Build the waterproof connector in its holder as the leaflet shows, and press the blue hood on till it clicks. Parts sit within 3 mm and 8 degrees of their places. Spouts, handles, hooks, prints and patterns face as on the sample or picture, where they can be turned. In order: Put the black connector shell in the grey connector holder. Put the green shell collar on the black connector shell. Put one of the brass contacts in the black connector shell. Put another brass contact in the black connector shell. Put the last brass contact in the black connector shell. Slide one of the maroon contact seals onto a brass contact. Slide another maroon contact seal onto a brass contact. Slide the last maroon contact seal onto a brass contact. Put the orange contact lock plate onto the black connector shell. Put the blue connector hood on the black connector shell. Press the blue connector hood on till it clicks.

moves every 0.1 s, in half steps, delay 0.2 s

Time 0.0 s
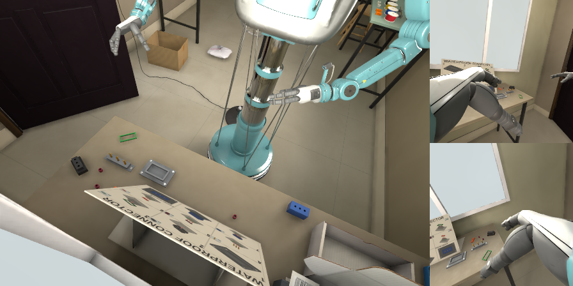C555 R437633446531551420409491459096t515488623i521606624m504606625e480565531 L572635396422550537558535574096t515512623i521394624m504394625e676581420

hold
Rm500498500
Ri498500500m500481499
Ri496500500m500456485
Ri495500500m501444462
Rm502457456
Ri498500500m502481467
Rm501495486
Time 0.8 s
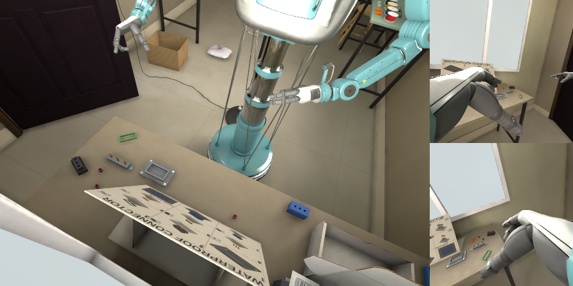C555 R437633446531551420409491459077t515488623i517605624m505554601e480565531 L572635396422550537558535574096t515512623i521394624m504394625e676581420

Rm501498493
Ri499499500m500500495
R500498500t500506501i499494501 L500494500
R497492501t500511501i500489501 L500482500
R495490502t500512501i500486501 L500464500
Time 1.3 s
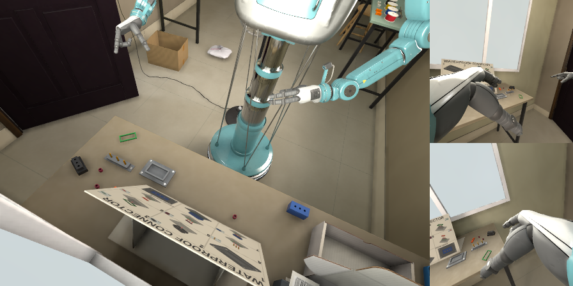C555 R437633446531551420409491459071t515488623i515604624m506543575e480565531 L572635396422550537558535574096t515512623i521394624m504394625e676581420

R495490502t500513500i500487500 L500448500
R492486504t500512500i500487500 L500430500
R492482505t500513500i500488500 L500416500
R490478505t500513500i500487500 L500416500
R490474505t500512500i500495500 L500424500
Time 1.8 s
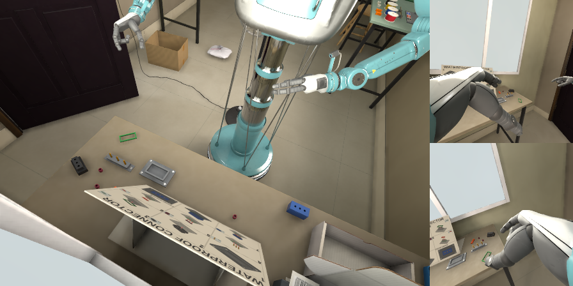C555 R435630446531551420409491459042t515507624i515584625m506544574e479563532 L572621396422551537558535574096t515512623i521394624m504394625e682576418

R487472506t500503500i500495500 L500442500
R487470506t500502500 L500460500
R485468507t500502500 L500478500
R485464507t500504500i500496500
R482462508t501511498i501489498m500500497
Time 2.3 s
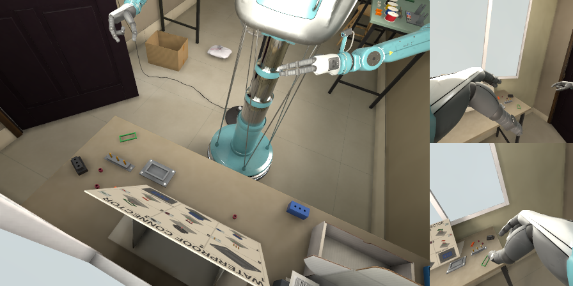C555 R432623448531551420409491459027t515517624i515574625m506544574e477557535 L572605396422551537558535574096t515512623i521394624m504394625e688567413

R482462508t500502500i500498500m500499500
R485464507t500499500i500503500m500500501
R487468506
R487470506
R487472506
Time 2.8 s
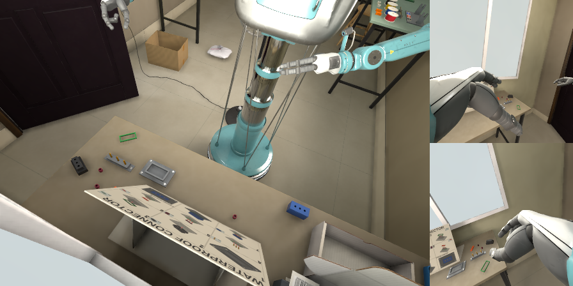C555 R428613450531551420409491459020t515522624i516571625m506543574e474549538 L572605396422550537558535574096t515512623i521394624m504394625e689567413

R487474506
R490476505
R492482504
R495486502
R495488502
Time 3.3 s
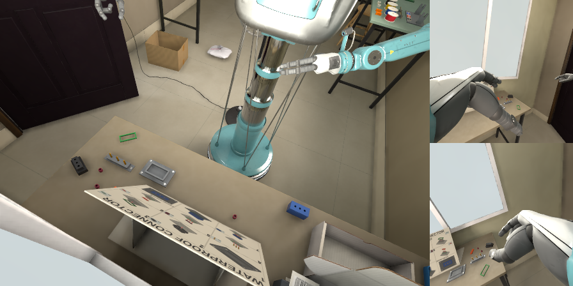C555 R424606451531551420409491459023t515521624i516573625m506544574e472542539 L572605396422550537558535574096t515512623i521394624m504394625e689567413

R495490502
R496492501
hold
hold
hold
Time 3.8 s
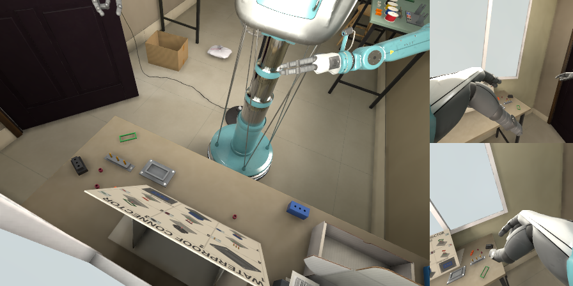C555 R423603452531551420409491459023t515521624i516573625m506544574e472540539 L572605396422550537558535574096t515512623i521394624m504394625e689567413

B501498504
B503494514
B505489528
B508484542
B511479554
B513475562
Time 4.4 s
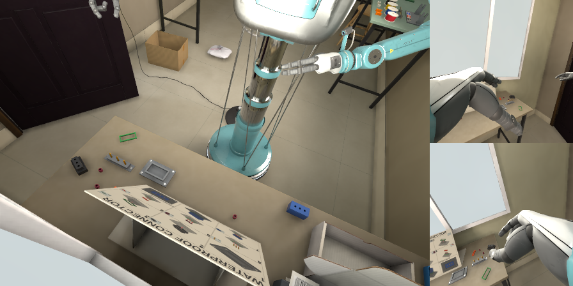C555 R422603445534551421411491455023t515521624i516573625m506544574e466540534 L573605396420550534555535576096t515512623i521394624m504394625e688567418

B515473567
B516472571
R500500500 B515472571
B514474568
B513476562
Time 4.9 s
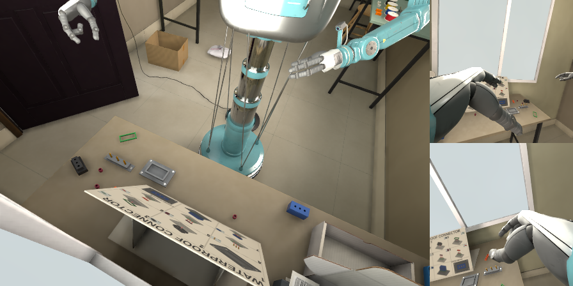C555 R416603405553551432424491435023t515521624i516573625m506544574e438540503 L575605394415550514535535587096t515512623i521394624m504394625e682567443

B511479554
B509483543
B506488531
B503494517
hold
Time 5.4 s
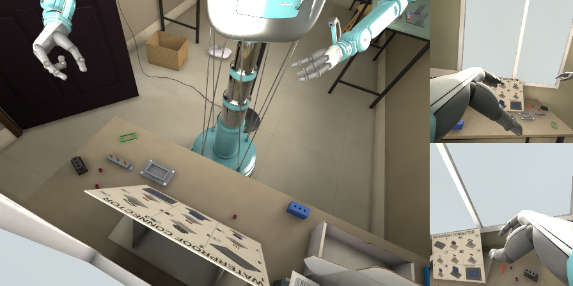C555 R420603368567551445441491420023t515521624i516573625m506544574e420540468 L578605392414551494514535593096t515512623i521394624m504394625e671567465

hold
hold
hold
hold
R500502500 L500502500
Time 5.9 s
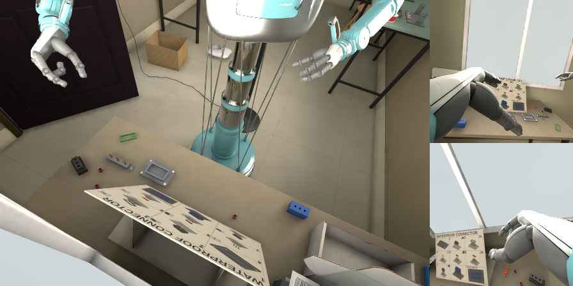C555 R422603364568551447443491418023t515521624i516573625m506544574e419540463 L579605393414550492512535593096t515512623i521394624m504394625e670567467

R502506501e500506500 L502506501e501506498
R500514500e500514500 L500514500e501514498
R500524500e499522497 L498524499e501522496
R498532499e499530497 L498532499e503530497
R500540500e500538500 L500540500e503538499
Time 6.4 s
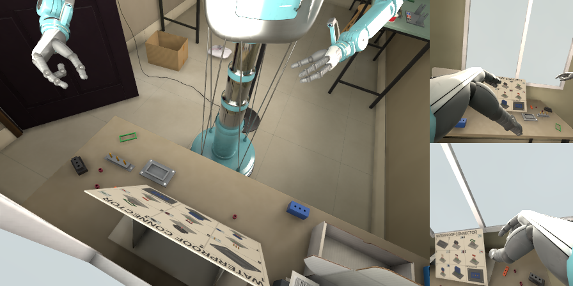C555 R422605364568551447443491418023t515521624i516573625m506544574e418541463 L579607393414550492512535593096t515512623i521394624m504394625e670568467

R500546500e501544498 L502546501e501542498
R500552500e501546496 L502552501e499544497
R500552500e502546494 L500552500e499544497
R500546500e501542498 L498546499e499542497
R500538500e500538500 L500538500e503538499
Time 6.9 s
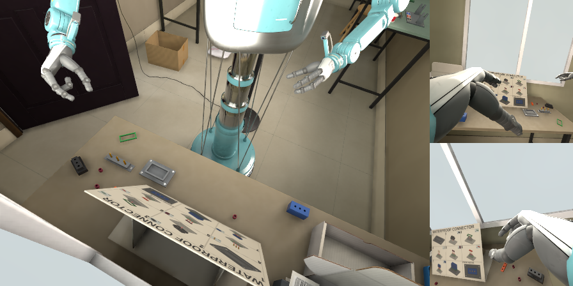C555 R422616364568551447443491418023t515521624i516573625m506544574e419552462 L579618393414550492512535593096t515512623i521394624m504394625e670578467

R500540500e500540500 L500540500e503540499
R500544500e501542498 L500544500e501542498
R498542499e501540498 L500542500e501540498
R498538499e501538498 L500538500e503538499
R500540500e501540498 L500540500e501540498
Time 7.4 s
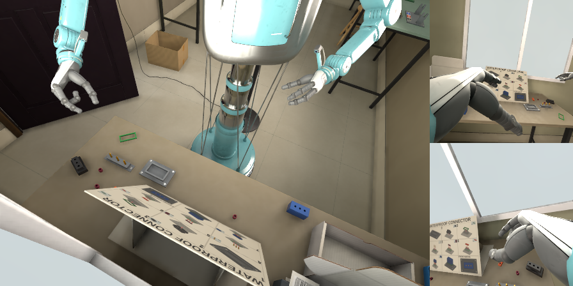C555 R422628364568551447443491418023t515521624i516573625m506544574e419563462 L579630393414550492512535593096t515512623i521394624m504394625e670590466

R502542501e501540498 L500542500e501540498
R500540500e501538498 L500540500e501540498
R500542500e501540498 L500542500e501540498
R500542500e501540498 L500542500e501540498
R501540498e501538498 L500540500e503540499
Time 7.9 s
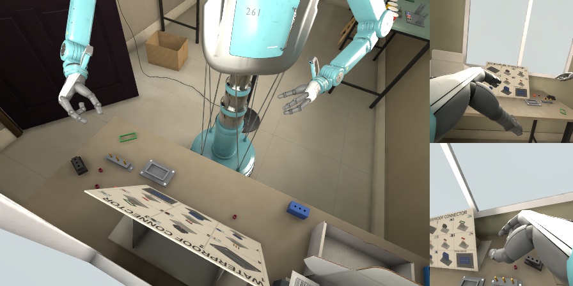C555 R422639364568551447443491418023t515521624i516573625m506544574e419574461 L579641393414550492512535593096t515512623i521394624m504394625e670600466

R501542498e501540498 L500540500e503540499
R500544500e503542499 L500544500e501542498
R500540500e503540499 L500542500e501540498
R500540500e501538498 L500542500e501540498
R500542500502500501500e501538498 L500542500e501540498
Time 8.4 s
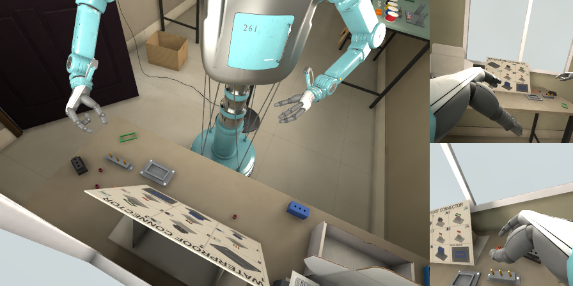C555 R422651363568551447443491418023t515521624i516573625m506544574e419585461 L579652393414550492512535593096t515512623i521394624m504394625e670612465

R500542500e503540499 L500542500e501540498
R500540500e503538499 L500540500e503538499
R500538500e501538498 L500538500e503538499
R500542500e501540496 L500540500502500501500e501540498
R500542500e501540496 L500540500e501540498
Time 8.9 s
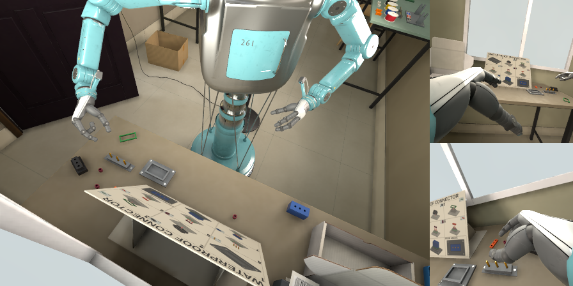C555 R422662363568551448443491418023t515521624i516573625m506544574e420595460 L579664393414550492512535593096t515512623i521394624m504394625e671622464

R500542500e503540497 L500542500e501540498
R500540500e503538497 L500540500e501538496
R500536500e503536499 L500536500e503536497
R499532502e502532501 L500532500e504534499
R500524500498500499500e502526501 L500524500498500499500e504530499
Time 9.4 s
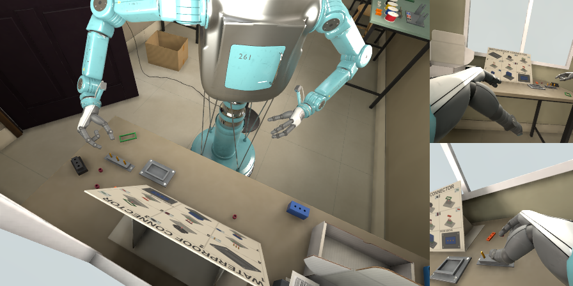C555 R422673363568551448443491418023t515521624i516573625m506544574e420606459 L579674393414550492512534593096t515512623i521394624m504394625e671633464

R500514500e502516501 L500516500e503518499
hold
hold
hold
hold
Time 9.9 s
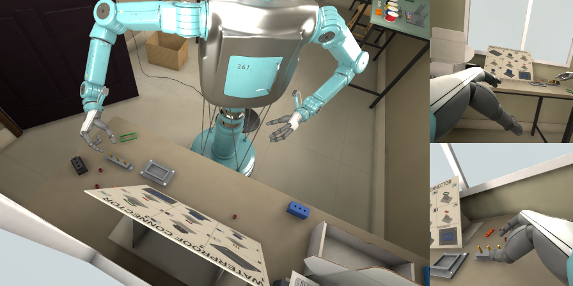C555 R422678363568551447443491418023t515521624i516573625m506544574e421611460 L579680393414550492512535593096t515512623i521394624m504394625e672639464

hold
L500492500
L500484500
L500476500
L500474500
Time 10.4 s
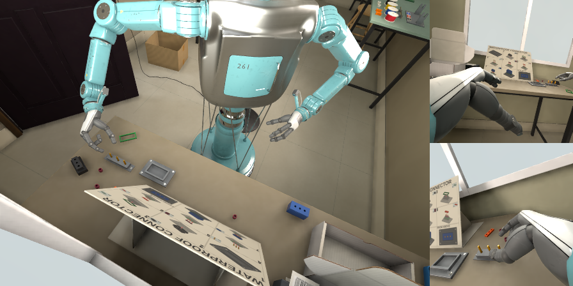C555 R422678364568551447443491418023t515521624i516573625m506544574e421612459 L579679393414550492512535593096t515512623i521394624m504394625e672639464

L500476500
L500480500
L500488500
hold
hold
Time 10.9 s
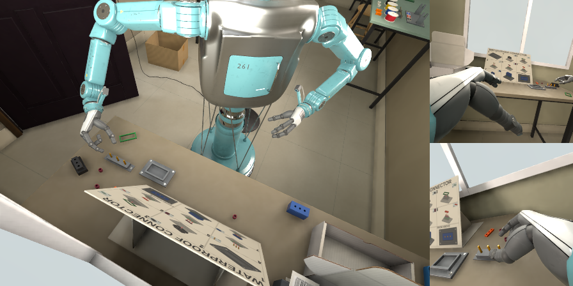C555 R422678364568551447443491418023t515521624i516573625m506544574e421612459 L579672393414551492512535593096t515512623i521394624m504394625e673636464

hold
R498500499
R488496491499506504500
R471490479494514511500
R451480465491522518500
R428472457492530523500e509526505
R412464455493536525500e509528503
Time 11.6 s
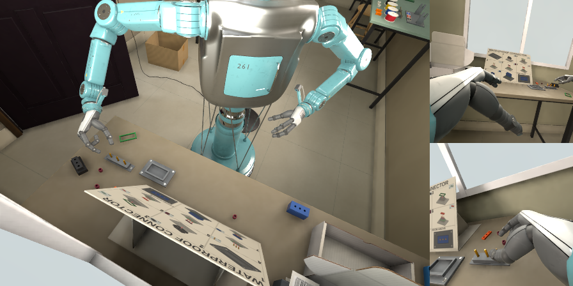C555 R419677361564552443440487421023t515521624i516573625m506544574e421613460 L579672393414550492512535593096t515512623i521394624m504394625e673636464

R399462461495542526500e514540503
R395462472501546522500e518550502
R401468485508546514500e523558500
R414478496513542505500e529566496
R436490506517532495500e531570486
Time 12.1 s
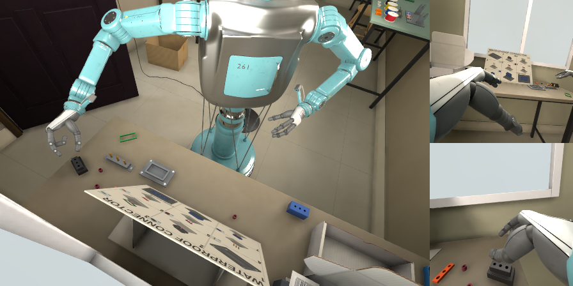C555 R394668350529559425422469446023t515521624i516573625m506544574e424622461 L579672393414550492512535593096t515512623i521394624m504394625e673636464

R462500510517520487500e533570480
R490506509518508481500e534568472
R515506505515496478500e534562466
R534504500511484476500e533552463
R546500496506476479500e529544462
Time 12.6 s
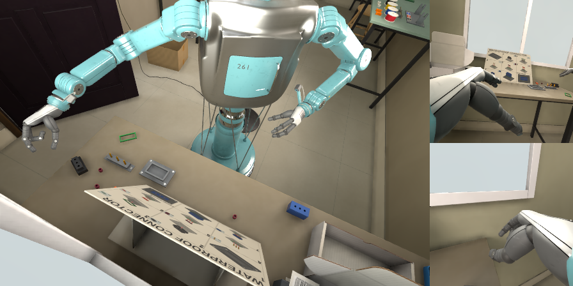C555 R379666351515569429409482462023t515521624i516573625m506544574e432639457 L579672393414551492512535593096t515512623i521394624m504394625e673636464

R551496493502472484500e526536465
R549492494498472487500e522530470
R542490496495476490500e516522474
R529492498496484494500e511514483
R513494498499492497500e505506491
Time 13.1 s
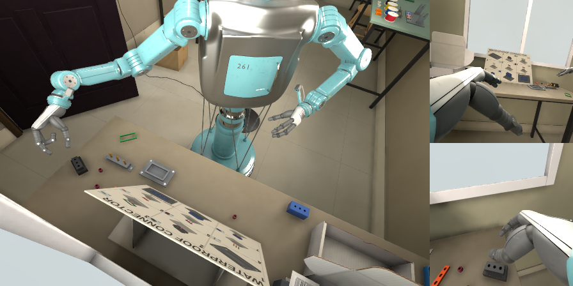C555 R392665351541567438417499444023t515521624i516573625m506544574e439650447 L579672393414550492512535593096t515512623i521394624m504394625e673636464

R504498499e501500496
hold
R500502500
hold
hold
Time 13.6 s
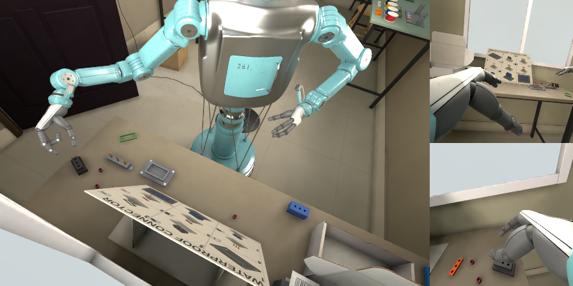C555 R396664350548565440422500438023t515521624i516573625m506544574e441652444 L579672393414550492512535593096t515512623i521394624m504394625e673636464

R500510500
R500524500498500499500
R500542500
R500556500
R500560500
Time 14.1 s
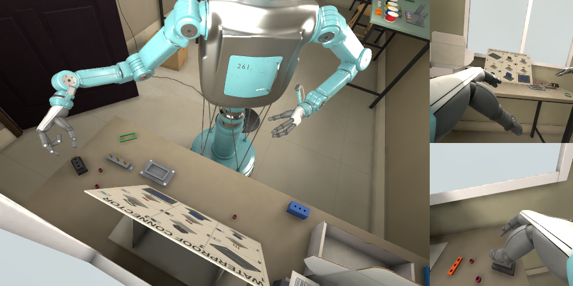C555 R396666350548564440422500438023t515521624i516573625m506544574e442653444 L579672393414550492512535593096t515512623i521394624m504394625e673636464

R500556500
R500540500
R500524500
R500510500
hold
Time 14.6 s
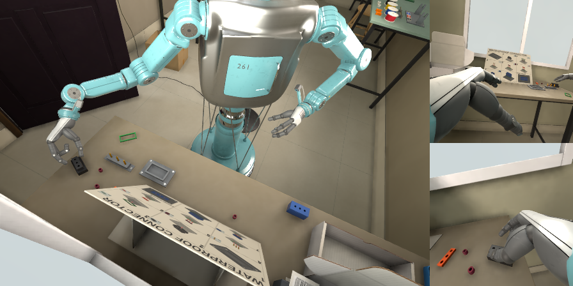C555 R396680350548564440422500438023t515521624i516573625m506544574e445656442 L579672393414550492512535593096t515512623i521394624m504394625e673636464

hold
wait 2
R499506502
R499514502
R501522503502502501500
R502524501
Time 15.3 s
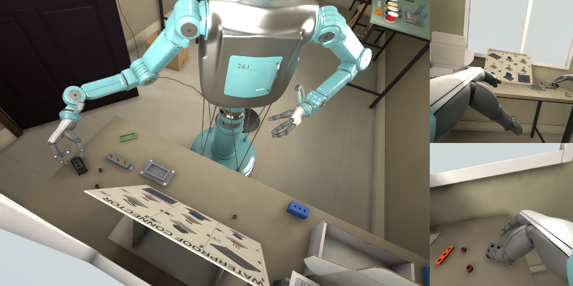C555 R396682351548564440422500438023t515521624i516573625m506544574e446656442 L579672393414550492512535593096t515512623i521394624m504394625e673636464

R500520500
R498514499
hold
hold
hold
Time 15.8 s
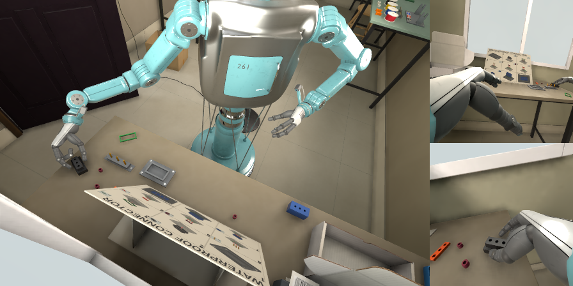C555 R396687351547565440421500438023t515521624i516573625m506544574e447657441 L579672393414550492512535593096t515512623i521394624m504394625e673636464

Rt500505500i500496500
hold
hold
Rt499504500i499496500
Ri499496500
Rt500503500
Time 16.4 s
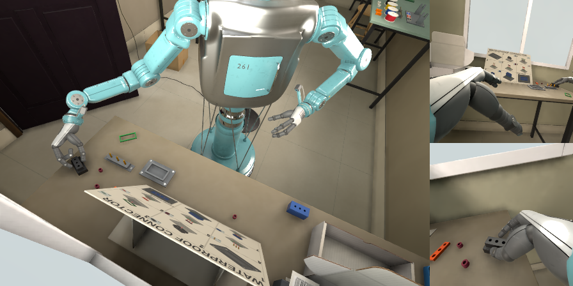C555 R396687351547565440421500438016t516525624i516570625m506544574e447657441 L579672393414550492512535593096t515512623i521394624m504394625e673636464

Rt500503500i500495500
Rt500504500
Rt500504500i500495500
Rt500504500i500495500
Rt500501499i500497499
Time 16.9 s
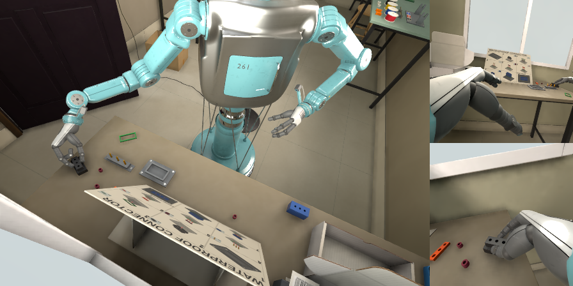C555 R396687351547565440421500438009t515530624i515564626m506544574e447657441 L579672393414550492512535593096t515512623i521394624m504394625e673636464

Rt501506498i501493498m500500498
Rt501511496i502490496m500500497
Ri502490497
Rt501512497i502489497m500500497
Rt501511497m500500497
Rm500500497
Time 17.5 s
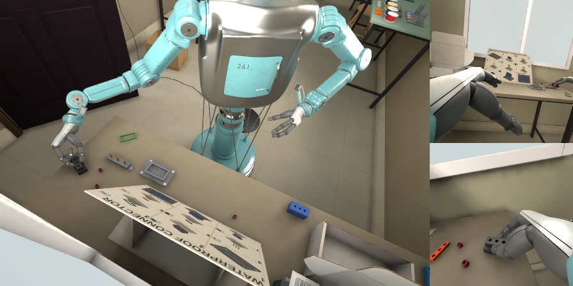C555 R396687351547565440421500438007t515531624i516562625m506544572e447657441 L579672393414550492512535593096t515512623i521394624m504394625e673636464

Rm500500497
hold
R500498500m500500497
R500494500
R502486501m500500497
R502478501
R509470499500498500500m500501497
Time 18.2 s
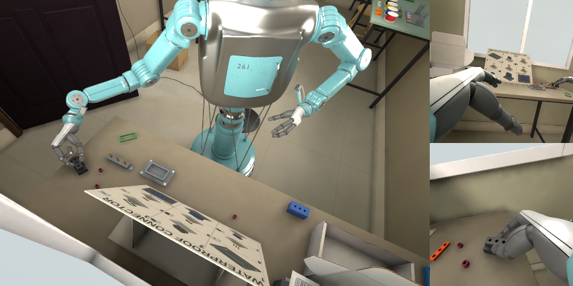C555 R396687351547565440421500438007t515531624i516562625m506544566e447657442 L579672393414550492512535593096t515512623i521394624m504394625e673636464

R522462497500496500500
R539456497500492500500
R558456498498490499500
R574458495499488497500
R587466494501484498500
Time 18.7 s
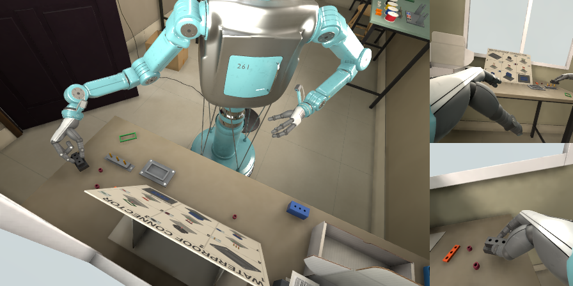C555 R401678350549565442423500436007t515531624i516562625m506545563e447657445 L579672393414550492512535593096t515512623i521394624m504394625e673636464

R592474493501482498500
R596482495501482498500
R598488493499482497500
R598494493499482497500
R596498493501482498500
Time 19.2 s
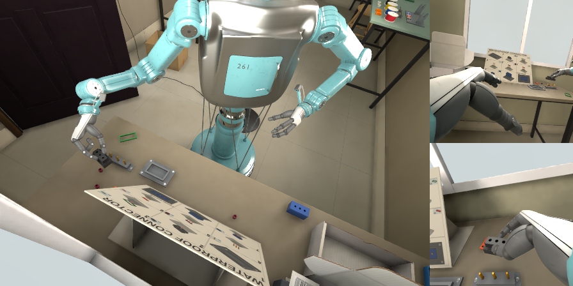C555 R424670349557565449433501426007t515531624i516562625m506545563e451659450 L579672393414551492512535593096t515512623i521394624m504394625e673636464

R596504493500482500500
R595514492500482500500
R590524492501484498500
R579530495501486498500t502510497
R562530495498488499500
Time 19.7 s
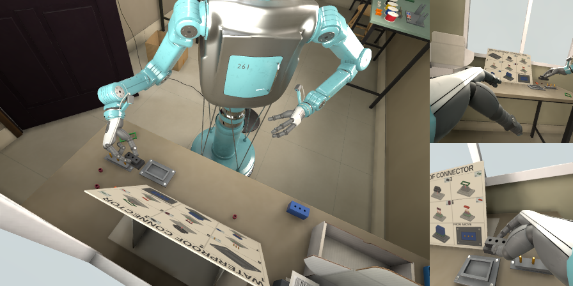C555 R451671347565564459445501416007t515531624i516562625m506545563e458662452 L579672393414551492512535593096t515512623i521394624m504394625e673636464

R542526496498492499500
R522520499
R508512501
R502506501
hold
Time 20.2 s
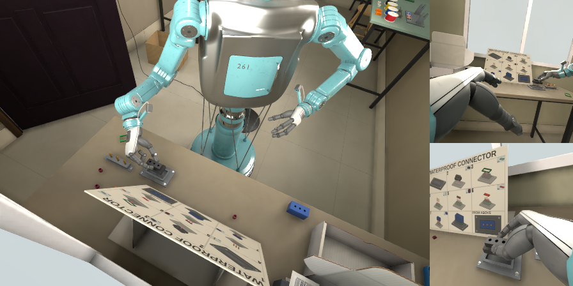C555 R466678346568564464453501412007t516531624i516562625m506545563e464665453 L579672393414550492512535593096t515512623i521394624m504394625e673636464

hold
hold
hold
R500508500500498500500
R502516501
R502518501499498502500
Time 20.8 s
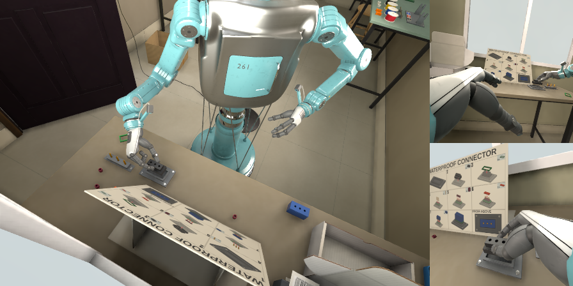C555 R466679346569564464453501412007t516531624i516562625m506545563e464665453 L579672393414550492512535593096t515512623i521394624m504394625e673636464

R502516501
R500512500e511506500
R501508498
R501506496
R501506496
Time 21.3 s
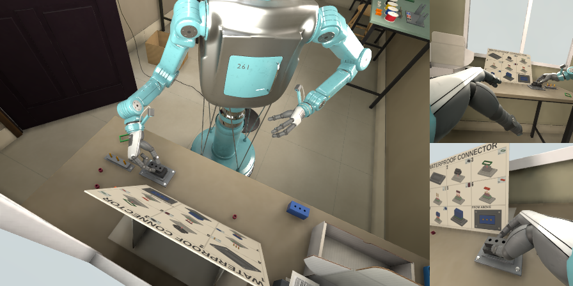C555 R466683347569564465454501411007t516531624i516562625m506545563e466665453 L579672393414550492512535593096t515512623i521394624m504394625e673636464

hold
R497502501
R497502503
R497502503
R500504500498500499500
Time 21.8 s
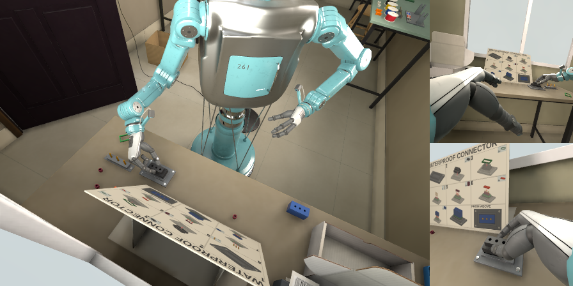C555 R466684346569564465454501411008t516531624i516562625m506545563e466666452 L579672393414550492512535593096t515512623i521394624m504394625e673636464

hold
R503502499500500500500
hold
hold
hold
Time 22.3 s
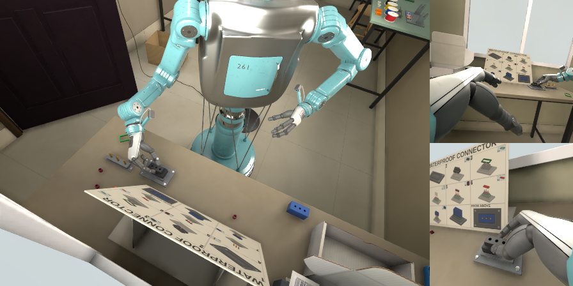C555 R466684346569564465454500411008t516531624i516562625m506545562e466666453 L579672393414550492512535593096t515512623i521394624m504394625e673636464

R500496500
R500490500501500503500
R501490498502498511500
R501494498505496517500
R503498499503496514500
R503502499504496508500
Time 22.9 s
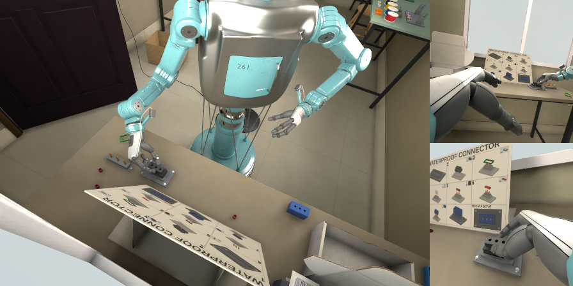C555 R466683346565568466455499411008t516531624i516562625m506545562e466666453 L579672393414550492512535593096t515512623i521394624m504394625e673636464

R503504499501498503500
hold
hold
R499500502
hold
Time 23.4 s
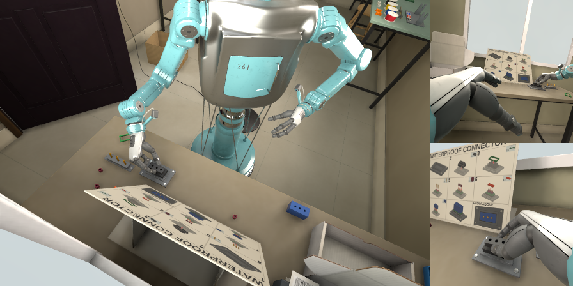C555 R467684346563571469457498410008t516531624i516562625m506545562e464665452 L579672393414550492512535593096t515512623i521394624m504394625e673636464

R497500501
hold
R498500499
R499500497
hold
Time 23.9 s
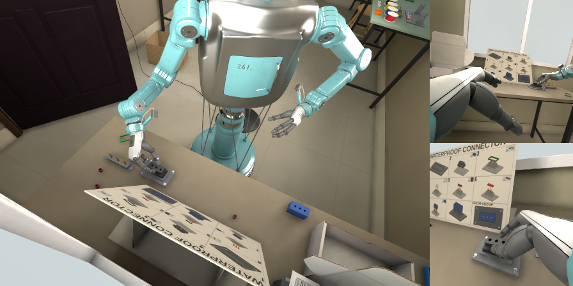C555 R466684346563571469457498410008t516531624i516562625m506545562e464665452 L579672393414550492512535593096t515512623i521394624m504394625e673636464

R501502498
hold
R503500499
R502500501
hold
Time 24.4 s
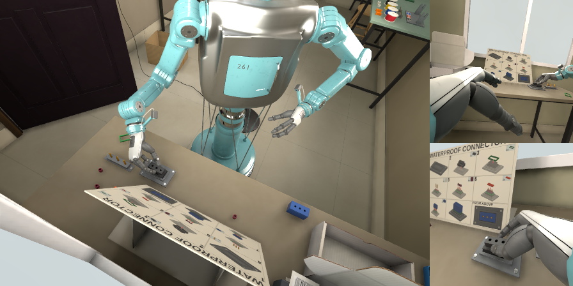C555 R467684346563571469457498410008t517531624i516562625m506545562e464665452 L579672393414550492512535593096t515512623i521394624m504394625e673636464

R497502501
R497502501
R499504502
R500502500
hold
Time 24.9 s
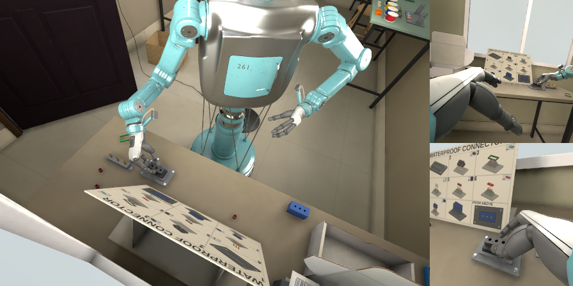C555 R466684346563571469457498410008t516531624i516562625m506545562e464665452 L579672393414550492512535593096t515512623i521394624m504394625e673636464

hold
hold
R500502500
R499504502
R499506502
R500506500
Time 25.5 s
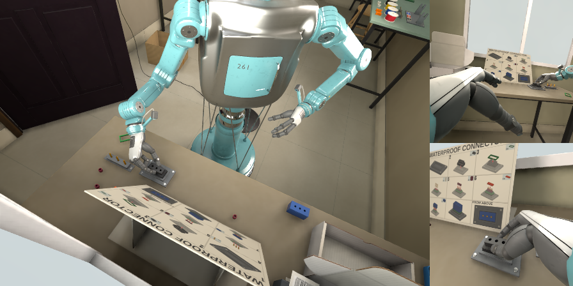C555 R466685346563571469457498410008t516531624i516562625m506545562e464665452 L579672393414550492512535593096t515512623i521394624m504394625e673636464

Rt499510497i501489496
hold
hold
R500500500t500506499i501495499
R500498500t501500500i500500501
R500498500t500499500i500501500
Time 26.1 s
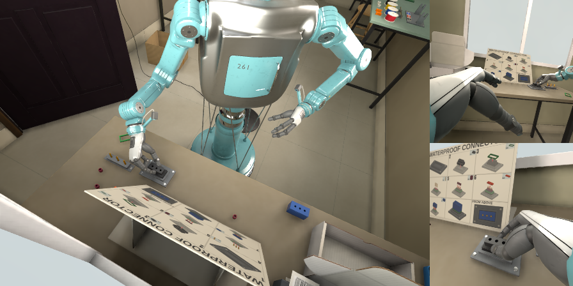C555 R466685346563571468457498410008t516530624i515561625m506545562e465665452 L579672393414550492512535593096t515512623i521394624m504394625e673636464

R500498500t500499500i500501500
Rt500498500i500502500
Rt500498500i500503500
Rt500491500i500510500m500499504
Rt500493500
Rm500498508
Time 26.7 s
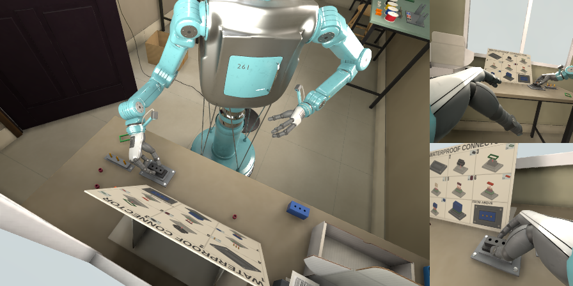C555 R466685346563571469457498410013t516527624i515565625m506545563e464665452 L579672393414550492512535593096t515512623i521394624m504394625e673636464

Rt499498500m500499507
Rm500500506
R500494500m500501504
R500486500
R500476500
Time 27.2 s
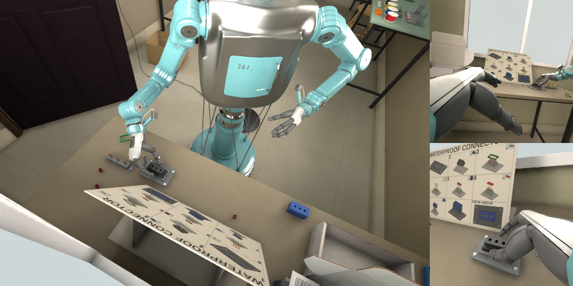C555 R466685346563571469457498410023t515520624i515573625m506543572e464665452 L579672393414550492512535593096t515512623i521394624m504394625e673636464

R500468500
R500460500
R500456500
R500456500
R500458500
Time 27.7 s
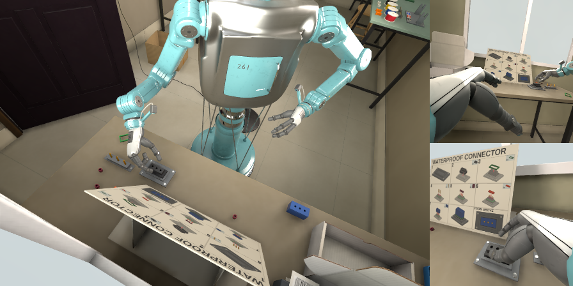C555 R466677346563571469457498410024t515520624i515573625m506544574e462665451 L579672393414550492512535593096t515512623i521394624m504394625e673636464

R502466501
R502478501
R500490500
hold
hold
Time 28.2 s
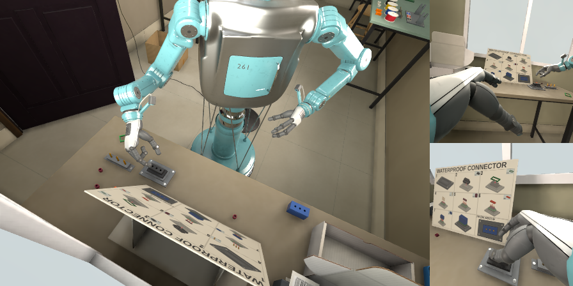C555 R467668346563571469457498410024t515520624i515573625m506544574e459663449 L579672393414550492512535593096t515512623i521394624m504394625e673636464

hold
Rt500497501i499505501
Rt500487502i499515502
R500500500t500478501i499524500
Rt501475499i501523498
Rt500479497i501518496
hold
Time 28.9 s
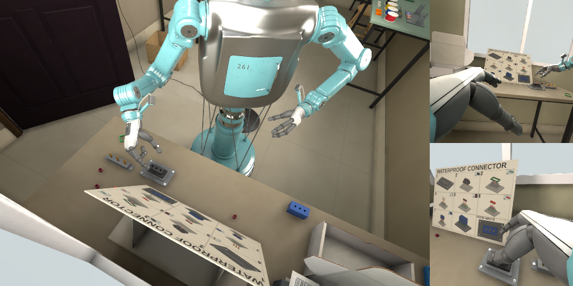C555 R466668346563571469457498410042t515509626i514588627m506544574e459663449 L579672393414550492512535593096t515512623i521394624m504394625e673636464

hold
hold
hold
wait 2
R496498505501498503500t500502501i500492502
R490498509502494507500t500507501i500486502
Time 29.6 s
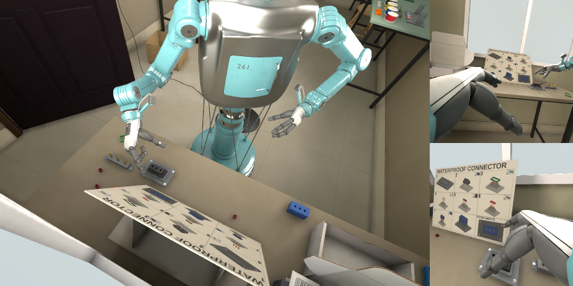C555 R466668346563571469457498410072t515488623i515606623m506544574e459663449 L579672393414550492512535593096t515512623i521394624m504394625e673636464

R483500517505488510500t500511501i500483497
R476502525505484515500t500513501i500487493
R469508533508478520500t500511501i500488486
R465514536507476522500t500506499i501489486
R465518538507476522500t500502497i500496492
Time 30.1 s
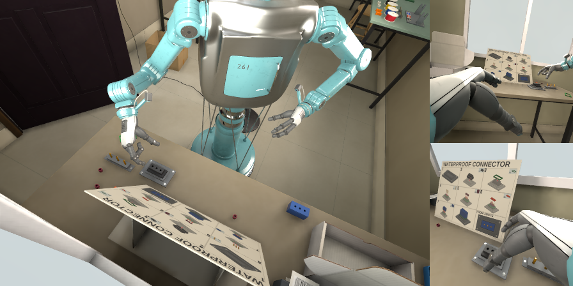C555 R462668351558578477466498406049t515500626i515586620m506544574e454660451 L579672393414550492512535593096t515512623i521394624m504394625e673636464

R466520541506476524500t500504493i500497495
R466520541506474525500t500510486i500499498e479478518
R465520538504474523500t501511484e482480519
R465520538503474522500t500508491i500499499
R466520541502474524500t500505501i501493498m500500498
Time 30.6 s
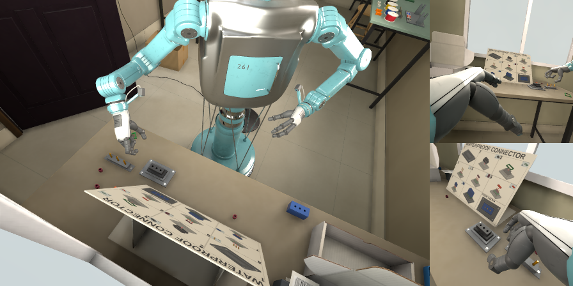C555 R452674362543590494489498401034t516512616i516577608m506544574e446653457 L579672393414550492512535593096t515512623i521394624m504394625e673636464

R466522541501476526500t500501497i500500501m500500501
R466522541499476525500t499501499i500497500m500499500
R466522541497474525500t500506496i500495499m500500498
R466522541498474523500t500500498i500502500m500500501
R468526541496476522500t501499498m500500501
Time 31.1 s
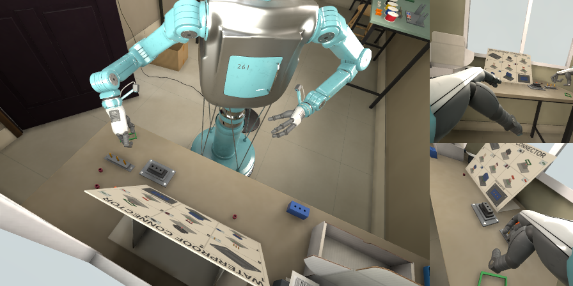C555 R442680374522598502513499401026t515518609i516574607m506543574e443648463 L579672393414550492512535593096t515512623i521394624m504394625e673636464

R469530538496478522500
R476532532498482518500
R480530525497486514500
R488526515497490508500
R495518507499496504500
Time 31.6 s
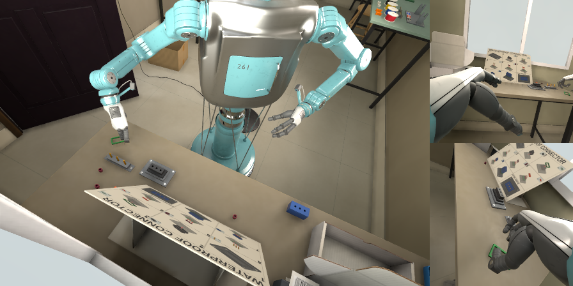C555 R433687383503600501533500405027t516518607i516576607m506543574e444645471 L579672393414550492512535593096t515512623i521394624m504394625e673636464

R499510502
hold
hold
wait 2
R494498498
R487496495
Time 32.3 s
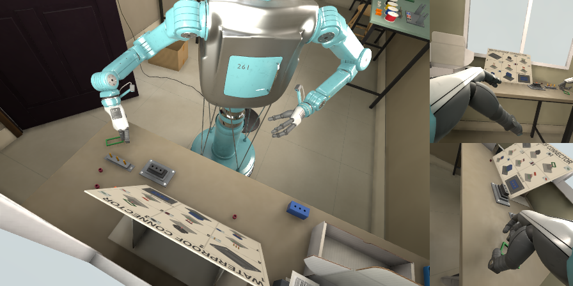C555 R432691385500600500535500406027t516518607i516576607m506543574e446645473 L579672393414550492512535593096t515512623i521394624m504394625e673636464

R478494490
R471494487
R463494484
R461494484
R467498486
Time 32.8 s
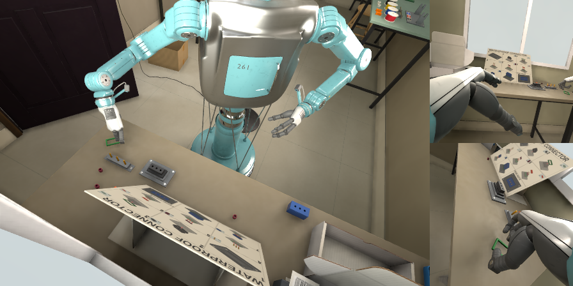C555 R427690383500600500535500407027t516518607i516576607m506543574e443644470 L579672393414550492512535593096t515512623i521394624m504394625e673636464

R476502489
R486506493499502502500
R492508497
R498506499
hold
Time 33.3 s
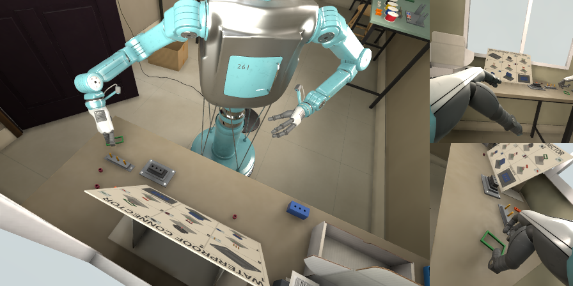C555 R420690380500600500535500406027t516518607i516576607m506543574e439643465 L579672393414550492512535593096t515512623i521394624m504394625e673636464

hold
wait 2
R500506500
R502514501500498500500
R502522501
R500526500
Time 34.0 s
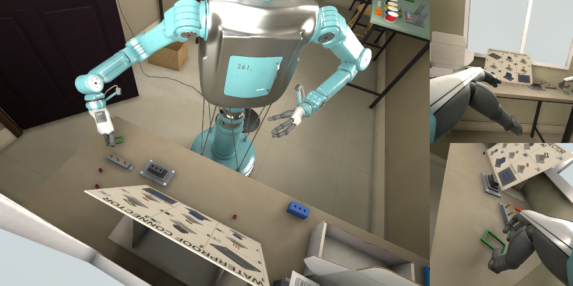C555 R420691380499600500535500406027t516518607i516576607m506543574e439644465 L579672393414550492512535593096t515512623i521394624m504394625e673636464

R500524500501500498500
R500516500
R500506500
hold
hold
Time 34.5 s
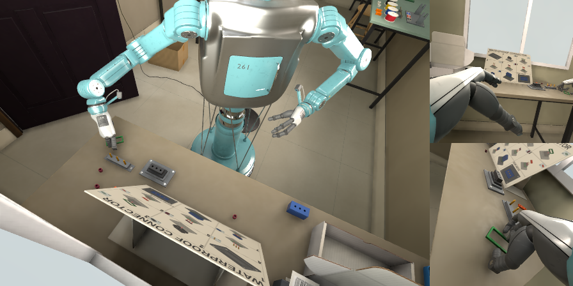C555 R420696380500600500535500407027t516518607i516576607m506543574e440645464 L579672393414550492512535593096t515512623i521394624m504394625e673636464

Rt500505500i500496501
L500500500
Ri500495501
Ri501495501
Rt501501500i501495501
Rt501500500i501495500
Rt500496500i500495500
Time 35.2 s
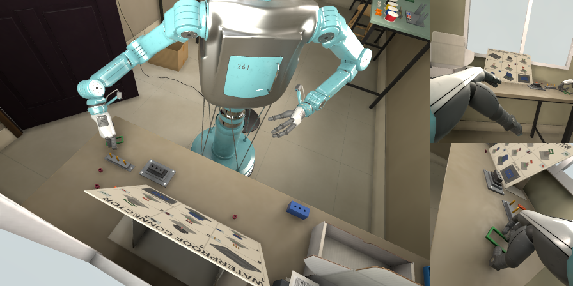C555 R420696379500600500536500407020t516522607i517571607m506543574e440645464 L579672393414550492512535593096t515512623i521394624m504394625e673636465

Rt500498500i499500500
Rt500502500i500499500m500500499
Rt500505499i500498499m500500497
hold
Rt500503499i500497499m500500497
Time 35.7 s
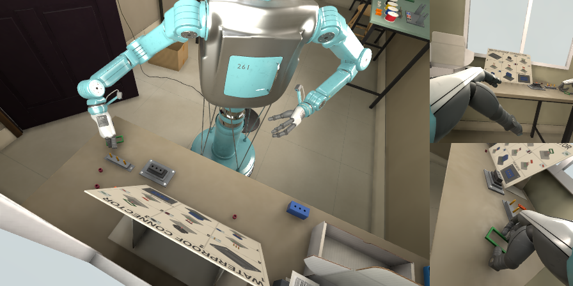C555 R420696380500600500535500407018t517522606i517566607m506543574e440645464 L579672393414550492512535593096t515512623i521394624m504394625e673636465

R500504500m500500497
Rm500500497
hold
R500502500t500504499i501494499m500500497
R500498500t500505499m500500497
R500488500i501493498m500500497
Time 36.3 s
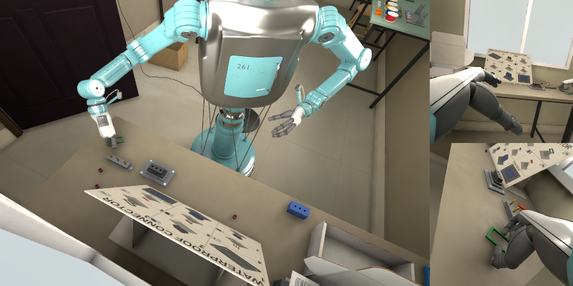C555 R420696380500600500536500407016t517524606i517567607m507543568e440645464 L579672393414550492512535593096t515512623i521394624m504394625e673636465

R503478499m500500497
R509468493500504500500
R521462484500510500500
R537460475500518500500m500501499
R552460464500526500500
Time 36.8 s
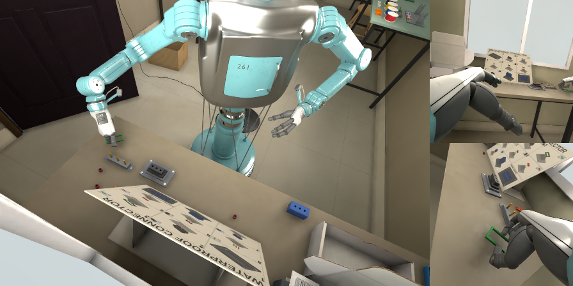C555 R422691378500600500533500406015t517525607i517567608m507544564e440644465 L579672393414550492512535593096t515512623i521394624m504394625e673636465

R564462453501532498500
R572464450501536498500e510524467
R574468448501536498500e512530455
R575472446501536498500e510532444
R573478446501538498500e512532432
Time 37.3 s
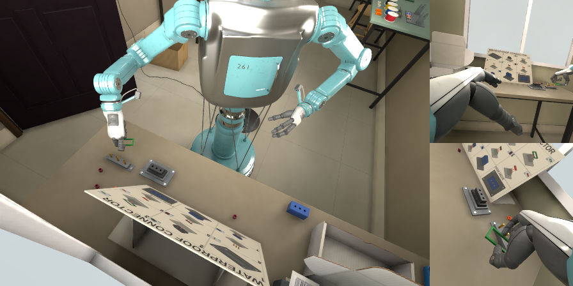C555 R437681367501600501507501400016t517525607i517567608m507545563e441647461 L579672393414551492512535593096t515512623i521394624m504394625e673636465

R573484446501538498500e519534424
R572496448501536498500
R572508450501534498500
R561520454500532500500
R550528463500526500500
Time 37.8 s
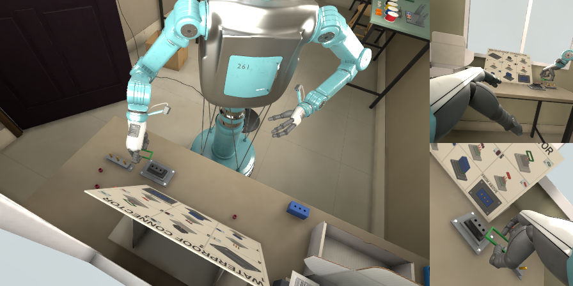C555 R457677353502600502474502404016t517525607i517567608m507545563e445656443 L579672393414551492512535593096t515512623i521394624m504394625e673636465

R535528474500518500500
R519520488
R508512495498504499500
hold
hold
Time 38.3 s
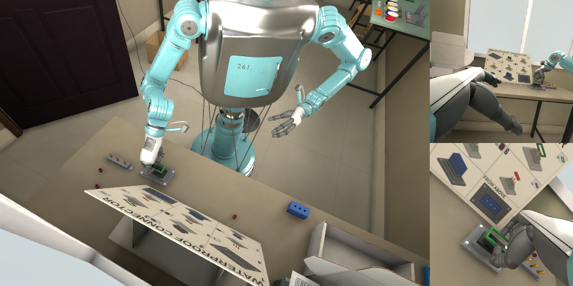C555 R467683346502600501457502410016t517525607i517567608m507545563e455662431 L579672393414550492512535593096t515512623i521394624m504394625e673636465

hold
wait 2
R501504503501500498500
R503508503
R501510503
R499510502
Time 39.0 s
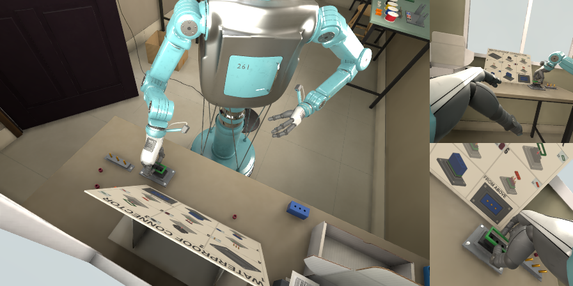C555 R468684346504600501456502410016t517525607i517567608m507545563e456663432 L579672393414550492512535593096t515512623i521394624m504394625e673636464

R498508499
R497506497
R497506497
R496506499
hold
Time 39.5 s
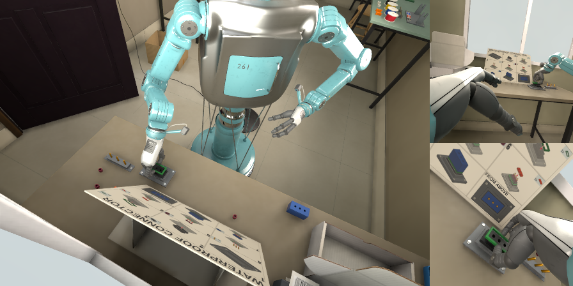C555 R467686346504600501456503410016t517525607i517567608m507545563e456663433 L579672393414550492512535593096t515512623i521394624m504394625e673636464

hold
R503504499
hold
R503504499501498498500
R502506501
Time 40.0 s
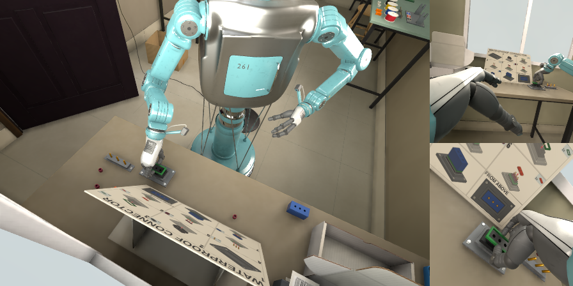C555 R467687346504600501456502410016t517525607i517567608m507545563e456663433 L579672393414550492512535593096t515512623i521394624m504394625e673636464

R500508500500500500500
R499508502
hold
hold
hold
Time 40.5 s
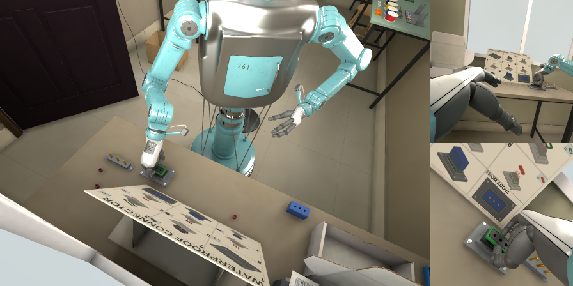C555 R467688346504600501457503410016t517525607i517567608m507545563e456663434 L579672393414550492512535593096t515512623i521394624m504394625e673636465

Rt500503499i501497499
R500500500t500499500i500499500
R499498502i500501500
R500496500t500498500i500502500
R500492500t500497500i500503500
R500488500t499497500i499503500
R500488500t499499500i499503500m500499504
R500492500m500499507
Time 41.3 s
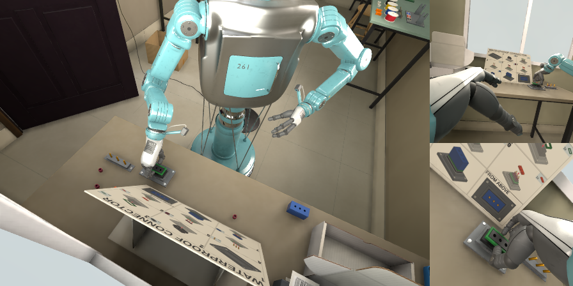C555 R467687346504600501457503410019t517523607i517569608m507545563e456663433 L579672393414550492512535593096t515512623i521394624m504394625e673636464

R500496500m500499507
Rm500500506
Rm500500504
Rm500500503
hold
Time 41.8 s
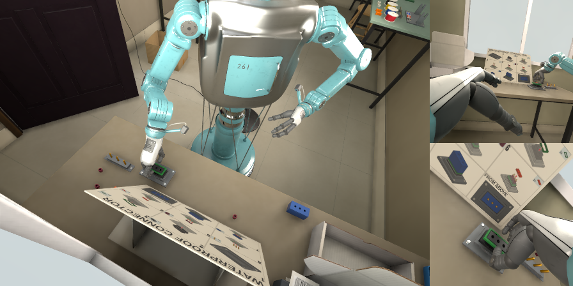C555 R467685346504600501457503410021t516521607i517572608m507543571e456663433 L579672393414550492512535593096t515512623i521394624m504394625e673636464

hold
Rt501505499i500495500m500500501
hold
Ri501495500
Rt501502500
hold
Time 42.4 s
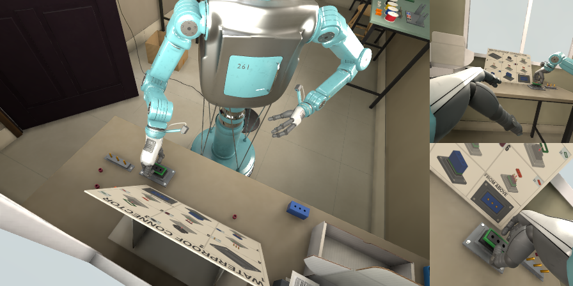C555 R467685346504600501457503410015t517525606i517568608m506543574e456663433 L579672393414550492512535593096t515512623i521394624m504394625e673636464

Rt500498500i500499500
Rt500501499i501496498m500500498
Rt500499500i500499500m500501500
R500502500497500503500t500503499i500498499m500500499
R500504500489500507500t500501501i499502501m500500501
R500508500488502509500t500501500
R499510502491502507500
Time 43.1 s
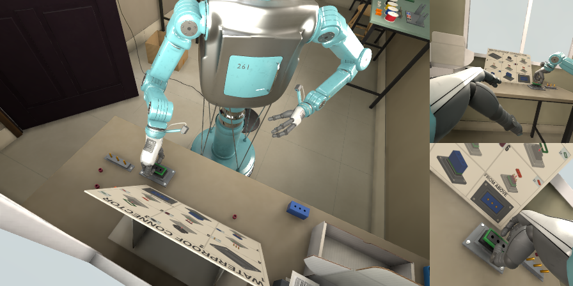C555 R467685346503600500457502410012t517527606i518564607m507544574e456663433 L579672393414550492512535593096t515512623i521394624m504394625e673636464

R499514502494500504500
R499520502
R499524502t500500501
R501526503503500499500
R501528504
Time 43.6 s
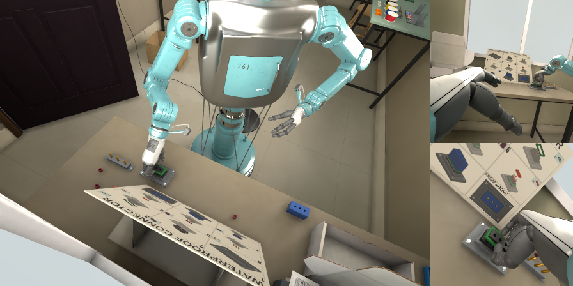C555 R467688346498600493457493410012t517528606i517566608m507543574e457664438 L579672393414550492512535593096t515512623i521394624m504394625e673636464

R499532504505500498500
R499532504
Rt501497505
R497530501502500501500t501499504i501496498m500500499
R499530502495500502500t501501503i501493497m500500497
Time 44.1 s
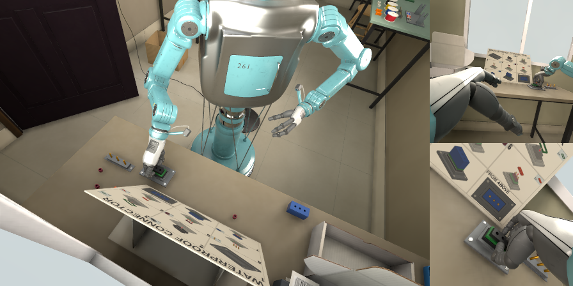C555 R467689346499600493456494410011t517530602i517569608m507543574e457664438 L579672393414550492512535593096t515512623i521394624m504394625e673636464

R499530504492500505500t501503503i501492497
R499528504494500504500t501504503i501491497m500500497
R497522501i502490496m500500497
R496512499505502498500m500500497
R497504497508500496500m500500497
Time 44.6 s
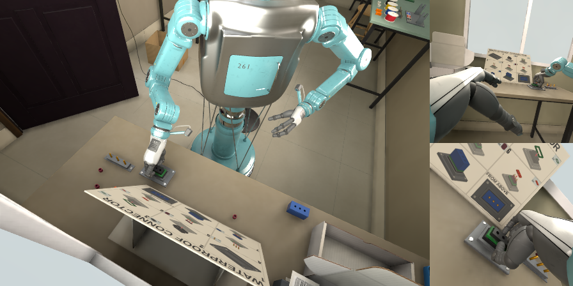C555 R467689346496599488457487411010t517531601i517569608m507543571e458664441 L579672393414550492512535593096t515512623i521394624m504394625e673636464

R497498497508500496500m500500497
R499498497507500498500i501493497m500500497
Rt501504500i500496498m500500497
Rt501502500m500500497
Rt500497501i499503501m500501498
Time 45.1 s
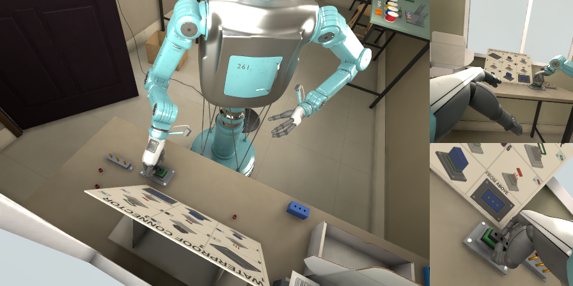C555 R467688346498600494456494410008t517530605i518563606m507544566e458664438 L579672393414550492512535593096t515512623i521394624m504394625e673636464

Rm500500503
Rt500499501i500501501m500500502
R500500500t500502500i500498500m500499500
Rt500501500i500499499m500500498
Rt500499500i500500499
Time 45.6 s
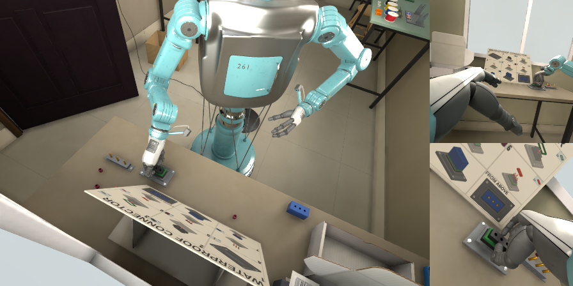C555 R467688346498600494456493410011t517529605i518566607m507544566e458664438 L579672393414550492512535593096t515512623i521394624m504394625e673636464

Rt500497501i500503499
Rt500496502i500503500
Rt499494501i499505500m500500504
Rt499493501i499505501m500500506
Rt499493501m500500506
Rt500494500m500500506
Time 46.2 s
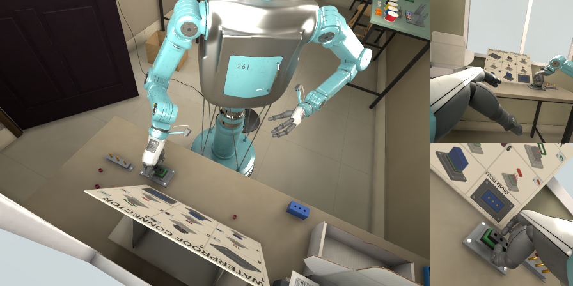C555 R467688346498600494456493410014t517526606i518568606m507544565e458664438 L579672393414550492512535593096t515512623i521394624m504394625e673636464

hold
R500498500t501501500
R500494500t500503500m500500501
R498490499t500503500
R498482499m500500501
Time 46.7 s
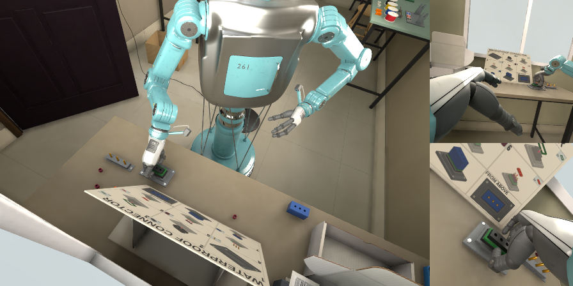C555 R467688346498600494456494410024t516519606i517571607m507543573e458664438 L579672393414550492512535593096t515512623i521394624m504394625e673636464

R500472500
R500468500
R500472500
R500480500
R500490500
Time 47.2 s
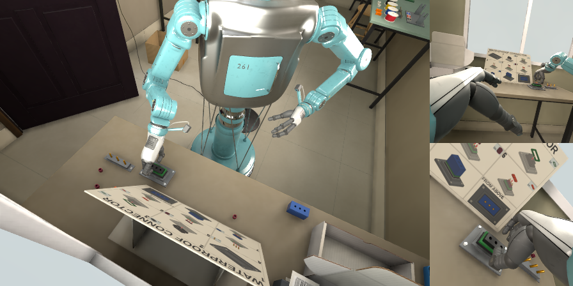C555 R467682346498600493456493410020t516522606i517571607m507543574e457663435 L579672393414550492512535593096t515512623i521394624m504394625e673636464

hold
hold
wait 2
R500496500
R497490501
R487486502
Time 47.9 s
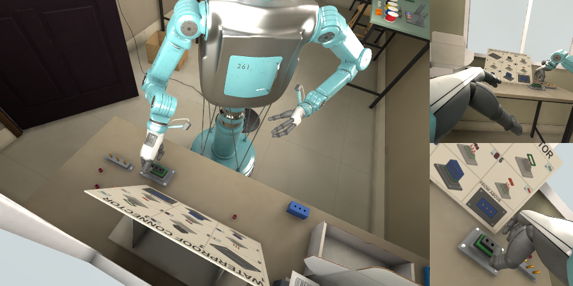C555 R467680346498600494456494410020t516522606i517571607m507543574e456663434 L579672393414550492512535593096t515512623i521394624m504394625e673636464

R471488504503500499500
R447492511e467482514
R428498516505500498500
R415504518507500498500
R408512518507500498500
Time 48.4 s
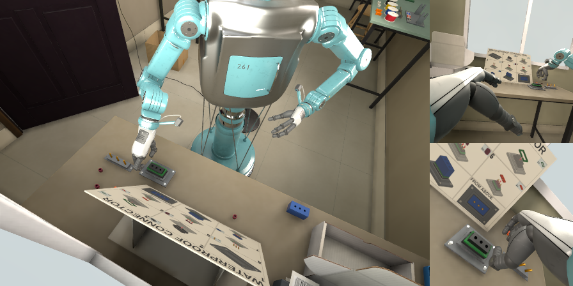C555 R458677347499600495456495410020t516522606i517572607m507543574e452661435 L579672393414550492512535593096t515512623i521394624m504394625e673636464

R420516515504500499500
R438516513504502501500
R463514508502502501500
R482512504
R493508502
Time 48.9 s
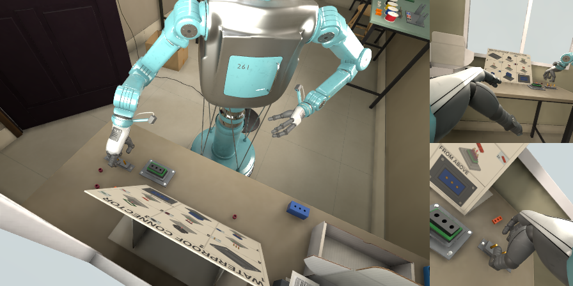C555 R438680352500600500456500410020t516522606i517572607m507543574e445656442 L579672393414550492512535593096t515512623i521394624m504394625e673636465

hold
hold
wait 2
R500506500t501504500i501496501
R500514500
R500520500t501504500i501495500
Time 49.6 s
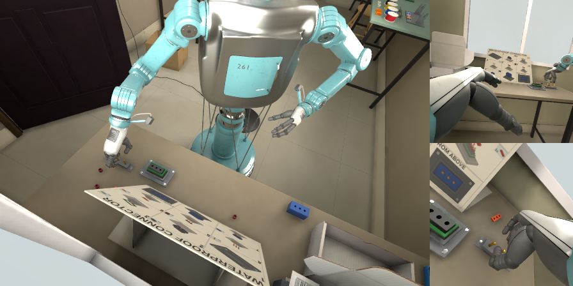C555 R437682352500600500456500410020t516522606i517572607m507543574e445656443 L579672393414550492512535593096t515512623i521394624m504394625e673636465

R501522498t500503500i500495500
R501522498
R500518500t500502500
R500514500t500502500
R500510500t500499500
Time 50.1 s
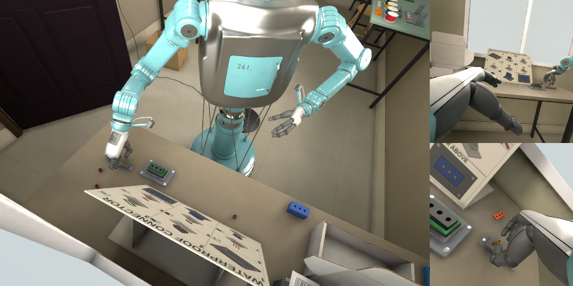C555 R437686352500600500456500410012t517527606i518565608m507543574e446657444 L579672393414550492512535593096t515512623i521394624m504394625e673636465

Rt500501499i500497499m500500499
Rt500501500i500499500m499500500
Rt500502499i500498499
Rt501501500i500501500
Rt500502500i500497500
Rt500504501i500496501
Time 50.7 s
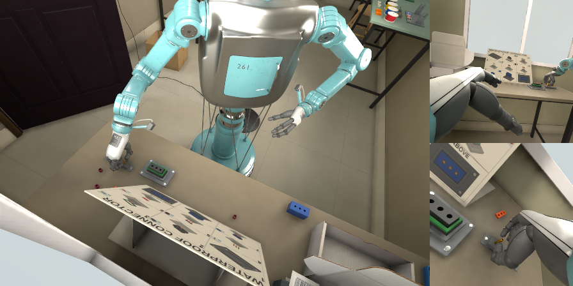C555 R437689352500600500456500410008t517530606i518563607m506543574e447657445 L579672393414550492512535593096t515512623i521394624m504394625e673636465

Rt500504500
Rt500504500i501495500
Rt500503500i501494500
Ri501494499
Rt500502500i500494499
Rt500503500i500496499
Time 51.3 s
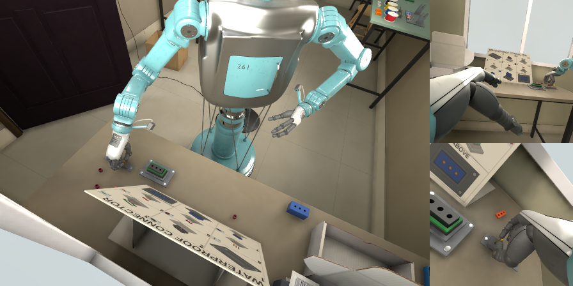C555 R437688352500600500456500410001t518534606i519557608m506543574e447657445 L579672393414550492512535593096t515512623i521394624m504394625e673636465

Rt500500499i500498499
Rt501502498i501497498m501500498
Rt501504497i501495497m501500497
Rm500500497
Rt500505497i501494497m500500497
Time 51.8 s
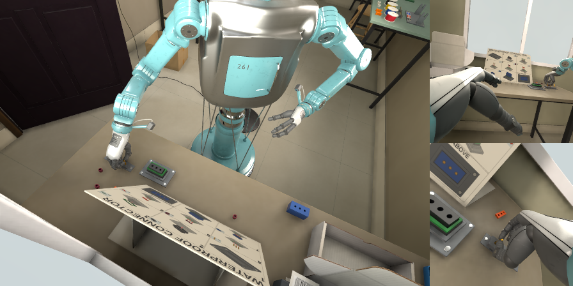C555 R437688352500600500456500410000t517535606i519554608m506543573e447657445 L579672393414550492512535593096t515512623i521394624m504394625e673636465

Rt500505498m500500497
Rm500500497
Rm500500497
R500496500
R500490500m500500497
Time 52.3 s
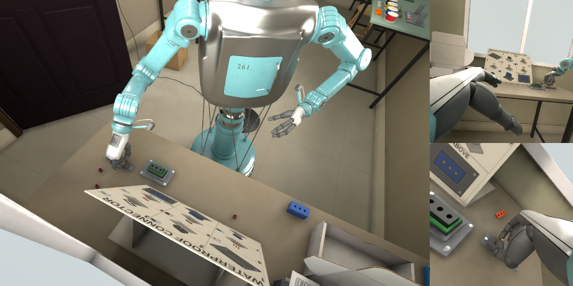C555 R437688352500600500456500410000t518536606i519553608m506543569e447657445 L579672393414550492512535593096t515512623i521394624m504394625e673636465

R499482502
R502476501
R509468499m500501498
R518462496
R535462492501500503500
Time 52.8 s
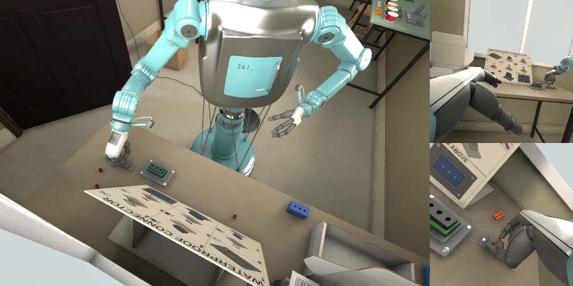C555 R437685352500600500456500410000t517536606i519553608m506543565e446656444 L579672393414550492512535593096t515512623i521394624m504394625e673636465

R554462488
R570464483
R583468481499500502500
R589476479
R584486480499498502500
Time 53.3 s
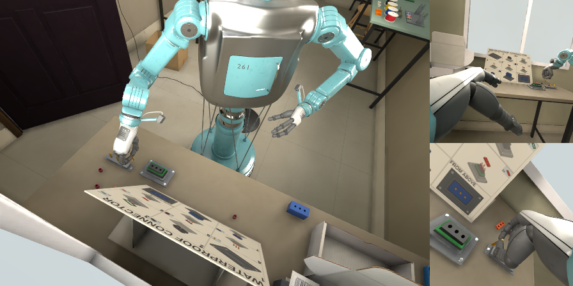C555 R448675349499600500456500410000t517536606i519553608m506544563e446657436 L579672393414551492512535593096t515512623i521394624m504394625e673636465

R570496483501498503500
R554504488501500503500
R532508493
R516510497
R506506500
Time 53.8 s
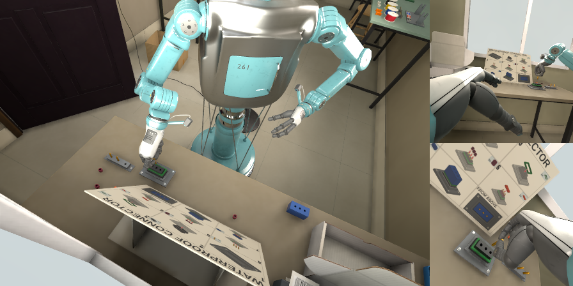C555 R468672344496600500456499410000t517536606i519553608m506544563e453660423 L579672393414551492512535593096t515512623i521394624m504394625e673636465

hold
hold
hold
hold
R501508498495500502500
R503516499492500505500
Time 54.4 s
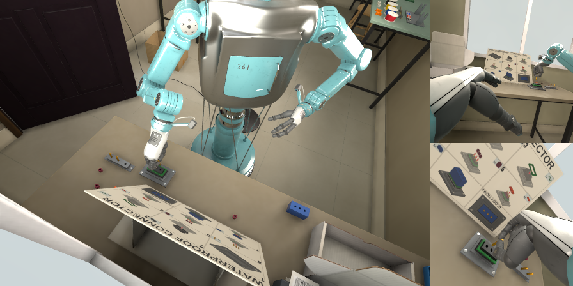C555 R471673344496600500456499410000t517536606i519553608m506544563e454661423 L579672393414550492512535593096t515512623i521394624m504394625e673636465

R506522502490500505500
R506524500490500505500
R503518499
R498512499497500501500
R496508499
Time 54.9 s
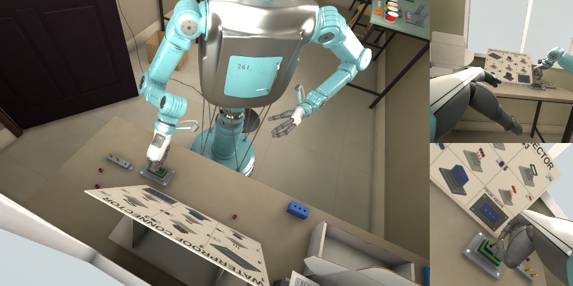C555 R471678344492599493456490411000t517536606i519553608m506544563e455662428 L579672393414550492512535593096t515512623i521394624m504394625e673636465

R496508499
R496506499
R498506499
R500506500
R500506500
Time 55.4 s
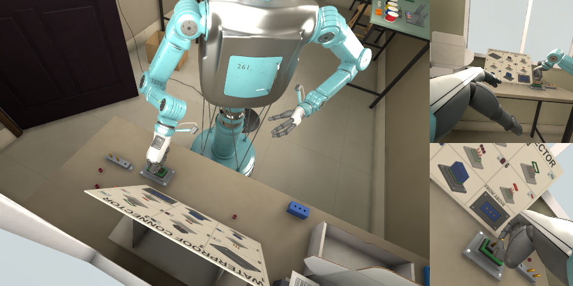C555 R470680343492599492456490411000t517536606i519553608m506544563e455662430 L579672393414550492512535593096t515512623i521394624m504394625e673636465

R502506501
R501508503
hold
hold
hold
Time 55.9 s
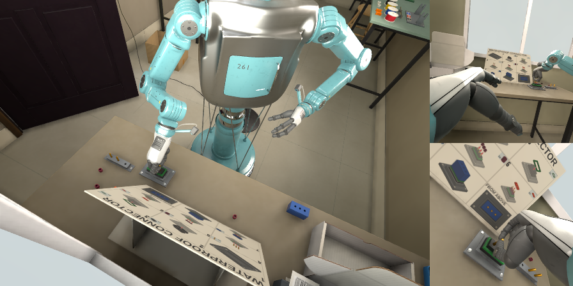C555 R471681344492599492456490411000t517536606i519553608m506544563e455662431 L579672393414550492512535593096t515512623i521394624m504394625e673636465

Rt501502499i501497498
R502500501t500500501i500499500
R501498503t500499500i500501500
R501496503t500498500i500502500
R499490502t500497501i500503500
R500484500t500496501i499503500
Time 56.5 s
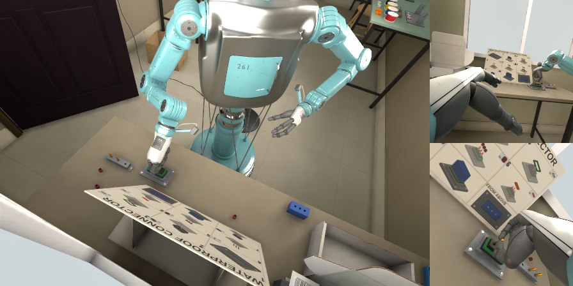C555 R471681344492599493456490411000t517535606i519554608m506544563e455662431 L579672393414550492512535593096t515512623i521394624m504394625e673636465

R501482498t500496500i499507499m500499504
R500486500t500499499m500500506
R500492500t500501500i499504500m500500506
Rm500500506
Rm500500505
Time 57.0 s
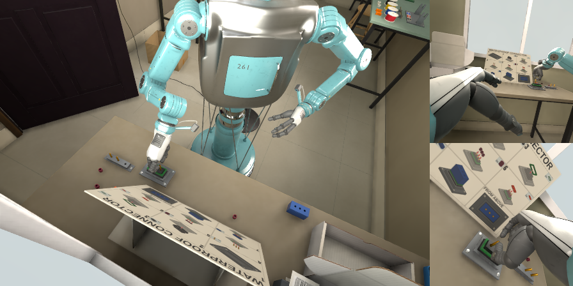C555 R471678344492599493456490411006t517531606i518561607m506544568e455662429 L579672393414550492512535593096t515512623i521394624m504394625e673636465

Rm500499503
Rm500500502
hold
Rt500503500i500497500
Rt501505500i501495500
Ri501495500
Ri501495500
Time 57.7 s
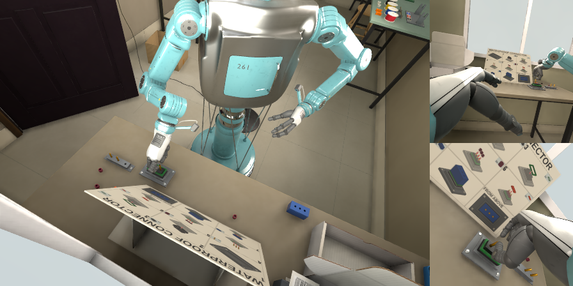C555 R471677344492599493456490411005t517533607i518561608m507543574e455662429 L579672393414550492512535593096t515512623i521394624m504394625e673636465

Ri501495500
Ri500495500
Rt499502500
Rt499503500
Rt499504499i500499499
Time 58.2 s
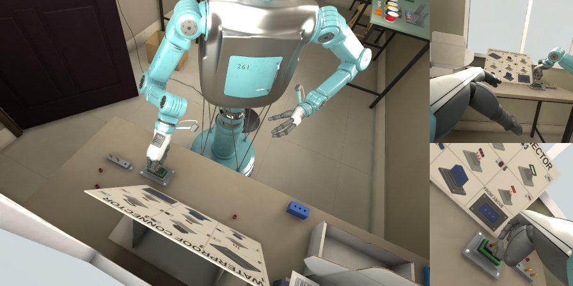C555 R471678344492599493456490411000t518537607i519553608m507543574e455662429 L579672393414550492512535593096t515512623i521394624m504394625e673636465

R497504501504500495500t500505499
R496508501507498492500t501503497i501495497e492494497
R496510499t501504497i501494497m500500497e492494499
R498512499503500497500t501500499i501497499
R500518500t501503499i501496498m500500497
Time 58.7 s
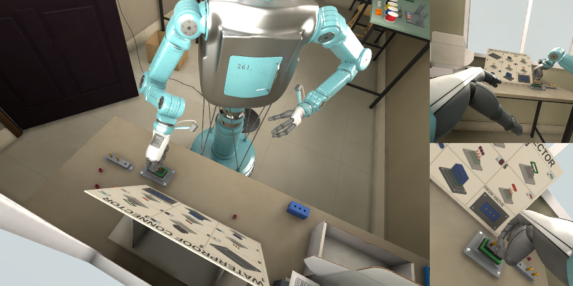C555 R471678344495600495456493410000t517541606i519552608m507543574e454662429 L579672393414550492512535593096t515512623i521394624m504394625e673636465

R500522500500500500500m500500498
R499526502
R501528503
R501532504
R501536504
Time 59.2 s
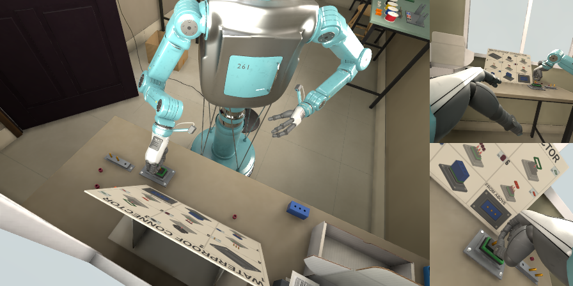C555 R470681344496600495456493410000t518540605i520551607m507543570e454662430 L579672393414550492512535593096t515512623i521394624m504394625e673636464

R501536504t500502501
hold
hold
R502532505
R501520504
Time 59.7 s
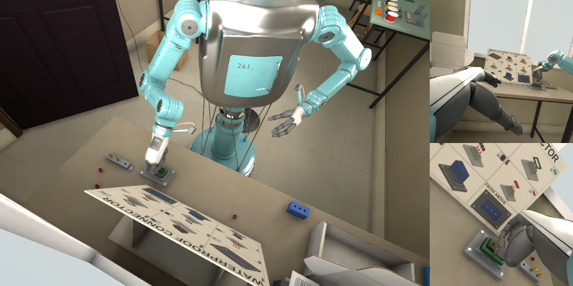C555 R470681344496600494456492410000t518541602i520553607m507543570e454662431 L579672393414550492512535593096t515512623i521394624m504394625e673636464

R501508503
R500496500t501502503i501492497
R501484498t501503501i501492496m500500499
R501478498t501504500
R500478500t501506497i501494496m500500498
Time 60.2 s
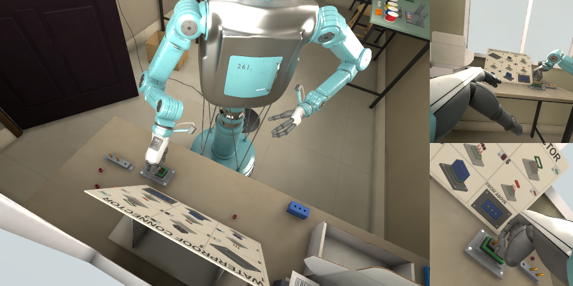C555 R470681344496600496456494410000t517541604i520552608m507543570e454662430 L579672393414550492512535593096t515512623i521394624m504394625e673636464

R500486500i501493496
Rt501507497
Ri501492495m500501499
Rt501509496
R500498500t502508496
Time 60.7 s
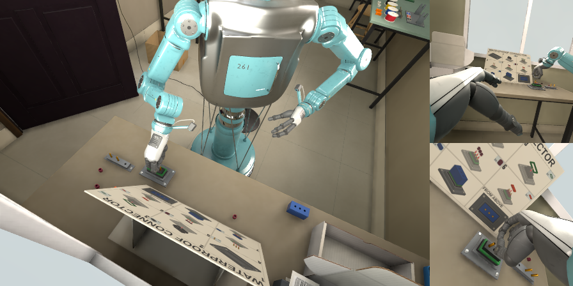C555 R470677344496600496456494410000t517541605i523550608m507543568e454661427 L579672393414550492512535593096t515512623i521394624m504394625e673636465

R500494500t502503498i500499497m500500502
R496490501t501493500i499509500m500498504
R483488505t501488502i498515500m500500503
R467488509501500498500m500500502
R445494516503500499500t500493501m499500502
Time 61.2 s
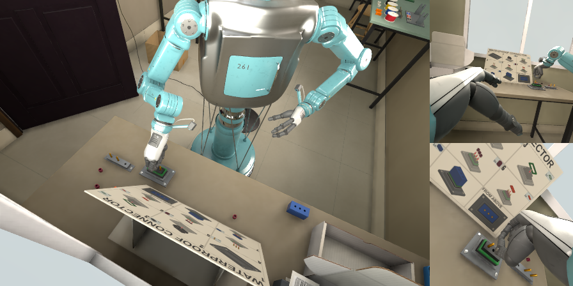C555 R470676344496600496456494410000t517540605i519552607m507544569e454661427 L579672393414550492512535593096t515512623i521394624m504394625e673636465

R424502521503500499500m499500504
R409510527503500497500
R401516528503502497500
R401518528503502497500i500499500
R408520526
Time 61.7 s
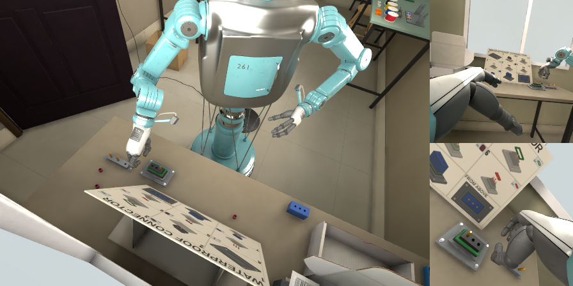C555 R454675349498600498456497410010t517529606i517565608m506543573e446657436 L579672393414550492512535593096t515512623i521394624m504394625e673636464

R424518521503500499500
R443518515t500501500
R467516509
R485512505
R495506502
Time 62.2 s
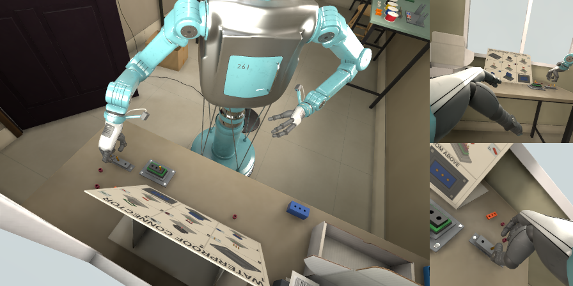C555 R432680355500600500456500410010t517529606i517565608m506543574e442652447 L579672393414550492512535593096t515512623i521394624m504394625e673636464

hold
hold
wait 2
R501508498
R501516498501500498500
R502524501
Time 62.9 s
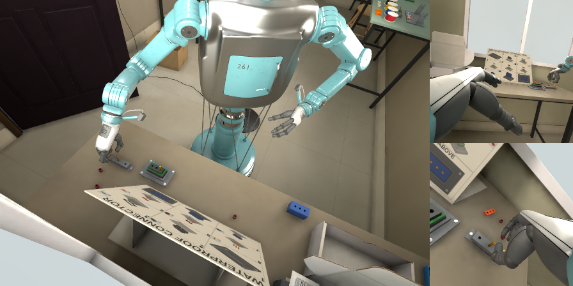C555 R430681356500600500456500410009t517530606i517565608m506543574e442652448 L579672393414550492512535593096t515512623i521394624m504394625e673636464

R502528501
R500526500
R500518500
R500510500
hold
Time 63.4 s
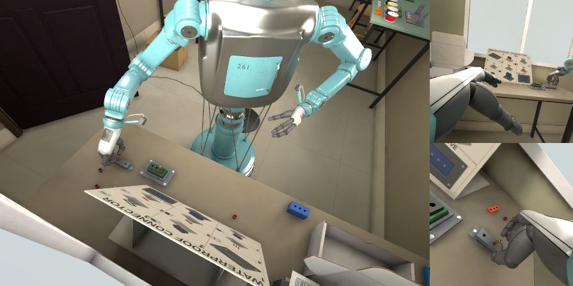C555 R430687355500600500456501410009t517530606i517565608m506543574e444654448 L579672393414550492512535593096t515512623i521394624m504394625e673636464

hold
hold
Rt501504500i501496500
hold
Rt500504500i500495500
Rt500502500i500495500
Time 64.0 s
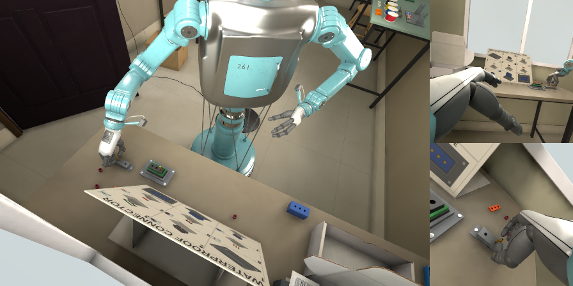C555 R430689355500600500456501410007t518532607i518563608m506543574e444654448 L579672393414550492512535593096t515512623i521394624m504394625e673636464

hold
Rt500501500i501495500
Rt500502500i501495500
Rt500502500i501495500
Rt500503500i500495500
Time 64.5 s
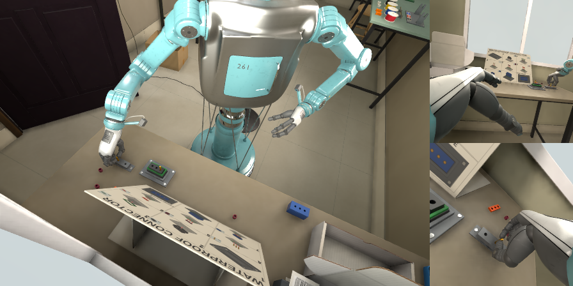C555 R430689355500600500456500410000t518535607i519557608m506543574e444654448 L579672393414550492512535593096t515512623i521394624m504394625e673636464

Rt500499499i500499499
Rt500501498i500497497m500500499
Rt501504497i501496496m500500497
hold
Rt501505498i501495498m500500497
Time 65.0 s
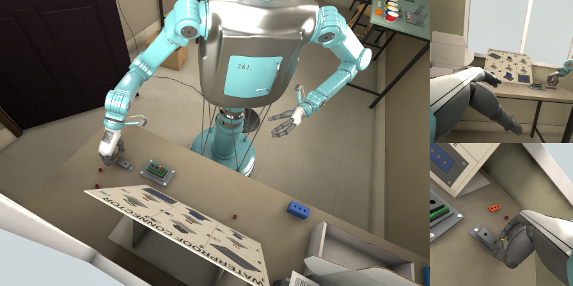C555 R430689355500600500456500410000t517535606i519554608m506543574e444654448 L579672393414550492512535593096t515512623i521394624m504394625e673636464

Rm500500497
Rm500500497
Rm500500497
R500496500
R500492500m500500497
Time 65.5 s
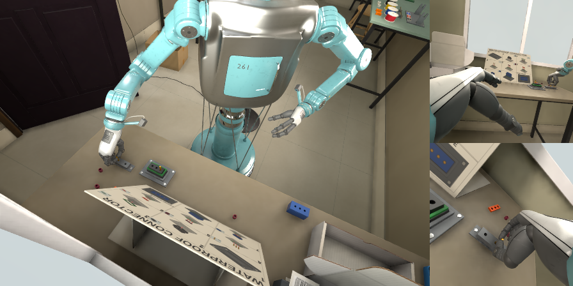C555 R430689355500600500456500410000t518536606i519553608m506544569e444654448 L579672393414550492512535593096t515512623i521394624m504394625e673636464

R500486500
R499478502m500500497
R506470500m500500497
R517464495t500506498i501494497m500501498
R533462491
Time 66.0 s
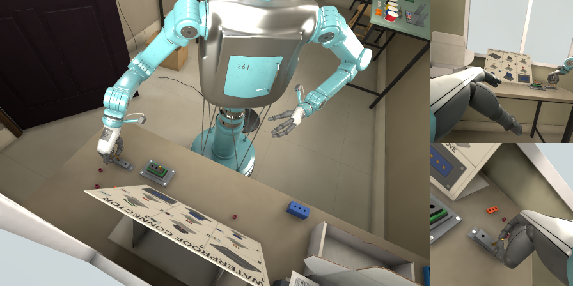C555 R430685355500600500456500410000t518536606i519553608m506544565e443653448 L579672393414550492512535593096t515512623i521394624m504394625e673636464

R552462487
R571464481502500501500
R585468476
R592474474
R594484477
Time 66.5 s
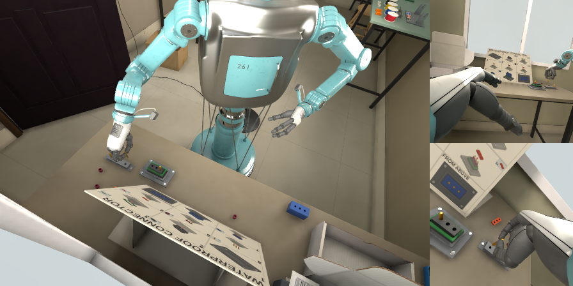C555 R443675352500600501456501410000t517537606i519553608m506545563e442654442 L579672393414551492512535593096t515512623i521394624m504394625e673636464

R584492480
R568500482
R547506487
R526510493
R510508497
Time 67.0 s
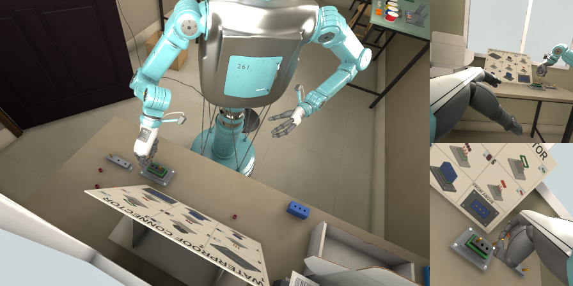C555 R465672346500600501456501410000t517537606i519553608m506545563e448657427 L579672393414551492512535593096t515512623i521394624m504394625e673636465

R503504499
hold
hold
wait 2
R502508501497500503500
R504518501492500505500
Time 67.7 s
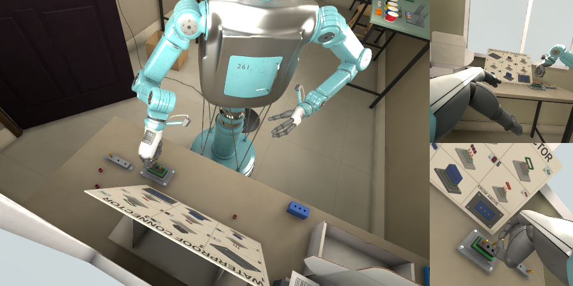C555 R467674346500600501456501410000t517537606i519553608m506545563e450658426 L579672393414550492512535593096t515512623i521394624m504394625e673636464

R503522503488500509500
R503524503488500509500
R499518502
R498512499
R496508499499500502500
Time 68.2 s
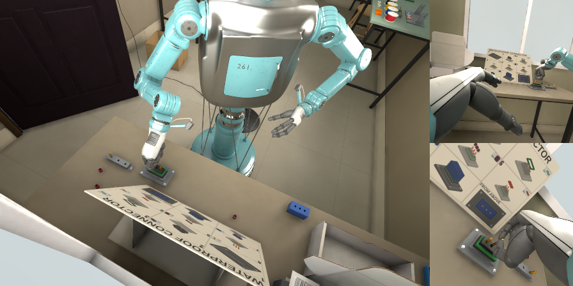C555 R468678346494600494456492411000t517537606i519553608m506545563e450660431 L579672393414550492512535593096t515512623i521394624m504394625e673636464

R496508499
R496506499
R498506499
R500506500
R502506501
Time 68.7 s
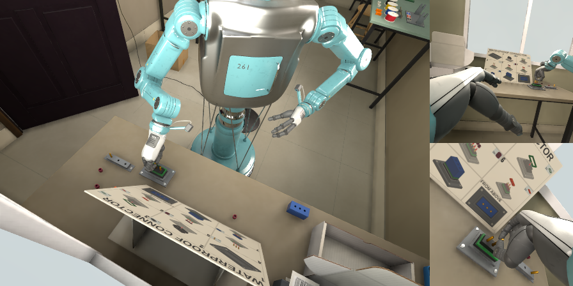C555 R467680345493600493456491411000t517537606i519553608m506545563e450660433 L579672393414550492512535593096t515512623i521394624m504394625e673636464

R502508501
R501508503
R499506502
R500504500
Re494496500
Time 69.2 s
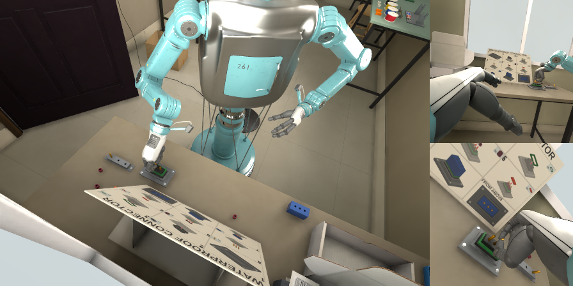C555 R467682346493600493456491411000t517537606i519553608m506545563e451660434 L579672393414550492512535593096t515512623i521394624m504394625e673636464

hold
hold
R500502500t502504498i501496497
R500500500t500501499i500498499
R501498503t500499500i500501500
R501494503t500498500i500501500
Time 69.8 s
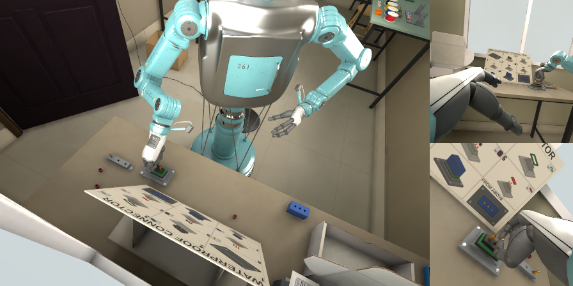C555 R467682346493600493456491411000t517537606i519553608m506545563e450659434 L579672393414550492512535593096t515512623i521394624m504394625e673636464

R500488500t500498500i500502500
R498482499t500497500i500503500
R500482500t500495502i499507500m500500502
R500484500t500497501m500499505
Rt501500500m500498507
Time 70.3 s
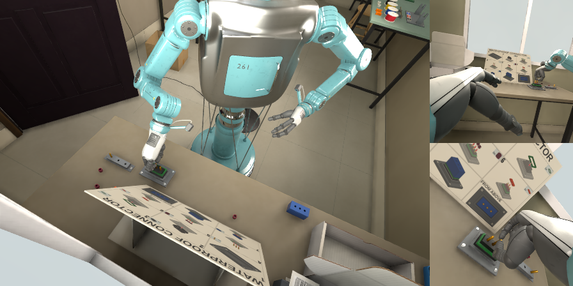C555 R467679346493600493456491411001t517534606i519556608m506545563e450659433 L579672393414550492512535593096t515512623i521394624m504394625e673636464

Rt500501499m500499507
Rm500500506
hold
hold
Rt500505500i500494499m500500501
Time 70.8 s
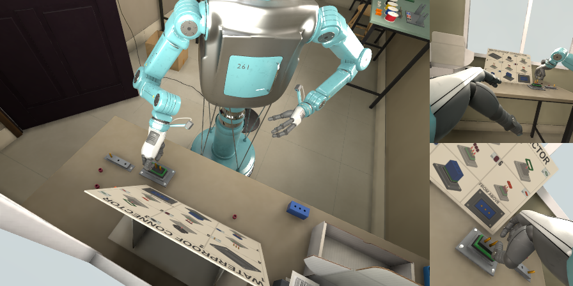C555 R467677346493600493456491411005t517532606i518562608m506543572e449659432 L579672393414550492512535593096t515512623i521394624m504394625e673636464

hold
hold
Ri500495500
Ri500495500
Rt500501500
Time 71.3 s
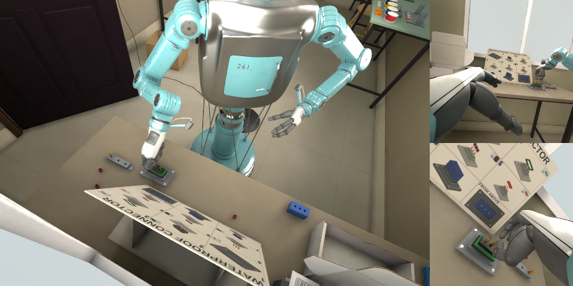C555 R467677346493600493456491411000t517537606i519557608m506543574e449659432 L579672393414550492512535593096t515512623i521394624m504394625e673636464

Rt500502500i500497500
Rt500504500i500498500
R500502500503500497500t500504500
R498506499507500494500t500504500
R497508501t501503498i501495497
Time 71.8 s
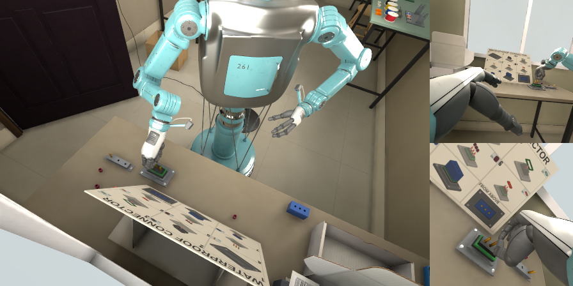C555 R467678346494600493456491411000t517539607i519552608m506543574e449659432 L579672393414550492512535593096t515512623i521394624m504394625e673636464

R499512502503500497500t501501499i501496498m500500497
R499516502
R498520499t501503499i501495498
R498522499m500501498
R499524502
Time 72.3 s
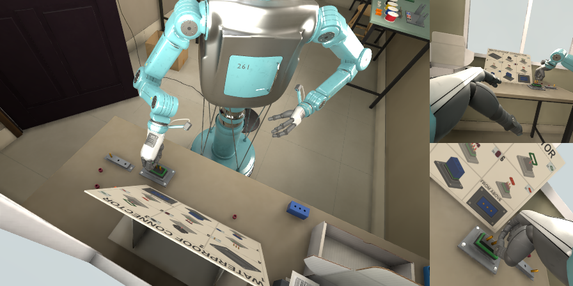C555 R467680346497600496456495410000t518540606i519551608m506543571e450659432 L579672393414550492512535593096t515512623i521394624m504394625e673636464

R501530504t500503499
R501536504
R501536504
R500536506
hold
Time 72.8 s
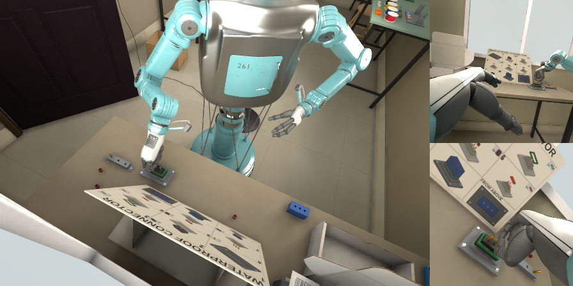C555 R467681346497600495456494410000t517542602i519553608m506544570e450659433 L579672393414550492512535593096t515512623i521394624m504394625e673636464

Rt501502503i501493497
R501526504
R499514502t501503502i501491496m500500499
R500502500
R500488500t501505501i502491495m500500499
R500480500t501506499i502491494m500500499
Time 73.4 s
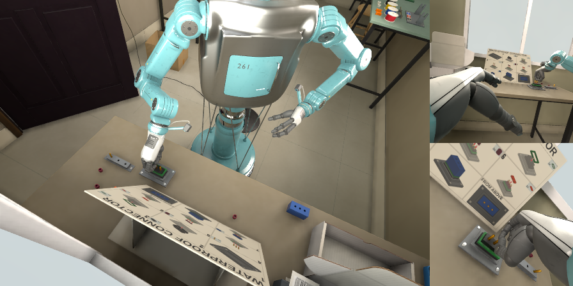C555 R467681346497600495456495410000t517542602i519553608m506544570e450659433 L579672393414550492512535593096t515512623i521394624m504394625e673636464

R498476499t501507497m500500499
R500482500t501507496i501492495m500500498
R500492500t502508496
Rt502509495i502491494
Rm500500499
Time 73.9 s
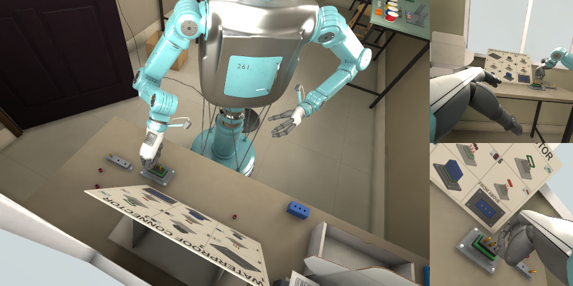C555 R467677346497600497456496410000t517542605i520550608m506544568e450659430 L579672393414550492512535593096t515512623i521394624m504394625e673636465

Rt502510495i502490493 L500500500
Rt502508495i502492494m500500497
Rt501503498i501496497
Rt501499500i501500499m500500497
Rt501499500m500501500
R500498500t500498500i500501499m500500501
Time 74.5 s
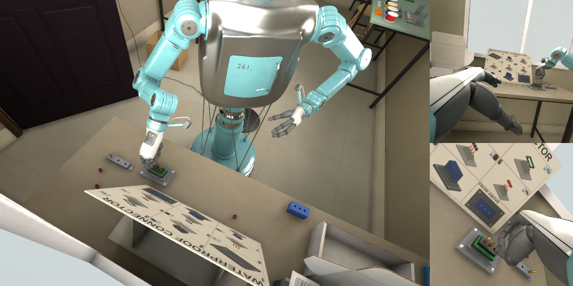C555 R467677346497600497456496410000t517542605i519551608m506544564e450659430 L579672393414550492512535593096t515512623i521394624m504394625e673636465

R501494498t500494501i499506500m500499505
R496488501t500490502i499512500m500500506
R485486505t500489501i498512500m500500506
R469488510t500493500m500500506
R450494514503500499500i499503500m500500505
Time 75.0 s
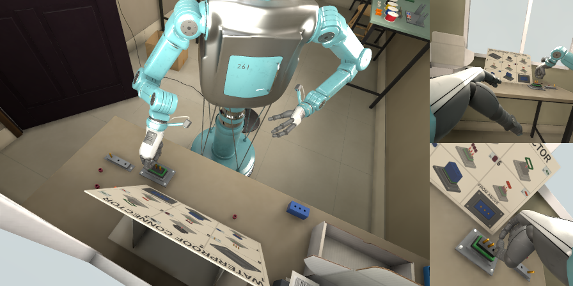C555 R466675346497600497456496410000t517535606i519557608m506544568e449659429 L579672393414550492512535593096t515512623i521394624m504394625e673636465

R433502520m500500503
R419508524
R412512525503500499500t500501500
R409514527i500499500
R409514527503500499500
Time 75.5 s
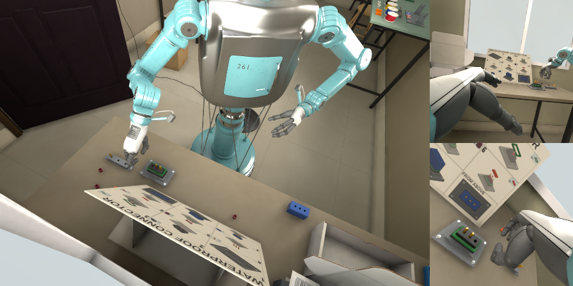C555 R452675350498600498456497410011t517529606i518565608m506544574e443654438 L579672393414550492512535593096t515512623i521394624m504394625e673636465

R414516526
R423516523501500498500
R440518519
R460516511
R479514505502500501500
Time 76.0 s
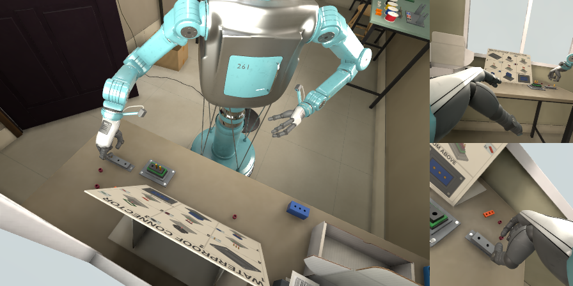C555 R429679357500600500456500410009t517529606i518564608m506544574e439650450 L579672393414550492512535593096t515512623i521394624m504394625e673636465

R490508503
hold
hold
hold
hold
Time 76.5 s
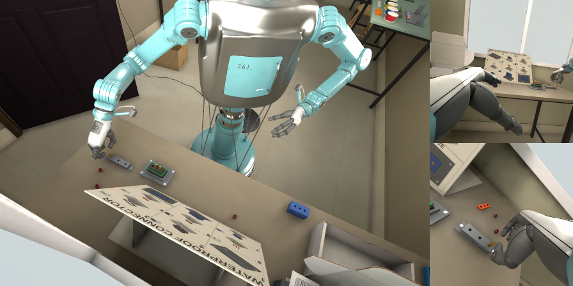C555 R423681359500600500456500410009t517530606i518564608m506544574e439649451 L579672393414550492512535593096t515512623i521394624m504394625e673636465

hold
R500508500
R501516498
R500524500
R500530500
R500526500
R500518500
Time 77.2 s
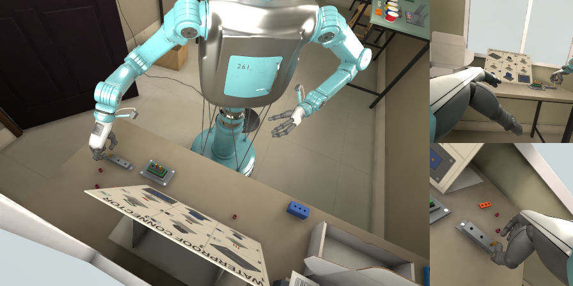C555 R423684359500600501456501410009t517530606i518564608m506544574e440650452 L579672393414550492512535593096t515512623i521394624m504394625e673636465

R500510500
hold
hold
hold
Rt500504500i500495500
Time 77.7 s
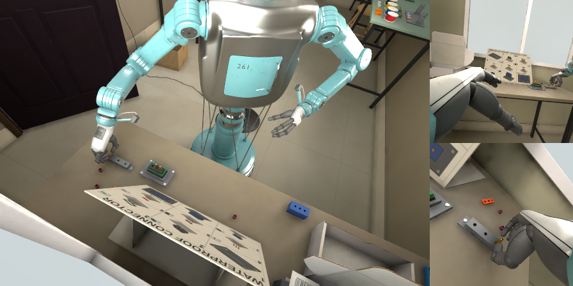C555 R423689359500600501456501410009t517530606i518564608m506544574e441651452 L579672393414550492512535593096t515512623i521394624m504394625e673636465

hold
Rt500504500i500495500
Ri500495500
Rt500502500i500495500
Rt500502500i500495500
Rt501503500i501495500
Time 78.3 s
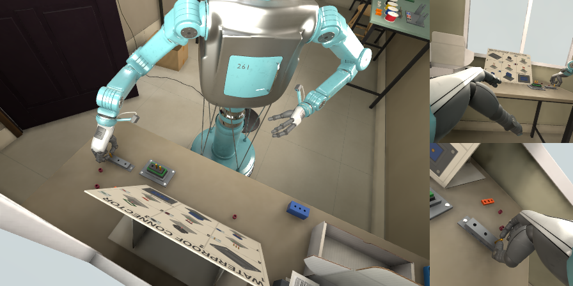C555 R423689359500600501456500410002t517534606i518558608m506544574e441651452 L579672393414550492512535593096t515512623i521394624m504394625e673636465

Ri501495499
Rt500499500i500499499
Rt500501498i500498498m500500499
Rt500504497i500496497m500500497
Rt501505497i501496497
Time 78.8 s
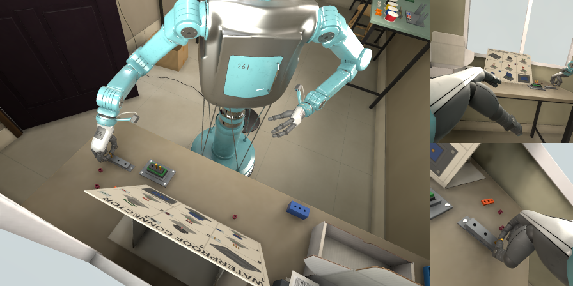C555 R423689359500600500456500410000t518535607i519554608m506544574e441651452 L579672393414550492512535593096t515512623i521394624m504394625e673636465

Rt501506498i501495498m500500497
Rm500500497
Rm500500497
Rm500500497
Rt500504498i501494497m500500497
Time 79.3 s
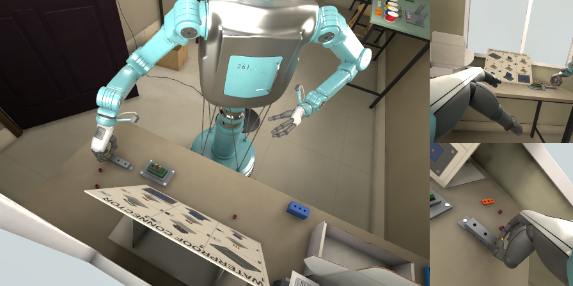C555 R423689359500600500456500410000t518537606i519553608m507544569e441651452 L579672393414550492512535593096t515512623i521394624m504394625e673636465

R500498500
R500492500m500500497
R500484500
R500476500e489490500
R507470498m500501498e488490498
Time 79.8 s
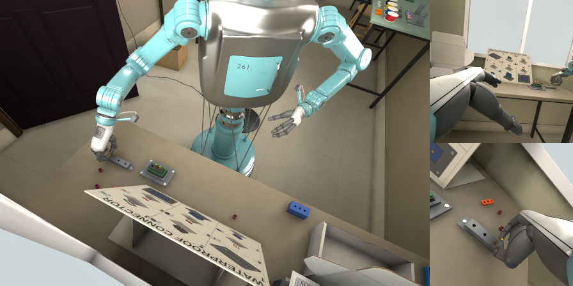C555 R423687359500600500456500410000t518536606i519553608m507544565e441651452 L579672393414550492512535593096t515512623i521394624m504394625e673636465

R521464495e490494492
R538460488e494498483
R559460483e495500473
R578464479
R592470474502502501500
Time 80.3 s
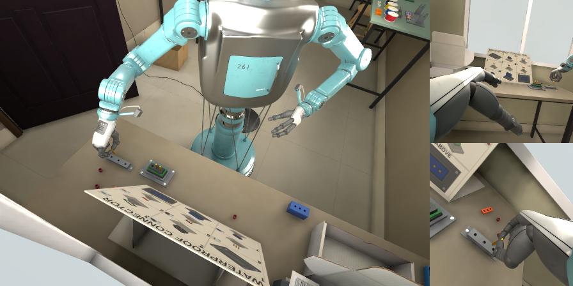C555 R429678357500600500456500410000t518536606i519553608m507545563e439649450 L579672393414551492512535593096t515512623i521394624m504394625e673636465

R598476472
R598484472503500499500
R587492477
R571500481503500499500
R550508486
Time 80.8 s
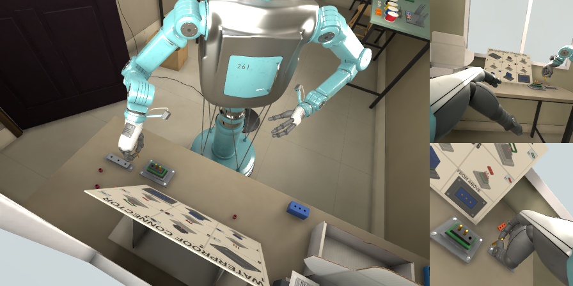C555 R453672350499600502456501410000t518536606i519553608m507545563e440652436 L579672393414551492512535593096t515512623i521394624m504394625e673636465

R529510491
R514508497
hold
hold
hold
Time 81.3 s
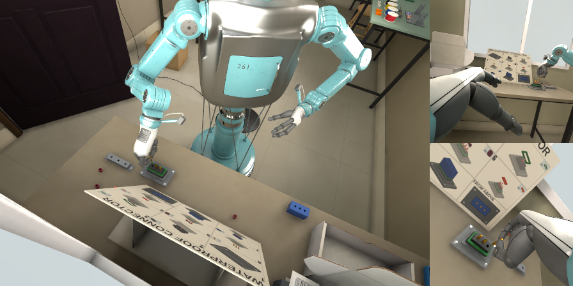C555 R463674348500600503455502411000t518536606i519553608m507545563e444654428 L579672393414550492512535593096t515512623i521394624m504394625e673636465

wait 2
R500508500497500501500
R501516503494500500500
R503522503492500499500
R502522501492500499500
R500518500
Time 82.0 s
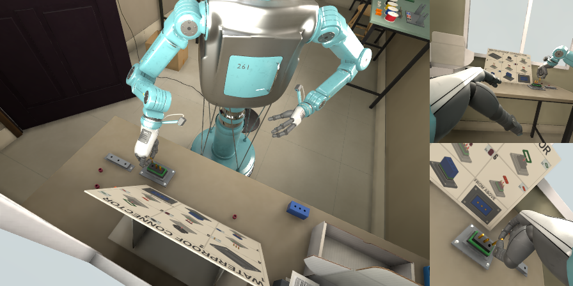C555 R463676348500600500455500411000t518536606i519553608m507545563e444655430 L579672393414550492512535593096t515512623i521394624m504394625e673636465

R498512499
R496508499
R496508499
R496506499
R498504499
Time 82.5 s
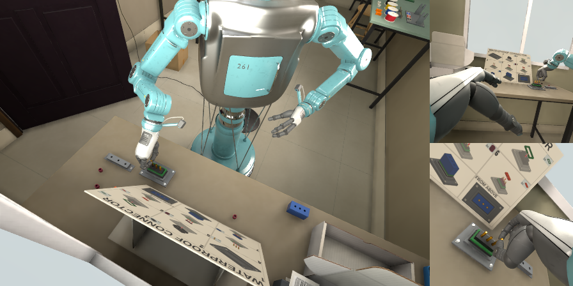C555 R463680348500600497455498411000t518536606i519553608m507545563e445656434 L579672393414550492512535593096t515512623i521394624m504394625e673636465

R500504500
R502506501
R502508501
R502508501
hold
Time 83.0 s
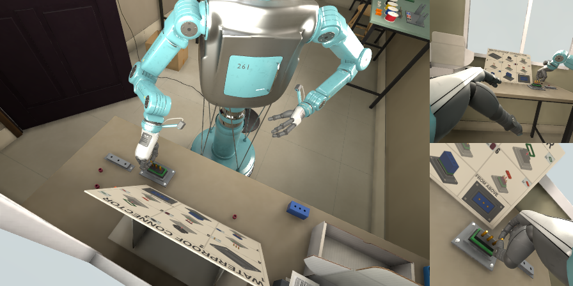C555 R463681348500600497455498411000t518536606i519553608m507545563e446656435 L579672393414550492512535593096t515512623i521394624m504394625e673636465

hold
hold
R501502503t500502499i500497498
R501500503t500501500i500499500
R501498503t500499500i500501500
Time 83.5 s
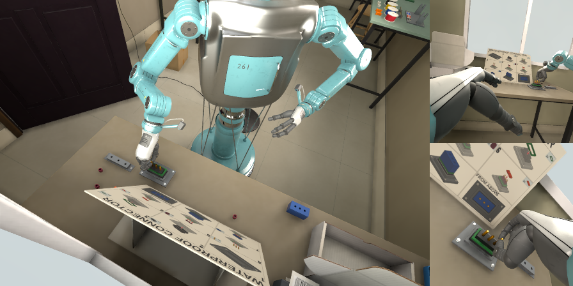C555 R463681348500600497455497411000t518536606i519553608m507545563e446656435 L579672393414550492512535593096t515512623i521394624m504394625e673636465

R501494503t500498500i500502500
R499488502t500497500i500502500
R500482500t500497501i500503500
R500482500t500496500i499507499m500499504
R500486500t500499500m500499506
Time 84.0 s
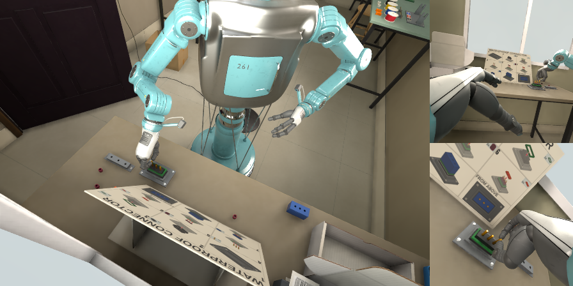C555 R463680348500600497455498411002t518533606i519555608m507545563e446656435 L579672393414550492512535593096t515512623i521394624m504394625e673636465

R500492500i499504500
Rm500500506
Rm500500506
Rm500500502
Rm499500502
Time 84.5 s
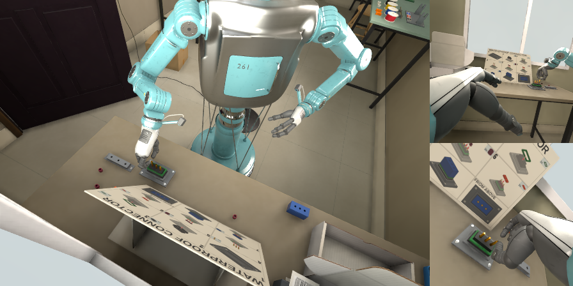C555 R463677348500600497455498411006t517532606i518562608m507544570e445656434 L579672393414550492512535593096t515512623i521394624m504394625e673636465

Rm499500502
Rt500502500i500497500
Rt500505500i501495500m500500501
Ri501495500
Ri501494499
Ri500495499
Rt500501500i500495500
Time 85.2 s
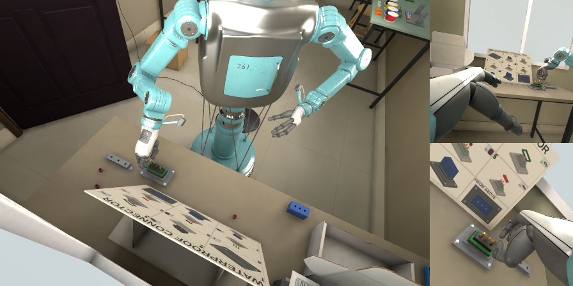C555 R463677348500600497455498411000t517535606i519558608m506543574e445656434 L579672393414550492512535593096t515512623i521394624m504394625e673636465

Rt500502500i500496500
Rt500502500
Rt500504500
R498504499502500501500t500504500
R498508499t500504500
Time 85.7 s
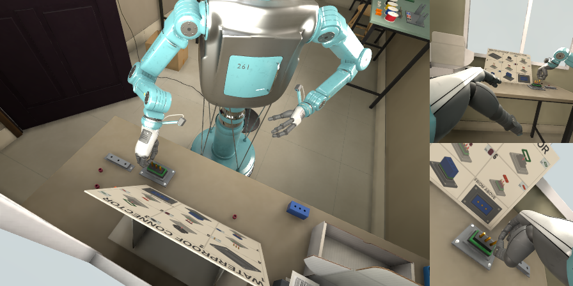C555 R463677348500600497455498411000t518538606i519552608m506543574e445656434 L579672393414550492512535593096t515512623i521394624m504394625e673636465

R500512500t500501499i500497499
R500514500t501501498i501496498m500500497
R500518500t501502498i501495497
R500522500m500500497
R500526500
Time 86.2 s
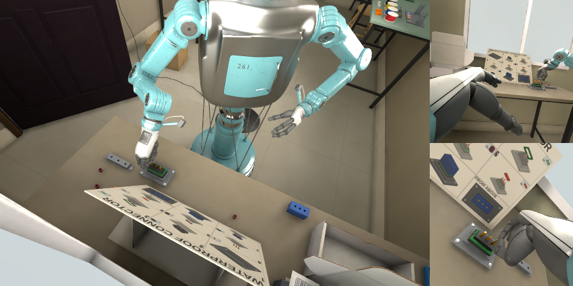C555 R463679348500600498455498411000t517540606i519552608m506543573e445656434 L579672393414550492512535593096t515512623i521394624m504394625e673636465

R499526502
R501530504
R501534504504500499500
hold
hold
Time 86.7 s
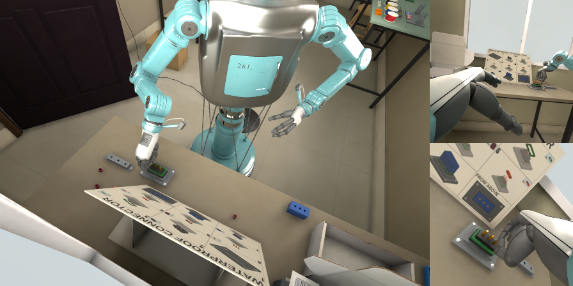C555 R463681348500600496455497411000t518540603i519552606m506543571e446657435 L579672393414550492512535593096t515512623i521394624m504394625e673636465

hold
hold
R501522504e495498502
R501510503
R500496500
R501484498
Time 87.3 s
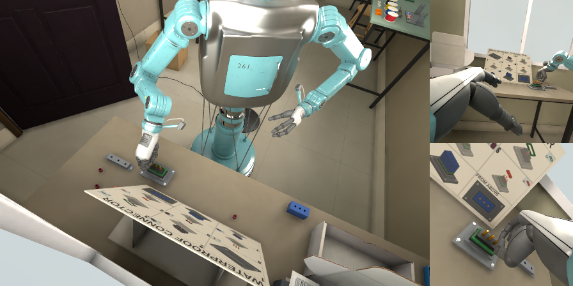C555 R463681348500600497455497411000t518540603i519552606m506543571e445656435 L579672393414550492512535593096t515512623i521394624m504394625e673636465

R501476498
R500476500i501496498
Rt501504499i501495498m500500499
R500496500i501495497
Rt501505498i501494497
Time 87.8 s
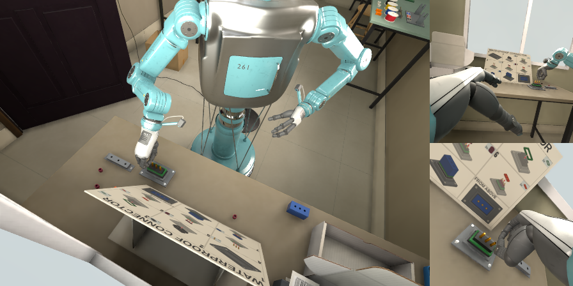C555 R463677348500600499455499411000t518540605i519551608m506543570e444655432 L579672393414550492512535593096t515512623i521394624m504394625e673636465

Rt501506497i501494496m500500499
R500498500t500503498i500497497
R498492499t500495501i499507499m500500502
R491488497t500488501i499515500m500501504
R479486492t500486501i499515500
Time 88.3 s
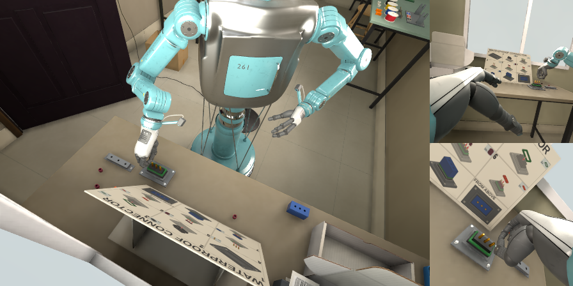C555 R463676348500600499455499410000t518540605i519551608m506543569e444655432 L579672393414550492512535593096t515512623i521394624m504394625e673636465

R461490486497500501500i498511501m500500502
R442498477m500500502
R426512471497500501500
R414524467m500500501
R411532465497500503500
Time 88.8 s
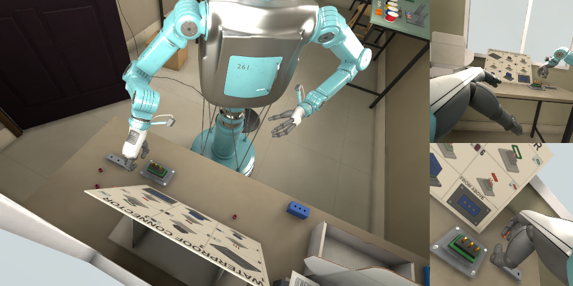C555 R453674344499600497455498411014t517527606i517567608m506544573e441653431 L579672393414550492512535593096t515512623i521394624m504394625e673636465

R409536464
R411538465497498503500
R412536466
R426532471497500503500
R442528477
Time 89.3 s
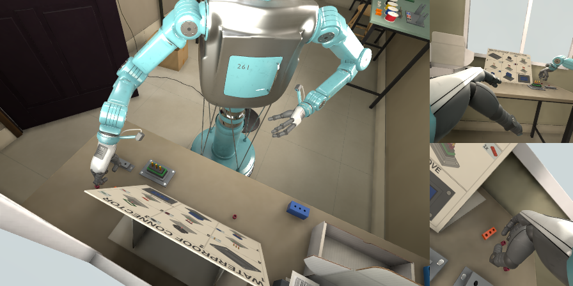C555 R429683334498600496456495410014t518526606i517567608m506544574e438649431 L579672393414550492512535593096t515512623i521394624m504394625e673636465

R462524486497500501500
R479516492
R492510497
hold
hold
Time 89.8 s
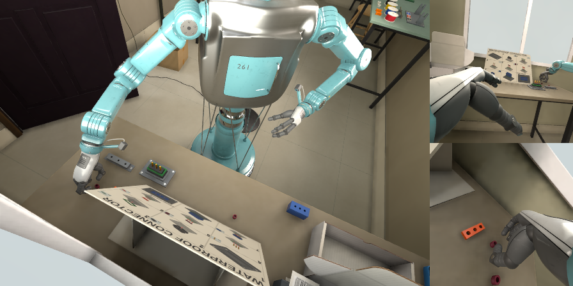C555 R417689330497600494456494410014t518526606i517567608m506544574e437647427 L579672393414550492512535593096t515512623i521394624m504394625e673636465

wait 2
R500506500
R502514501
R502522501
R502526501
R500522500
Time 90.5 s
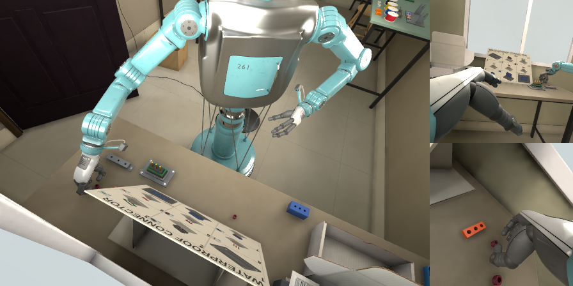C555 R417691330497600494456493410014t518526606i517567608m506544574e437648427 L579672393414550492512535593096t515512623i521394624m504394625e673636465

R500514500
R500506500
hold
hold
Rt500502501i501497500
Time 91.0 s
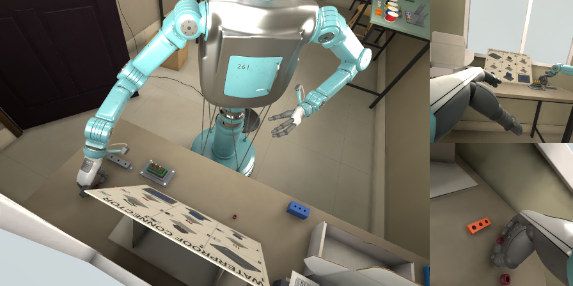C555 R417696330497600494456493410014t518526606i517567608m506544574e438650427 L579672393414550492512535593096t515512623i521394624m504394625e673636465

Rt500505501i501495500
Ri501495500
Ri500495500
Ri500495500
Rt500502500i500495500
Ri501495500
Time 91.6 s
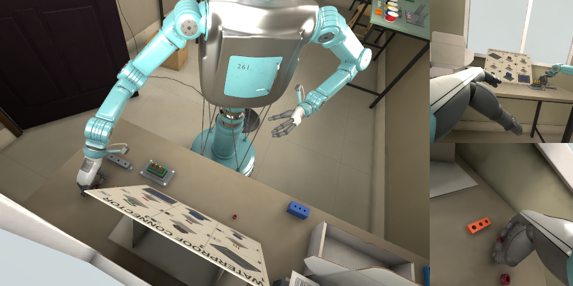C555 R417696330497600494456493410006t518531607i518562608m506544574e438650427 L579672393414550492512535593096t515512623i521394624m504394625e673636465

Rt500503500i501495500
Rt500500499i500499499
Rt500502498i500498498m500500498
Rm500500497
Rt501504498i501496498m500500497
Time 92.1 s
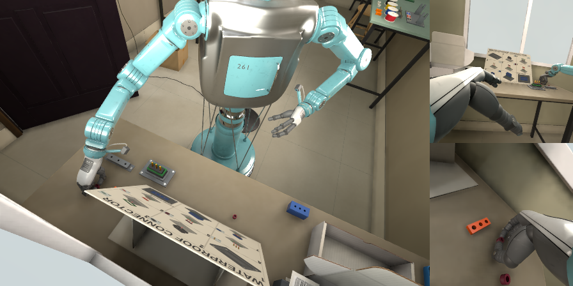C555 R417696330497600494456493410003t518532607i519557608m506544574e438649427 L579672393414550492512535593096t515512623i521394624m504394625e673636465

Rm500500497
Rm500500497
Rt500503499m500500497
Rm500500497
R500496500i500496499m500500497
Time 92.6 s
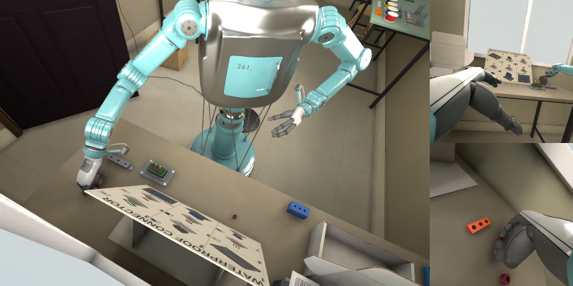C555 R417696330497600494456493410001t518534606i519556607m506544569e438649427 L579672393414550492512535593096t515512623i521394624m504394625e673636465

R500490500
R502480501m500501498
R506472502
R521466506
R539462510
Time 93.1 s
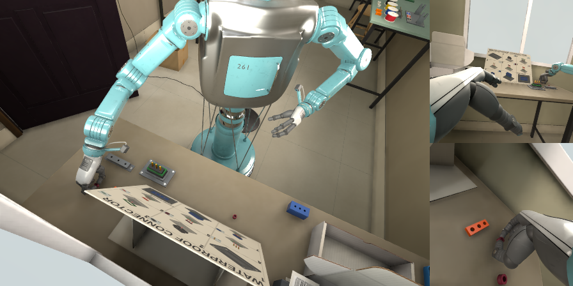C555 R418693330497600494456493410001t518534606i519556608m507544565e438649427 L579672393414550492512535593096t515512623i521394624m504394625e673636465

R560460516498500499500
R578460520
R591462525
R597464527499500502500
R599468527
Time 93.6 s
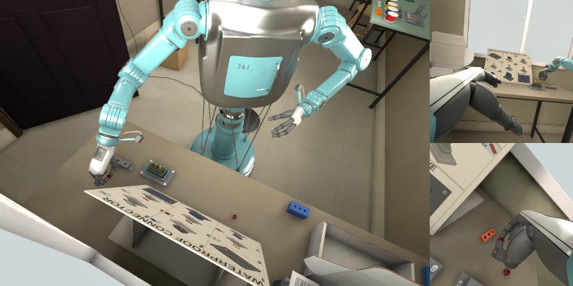C555 R432682334497600493456492410001t518534606i519556608m506545565e439650431 L579672393414550492512535593096t515512623i521394624m504394625e673636465

R599472526498500499500e519516494
R599480526
R593490525
R578502520
R560510516
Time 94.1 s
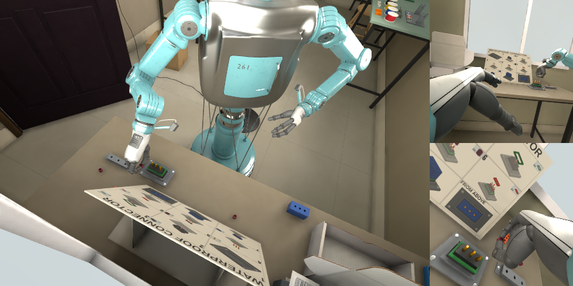C555 R459675341496600491456490411001t518534606i519556608m506545565e444655431 L579672393414551492512535593096t515512623i521394624m504394625e673636465

R539512510
R519512505
R508508501
hold
R500500500498500499500
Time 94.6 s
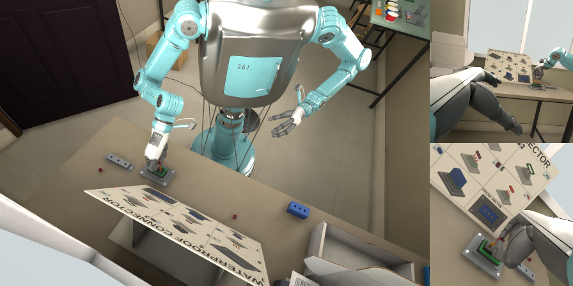C555 R471677344496600491456491411001t518534606i519556608m506545565e450659430 L579672393414550492512535593096t515512623i521394624m504394625e673636465

hold
hold
hold
R502504501499500502500
R504506501498500506500
R504508501
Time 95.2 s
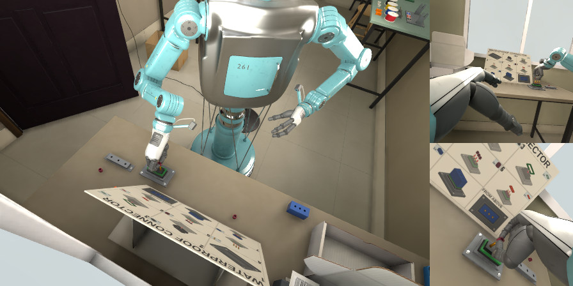C555 R471677344497600491456490411001t518534606i519556608m506545565e450660430 L579672393414550492512535593096t515512623i521394624m504394625e673636465

R502510501
R498508499
R496506499
R494506498497500501500
R494506498
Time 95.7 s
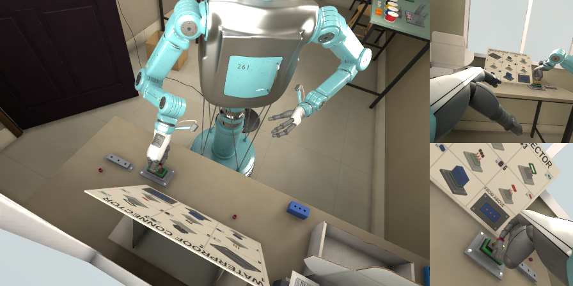C555 R471679344494599490456488411001t518534606i519556608m506545565e451660431 L579672393414550492512535593096t515512623i521394624m504394625e673636465

R496504499500500500500
R499504497
R501506498
R502508501
R503508503t499502500i501496498m500500499
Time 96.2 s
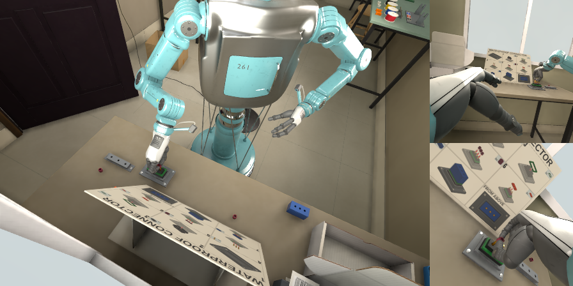C555 R470681344494599489456488411001t518534606i519556608m506545565e451660432 L579672393414550492512535593096t515512623i521394624m504394625e673636465

R501510503
hold
hold
hold
R501502503t500501500i500498499
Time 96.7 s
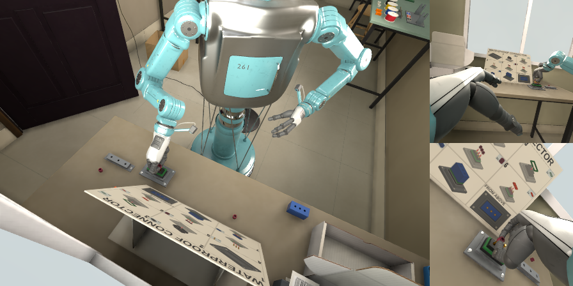C555 R470682344494599489456487411001t518534606i519556608m507545564e451660433 L579672393414550492512535593096t515512623i521394624m504394625e673636465

R501500503t500501500i500499500
R502498501t500499500i500501500
R500496500t500498500i500501500
R500490500t500497500i500502499
R500484500t500497501i500502499
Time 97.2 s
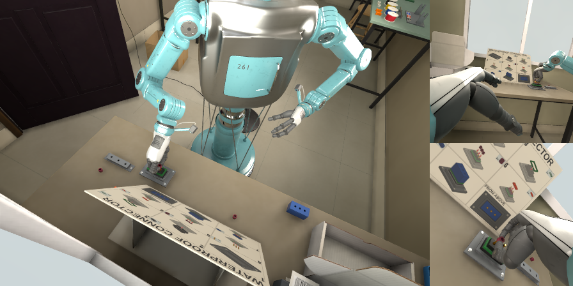C555 R471681344494599489456488411003t518533607i519557608m507545564e451660433 L579672393414550492512535593096t515512623i521394624m504394625e673636465

R500482500t500496499i500503499
R500486500t500499499i499504500m500499503
Rt500501499m500499506
Rm500500506
Rm500500506
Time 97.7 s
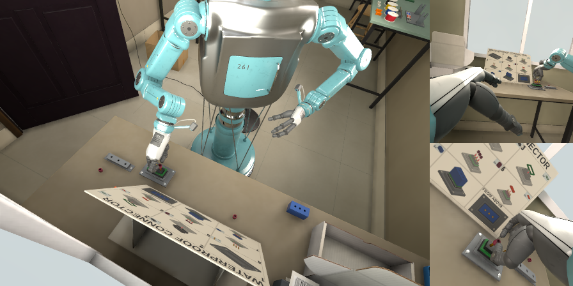C555 R471678344494599489456488411009t517529606i518561607m507545565e451660431 L579672393414550492512535593096t515512623i521394624m504394625e673636465

Rm500500505
Rm500500502
Rm500500502
Rt500503500i500497500
Rt500505500i501495500
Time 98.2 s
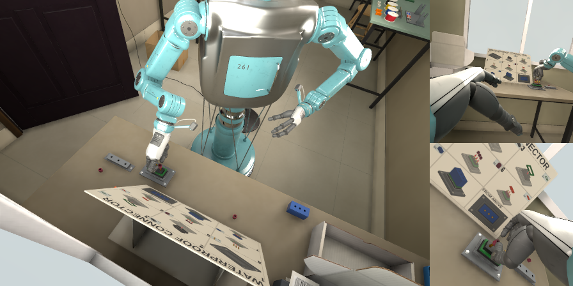C555 R471678344494599489456488411008t518530606i518563608m507544573e451660431 L579672393414550492512535593096t515512623i521394624m504394625e673636465

hold
Ri500496500
Rt500502500
hold
Rt500499500
Rt501500499i501496499m500500499
Rt500501500i500499500m499500500
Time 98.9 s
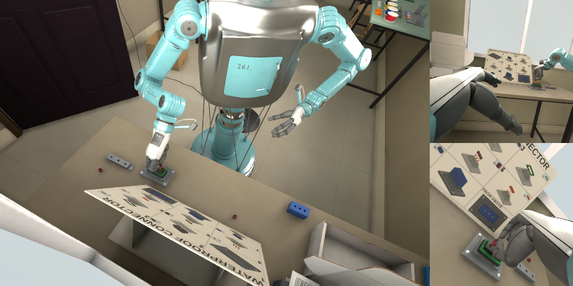C555 R471678344494599489456488411000t518536606i518557608m507544574e451660431 L579672393414550492512535593096t515512623i521394624m504394625e673636465

R500504500505500498500t500501499i500498499
R498508499510500495500t500501500i500502500m500500501
R500512500508500495500
R502512501
R502518501503500499500t500499501i500500501
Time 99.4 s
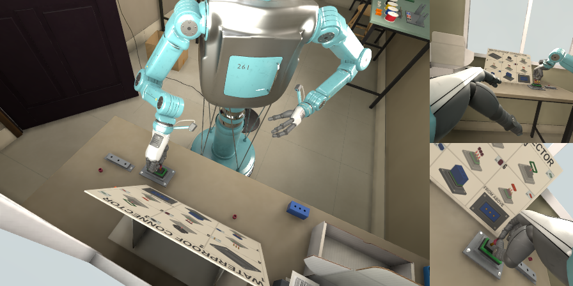C555 R470679344496600494456492410000t518537606i519556607m506544574e451660430 L579672393414550492512535593096t515512623i521394624m504394625e673636465

R500526500t500501500i500498500m500500499
R500530500t500503499i500496499m500500497
R499534502t500504499i500496499e498500512
R501534504t501505498i501495498m500500497
R500536506m500500497
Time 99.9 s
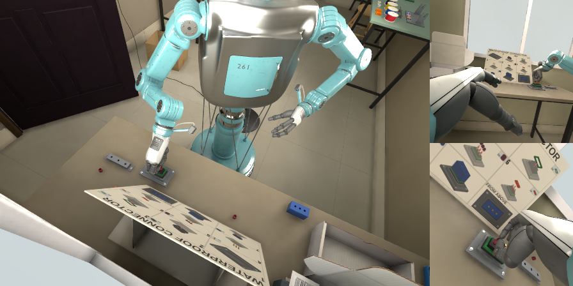C555 R471682344497600494456493410000t517537605i519556607m506544573e452660430 L579672393414550492512535593096t515512623i521394624m504394625e673636465

R500540506i501495499m500500497
R501538504t502505499i501494499m500500497
Rt502506500m500500497
R502536507i501493499m500500497
R499502497500500500500t502507500m500500497
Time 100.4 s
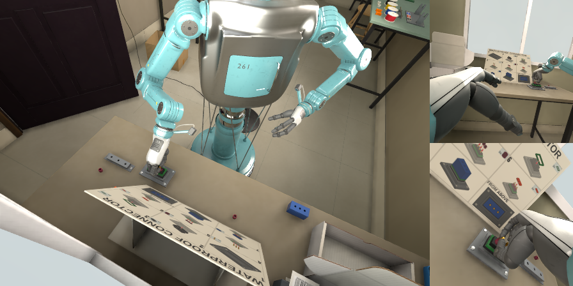C555 R471684344497600492456492411000t517538602i520556605m507544568e451660432 L579672393414550492512535593096t515512623i521394624m504394625e673636465

Ri501492498
Rt502508498i501492497m500501498
Rt502509496i501491495m500501498
hold
R500506500
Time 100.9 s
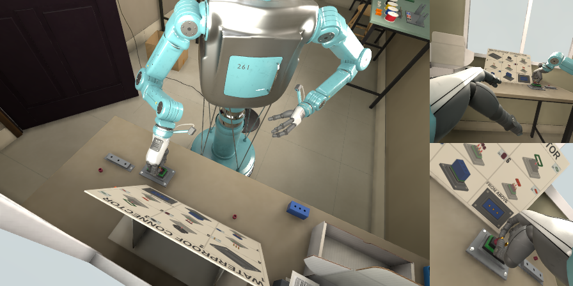C555 R471684344497600492456492411000t517539604i521555607m507544564e451660432 L579672393414550492512535593096t515512623i521394624m504394625e674636465

R500504500
R500502500
Rt501504498i499495497
Rt500500499i499500500
Rt500499500i500501500
Rt500498500i501502500
Rt500497501i501503500
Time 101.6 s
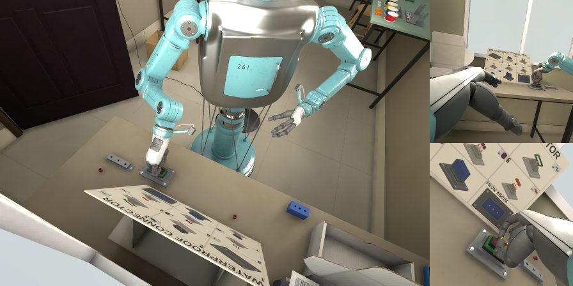C555 R470684344497600492456492411000t518538604i522555607m507545563e451660432 L579672393414550492512535593096t515512623i521394624m504394625e673636465

Rt500496501i500505500m500500501
Rt500494503i499507501m500499502
Rt500493503i499505501
Ri500502500
Rt500495501
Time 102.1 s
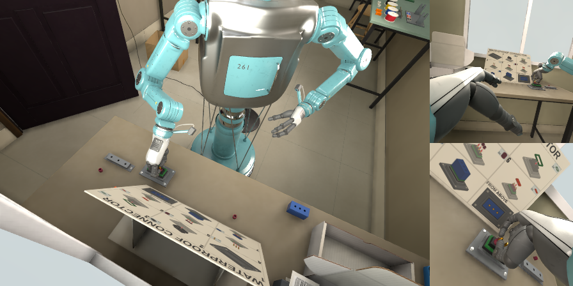C555 R470684344497600492456492411003t517535604i522560607m507545564e451660432 L579672393414550492512535593096t515512623i521394624m504394625e673636465

hold
hold
hold
R499498502
R499492502
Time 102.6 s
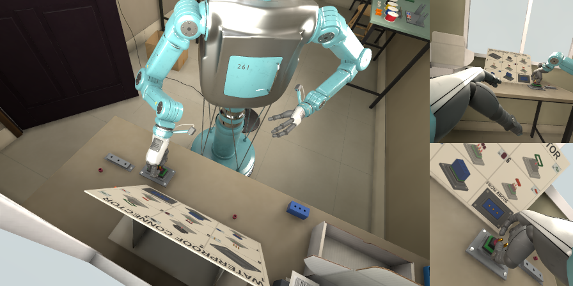C555 R470684344497600492456492411007t517531605i522562607m507544565e451660432 L579672393414550492512535593096t515512623i521394624m504394625e673636465

R500482500t501501500i499500500m500500503
R501476498t500502500i497500500m500500505
R501478498i497501501m500500506
R500484500m500500506
Ri498500501
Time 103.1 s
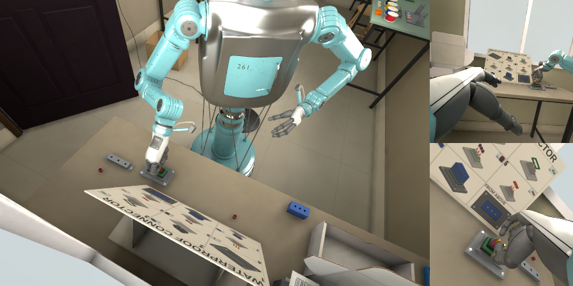C555 R471680344497600492456492411007t518531606i521563607m507544568e451660431 L579672393414550492512535593096t515512623i521394624m504394625e673636465

hold
Rt500499501i499500500
hold
Rm500500501
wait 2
R498494499t500496500i499504500
R496488499
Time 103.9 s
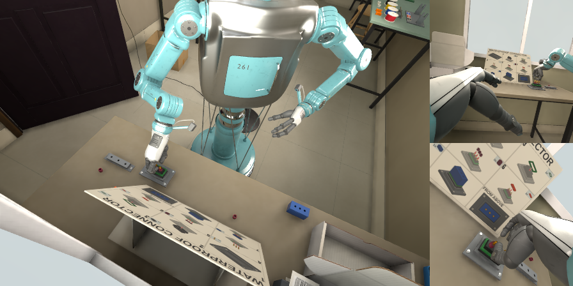C555 R470678344497600492456492411008t517531607i518563608m507544574e451660430 L579672393414550492512535593096t515512623i521394624m504394625e673636465

R485482499500496500500
R468480501500490500500
R444484503502484501500
R425492502502480501500
R408506502501476498500
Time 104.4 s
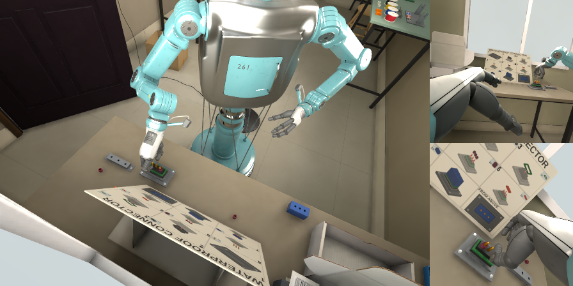C555 R465674344497600492460492409013t518527607i517567608m507544574e448658430 L579672393414550492512535593096t515512623i521394624m504394625e673636465

R397516503501472498500
R394526504500470500500
R395532502499470502500
R397538503500472500500
R401538502500474500500
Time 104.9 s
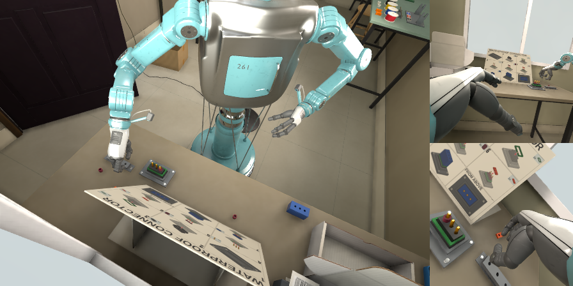C555 R440678345500600493484493401013t518527607i517567608m507544574e435646442 L579672393414550492512535593096t515512623i521394624m504394625e674636465

R416538501499478502500
R435534502499482502500
R459528502500488500500
R478520503502494501500
R491510501
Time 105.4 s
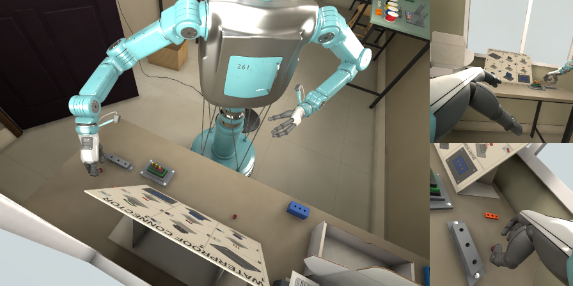C555 R417688345501600493505493400013t518527607i517567608m507544574e428638443 L579672393414550492512535593096t515512623i521394624m504394625e673636465

R498504499
hold
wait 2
R502506501
R502514501
R502522501
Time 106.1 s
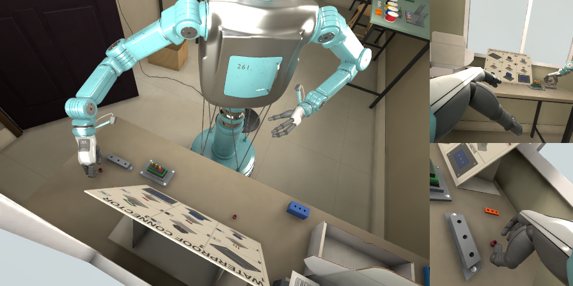C555 R416690345501600494506494400013t518527607i517567608m507544574e428638442 L579672393414550492512535593096t515512623i521394624m504394625e673636465

R500526500497500501500
R500520500
R500514500
hold
R500502500
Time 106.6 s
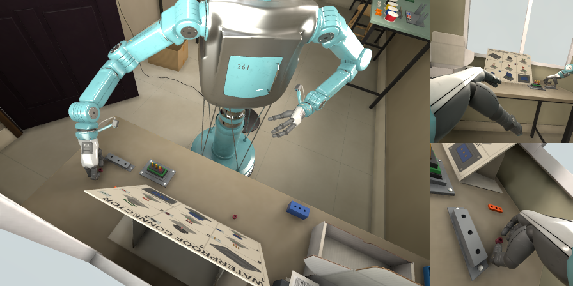C555 R416695346500600493506493400013t518527607i517567608m507544574e430640442 L579672393414550492512535593096t515512623i521394624m504394625e673636465

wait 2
Rt500505500i501495500
hold
Ri501495500
Ri500495500
Rt500501500i500495500
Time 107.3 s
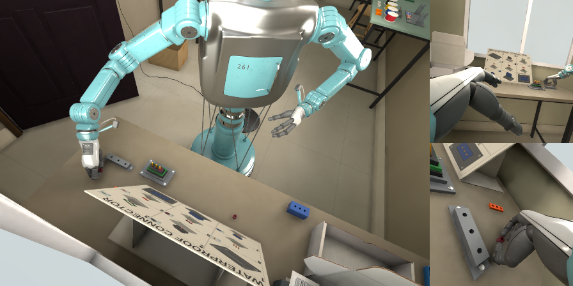C555 R416696346500600493506493400008t517531606i518563608m507544574e430640441 L579672393414550492512535593096t515512623i521394624m504394625e673636465

Rt500501500i500495500
Rt500503500i501494500
Rt500500499i500499499
Rt500501499i500498498m500500499
Rt501502498i501497497m500500497
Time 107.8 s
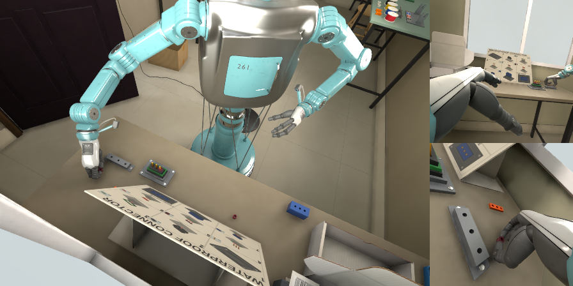C555 R416696346500600493506493400002t517533607i518557609m507544574e430640441 L579672393414550492512535593096t515512623i521394624m504394625e673636465

hold
Rt500503499m500500497
Ri500497499m500500497
Rm500500497
Rt500502499m500500497
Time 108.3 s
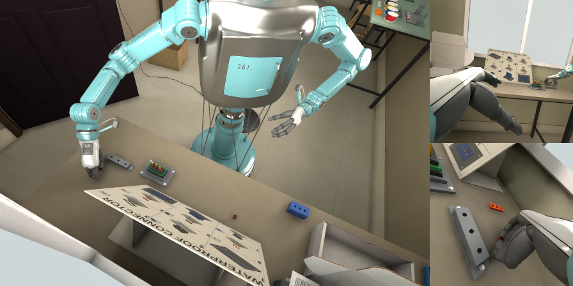C555 R416696346500600493506493400001t518534606i519556607m507544571e430640441 L579672393414550492512535593096t515512623i521394624m504394625e673636465

R500498500
R500494500t500503499i501496499m500500497
R500486500
R502476501
R511468500500502500500m500501498
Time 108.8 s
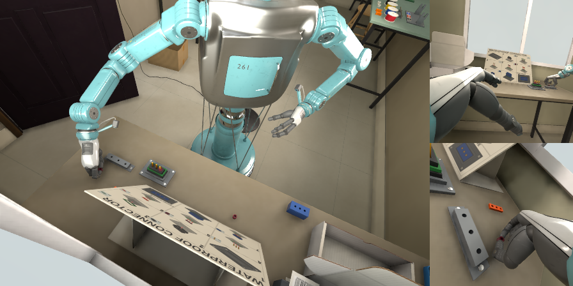C555 R416695346500600493506493400000t518535606i519556608m507544567e430640442 L579672393414550492512535593096t515512623i521394624m504394625e673636465

R523462500500506500500
R544460501500512500500
R566462501500520500500
R583466500500524500500
R594470500500526500500
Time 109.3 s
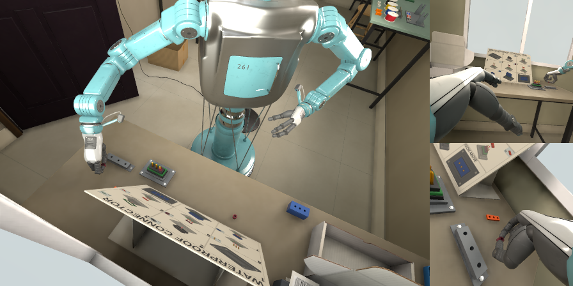C555 R423685346499600493500493400001t518535606i519556608m507545564e429639444 L579672393414550492512535593096t515512623i521394624m504394625e673636465

R600472500500528500500
R602472501500530500500
R600476500498530499500
R596482501498528499500
R583490500500524500500
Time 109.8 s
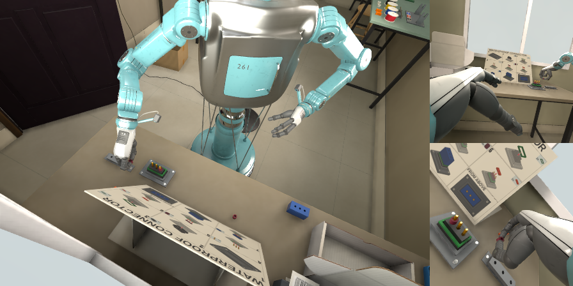C555 R449677346497600493474492404001t518535606i519556608m507545564e436647442 L579672393414551492512535593096t515512623i521394624m504394625e673636465

R566498501500520500500
R545506499500514500500
R525510501
R511510500502502501500
hold
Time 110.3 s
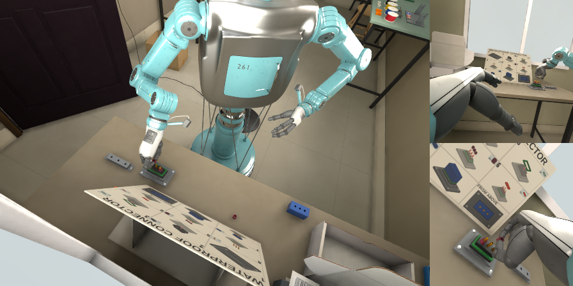C555 R466676346495600492457491410001t518535606i519556608m507545564e447657432 L579672393414550492512535593096t515512623i521394624m504394625e673636465

hold
hold
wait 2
R501504503497500501500
R505508504496500501500
R505508504496500499500
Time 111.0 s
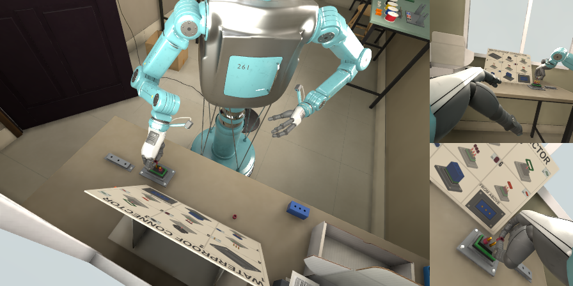C555 R467677346495600493457491410001t518535606i519556608m507545564e448658431 L579672393414550492512535593096t515512623i521394624m504394625e673636465

R502508501
R498508499
R496508499
R494506498
R494506498
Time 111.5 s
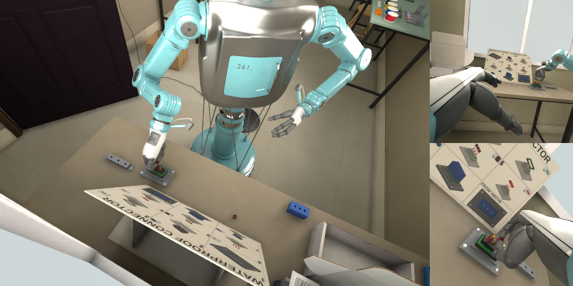C555 R468680346495599491456490411001t518535606i519556608m507545564e448659434 L579672393414550492512535593096t515512623i521394624m504394625e673636465

R496506499
hold
R500506500
R502508501
R502510501
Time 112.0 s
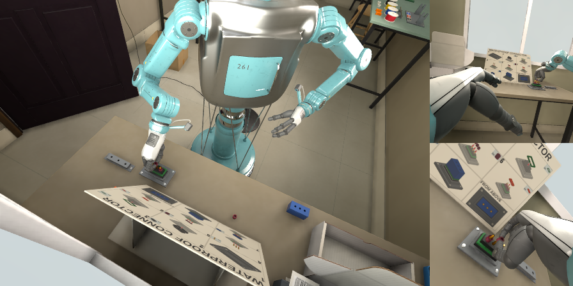C555 R467681346495599491457490411001t518535606i519556608m507545564e448658435 L579672393414550492512535593096t515512623i521394624m504394625e673636465

R501510503500500500500
R501510503
hold
R502506501
hold
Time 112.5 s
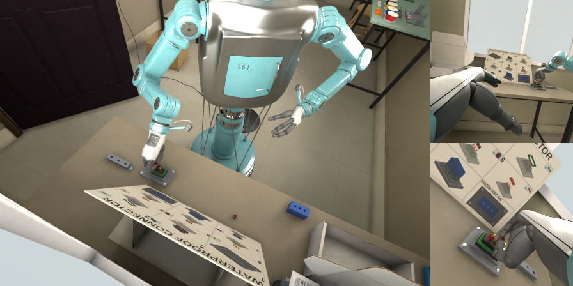C555 R467682346495599490456489411000t518535605i519556608m507545564e449659435 L579672393414550492512535593096t515512623i521394624m504394625e673636465

hold
R500502500t500501500i500498499
R500500500t500501500i500499500
R500498500t500499500i500500499
R502496501t500498500i500501499
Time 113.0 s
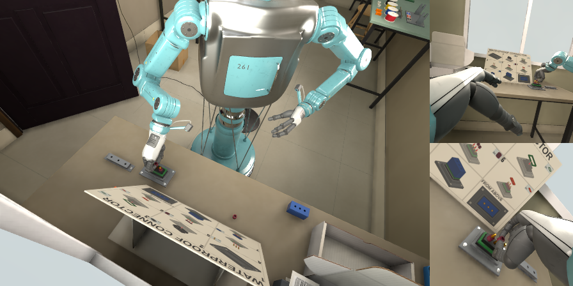C555 R467682346495599490456489411001t518535606i519557608m507545564e449659435 L579672393414550492512535593096t515512623i521394624m504394625e673636465

R502490501t500497500i500502500
R500484500t500497500i500502500
R498482499t500496500i500503500
R500484500t500499500i500503500m500500501
Ri499503500m500499505
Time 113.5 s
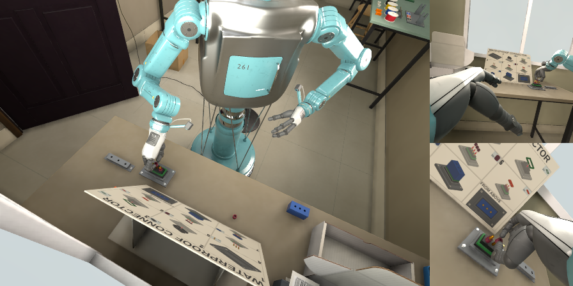C555 R467679346495599491456489411006t518531606i519560608m507545564e448659434 L579672393414550492512535593096t515512623i521394624m504394625e673636465

Rm500499507
Rm500499507
Rm500500505
hold
hold
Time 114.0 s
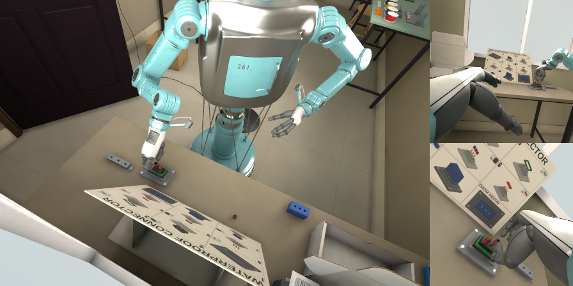C555 R467678346495599491456489411008t518530606i518563608m507544572e448658434 L579672393414550492512535593096t515512623i521394624m504394625e673636465

Rt500505501i501494500m499500501
hold
Rt500504500
Rt500502500
hold
Rt500502500
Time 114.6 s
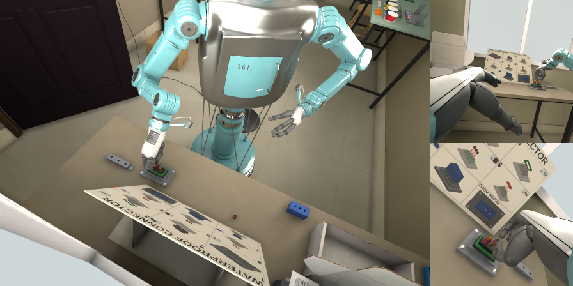C555 R467678346495599491456489411001t518535607i519558608m506544574e448658433 L579672393414550492512535593096t515512623i521394624m504394625e673636465

Rt500499499i500498499
Rt500502498i500495498m500500499
R500502500503500499500t500499500i500499500m500500501
R498506499508500496500t500503499i500497499m500500499
R498508499508500496500t500501501i500502501m500500501
R499512502
R501516503503500499500
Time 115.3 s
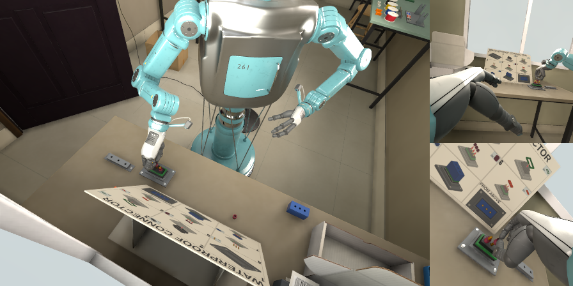C555 R467679346497600494456493410000t518537606i519555607m506543573e448658433 L579672393414550492512535593096t515512623i521394624m504394625e673636465

R501524503t500499501
R500530500i499502501
R499534502t500498502
R499534504
R501536504t500497502
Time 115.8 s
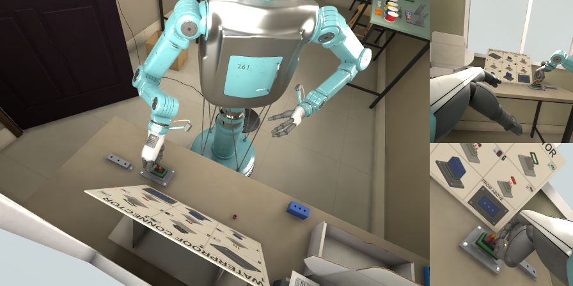C555 R467682346497600495456494410000t518539605i519556607m506543574e449659433 L579672393414550492512535593096t515512623i521394624m504394625e673636465

R501536504t500500501i500499501m500500499
R502536507t500502500i500497500m500500497
R502538507t501503500
Ri501496500m500500497
Rt501504501i501495500m500500497
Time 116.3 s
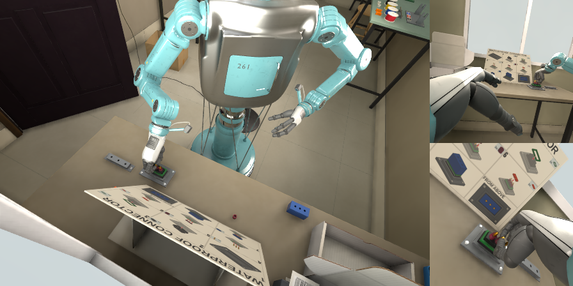C555 R467684346497600493456492410000t518539603i519557605m506543572e449659435 L579672393414550492512535593096t515512623i521394624m504394625e673636465

Rm500500497
R501530504i500494500m500500497
R501518503t501505501
R502508501t501506500i501493500m500501498
R500502500
R500500500t501507498i501492498
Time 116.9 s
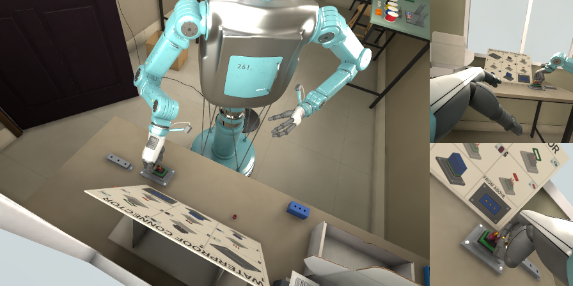C555 R467684346497600494456494410000t518539603i519557605m506544568e449659435 L579672393414550492512535593096t515512623i521394624m504394625e673636465

Rt501508496i501492496m500500498
Rt501508496
Rt501506497i501495497m500500497
Rt501504498i501496498
R500502500t500502499i500498499m500500499
Rt499500500i500499500m500500502
R500500500t500499500i500501500m500500502
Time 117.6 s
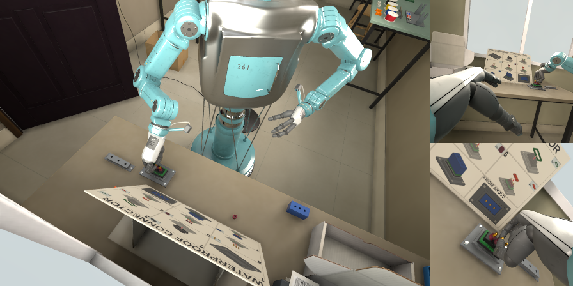C555 R467683346497600495456495410000t518539605i519556607m506544563e449659434 L579672393414550492512535593096t515512623i521394624m504394625e674636465

R500496500t500498500i500502500
R500490500t501497500i500502500
R500480500t500497500i499503500
R500476500t500495501i499505500m500499503
R500480500m500499505
R500486500t500497501i500503501m500500506
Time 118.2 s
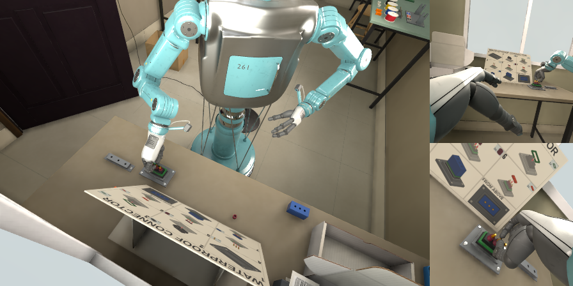C555 R467681346497600495456495410001t518536605i519558607m506544565e449659433 L579672393414550492512535593096t515512623i521394624m504394625e673636465

Rm500500506
Rt500499500m500499503
Rt500499500m500500502
Rm500500501
hold
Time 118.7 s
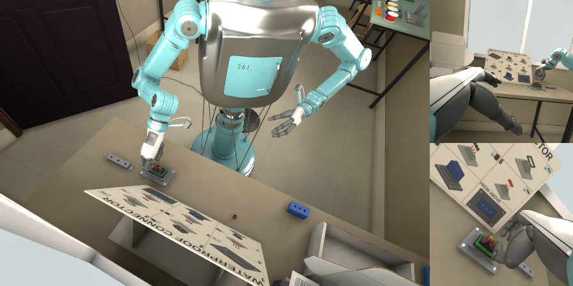C555 R467678346497600495456495410007t517531606i518563608m506543573e448658432 L579672393414550492512535593096t515512623i521394624m504394625e673636465

hold
R500496500t500496501i499504500
R503490499
R511486493t500496500
R524484487500498500500
R541486476498494499500
R559492466500494500500
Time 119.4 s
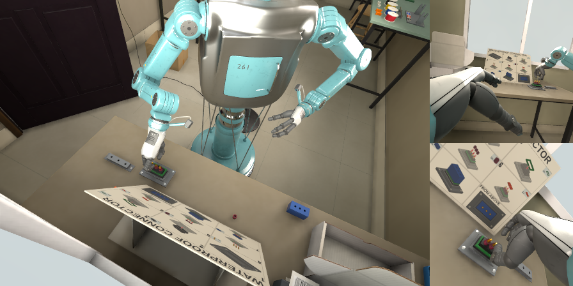C555 R469676345497600495456495410013t517527607i517567608m506543574e449659430 L579672393414551492512535593096t515512623i521394624m504394625e673636465

R575500457500492500500
R584504452500492500500
R586508451498490499500
R588508451498490499500
R588510451498490499500
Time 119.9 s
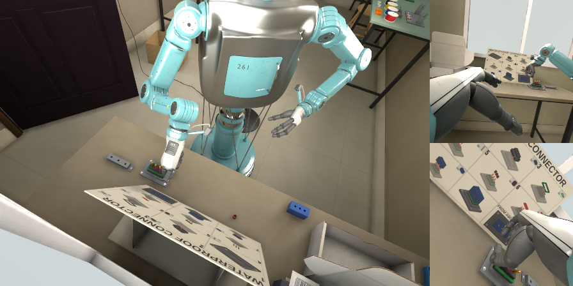C555 R487675335497600495462494407013t517527606i517567608m506543574e459661416 L579672393414551492512535593096t515512623i521394624m504394625e673636465

R589510449498490499500e557494448
R587512449498492499500e556490450
R586512451500492500500
R586518452500490500500
R586522452498490499500e541476453
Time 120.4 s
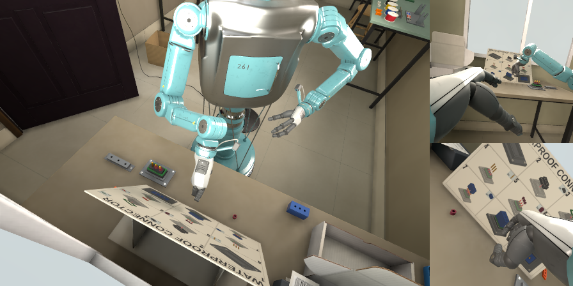C555 R510678321498600494470494405013t517527606i517567608m506543574e474661401 L579672393414551492512535593096t515512623i521394624m504394625e673636465

R580530455498492499500e523466449
R573534457498492499500e530472458
R560534464498492499500e539484476
R546532474e536490488
R527524484499498497500
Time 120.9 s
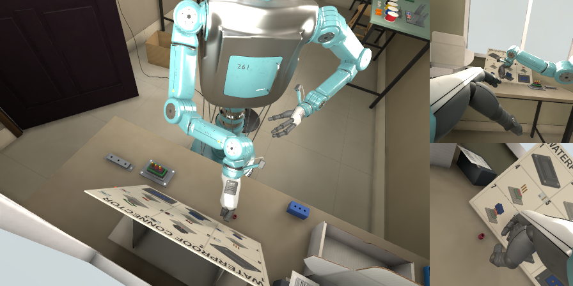C555 R532685309498600493479493403013t517527606i517567608m506543574e487654388 L579672393414551492512535593096t515512623i521394624m504394625e673636465

R514516492
R505508498
hold
hold
hold
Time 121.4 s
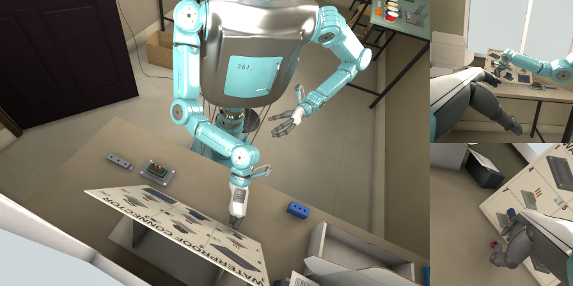C555 R537690306498600493480493402013t517527606i517567608m506543574e493653386 L579672393414550492512535593096t515512623i521394624m504394625e673636465

hold
R500506500
R497514501
R499522502
R497526501
R499522502
R500514500
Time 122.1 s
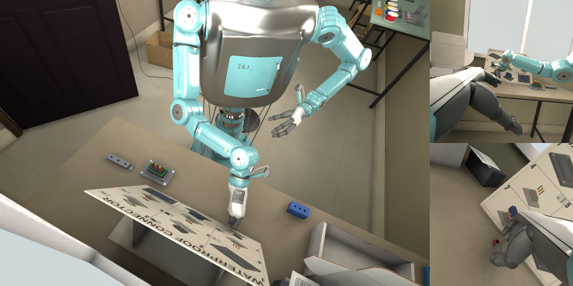C555 R537692306499600493480493402013t517527606i517567608m506543574e493653387 L579672393414550492512535593096t515512623i521394624m504394625e673636465

R500506500
hold
hold
Rt500505500i501495500
hold
Ri500495500
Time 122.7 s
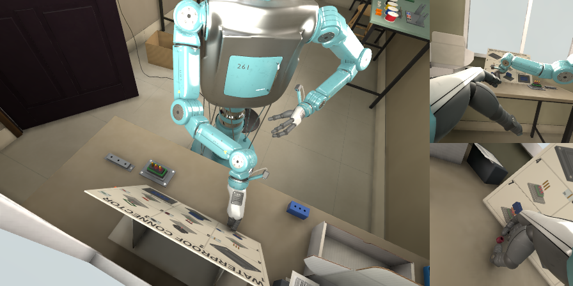C555 R537696306499600493480493402013t517527606i517567608m506543574e493654388 L579672393414550492512535593096t515512623i521394624m504394625e673636465

Ri500495500
Rt500501500i500495500
Rt500502500i501494500
Rt500503500i501494500
Rt500501500i500499499
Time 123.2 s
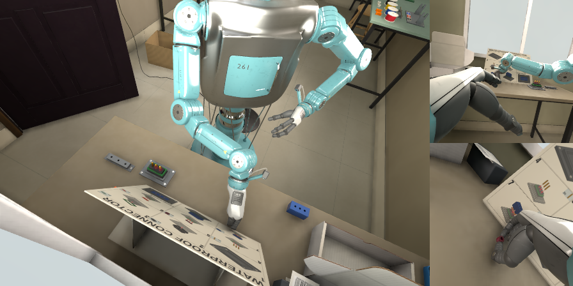C555 R537696306499600493480493402005t517532606i518560608m506543574e493654388 L579672393414550492512535593096t515512623i521394624m504394625e673636465

Rt500501499i500498498
Rt501502498i501497497m500500497
hold
Rt501503499i501496499m500500497
Rm500500497
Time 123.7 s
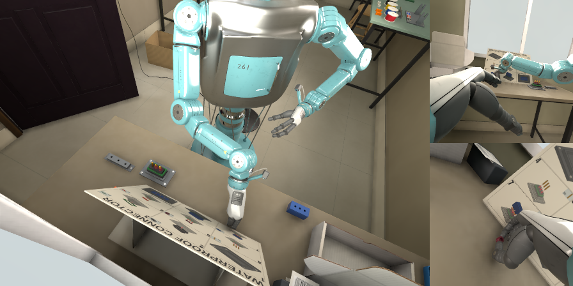C555 R537696306499600493480493402002t518533606i519557608m506543573e493654388 L579672393414550492512535593096t515512623i521394624m504394625e673636465

Rt500503499m500500497
Ri500496499m500500497
R500498500i500496498m500500497
R500494500
R500486500m500501498
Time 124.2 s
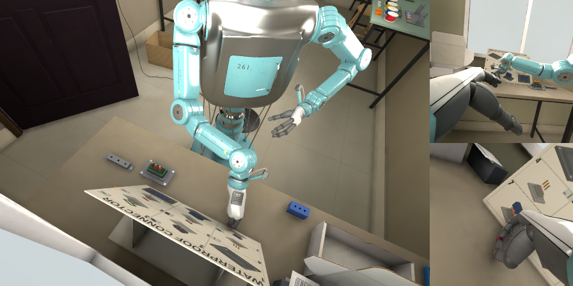C555 R537696306499600493480493402000t518534606i519556608m506543568e493654388 L579672393414550492512535593096t515512623i521394624m504394625e673636465

R498478499t499502499i500498499
R490470505m500500501
R478464513502502501500
R461464524502504501500m500500502
R443468533500506500500
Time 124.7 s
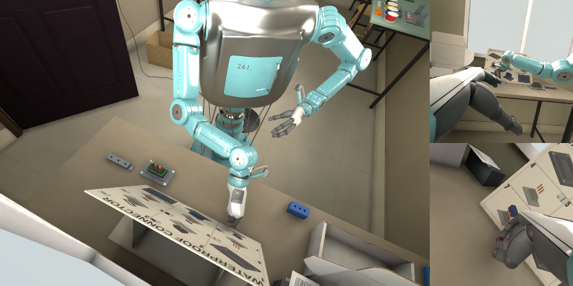C555 R536691306499600492480492402000t518534606i519556608m506544566e492654388 L579672393414550492512535593096t515512623i521394624m504394625e673636465

R428474540500506500500
R417478546500508500500e427512531
R414482549502508501500i500496498
R412484549501508503500t500502499i501496498
R411486551499510502500m500500499
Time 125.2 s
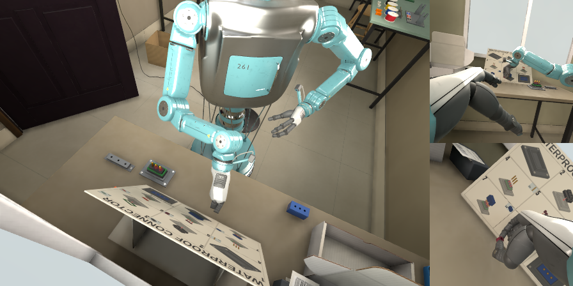C555 R520683316498600493475492404001t518535606i518556608m506544567e477657394 L579672393414550492512535593096t515512623i521394624m504394625e673636464

R411484551499510502500t500503499m500500498
R411484551502510501500i501496498
R412484549502508501500m500500498
R412484549501508503500e427476554
R412484549499510502500e426470556
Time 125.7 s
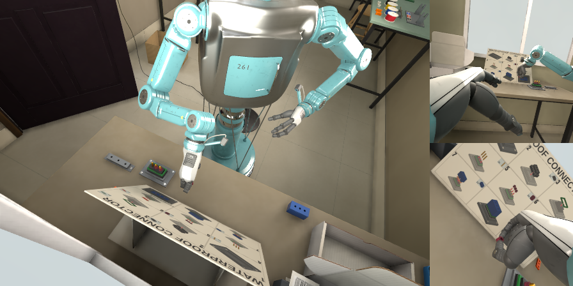C555 R496678329497600492467492406000t518534606i519556608m506544566e458657407 L579672393414550492512535593096t515512623i521394624m504394625e674636465

R412488549500510500500
R416494548502508501500t500502499m500500501
R427498542501506503500 L500500500
R442506532499506502500t500503499
R460512522
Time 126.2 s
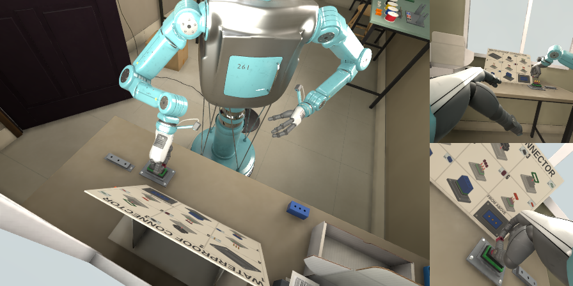C555 R472675343496600493460492409000t518534606i519555608m506544565e440650423 L579672393414550492512535593096t515512623i521394624m504394625e673636464

R478514513502504501500t501502499i500497498
R490510505i500497499m500500501
hold
Rm500500502
hold
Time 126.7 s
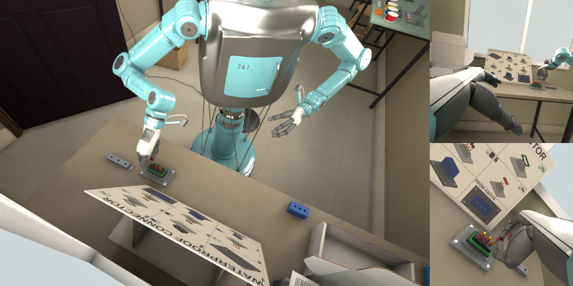C555 R463677348495600493457492410000t518534606i519555608m506544566e434646432 L579672393414550492512535593096t515512623i521394624m504394625e673636465

hold
hold
R503502503496500499500
R505506504494500498500
R506508502
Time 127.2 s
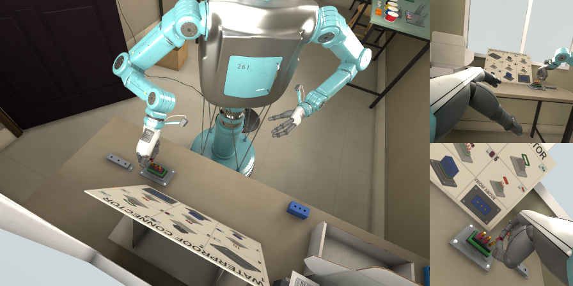C555 R463677348495600493456491410001t518534606i519556609m506544568e434646432 L579672393414550492512535593096t515512623i521394624m504394625e673636465

R504508501497498501500
R500508500
R496506499498500499500
R495506496
R495506496
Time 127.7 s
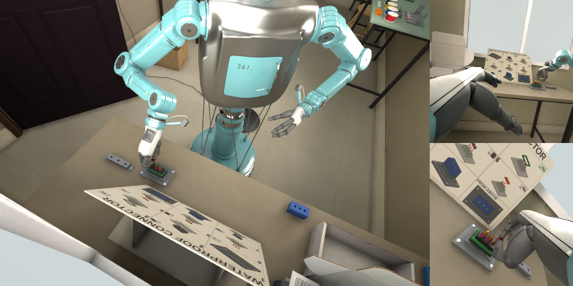C555 R464679348495599490457489410001t518534606i519556609m506544568e435646435 L579672393414550492512535593096t515512623i521394624m504394625e673636465

R497504497
R498504499
R502506501
R501508503
R501508503t499501500
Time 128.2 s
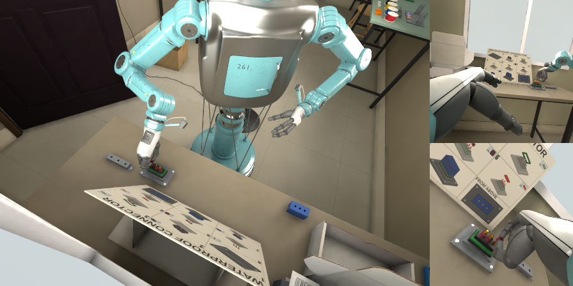C555 R463681348495599489457489411000t518534606i519556609m506544568e435646435 L579672393414550492512535593096t515512623i521394624m504394625e673636465

R501510503
Ri500497498
Rt500502500i501496498
Rt500502499m500500499
Rt500503499i501496498m500500498
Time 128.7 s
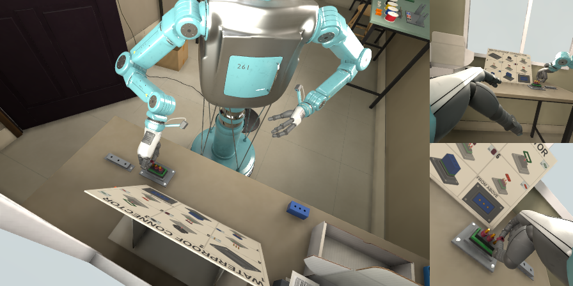C555 R463682348495599489457488411000t518534606i519555608m506544568e435647436 L579672393414550492512535593096t515512623i521394624m504394625e673636465

hold
Rm500500498
Rt500502499i500496498
R502502501t500501500i500498500m500500501
R502500501t500499500i501500500m500500501
R500498500t500498500i500501500
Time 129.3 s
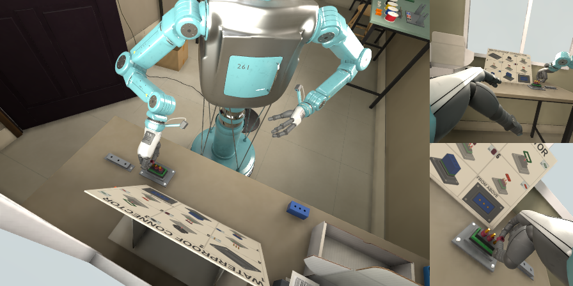C555 R463682348495599489457488411001t518534606i519556608m506544565e435647436 L579672393414550492512535593096t515512623i521394624m504394625e673636465

R500496500t500498500i500501499
R502490501t500497500i500502499
R502484501t500495501i500504499
R500482500t500497500
R498486499t500500499i499504500m500500502
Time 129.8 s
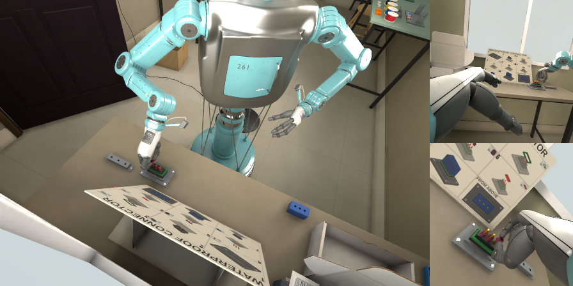C555 R463681348496599490457489411005t518532606i519559608m506544566e435647436 L579672393414550492512535593096t515512623i521394624m504394625e673636465

R498492499t500502499m500500505
Rt500502500m500500506
Rm500500505
Rm500500503
Rm500500502
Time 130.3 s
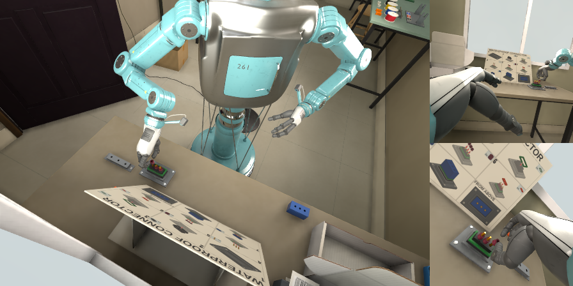C555 R463677348496599490457489411008t518530606i518563608m506544570e434646435 L579672393414550492512535593096t515512623i521394624m504394625e673636465

hold
Rt500503500i500497500m500500501
Rt500505500i500495500
hold
Ri501495500
hold
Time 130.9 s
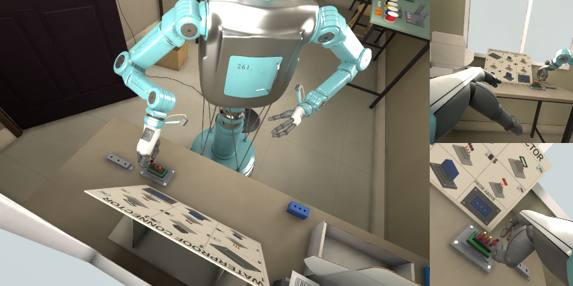C555 R463678348495599490457489411003t518534606i518561608m507544574e434646435 L579672393414550492512535593096t515512623i521394624m504394625e673636465

Rt500501500
Rt500502500
Rt500499499i500498499
Rt500502498i500496498m500500498
R500504500505500498500t500499500i500500499m499500500
R500508500510500495500t500502499i500498499m500500499
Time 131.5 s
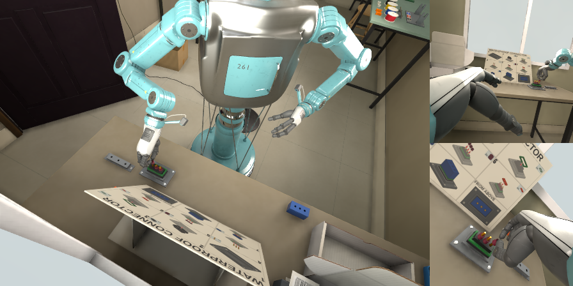C555 R463678348495599490457489411000t518536606i519556608m507544574e434646435 L579672393414550492512535593096t515512623i521394624m504394625e673636465

R500510500t500500501i500502501m500500501
R502512501503500499500m500500501
R503518503t500500501
R501524503i499502501
R500528500i499502502
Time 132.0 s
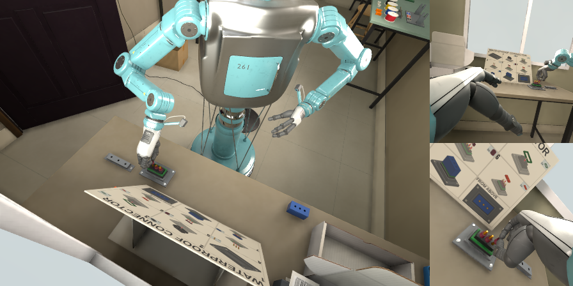C555 R464679348498600494457494410000t518538605i519555607m506544574e435646433 L579672393414550492512535593096t515512623i521394624m504394625e673636465

R500532500t500499502i499502502e502502505
R499532502
R501534504t500501500i500499500m500500499
R500532506t501502499i501497499m500500497
R500536506504500499500
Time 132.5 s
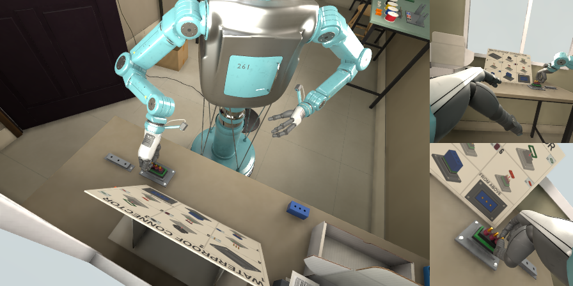C555 R464684348498600493457493410000t517539605i519556606m506544574e435647434 L579672393414550492512535593096t515512623i521394624m504394625e673636465

Rt501503500i501495500m500500497
Rm500500497
Rt500504501m500500497
Rt501505501i500494500m500500497
R501522504t501505500
R501510503t501506500i501493500m500500498
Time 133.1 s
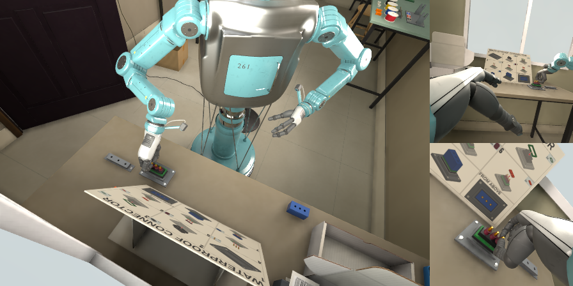C555 R463684348498600492457492410000t518538603i520557605m506544569e435647435 L579672393414550492512535593096t515512623i521394624m504394625e673636464

R499504502
R500500500t501507498i501493498
R500500500t501508496i501492496m500501498
Rt501507496i501493496
Rt501505498i501495498m500501497
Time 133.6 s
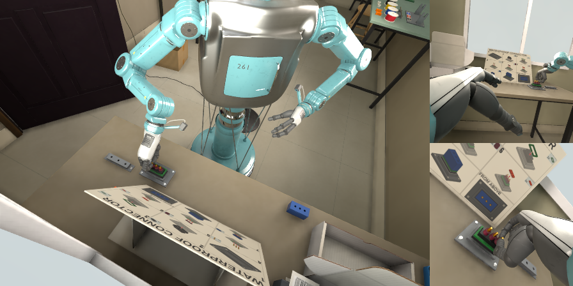C555 R463684348498600495457494410000t518539605i519556607m506544566e435647434 L579672393414550492512535593096t515512623i521394624m504394625e673636465

Rt500502500i499498500
Rt500501500i500499500m500500499
Rt500500499m500500501
R500502500t500500499i501500500
Rt500499500i500501500
Rt500498500i500502500
R500500500t501497501i500503500
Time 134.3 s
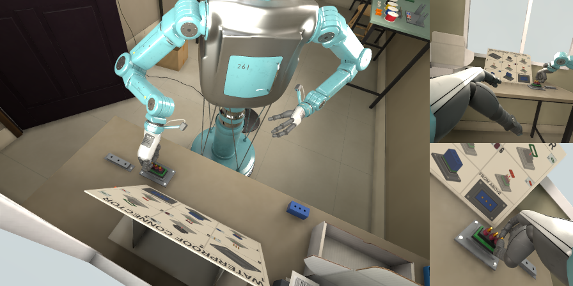C555 R463683348498600495457494410000t517538605i520556607m506545564e435647434 L579672393414550492512535593096t515512623i521394624m504394625e673636465

Rt500494501i499506500m500499502
Rt500493502i499506500m500499505
Rt500494501m500499507
Rt500498501i499501501m500500506
Ri499500501m500500505
R500498500t500501500
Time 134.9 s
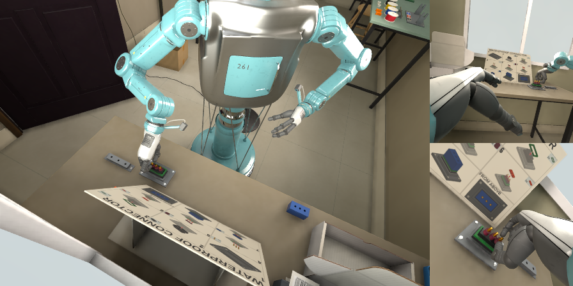C555 R463683348498600495457494410008t518531607i519563607m506544569e435647434 L579672393414550492512535593096t515512623i521394624m504394625e673636465

R500494500
R500484500
R500476500
R500478500
R500484500
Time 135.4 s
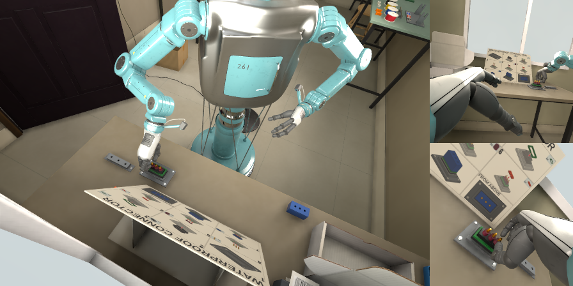C555 R463682348498600495457494410007t518531607i518563608m506544574e435646434 L579672393414550492512535593096t515512623i521394624m504394625e673636465

R500490500
hold
hold
hold
hold
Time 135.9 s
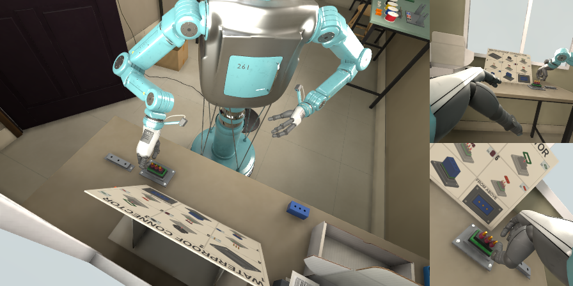C555 R464678348498600495457494410007t518531607i518563608m506544574e434646432 L579672393414550492512535593096t515512623i521394624m504394625e673636465

R500496500t499494501i499505500
R498488499t499493500i499507500
R495478496500494500500
R490472492500488500500
R481468487502482501500
R475464482502474501500
R470464478503468499500
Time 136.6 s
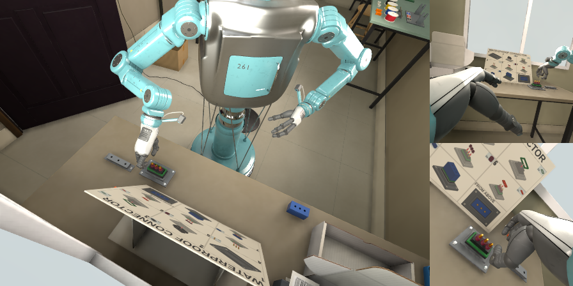C555 R462674347498600495461494408017t517524607i517570608m506544574e432643432 L579672393414550492512535593096t515512623i521394624m504394625e673636465

R467464475501464498500
R465466474501462498500
R465470474502462501500
R465472474502462501500
R465472474502462501500
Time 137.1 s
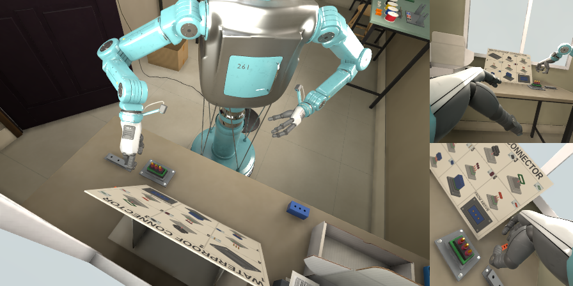C555 R454664342500600496489496401018t517524607i517570608m506544574e424631432 L579672393414550492512535593096t515512623i521394624m504394625e673636465

R465472474500462500500
R465474472500462500500
R465480472502462501500
R467490475502464501500
R468510478502466501500
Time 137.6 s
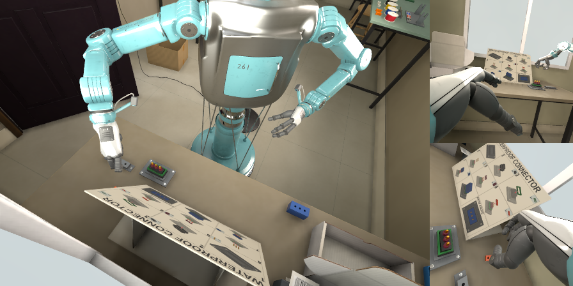C555 R445657334501600497525497403018t517524607i517570608m506544574e420620428 L579672393414550492512535593096t515512623i521394624m504394625e673636465

R470536478502468501500
R471566479500470500500
R475588482500470500500
R476600483501472503500
R478600484501476503500
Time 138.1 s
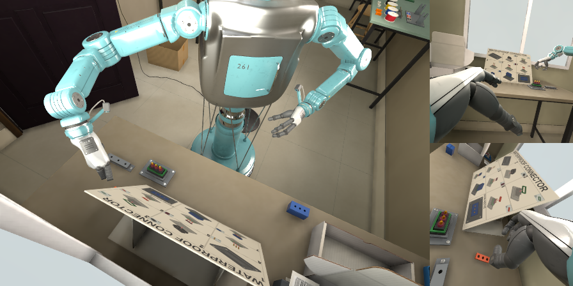C555 R436663328501600499553499415018t517524607i517570608m506544574e422620418 L579672393414551492512535593096t515512623i521394624m504394625e673636465

R483588488499480502500
R486572491499484502500
R491548495499490502500
R497528497
R498514499
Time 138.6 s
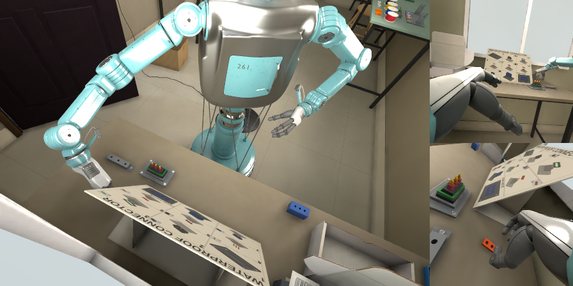C555 R431687324501600500570499428018t517524607i517570608m506544574e432632407 L579672393414551492512535593096t515512623i521394624m504394625e673636465

R498504499499500502500
hold
hold
hold
R497506501
R497514501502500501500
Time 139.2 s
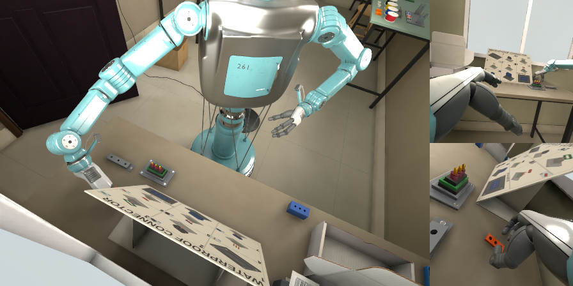C555 R431691324500600499571499430018t517524607i517570608m506544574e434633405 L579672393414550492512535593096t515512623i521394624m504394625e673636465

R498522499
R498524499
R500520500
R500514500
hold
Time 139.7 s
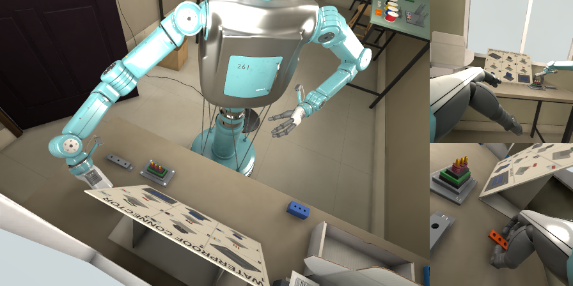C555 R430695324500600500571500430018t517524607i517570608m506544574e435634403 L579672393414551492512535593096t515512623i521394624m504394625e673636465

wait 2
Rt501505500i501496501
hold
Ri500495501
Ri500495500
Ri500495500
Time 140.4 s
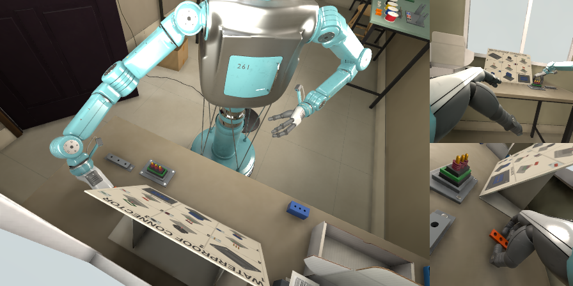C555 R430696324500600500571500430013t517527607i518567607m506544574e436635403 L579672393414550492512535593096t515512623i521394624m504394625e673636465

Rt500501500i501495500
Rt500503500i501496501
Rt500504500i501496501
Rt500500499i499500500
R499506502t500502498i500498498m500500498
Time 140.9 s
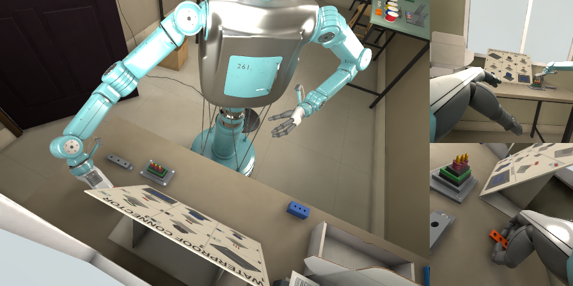C555 R430696324500600500571500430007t518530607i518561607m506544574e436635403 L579672393414550492512535593096t515512623i521394624m504394625e673636465

Rm500500497
Rt500504499i500497499m500500497
Rm500500497
Rt500502499m500500497
Rm500500497
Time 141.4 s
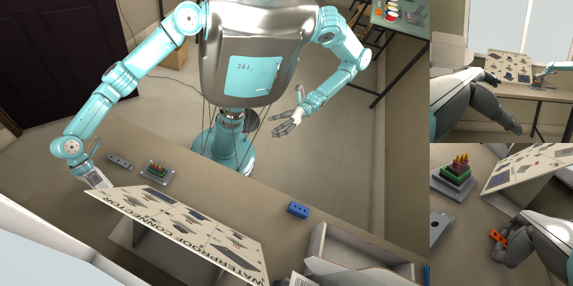C555 R430696324500600500571500430006t518531606i518561607m506544571e436635403 L579672393414550492512535593096t515512623i521394624m504394625e673636465

R500502500t500504498i501494498m500500497
R500498500m500500497
R500488500t500505498i501493498m500500497
R500476500i501493497m500500497
R501460503499504502500
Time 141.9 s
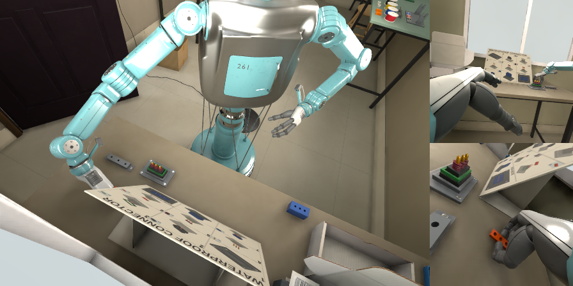C555 R430696324500600500571500430005t518532606i518561608m506544567e436635403 L579672393414550492512535593096t515512623i521394624m504394625e673636465

R507444505500508500500
R514428509500514500500m500501498
R517414511500518500500e460462545
R523404513501522498500e458450544
R526400516501524498500
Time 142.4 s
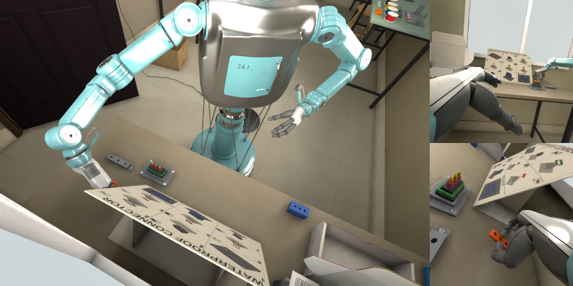C555 R431684325499600500567501425005t518532607i518560608m506544564e430631409 L579672393414550492512535593096t515512623i521394624m504394625e673636465

R528410517501526498500
R528426517499528497500
R529450519501532498500
R533478521501534498500
R537502520501536498500
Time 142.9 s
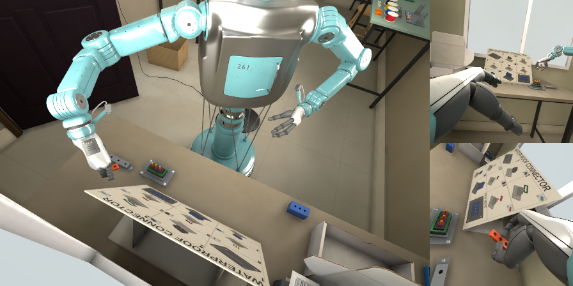C555 R438660329499600500548500412006t518532607i518560608m506545562e420616420 L579672393414550492512535593096t515512623i521394624m504394625e674636465

R539518523500536500500
R539524523498536499500
R539526523499538497500
R537526522501538498500
R537528522501538498500e511536500
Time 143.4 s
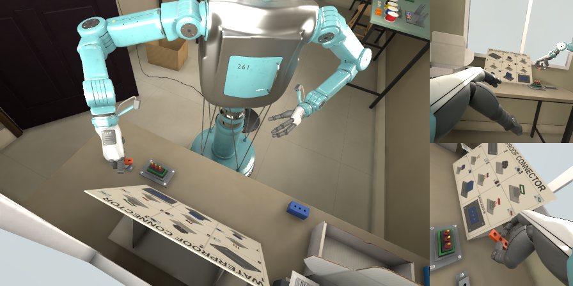C555 R448660335499600500517500402006t518532607i518560608m506545562e418612426 L579672393414550492512535593096t515512623i521394624m504394625e674636465

R537530522500538500500
R537530522500538500500
R537532522500538500500
R537536522498536499500
R533536521498532499500
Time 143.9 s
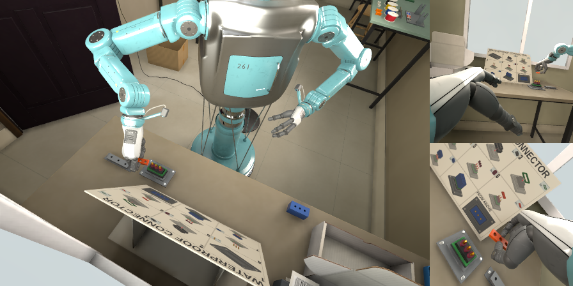C555 R458667341500600500482500402006t518532607i518560608m506545562e421623426 L579672393414550492512535593096t515512623i521394624m504394625e673636465

R526532516500526500500
R518526509500518500500
R511520506
R505512504502504501500
R501506503502502501500
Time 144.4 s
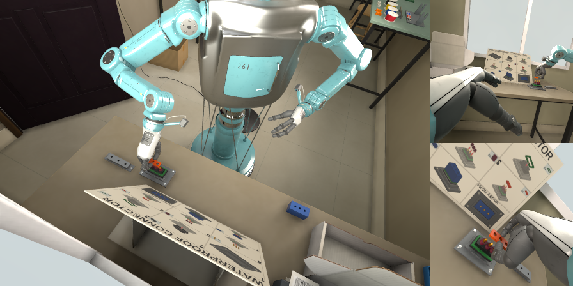C555 R466676345500600499456499410006t518532607i518560608m506545562e429637424 L579672393414551492512535593096t515512623i521394624m504394625e673636465

hold
hold
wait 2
R502502501500498500500
R506504502
R506508502
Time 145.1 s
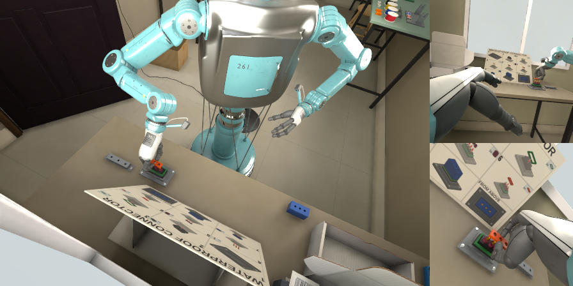C555 R466678346500600500455500411006t518532607i518560608m506545562e430638424 L579672393414550492512535593096t515512623i521394624m504394625e673636465

R502508501
R496508499
R494508498
R496506499
R498506499497498501500
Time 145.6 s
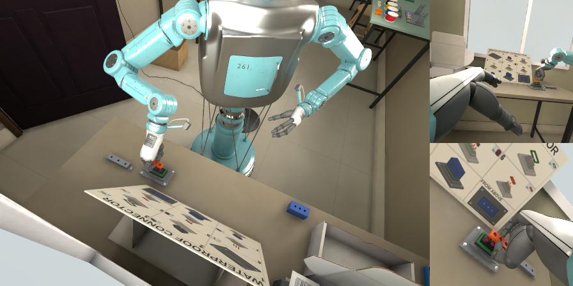C555 R467679346500600500456500410006t518532607i518560608m506545562e430639425 L579672393414550492512535593096t515512623i521394624m504394625e673636465

R500506500
R500506500500500500500
R500506500
R502506501
hold
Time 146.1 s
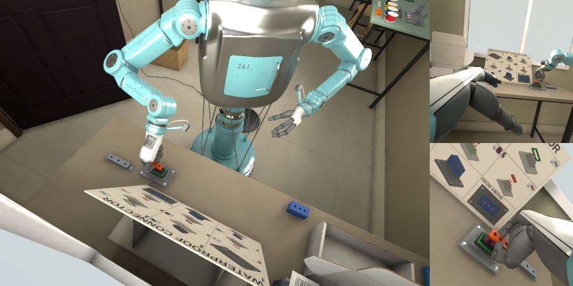C555 R466681346500600499456499410006t518532607i518560608m506545562e430639425 L579672393414550492512535593096t515512623i521394624m504394625e673636465

hold
Ri502492496
hold
hold
R500504500
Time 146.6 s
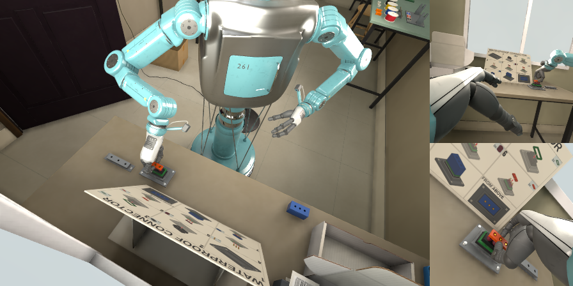C555 R467682346500600499456499410006t518532607i518560608m506545562e430639426 L579672393414550492512535593096t515512623i521394624m504394625e673636465

R500506500
R500508500
R500508500
hold
hold
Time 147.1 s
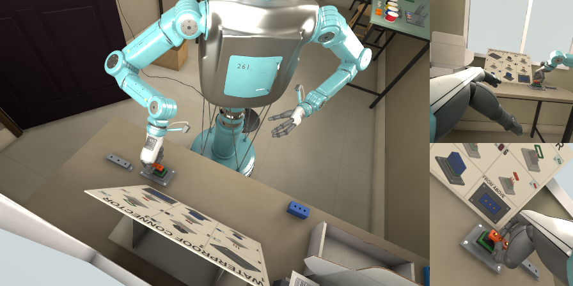C555 R467683346500600499456499410006t518532607i519560608m506545562e431640426 L579672393414550492512535593096t515512623i521394624m504394625e673636465

hold
R500500500t500502499i500496498
R500498500t500500501i500499500
R500496500t500499500i500501500
Rt500498500i500502500
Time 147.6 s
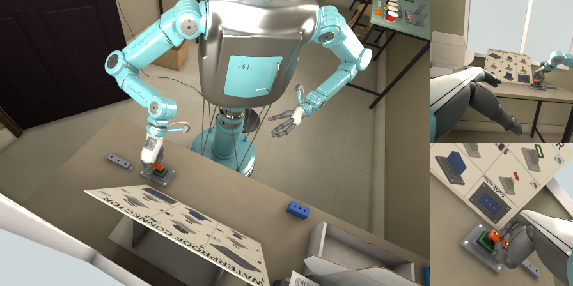C555 R467683346500600499456499410006t518532606i519560608m506545562e431640426 L579672393414550492512535593096t515512623i521394624m504394625e673636465

Rt500497500i500502500
Rt500497500i500503500
Rt499492501i499508500m500499504
Rt499495500m500499506
Rm500501507
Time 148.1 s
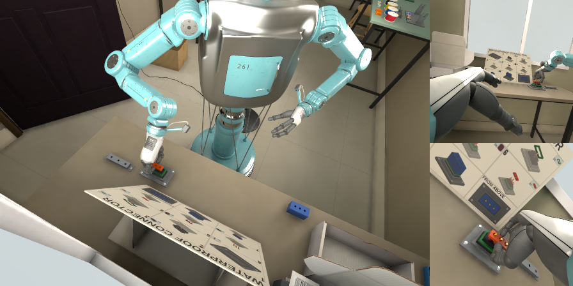C555 R467683346500600499456499410011t518528607i519564608m506545562e431640426 L579672393414550492512535593096t515512623i521394624m504394625e673636465

Ri499502499m500500506
Ri499501500m500500505
Rt500498503i499504505m500499507
Rt501489513i500514515m499503523
Rt501477517i501527517m498523544
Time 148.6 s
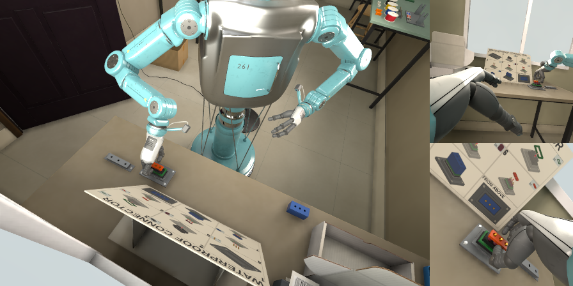C555 R467683346500600499456499410019t517524607i517571608m506544572e431640426 L579672393414550492512535593096t515512623i521394624m504394625e673636465

Rt500471513i503530510m498554547
Rt498475504i505519501m499553530
Ri504508498m500543515
Rt498493498m500522500
Rm500510500
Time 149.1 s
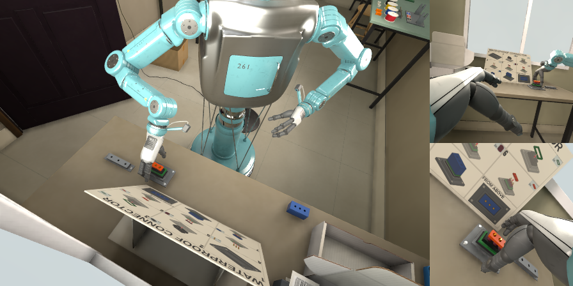C555 R467683346500600499456499410091t517492624i520604624m504592625e431640426 L579672393414550492512535593096t515512623i521394624m504394625e673636465

Ri500501500m500506500
hold
hold
R500494500t500508502i500494502m500497500
R500486500t500514502i500487502m500492500
R503474499t500517501i500484501m500487500
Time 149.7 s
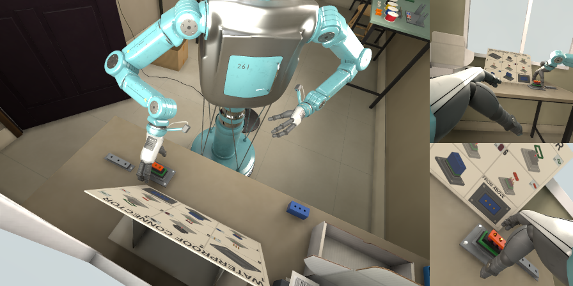C555 R467683346500600499456499410096t515488623i521606624m504606625e431640426 L579672393414550492512535593096t515512623i521394624m504394625e673636465

R510466497499500497500t500513500i500488500m500488500
R526462493498500495500t500511499i500490499m500488500
R545462487496500492500t500506500i500489500m500488500
R568466482494500487500t500508500i500495500m500488500
R587472478493500485500i500495500m500495500
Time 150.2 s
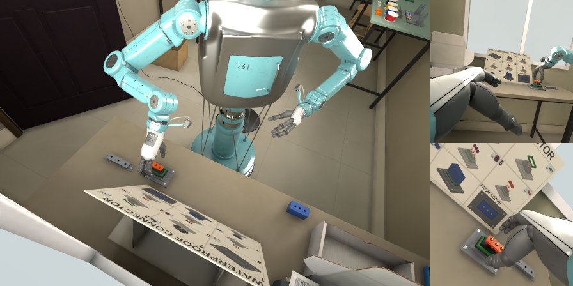C555 R469676345502600498456499410068t515507624i521588625m504591625e431639423 L579672393414551492512535593096t515512623i521394624m504394625e673636465

R596476476492500482500i500497500m500495500e559540445
R601480473492500482500t500505500i500495500m500499500e562536446
R601486473492500480500t500501500i500499500m500498500
R603490474490500479500t500505500i500496500m500498500
R603498474490500479500t500499500i500501500m500499500
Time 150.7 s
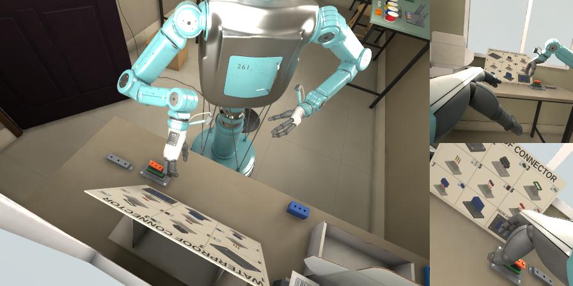C555 R493668339515598491456499410049t515515624i521579625m504580625e445649410 L579672393414551492512535593096t515512623i521394624m504394625e673636465

R604502472490500481500
R604506472490500481500
R605506475490500479500e570518479
R605506475490500479500
R604506472490500479500
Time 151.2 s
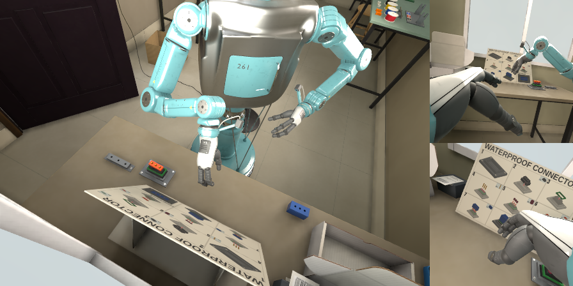C555 R521667331533593483455499410048t515516624i521578625m504579625e465658401 L579672393414551492512535593096t515512623i521394624m504394625e673636465

R604506472490500481500
R603506474490500481500e558498481
R603510474490500479500e549490475
R601516473490500479500e555494484
R601524473490500479500e565498496
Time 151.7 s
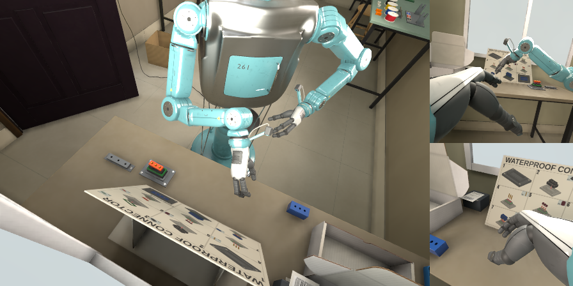C555 R550669323548584475455500411048t515515624i521579625m504579625e484660396 L579672393414551492512535593096t515512623i521394624m504394625e673636465

R601528475490500481500e570498502
R598532476492500482500e566492499
R592536476492500482500e554480486
R578536479493500485500e539472476
R557532483494500487500e529472474
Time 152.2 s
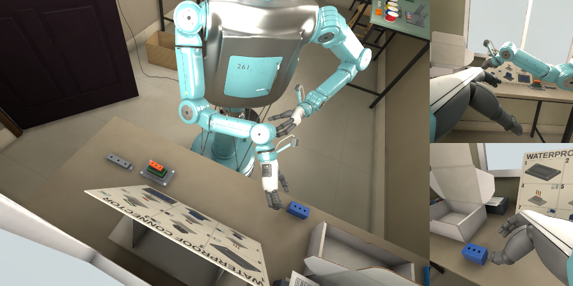C555 R578674316562572469455500410048t515515624i521579625m504579625e501658394 L579672393414551492512535593096t515512623i521394624m504394625e673636465

R534526489e518482481
R517518494499502497500e510490489
R505508498499502497500e504496495
hold
hold
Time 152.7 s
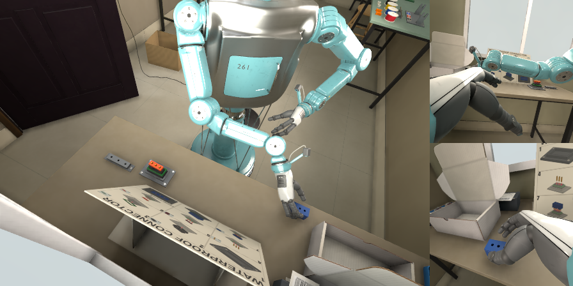C555 R593681312568565466455500411048t515515624i521579625m504579625e509652389 L579672393414550492512535593096t515512623i521394624m504394625e673636465

R500502500
hold
hold
hold
R498506499
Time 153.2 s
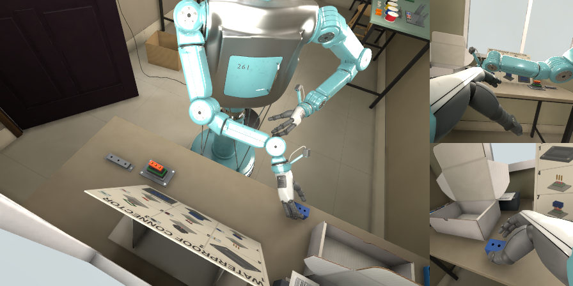C555 R593682312569564465455500411048t515515624i521579625m504579625e509652389 L579672393414550492512535593096t515512623i521394624m504394625e673636465

R498514499500498500500e494496493
R498522499e492490486
R498526499e494490487
R498524499e497492490
R500514500e498494493
R500506500
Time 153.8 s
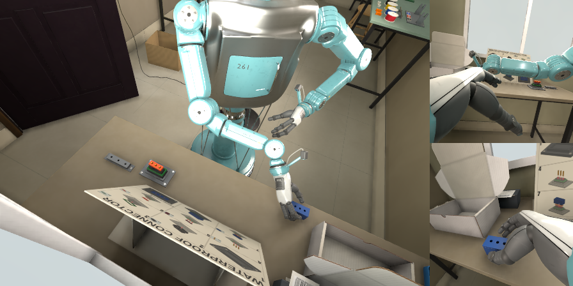C555 R593686312569564466455500410048t515515624i521579625m504579625e508651387 L579672393414550492512535593096t515512623i521394624m504394625e673636465

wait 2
R500500500
Rt500503500i500497500m500497500
Rt500505500i500495500m500495500
hold
Rt500504500i500495500m500495500
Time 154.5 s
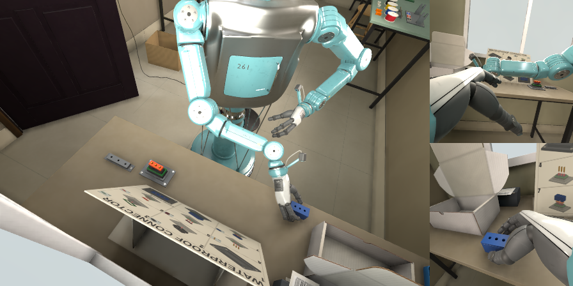C555 R592688312569564466456500410046t515516624i521577625m504578625e508650386 L579672393414550492512535593096t515512623i521394624m504394625e673636465

Rt500504500i500495500m500495500
Ri500495500m500495500
Rt500504500i500495500m500495500
Rt500504500i500495500m500495500
Ri500495500m500495500
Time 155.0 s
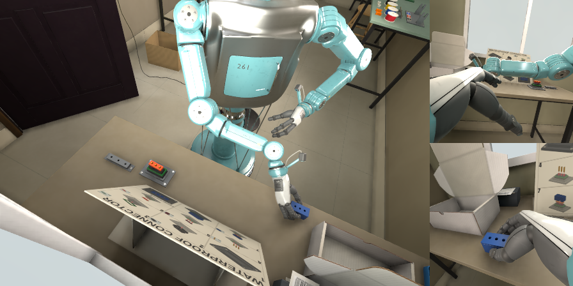C555 R592688312569564466456500410032t516522624i521570625m504570625e508650386 L579672393414550492512535593096t515512623i521394624m504394625e673636465

Rt500501500i500499500m499500500
Rt500507498i500497499m500499499
Rt501513497i500494498m500497499
Rt501516496i499491497m500495498
hold
Rt501515496i499490497m500494498
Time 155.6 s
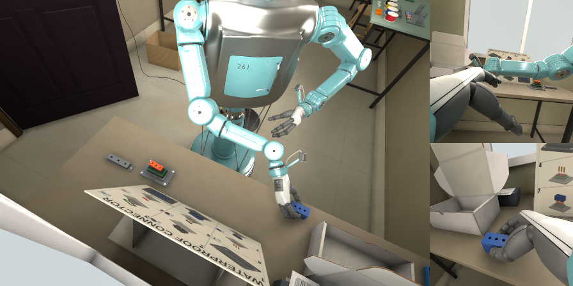C555 R592688312569564466456500410028t516525624i521567625m504568625e507650386 L579672393414550492512535593096t515512623i521394624m504394625e673636465

hold
hold
R500496500
R500490500e494490487
R498480499e489484479
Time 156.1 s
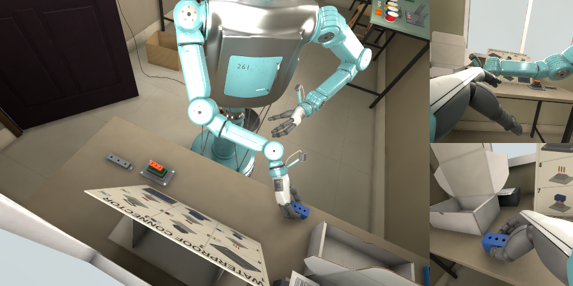C555 R592688312569564466456500410026t516525624i521566625m504567625e507650386 L579672393414550492512535593096t515512623i521394624m504394625e673636465

R496470501e485486482
R486456503502502501500
R476442506502504501500
R461432509500508500500
R450424514501510498500e454494487
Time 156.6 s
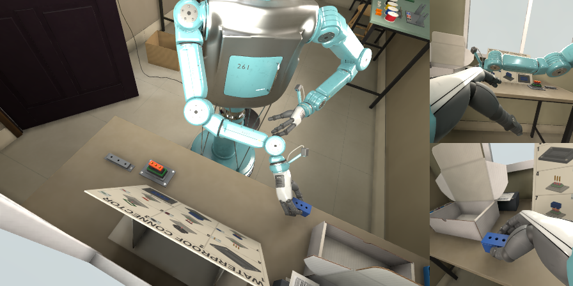C555 R590679312568564465454500411026t516525624i521566625m504567625e504647382 L579672393414550492512535593096t515512623i521394624m504394625e673636465

R443418515501510498500e450490484
R441414517501512498500e454488485
R439414516503512499500e460486487
R437414515503512499500e464482487
R437414515501512498500e469480486
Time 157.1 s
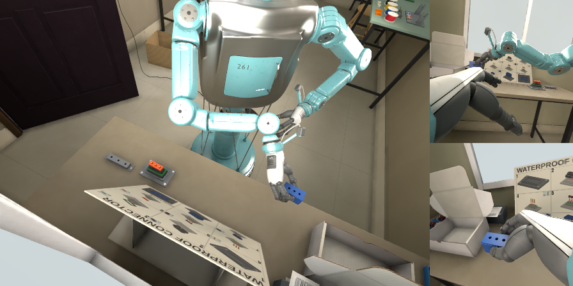C555 R576658316566564459446502416026t516525624i521566625m504567625e492646379 L579672393414550492512535593096t515512623i521394624m504394625e673636465

R439412516501512498500e474478484
R439414516502512501500t500515496e478474484
R435418515502512501500e478472485
R431430515501508498500e465478491
R425450517501502498500e447486500
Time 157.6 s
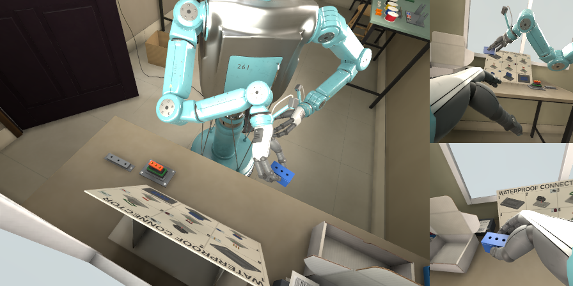C555 R559635321561564453437503422026t515525624i521566625m504567625e484640376 L579672393414550492512535593096t515512623i521394624m504394625e673636465

R417474519501494498500e421498518
R408496520501486498500e396504541
R401514521501480498500e375504563
R396524522501478498500e363496584
R396528522501476496500e360480602
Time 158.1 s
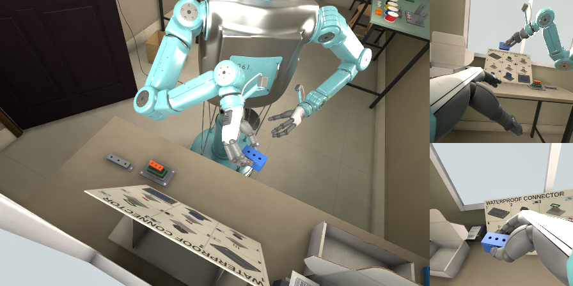C555 R537627326565563457441505419026t515525624i521566625m504567625e466638379 L579672393414550492512535593096t515512623i521394624m504394625e673636465

R398526522501476496500e364454614
R396526524501476498500
R398526522499478497500
R408528520499482497500
R419530517500488500500e442344570
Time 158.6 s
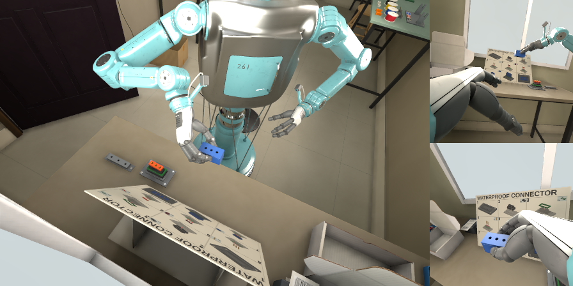C555 R509634333574561473461507408026t515525624i521566625m504567625e430629407 L579672393414550492512535593096t515512623i521394624m504394625e673636465

R425538517499492502500e470326540
R424550521e492362527 Le500500500
R426558526499502502500
R431562526497508503500
R441562523497510503500
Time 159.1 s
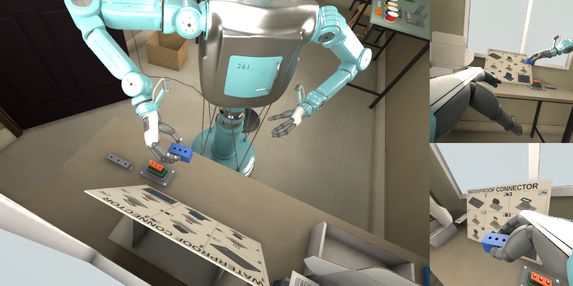C555 R488645338576562478468506405026t515525624i521566625m504567625e417591424 L579672393414550492512535593096t515512623i521394624m504394625e673636465

R452558521499510504500
R462552518499510504500
R464546517499508504500
R467542514499506504500
R472536511499506502500
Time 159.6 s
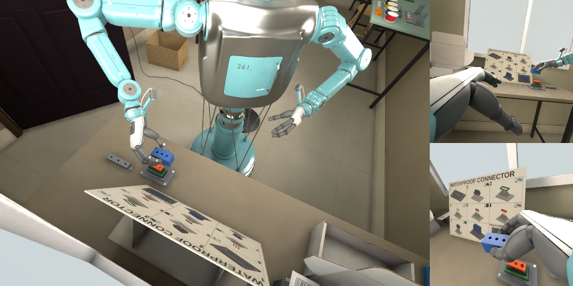C555 R474660343572563470460502408026t515525624i521566625m504567625e416592431 L579672393414550492512535593096t515512623i521394624m504394625e673636464

R475532510499506502500
R479530510
R485526507499502502500
R492518504
R497510501
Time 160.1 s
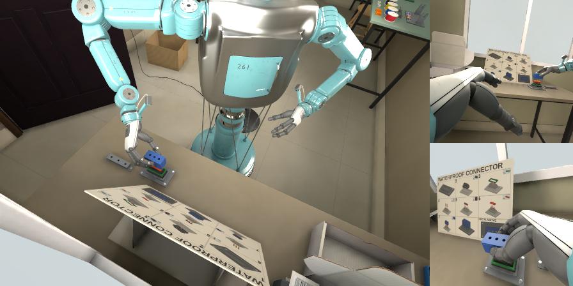C555 R467669346569564466456501410026t515525624i521566625m504567625e416598436 L579672393414551492512535593096t515512623i521394624m504394625e673636464

hold
hold
hold
hold
R502504501
R502510501
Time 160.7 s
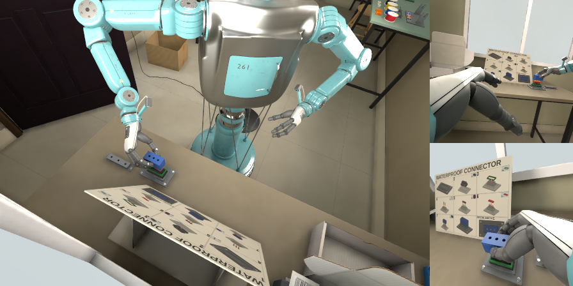C555 R466671346569564466456500410026t515525624i521566625m504567625e416600437 L579672393414550492512535593096t515512623i521394624m504394625e673636464

R500518500
R500520500
R500514500
hold
hold
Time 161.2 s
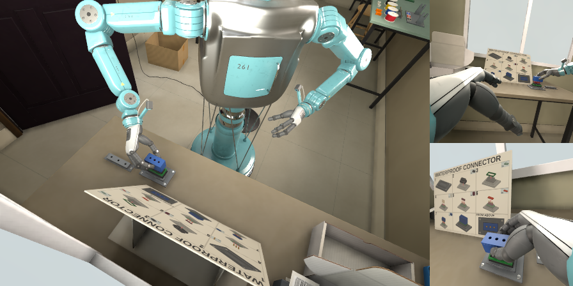C555 R467674346569564466456500410026t515525624i521566625m504567625e416603436 L579672393414551492512535593096t515512623i521394624m504394625e673636465

hold
R500496500
R502492501
R501490503
R499492502501502498500
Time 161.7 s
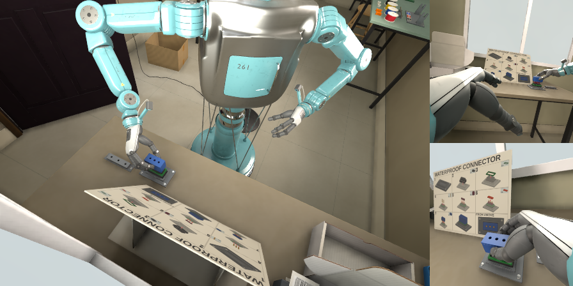C555 R467674346569564466456500410026t515525624i521566625m504567625e416604437 L579672393414550492512535593096t515512623i521394624m504394625e673636465

R500498500
R500502500
R500504500
R501502498
R502502501
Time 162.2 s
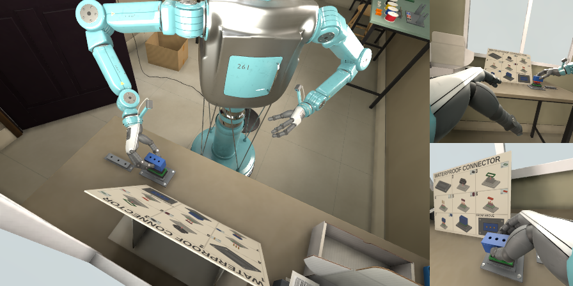C555 R467673347569563466455501411026t515525624i521566625m504567625e416603437 L579672393414550492512535593096t515512623i521394624m504394625e673636465

hold
R499500502
R497500501
hold
R498500499
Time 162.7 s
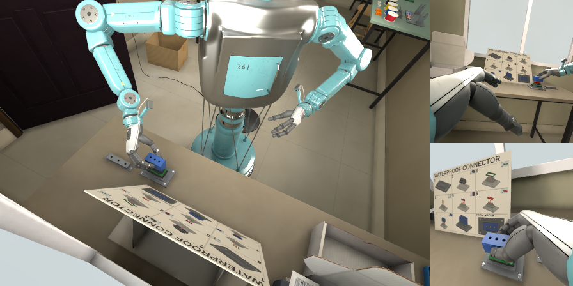C555 R467673347569563466455501411026t515525624i521566625m504567625e416604437 L579672393414550492512535593096t515512623i521394624m504394625e673636465

R499500497
hold
R501502498
hold
R503500499
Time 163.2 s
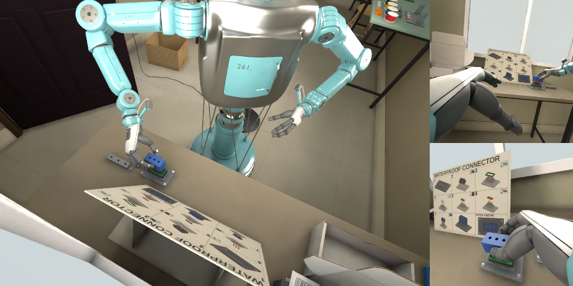C555 R467674346569563466455501411026t515525624i521566625m504567625e416604437 L579672393414550492512535593096t515512623i521394624m504394625e673636465

R502500501
hold
R499502502
R499504502
R497504501
hold
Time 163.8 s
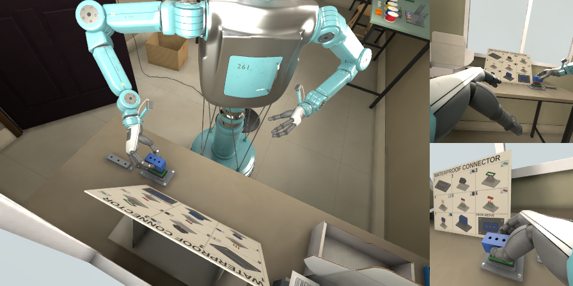C555 R467674347569563466455501411026t515525624i521566625m504567625e416604437 L579672393414550492512535593096t515512623i521394624m504394625e673636465

R500502500
hold
R500500500
hold
hold
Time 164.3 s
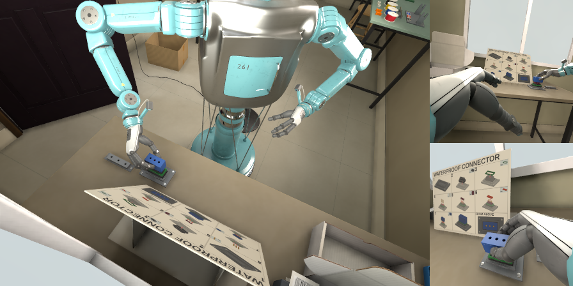C555 R467675347569563466455501411026t515525624i521566625m504567625e416604437 L579672393414550492512535593096t515512623i521394624m504394625e673636465

R500496500
R500492500
R500490500
R501492498500498500500
hold
R501502498
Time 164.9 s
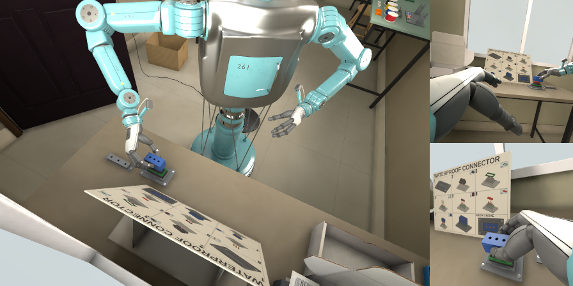C555 R467673347569564466455501411026t515525624i521566625m504567625e416604438 L579672393414550492512535593096t515512623i521394624m504394625e673636465

hold
R503502499
R502502501
R501502503
R499500504
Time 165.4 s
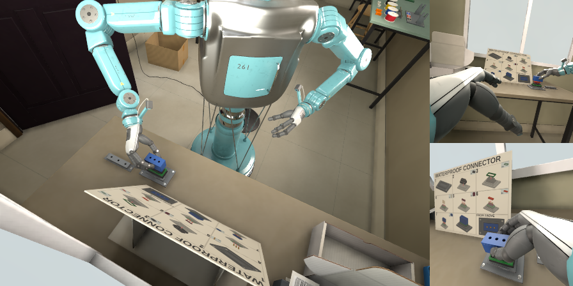C555 R467673346570563466456501410026t515525624i521566625m504567625e416604437 L579672393414550492512535593096t515512623i521394624m504394625e673636465

R497500503
R496500501
R494500498
R497500497
R499500496
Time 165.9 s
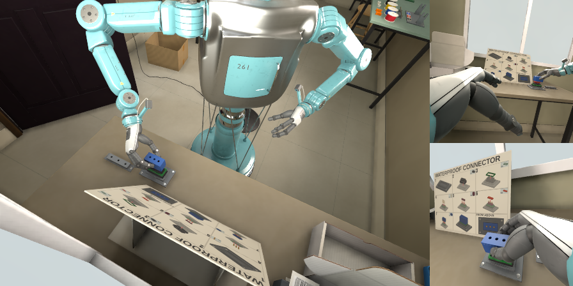C555 R466673347570563466456501410026t515525624i521566625m504567625e416604438 L579672393414550492512535593096t515512623i521394624m504394625e673636465

R502500494
R503502497
R504502499
R505500504
R501500503
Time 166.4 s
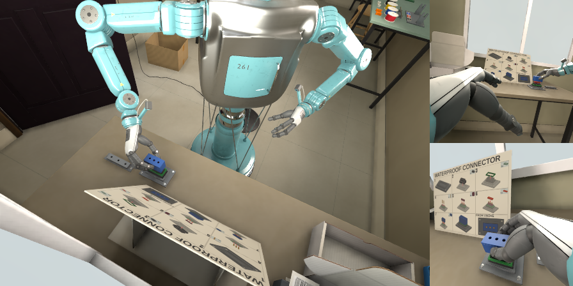C555 R467674346569564466456501410026t515525624i521566625m504567625e416604437 L579672393414550492512535593096t515512623i521394624m504394625e673636465

R497502503
R497504503t501514497m501493498
R499506502
hold
hold
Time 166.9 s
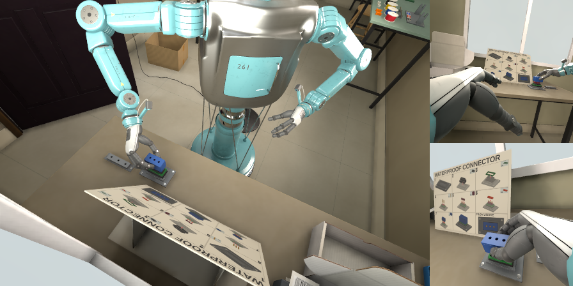C555 R467674347570563466456501410026t515525624i521566625m504567625e416604437 L579672393414550492512535593096t515512623i521394624m504394625e673636465

hold
R500496500
R500492500
R500492500
R500494500
hold
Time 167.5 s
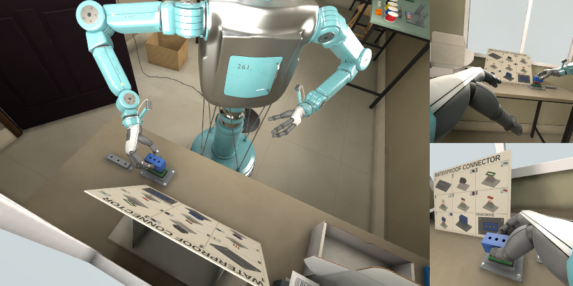C555 R467674346569564466456501410027t515525624i521566625m505566625e416604437 L579672393414550492512535593096t515512623i521394624m504394625e673636465

R500502500
R503504499
R505502498
R504500501
R501500504
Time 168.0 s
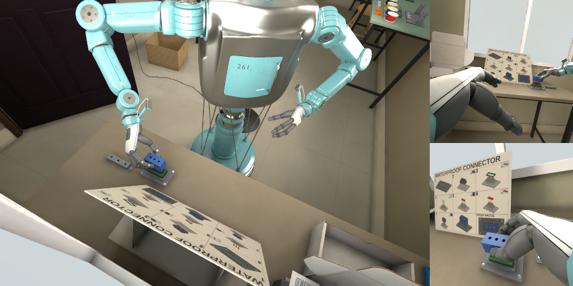C555 R467673346570563466456501410027t515525624i521566625m505566625e416604437 L579672393414550492512535593096t515512623i521394624m504394625e673636465

R496500505t502516496i500491498
R494500504
R496502501
R494502498
R498500495
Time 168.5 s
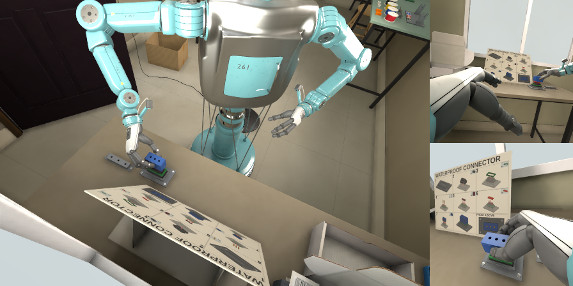C555 R467673347569563466456501410027t515525624i521566625m505566625e416604438 L579672393414550492512535593096t515512623i521394624m504394625e673636465

R500500494
R502500494
R503502497
R506502500
R506500502
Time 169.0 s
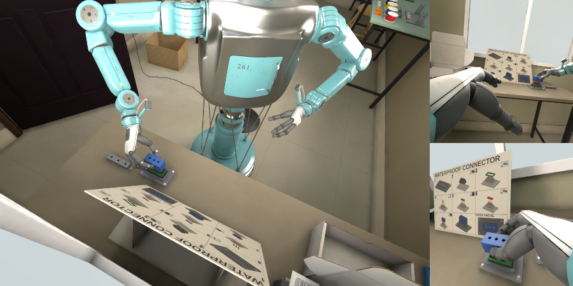C555 R466674346569564466456501410026t516525624i521566625m505566625e416604437 L579672393414550492512535593096t515512623i521394624m504394625e673636465

R501500503
R497502503
R497504503
R497504501
hold
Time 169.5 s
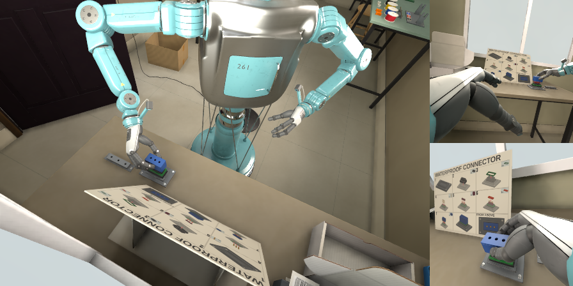C555 R467674346569564466456501410026t516525624i521566625m505566625e416604437 L579672393414550492512535593096t515512623i521394624m504394625e673636465

hold
hold
hold
R500476500
R500454500
R502464501
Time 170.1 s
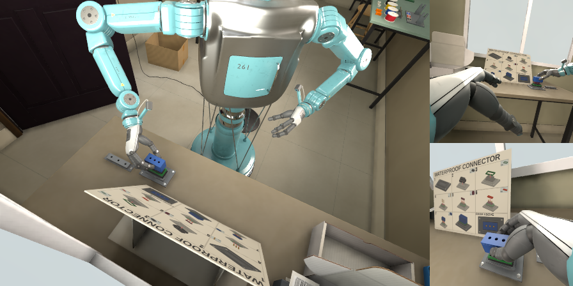C555 R467674346569563466456501410026t516525624i521566625m505566625e416604437 L579672393414550492512535593096t515512623i521394624m504394625e673636465

hold
hold
hold
hold
R499498502
L500506500
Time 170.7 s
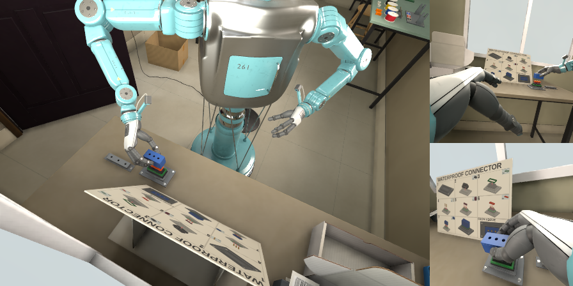C555 R467668346569564466456501410026t516525624i521566625m505566625e416601439 L579672393414550492512535593096t515512623i521394624m504394625e673636465

R500498500e500506506 L500516500e501514496
Re502510507 L500526500e501524496
Re501510509 L500532500e501530496
R500498500e502508507 L500530500e501528496
Re502508507 L500528500e501526496
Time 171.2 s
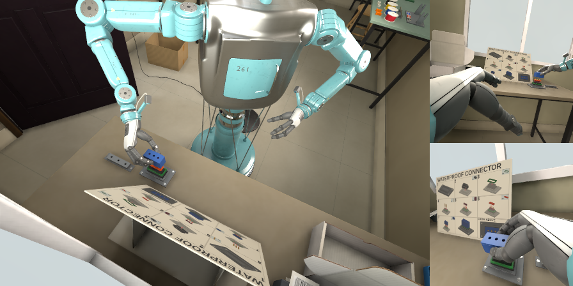C555 R467668347569564466455501410026t516525624i521566625m505566625e416602440 L579676393414551492512535593096t515512623i521394624m504394625e674639464

R500500500e502506505 L500522500e501522498
L500514500e501514498
hold
hold
hold
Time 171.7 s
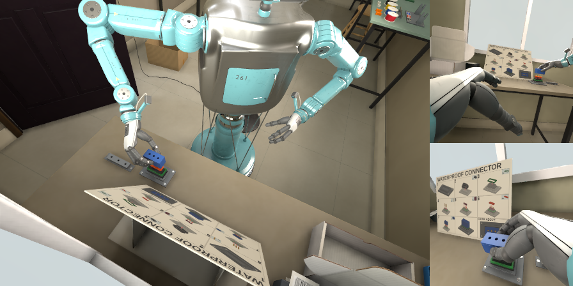C555 R467668347569564466456501410026t516525624i521566625m505566625e417604442 L579682393414550492512535593096t515512623i521394624m504394625e674645463

hold
hold
R500506500
R501510498
R499518497
R499524497
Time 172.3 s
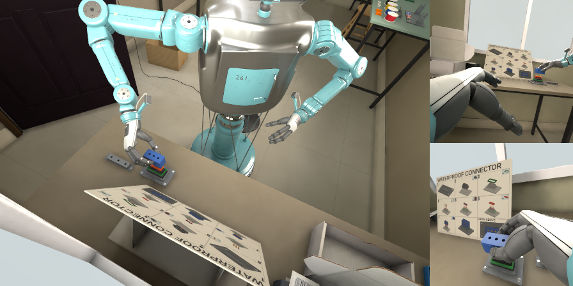C555 R467668347569563466456501410026t516525624i521566625m505566625e417604442 L579682393414550492512535593096t515512623i521394624m504394625e674645463

R500528500
R500528500
R500526500
R500524500
R500520500
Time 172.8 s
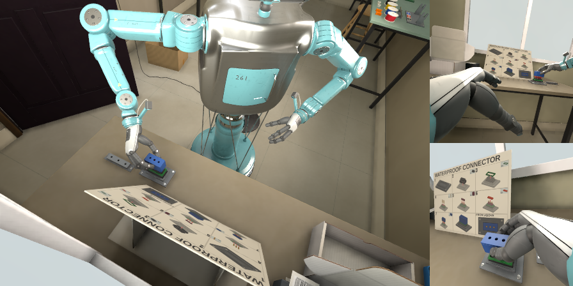C555 R466674346570563466456501410026t516525624i521566625m505566625e416609440 L579682393414550492512535593096t515512623i521394624m504394625e674645463

R500514500
R500510500
R500506500
R500504500
hold
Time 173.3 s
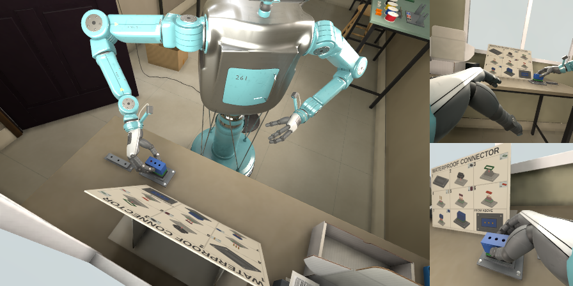C555 R467679346570563466456501410026t516525624i521566625m505566625e417612439 L579682393414550492512535593096t515512623i521394624m504394625e674645463

hold
Rt501512498i500493499m499495498
Rt500504499i500498499m500498499
Rt500499500i500501500m500501500
Rt500499500
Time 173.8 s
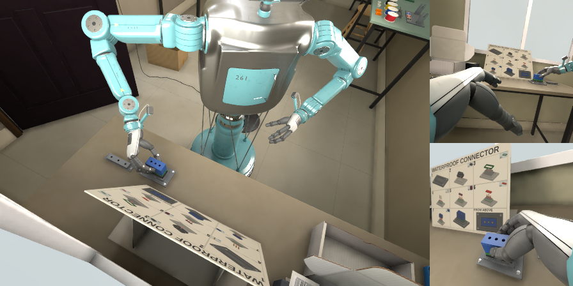C555 R467680346569563466456501410027t515524624i521566626m504566625e417613439 L579682393414550492512535593096t515512623i521394624m504394625e674645463

Rt500498500i500502500m500502500
Rt500498500i500502500m500503500
Rt500495500i500506500m500507500
Rt500496500i500506500
Rt500498500m500504500
hold
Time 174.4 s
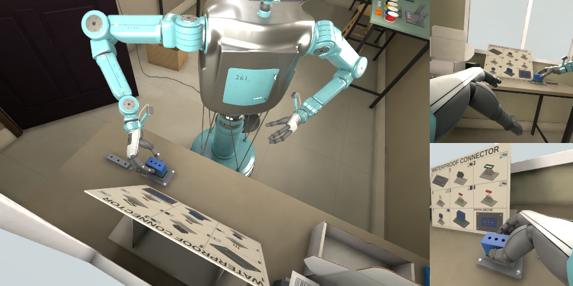C555 R467680346569564466456501410037t515520624i521571625m504572625e417613439 L579682393414550492512535593096t515512623i521394624m504394625e674645463

hold
R500498500
R500496500
R500490500
R499482502
R500470500
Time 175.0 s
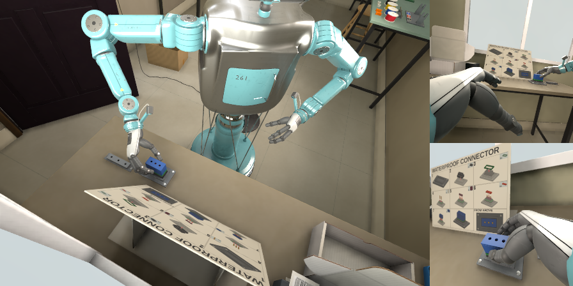C555 R467679346569563466456501410041t515519624i521574625m504575625e417612439 L579682393414550492512535593096t515512623i521394624m504394625e674645463

R502464501
R502470501
R500480500
R498490499
hold
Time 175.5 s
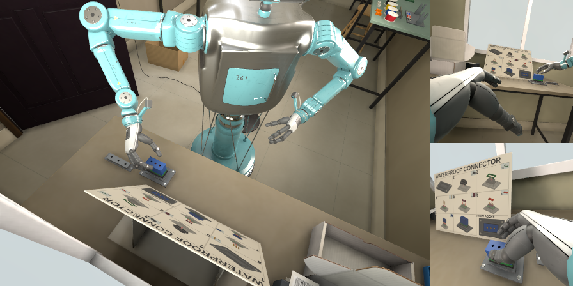C555 R467672346569564466456501410041t515519624i521574625m504575625e416607441 L579682393414550492512535593096t515512623i521394624m504394625e674645463

hold
hold
R501500498503500510500t500506500i500495500m500495500
R501498498506500517500
R505500498513500524500t500506500i500495500m500495500
R505498498515500529500t500504500i500495500m500495500
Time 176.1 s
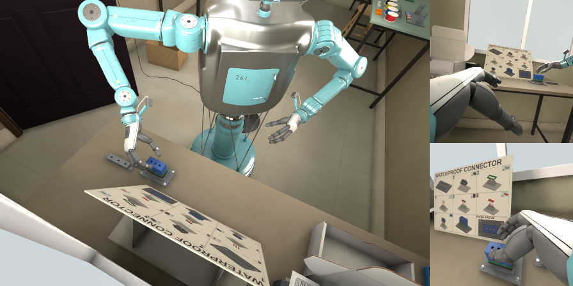C555 R466671346567567467456500410036t515521624i521572625m504572625e416605440 L579682393414551492512535593096t515512623i521394624m504394625e674645463

R507500498514498531500t500504500i500495500m500495500
R507500498514498533500t500504500i500495500m500495500
R505500498515500533500t500504500i500495500m500495500
R505500498516500531500t500504500i500495500m500495500
R505500498514500531500t500504500i500495500m500495500
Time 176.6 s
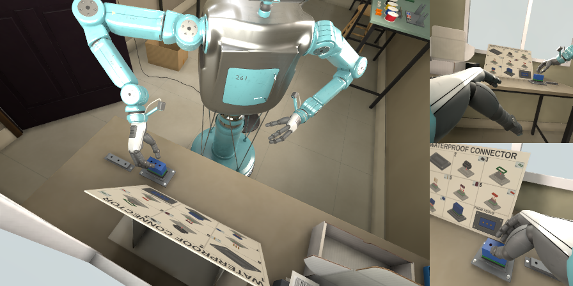C555 R467671346546586478456500410022t515528624i521565625m504565625e416599432 L579682393414550492512535593096t515512623i521394624m504394625e674645463

R505500498514500531500t500504500i500495500m500495500
R507502498516500531500t500504500i500495500m500495500
R507502498515500533500t499505500i500495500m500495500
R506502496514500533500t499505500i500494500m500495500
R503504497513500528500t500505500i500494500m500495500
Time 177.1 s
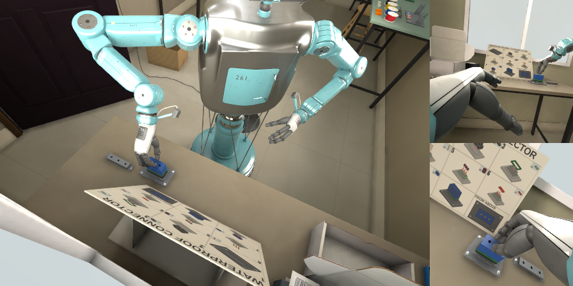C555 R468672346519598491456500410009t516534624i521557626m504557626e417606423 L579682393414551492512535593096t515512623i521394624m504394625e674645463

R503508499510500519500t500505500m500495500
R502512501505500510500t500505500
R500514500t500502499i500498499m500499499
R499518502t501509497i499493497m500497498
R499526504t502519492i498487494m500494496
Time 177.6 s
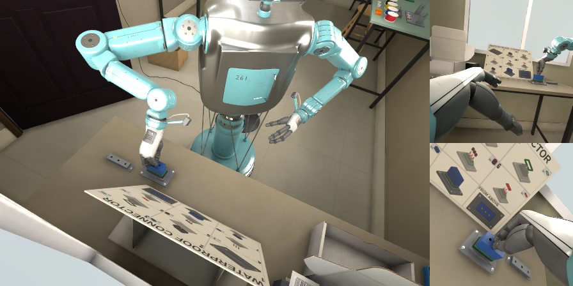C555 R468674346501600499456500410000t515540625i521552626m504551626e420615412 L579682393414550492512535593096t515512623i521394624m504394625e674645463

R499534504502500501500t504528487i498481491m500491495
R497538503
R494542504
R498504495500500500500
hold
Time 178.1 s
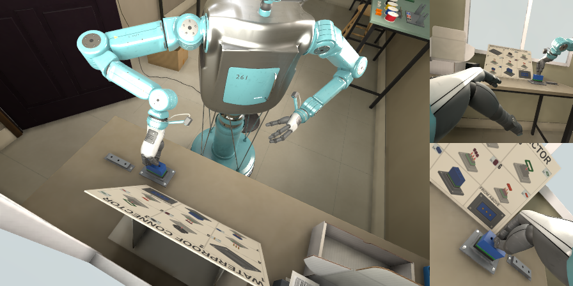C555 R468674346500600498457498410000t514543623i520549625m503547623e420616412 L579682393414550492512535593096t515512623i521394624m504394625e674645463

R499504496500500500500m502494497
Rt505524488
hold
hold
R499500502
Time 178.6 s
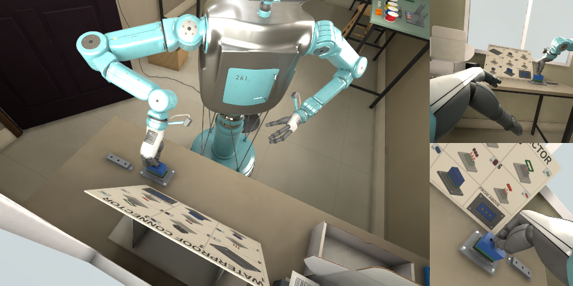C555 R468674345500600498457499410000t514544623i521549625m505548624e420616412 L579682393414550492512535593096t515512623i521394624m504394625e674645463

R499498502
R500492500
R500488500
R500488500
R498492499
hold
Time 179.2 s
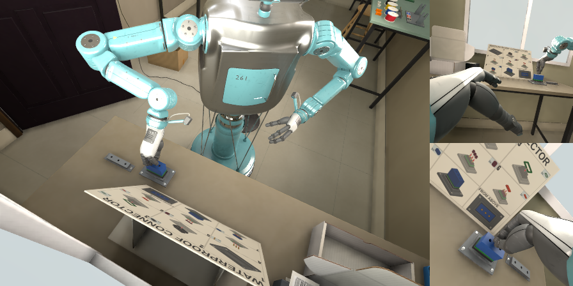C555 R468672346500600499457499410000t514544623i521550625m505548624e420616412 L579682393414550492512535593096t515512623i521394624m504394625e674645463

Rt504521490i499484492m499494497
Rt502513494i500490496m499497499
Rt501505497i501495498m499500500
Rt501498500i502499500m499502501
Rt500498500i499500500m499502501
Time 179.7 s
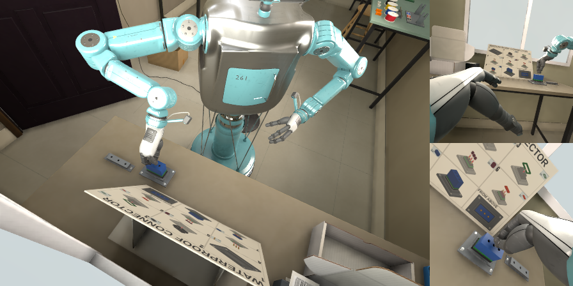C555 R468672346500600498457499410000t514544623i522550625m504548624e420615412 L579682393414550492512535593096t515512623i521394624m504394625e674645463

hold
hold
R502494501t500498500i500502501m500503501
R500486500t500486501i502515502m500514501
R497470501501496503500t501474501i502528501m500525501
R495454502502492505500t501471500i500530499m501526500
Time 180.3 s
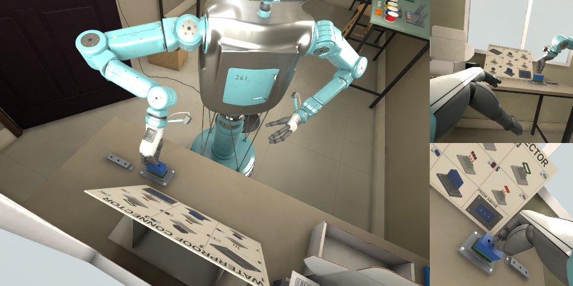C555 R468671346500600499456499410000t514541623i522551626m503551625e420615412 L579682393414550492512535593096t515512623i521394624m504394625e674645463

R492432505504486508500t501480500m501517499
R489414507505482510500m501511499
R486402508506478513500i499503499
R484398509507476515500t500499500i499500500
R483394511507474515500t500501501i499499500
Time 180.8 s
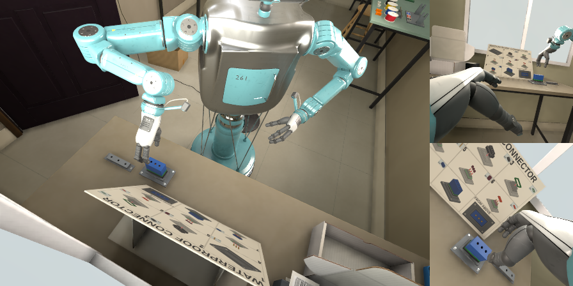C555 R466656347495600501465499406055t515511624i522583626m504579626e419610414 L579682393414550492512535593096t515512623i521394624m504394625e674645463

R483394511507474515500t500501500
R483396511505476515500
R483402513504478512500
R483414517502482505500
R481428523501488496500
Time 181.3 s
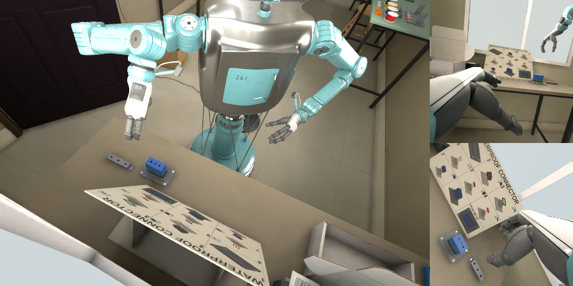C555 R461628350481598503488501401057t515511624i521583626m504583626e419606414 L579682393414550492512535593096t515512623i521394624m504394625e674645463

R481444529499498485500
R479458535499504474500
R480468537496508469500
R479474539496510464500e491478601
R481476540494512464500
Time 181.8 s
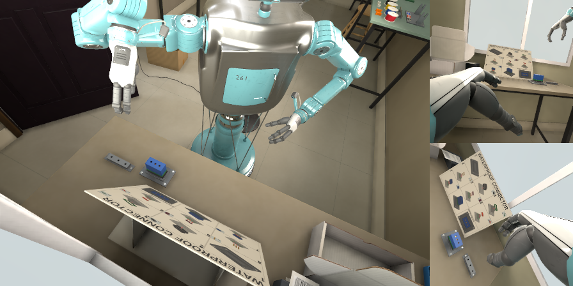C555 R457610357489599502496501400057t515511624i521583626m504583626e417602420 L579682393414550492512535593096t515512623i521394624m504394625e674645463

R479478539494512464500
R482494532493510466500
R487514523493510468500
R491542512494512470500
R494566498496514471500
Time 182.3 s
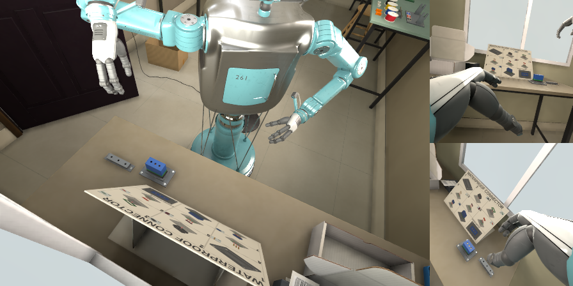C555 R453604366521598496486499401057t515511624i521583626m504583626e418598446 L579683393414550492512535593096t515512623i521394624m504394625e674645463

R497588486495514473500
R501602481494514475500e516522544
R503608480493516474500e514522537
R504610478493516474500e510516521
R503610480492516476500e506512513
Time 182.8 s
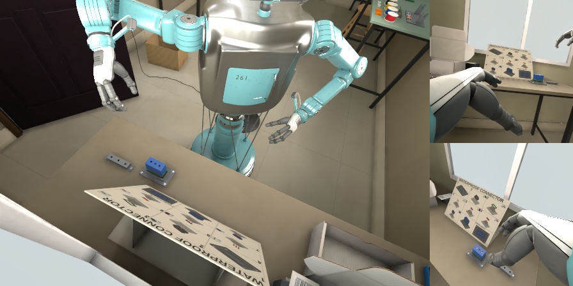C555 R453623365545588487474499403057t515511624i521583626m504583626e422602463 L579682393414550492512535593096t515512623i521394624m504394625e674645463

R501608479491514478500e500512500
R501596481492514480500e495512490
R502582484494512483500e492512486
R503560491496508488500
R500538494499506491500
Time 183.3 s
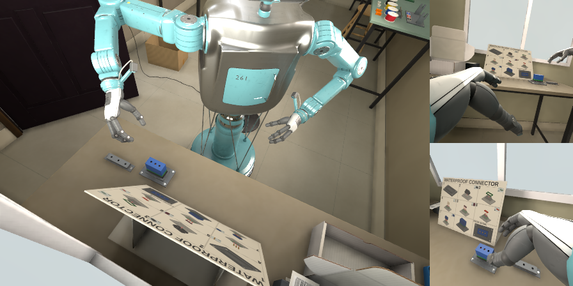C555 R454651359561575473461499408057t515511624i521583626m504583626e423606466 L579682393414551492512535593096t515512623i521394624m504394625e674645463

R501518498
R500506500
hold
hold
hold
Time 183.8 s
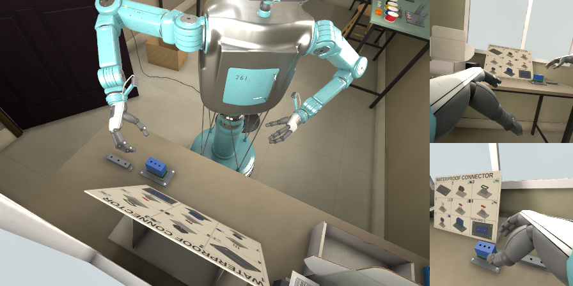C555 R455660357565570469457500410057t515511624i521583626m504583626e422608463 L579682393414550492512535593096t515512623i521394624m504394625e674645463

hold
hold
hold
hold
hold
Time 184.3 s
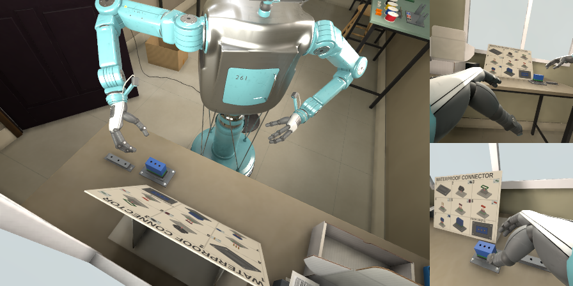C555 R455660357565570469457500410057t515511624i521583626m504583626e422608463 L579682393414550492512535593096t515512623i521394624m504394625e674645463

hold
hold
hold
hold
hold
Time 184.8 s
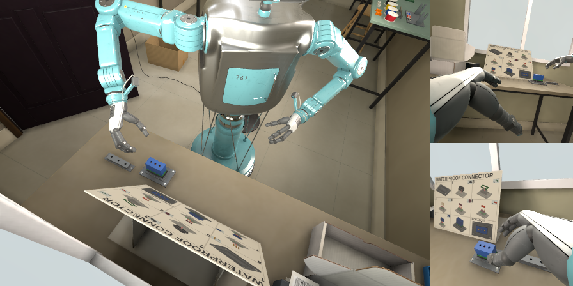C555 R454660357565570469457500410057t515511624i521583626m504583626e422608463 L579682393414550492512535593096t515512623i521394624m504394625e674645463

done
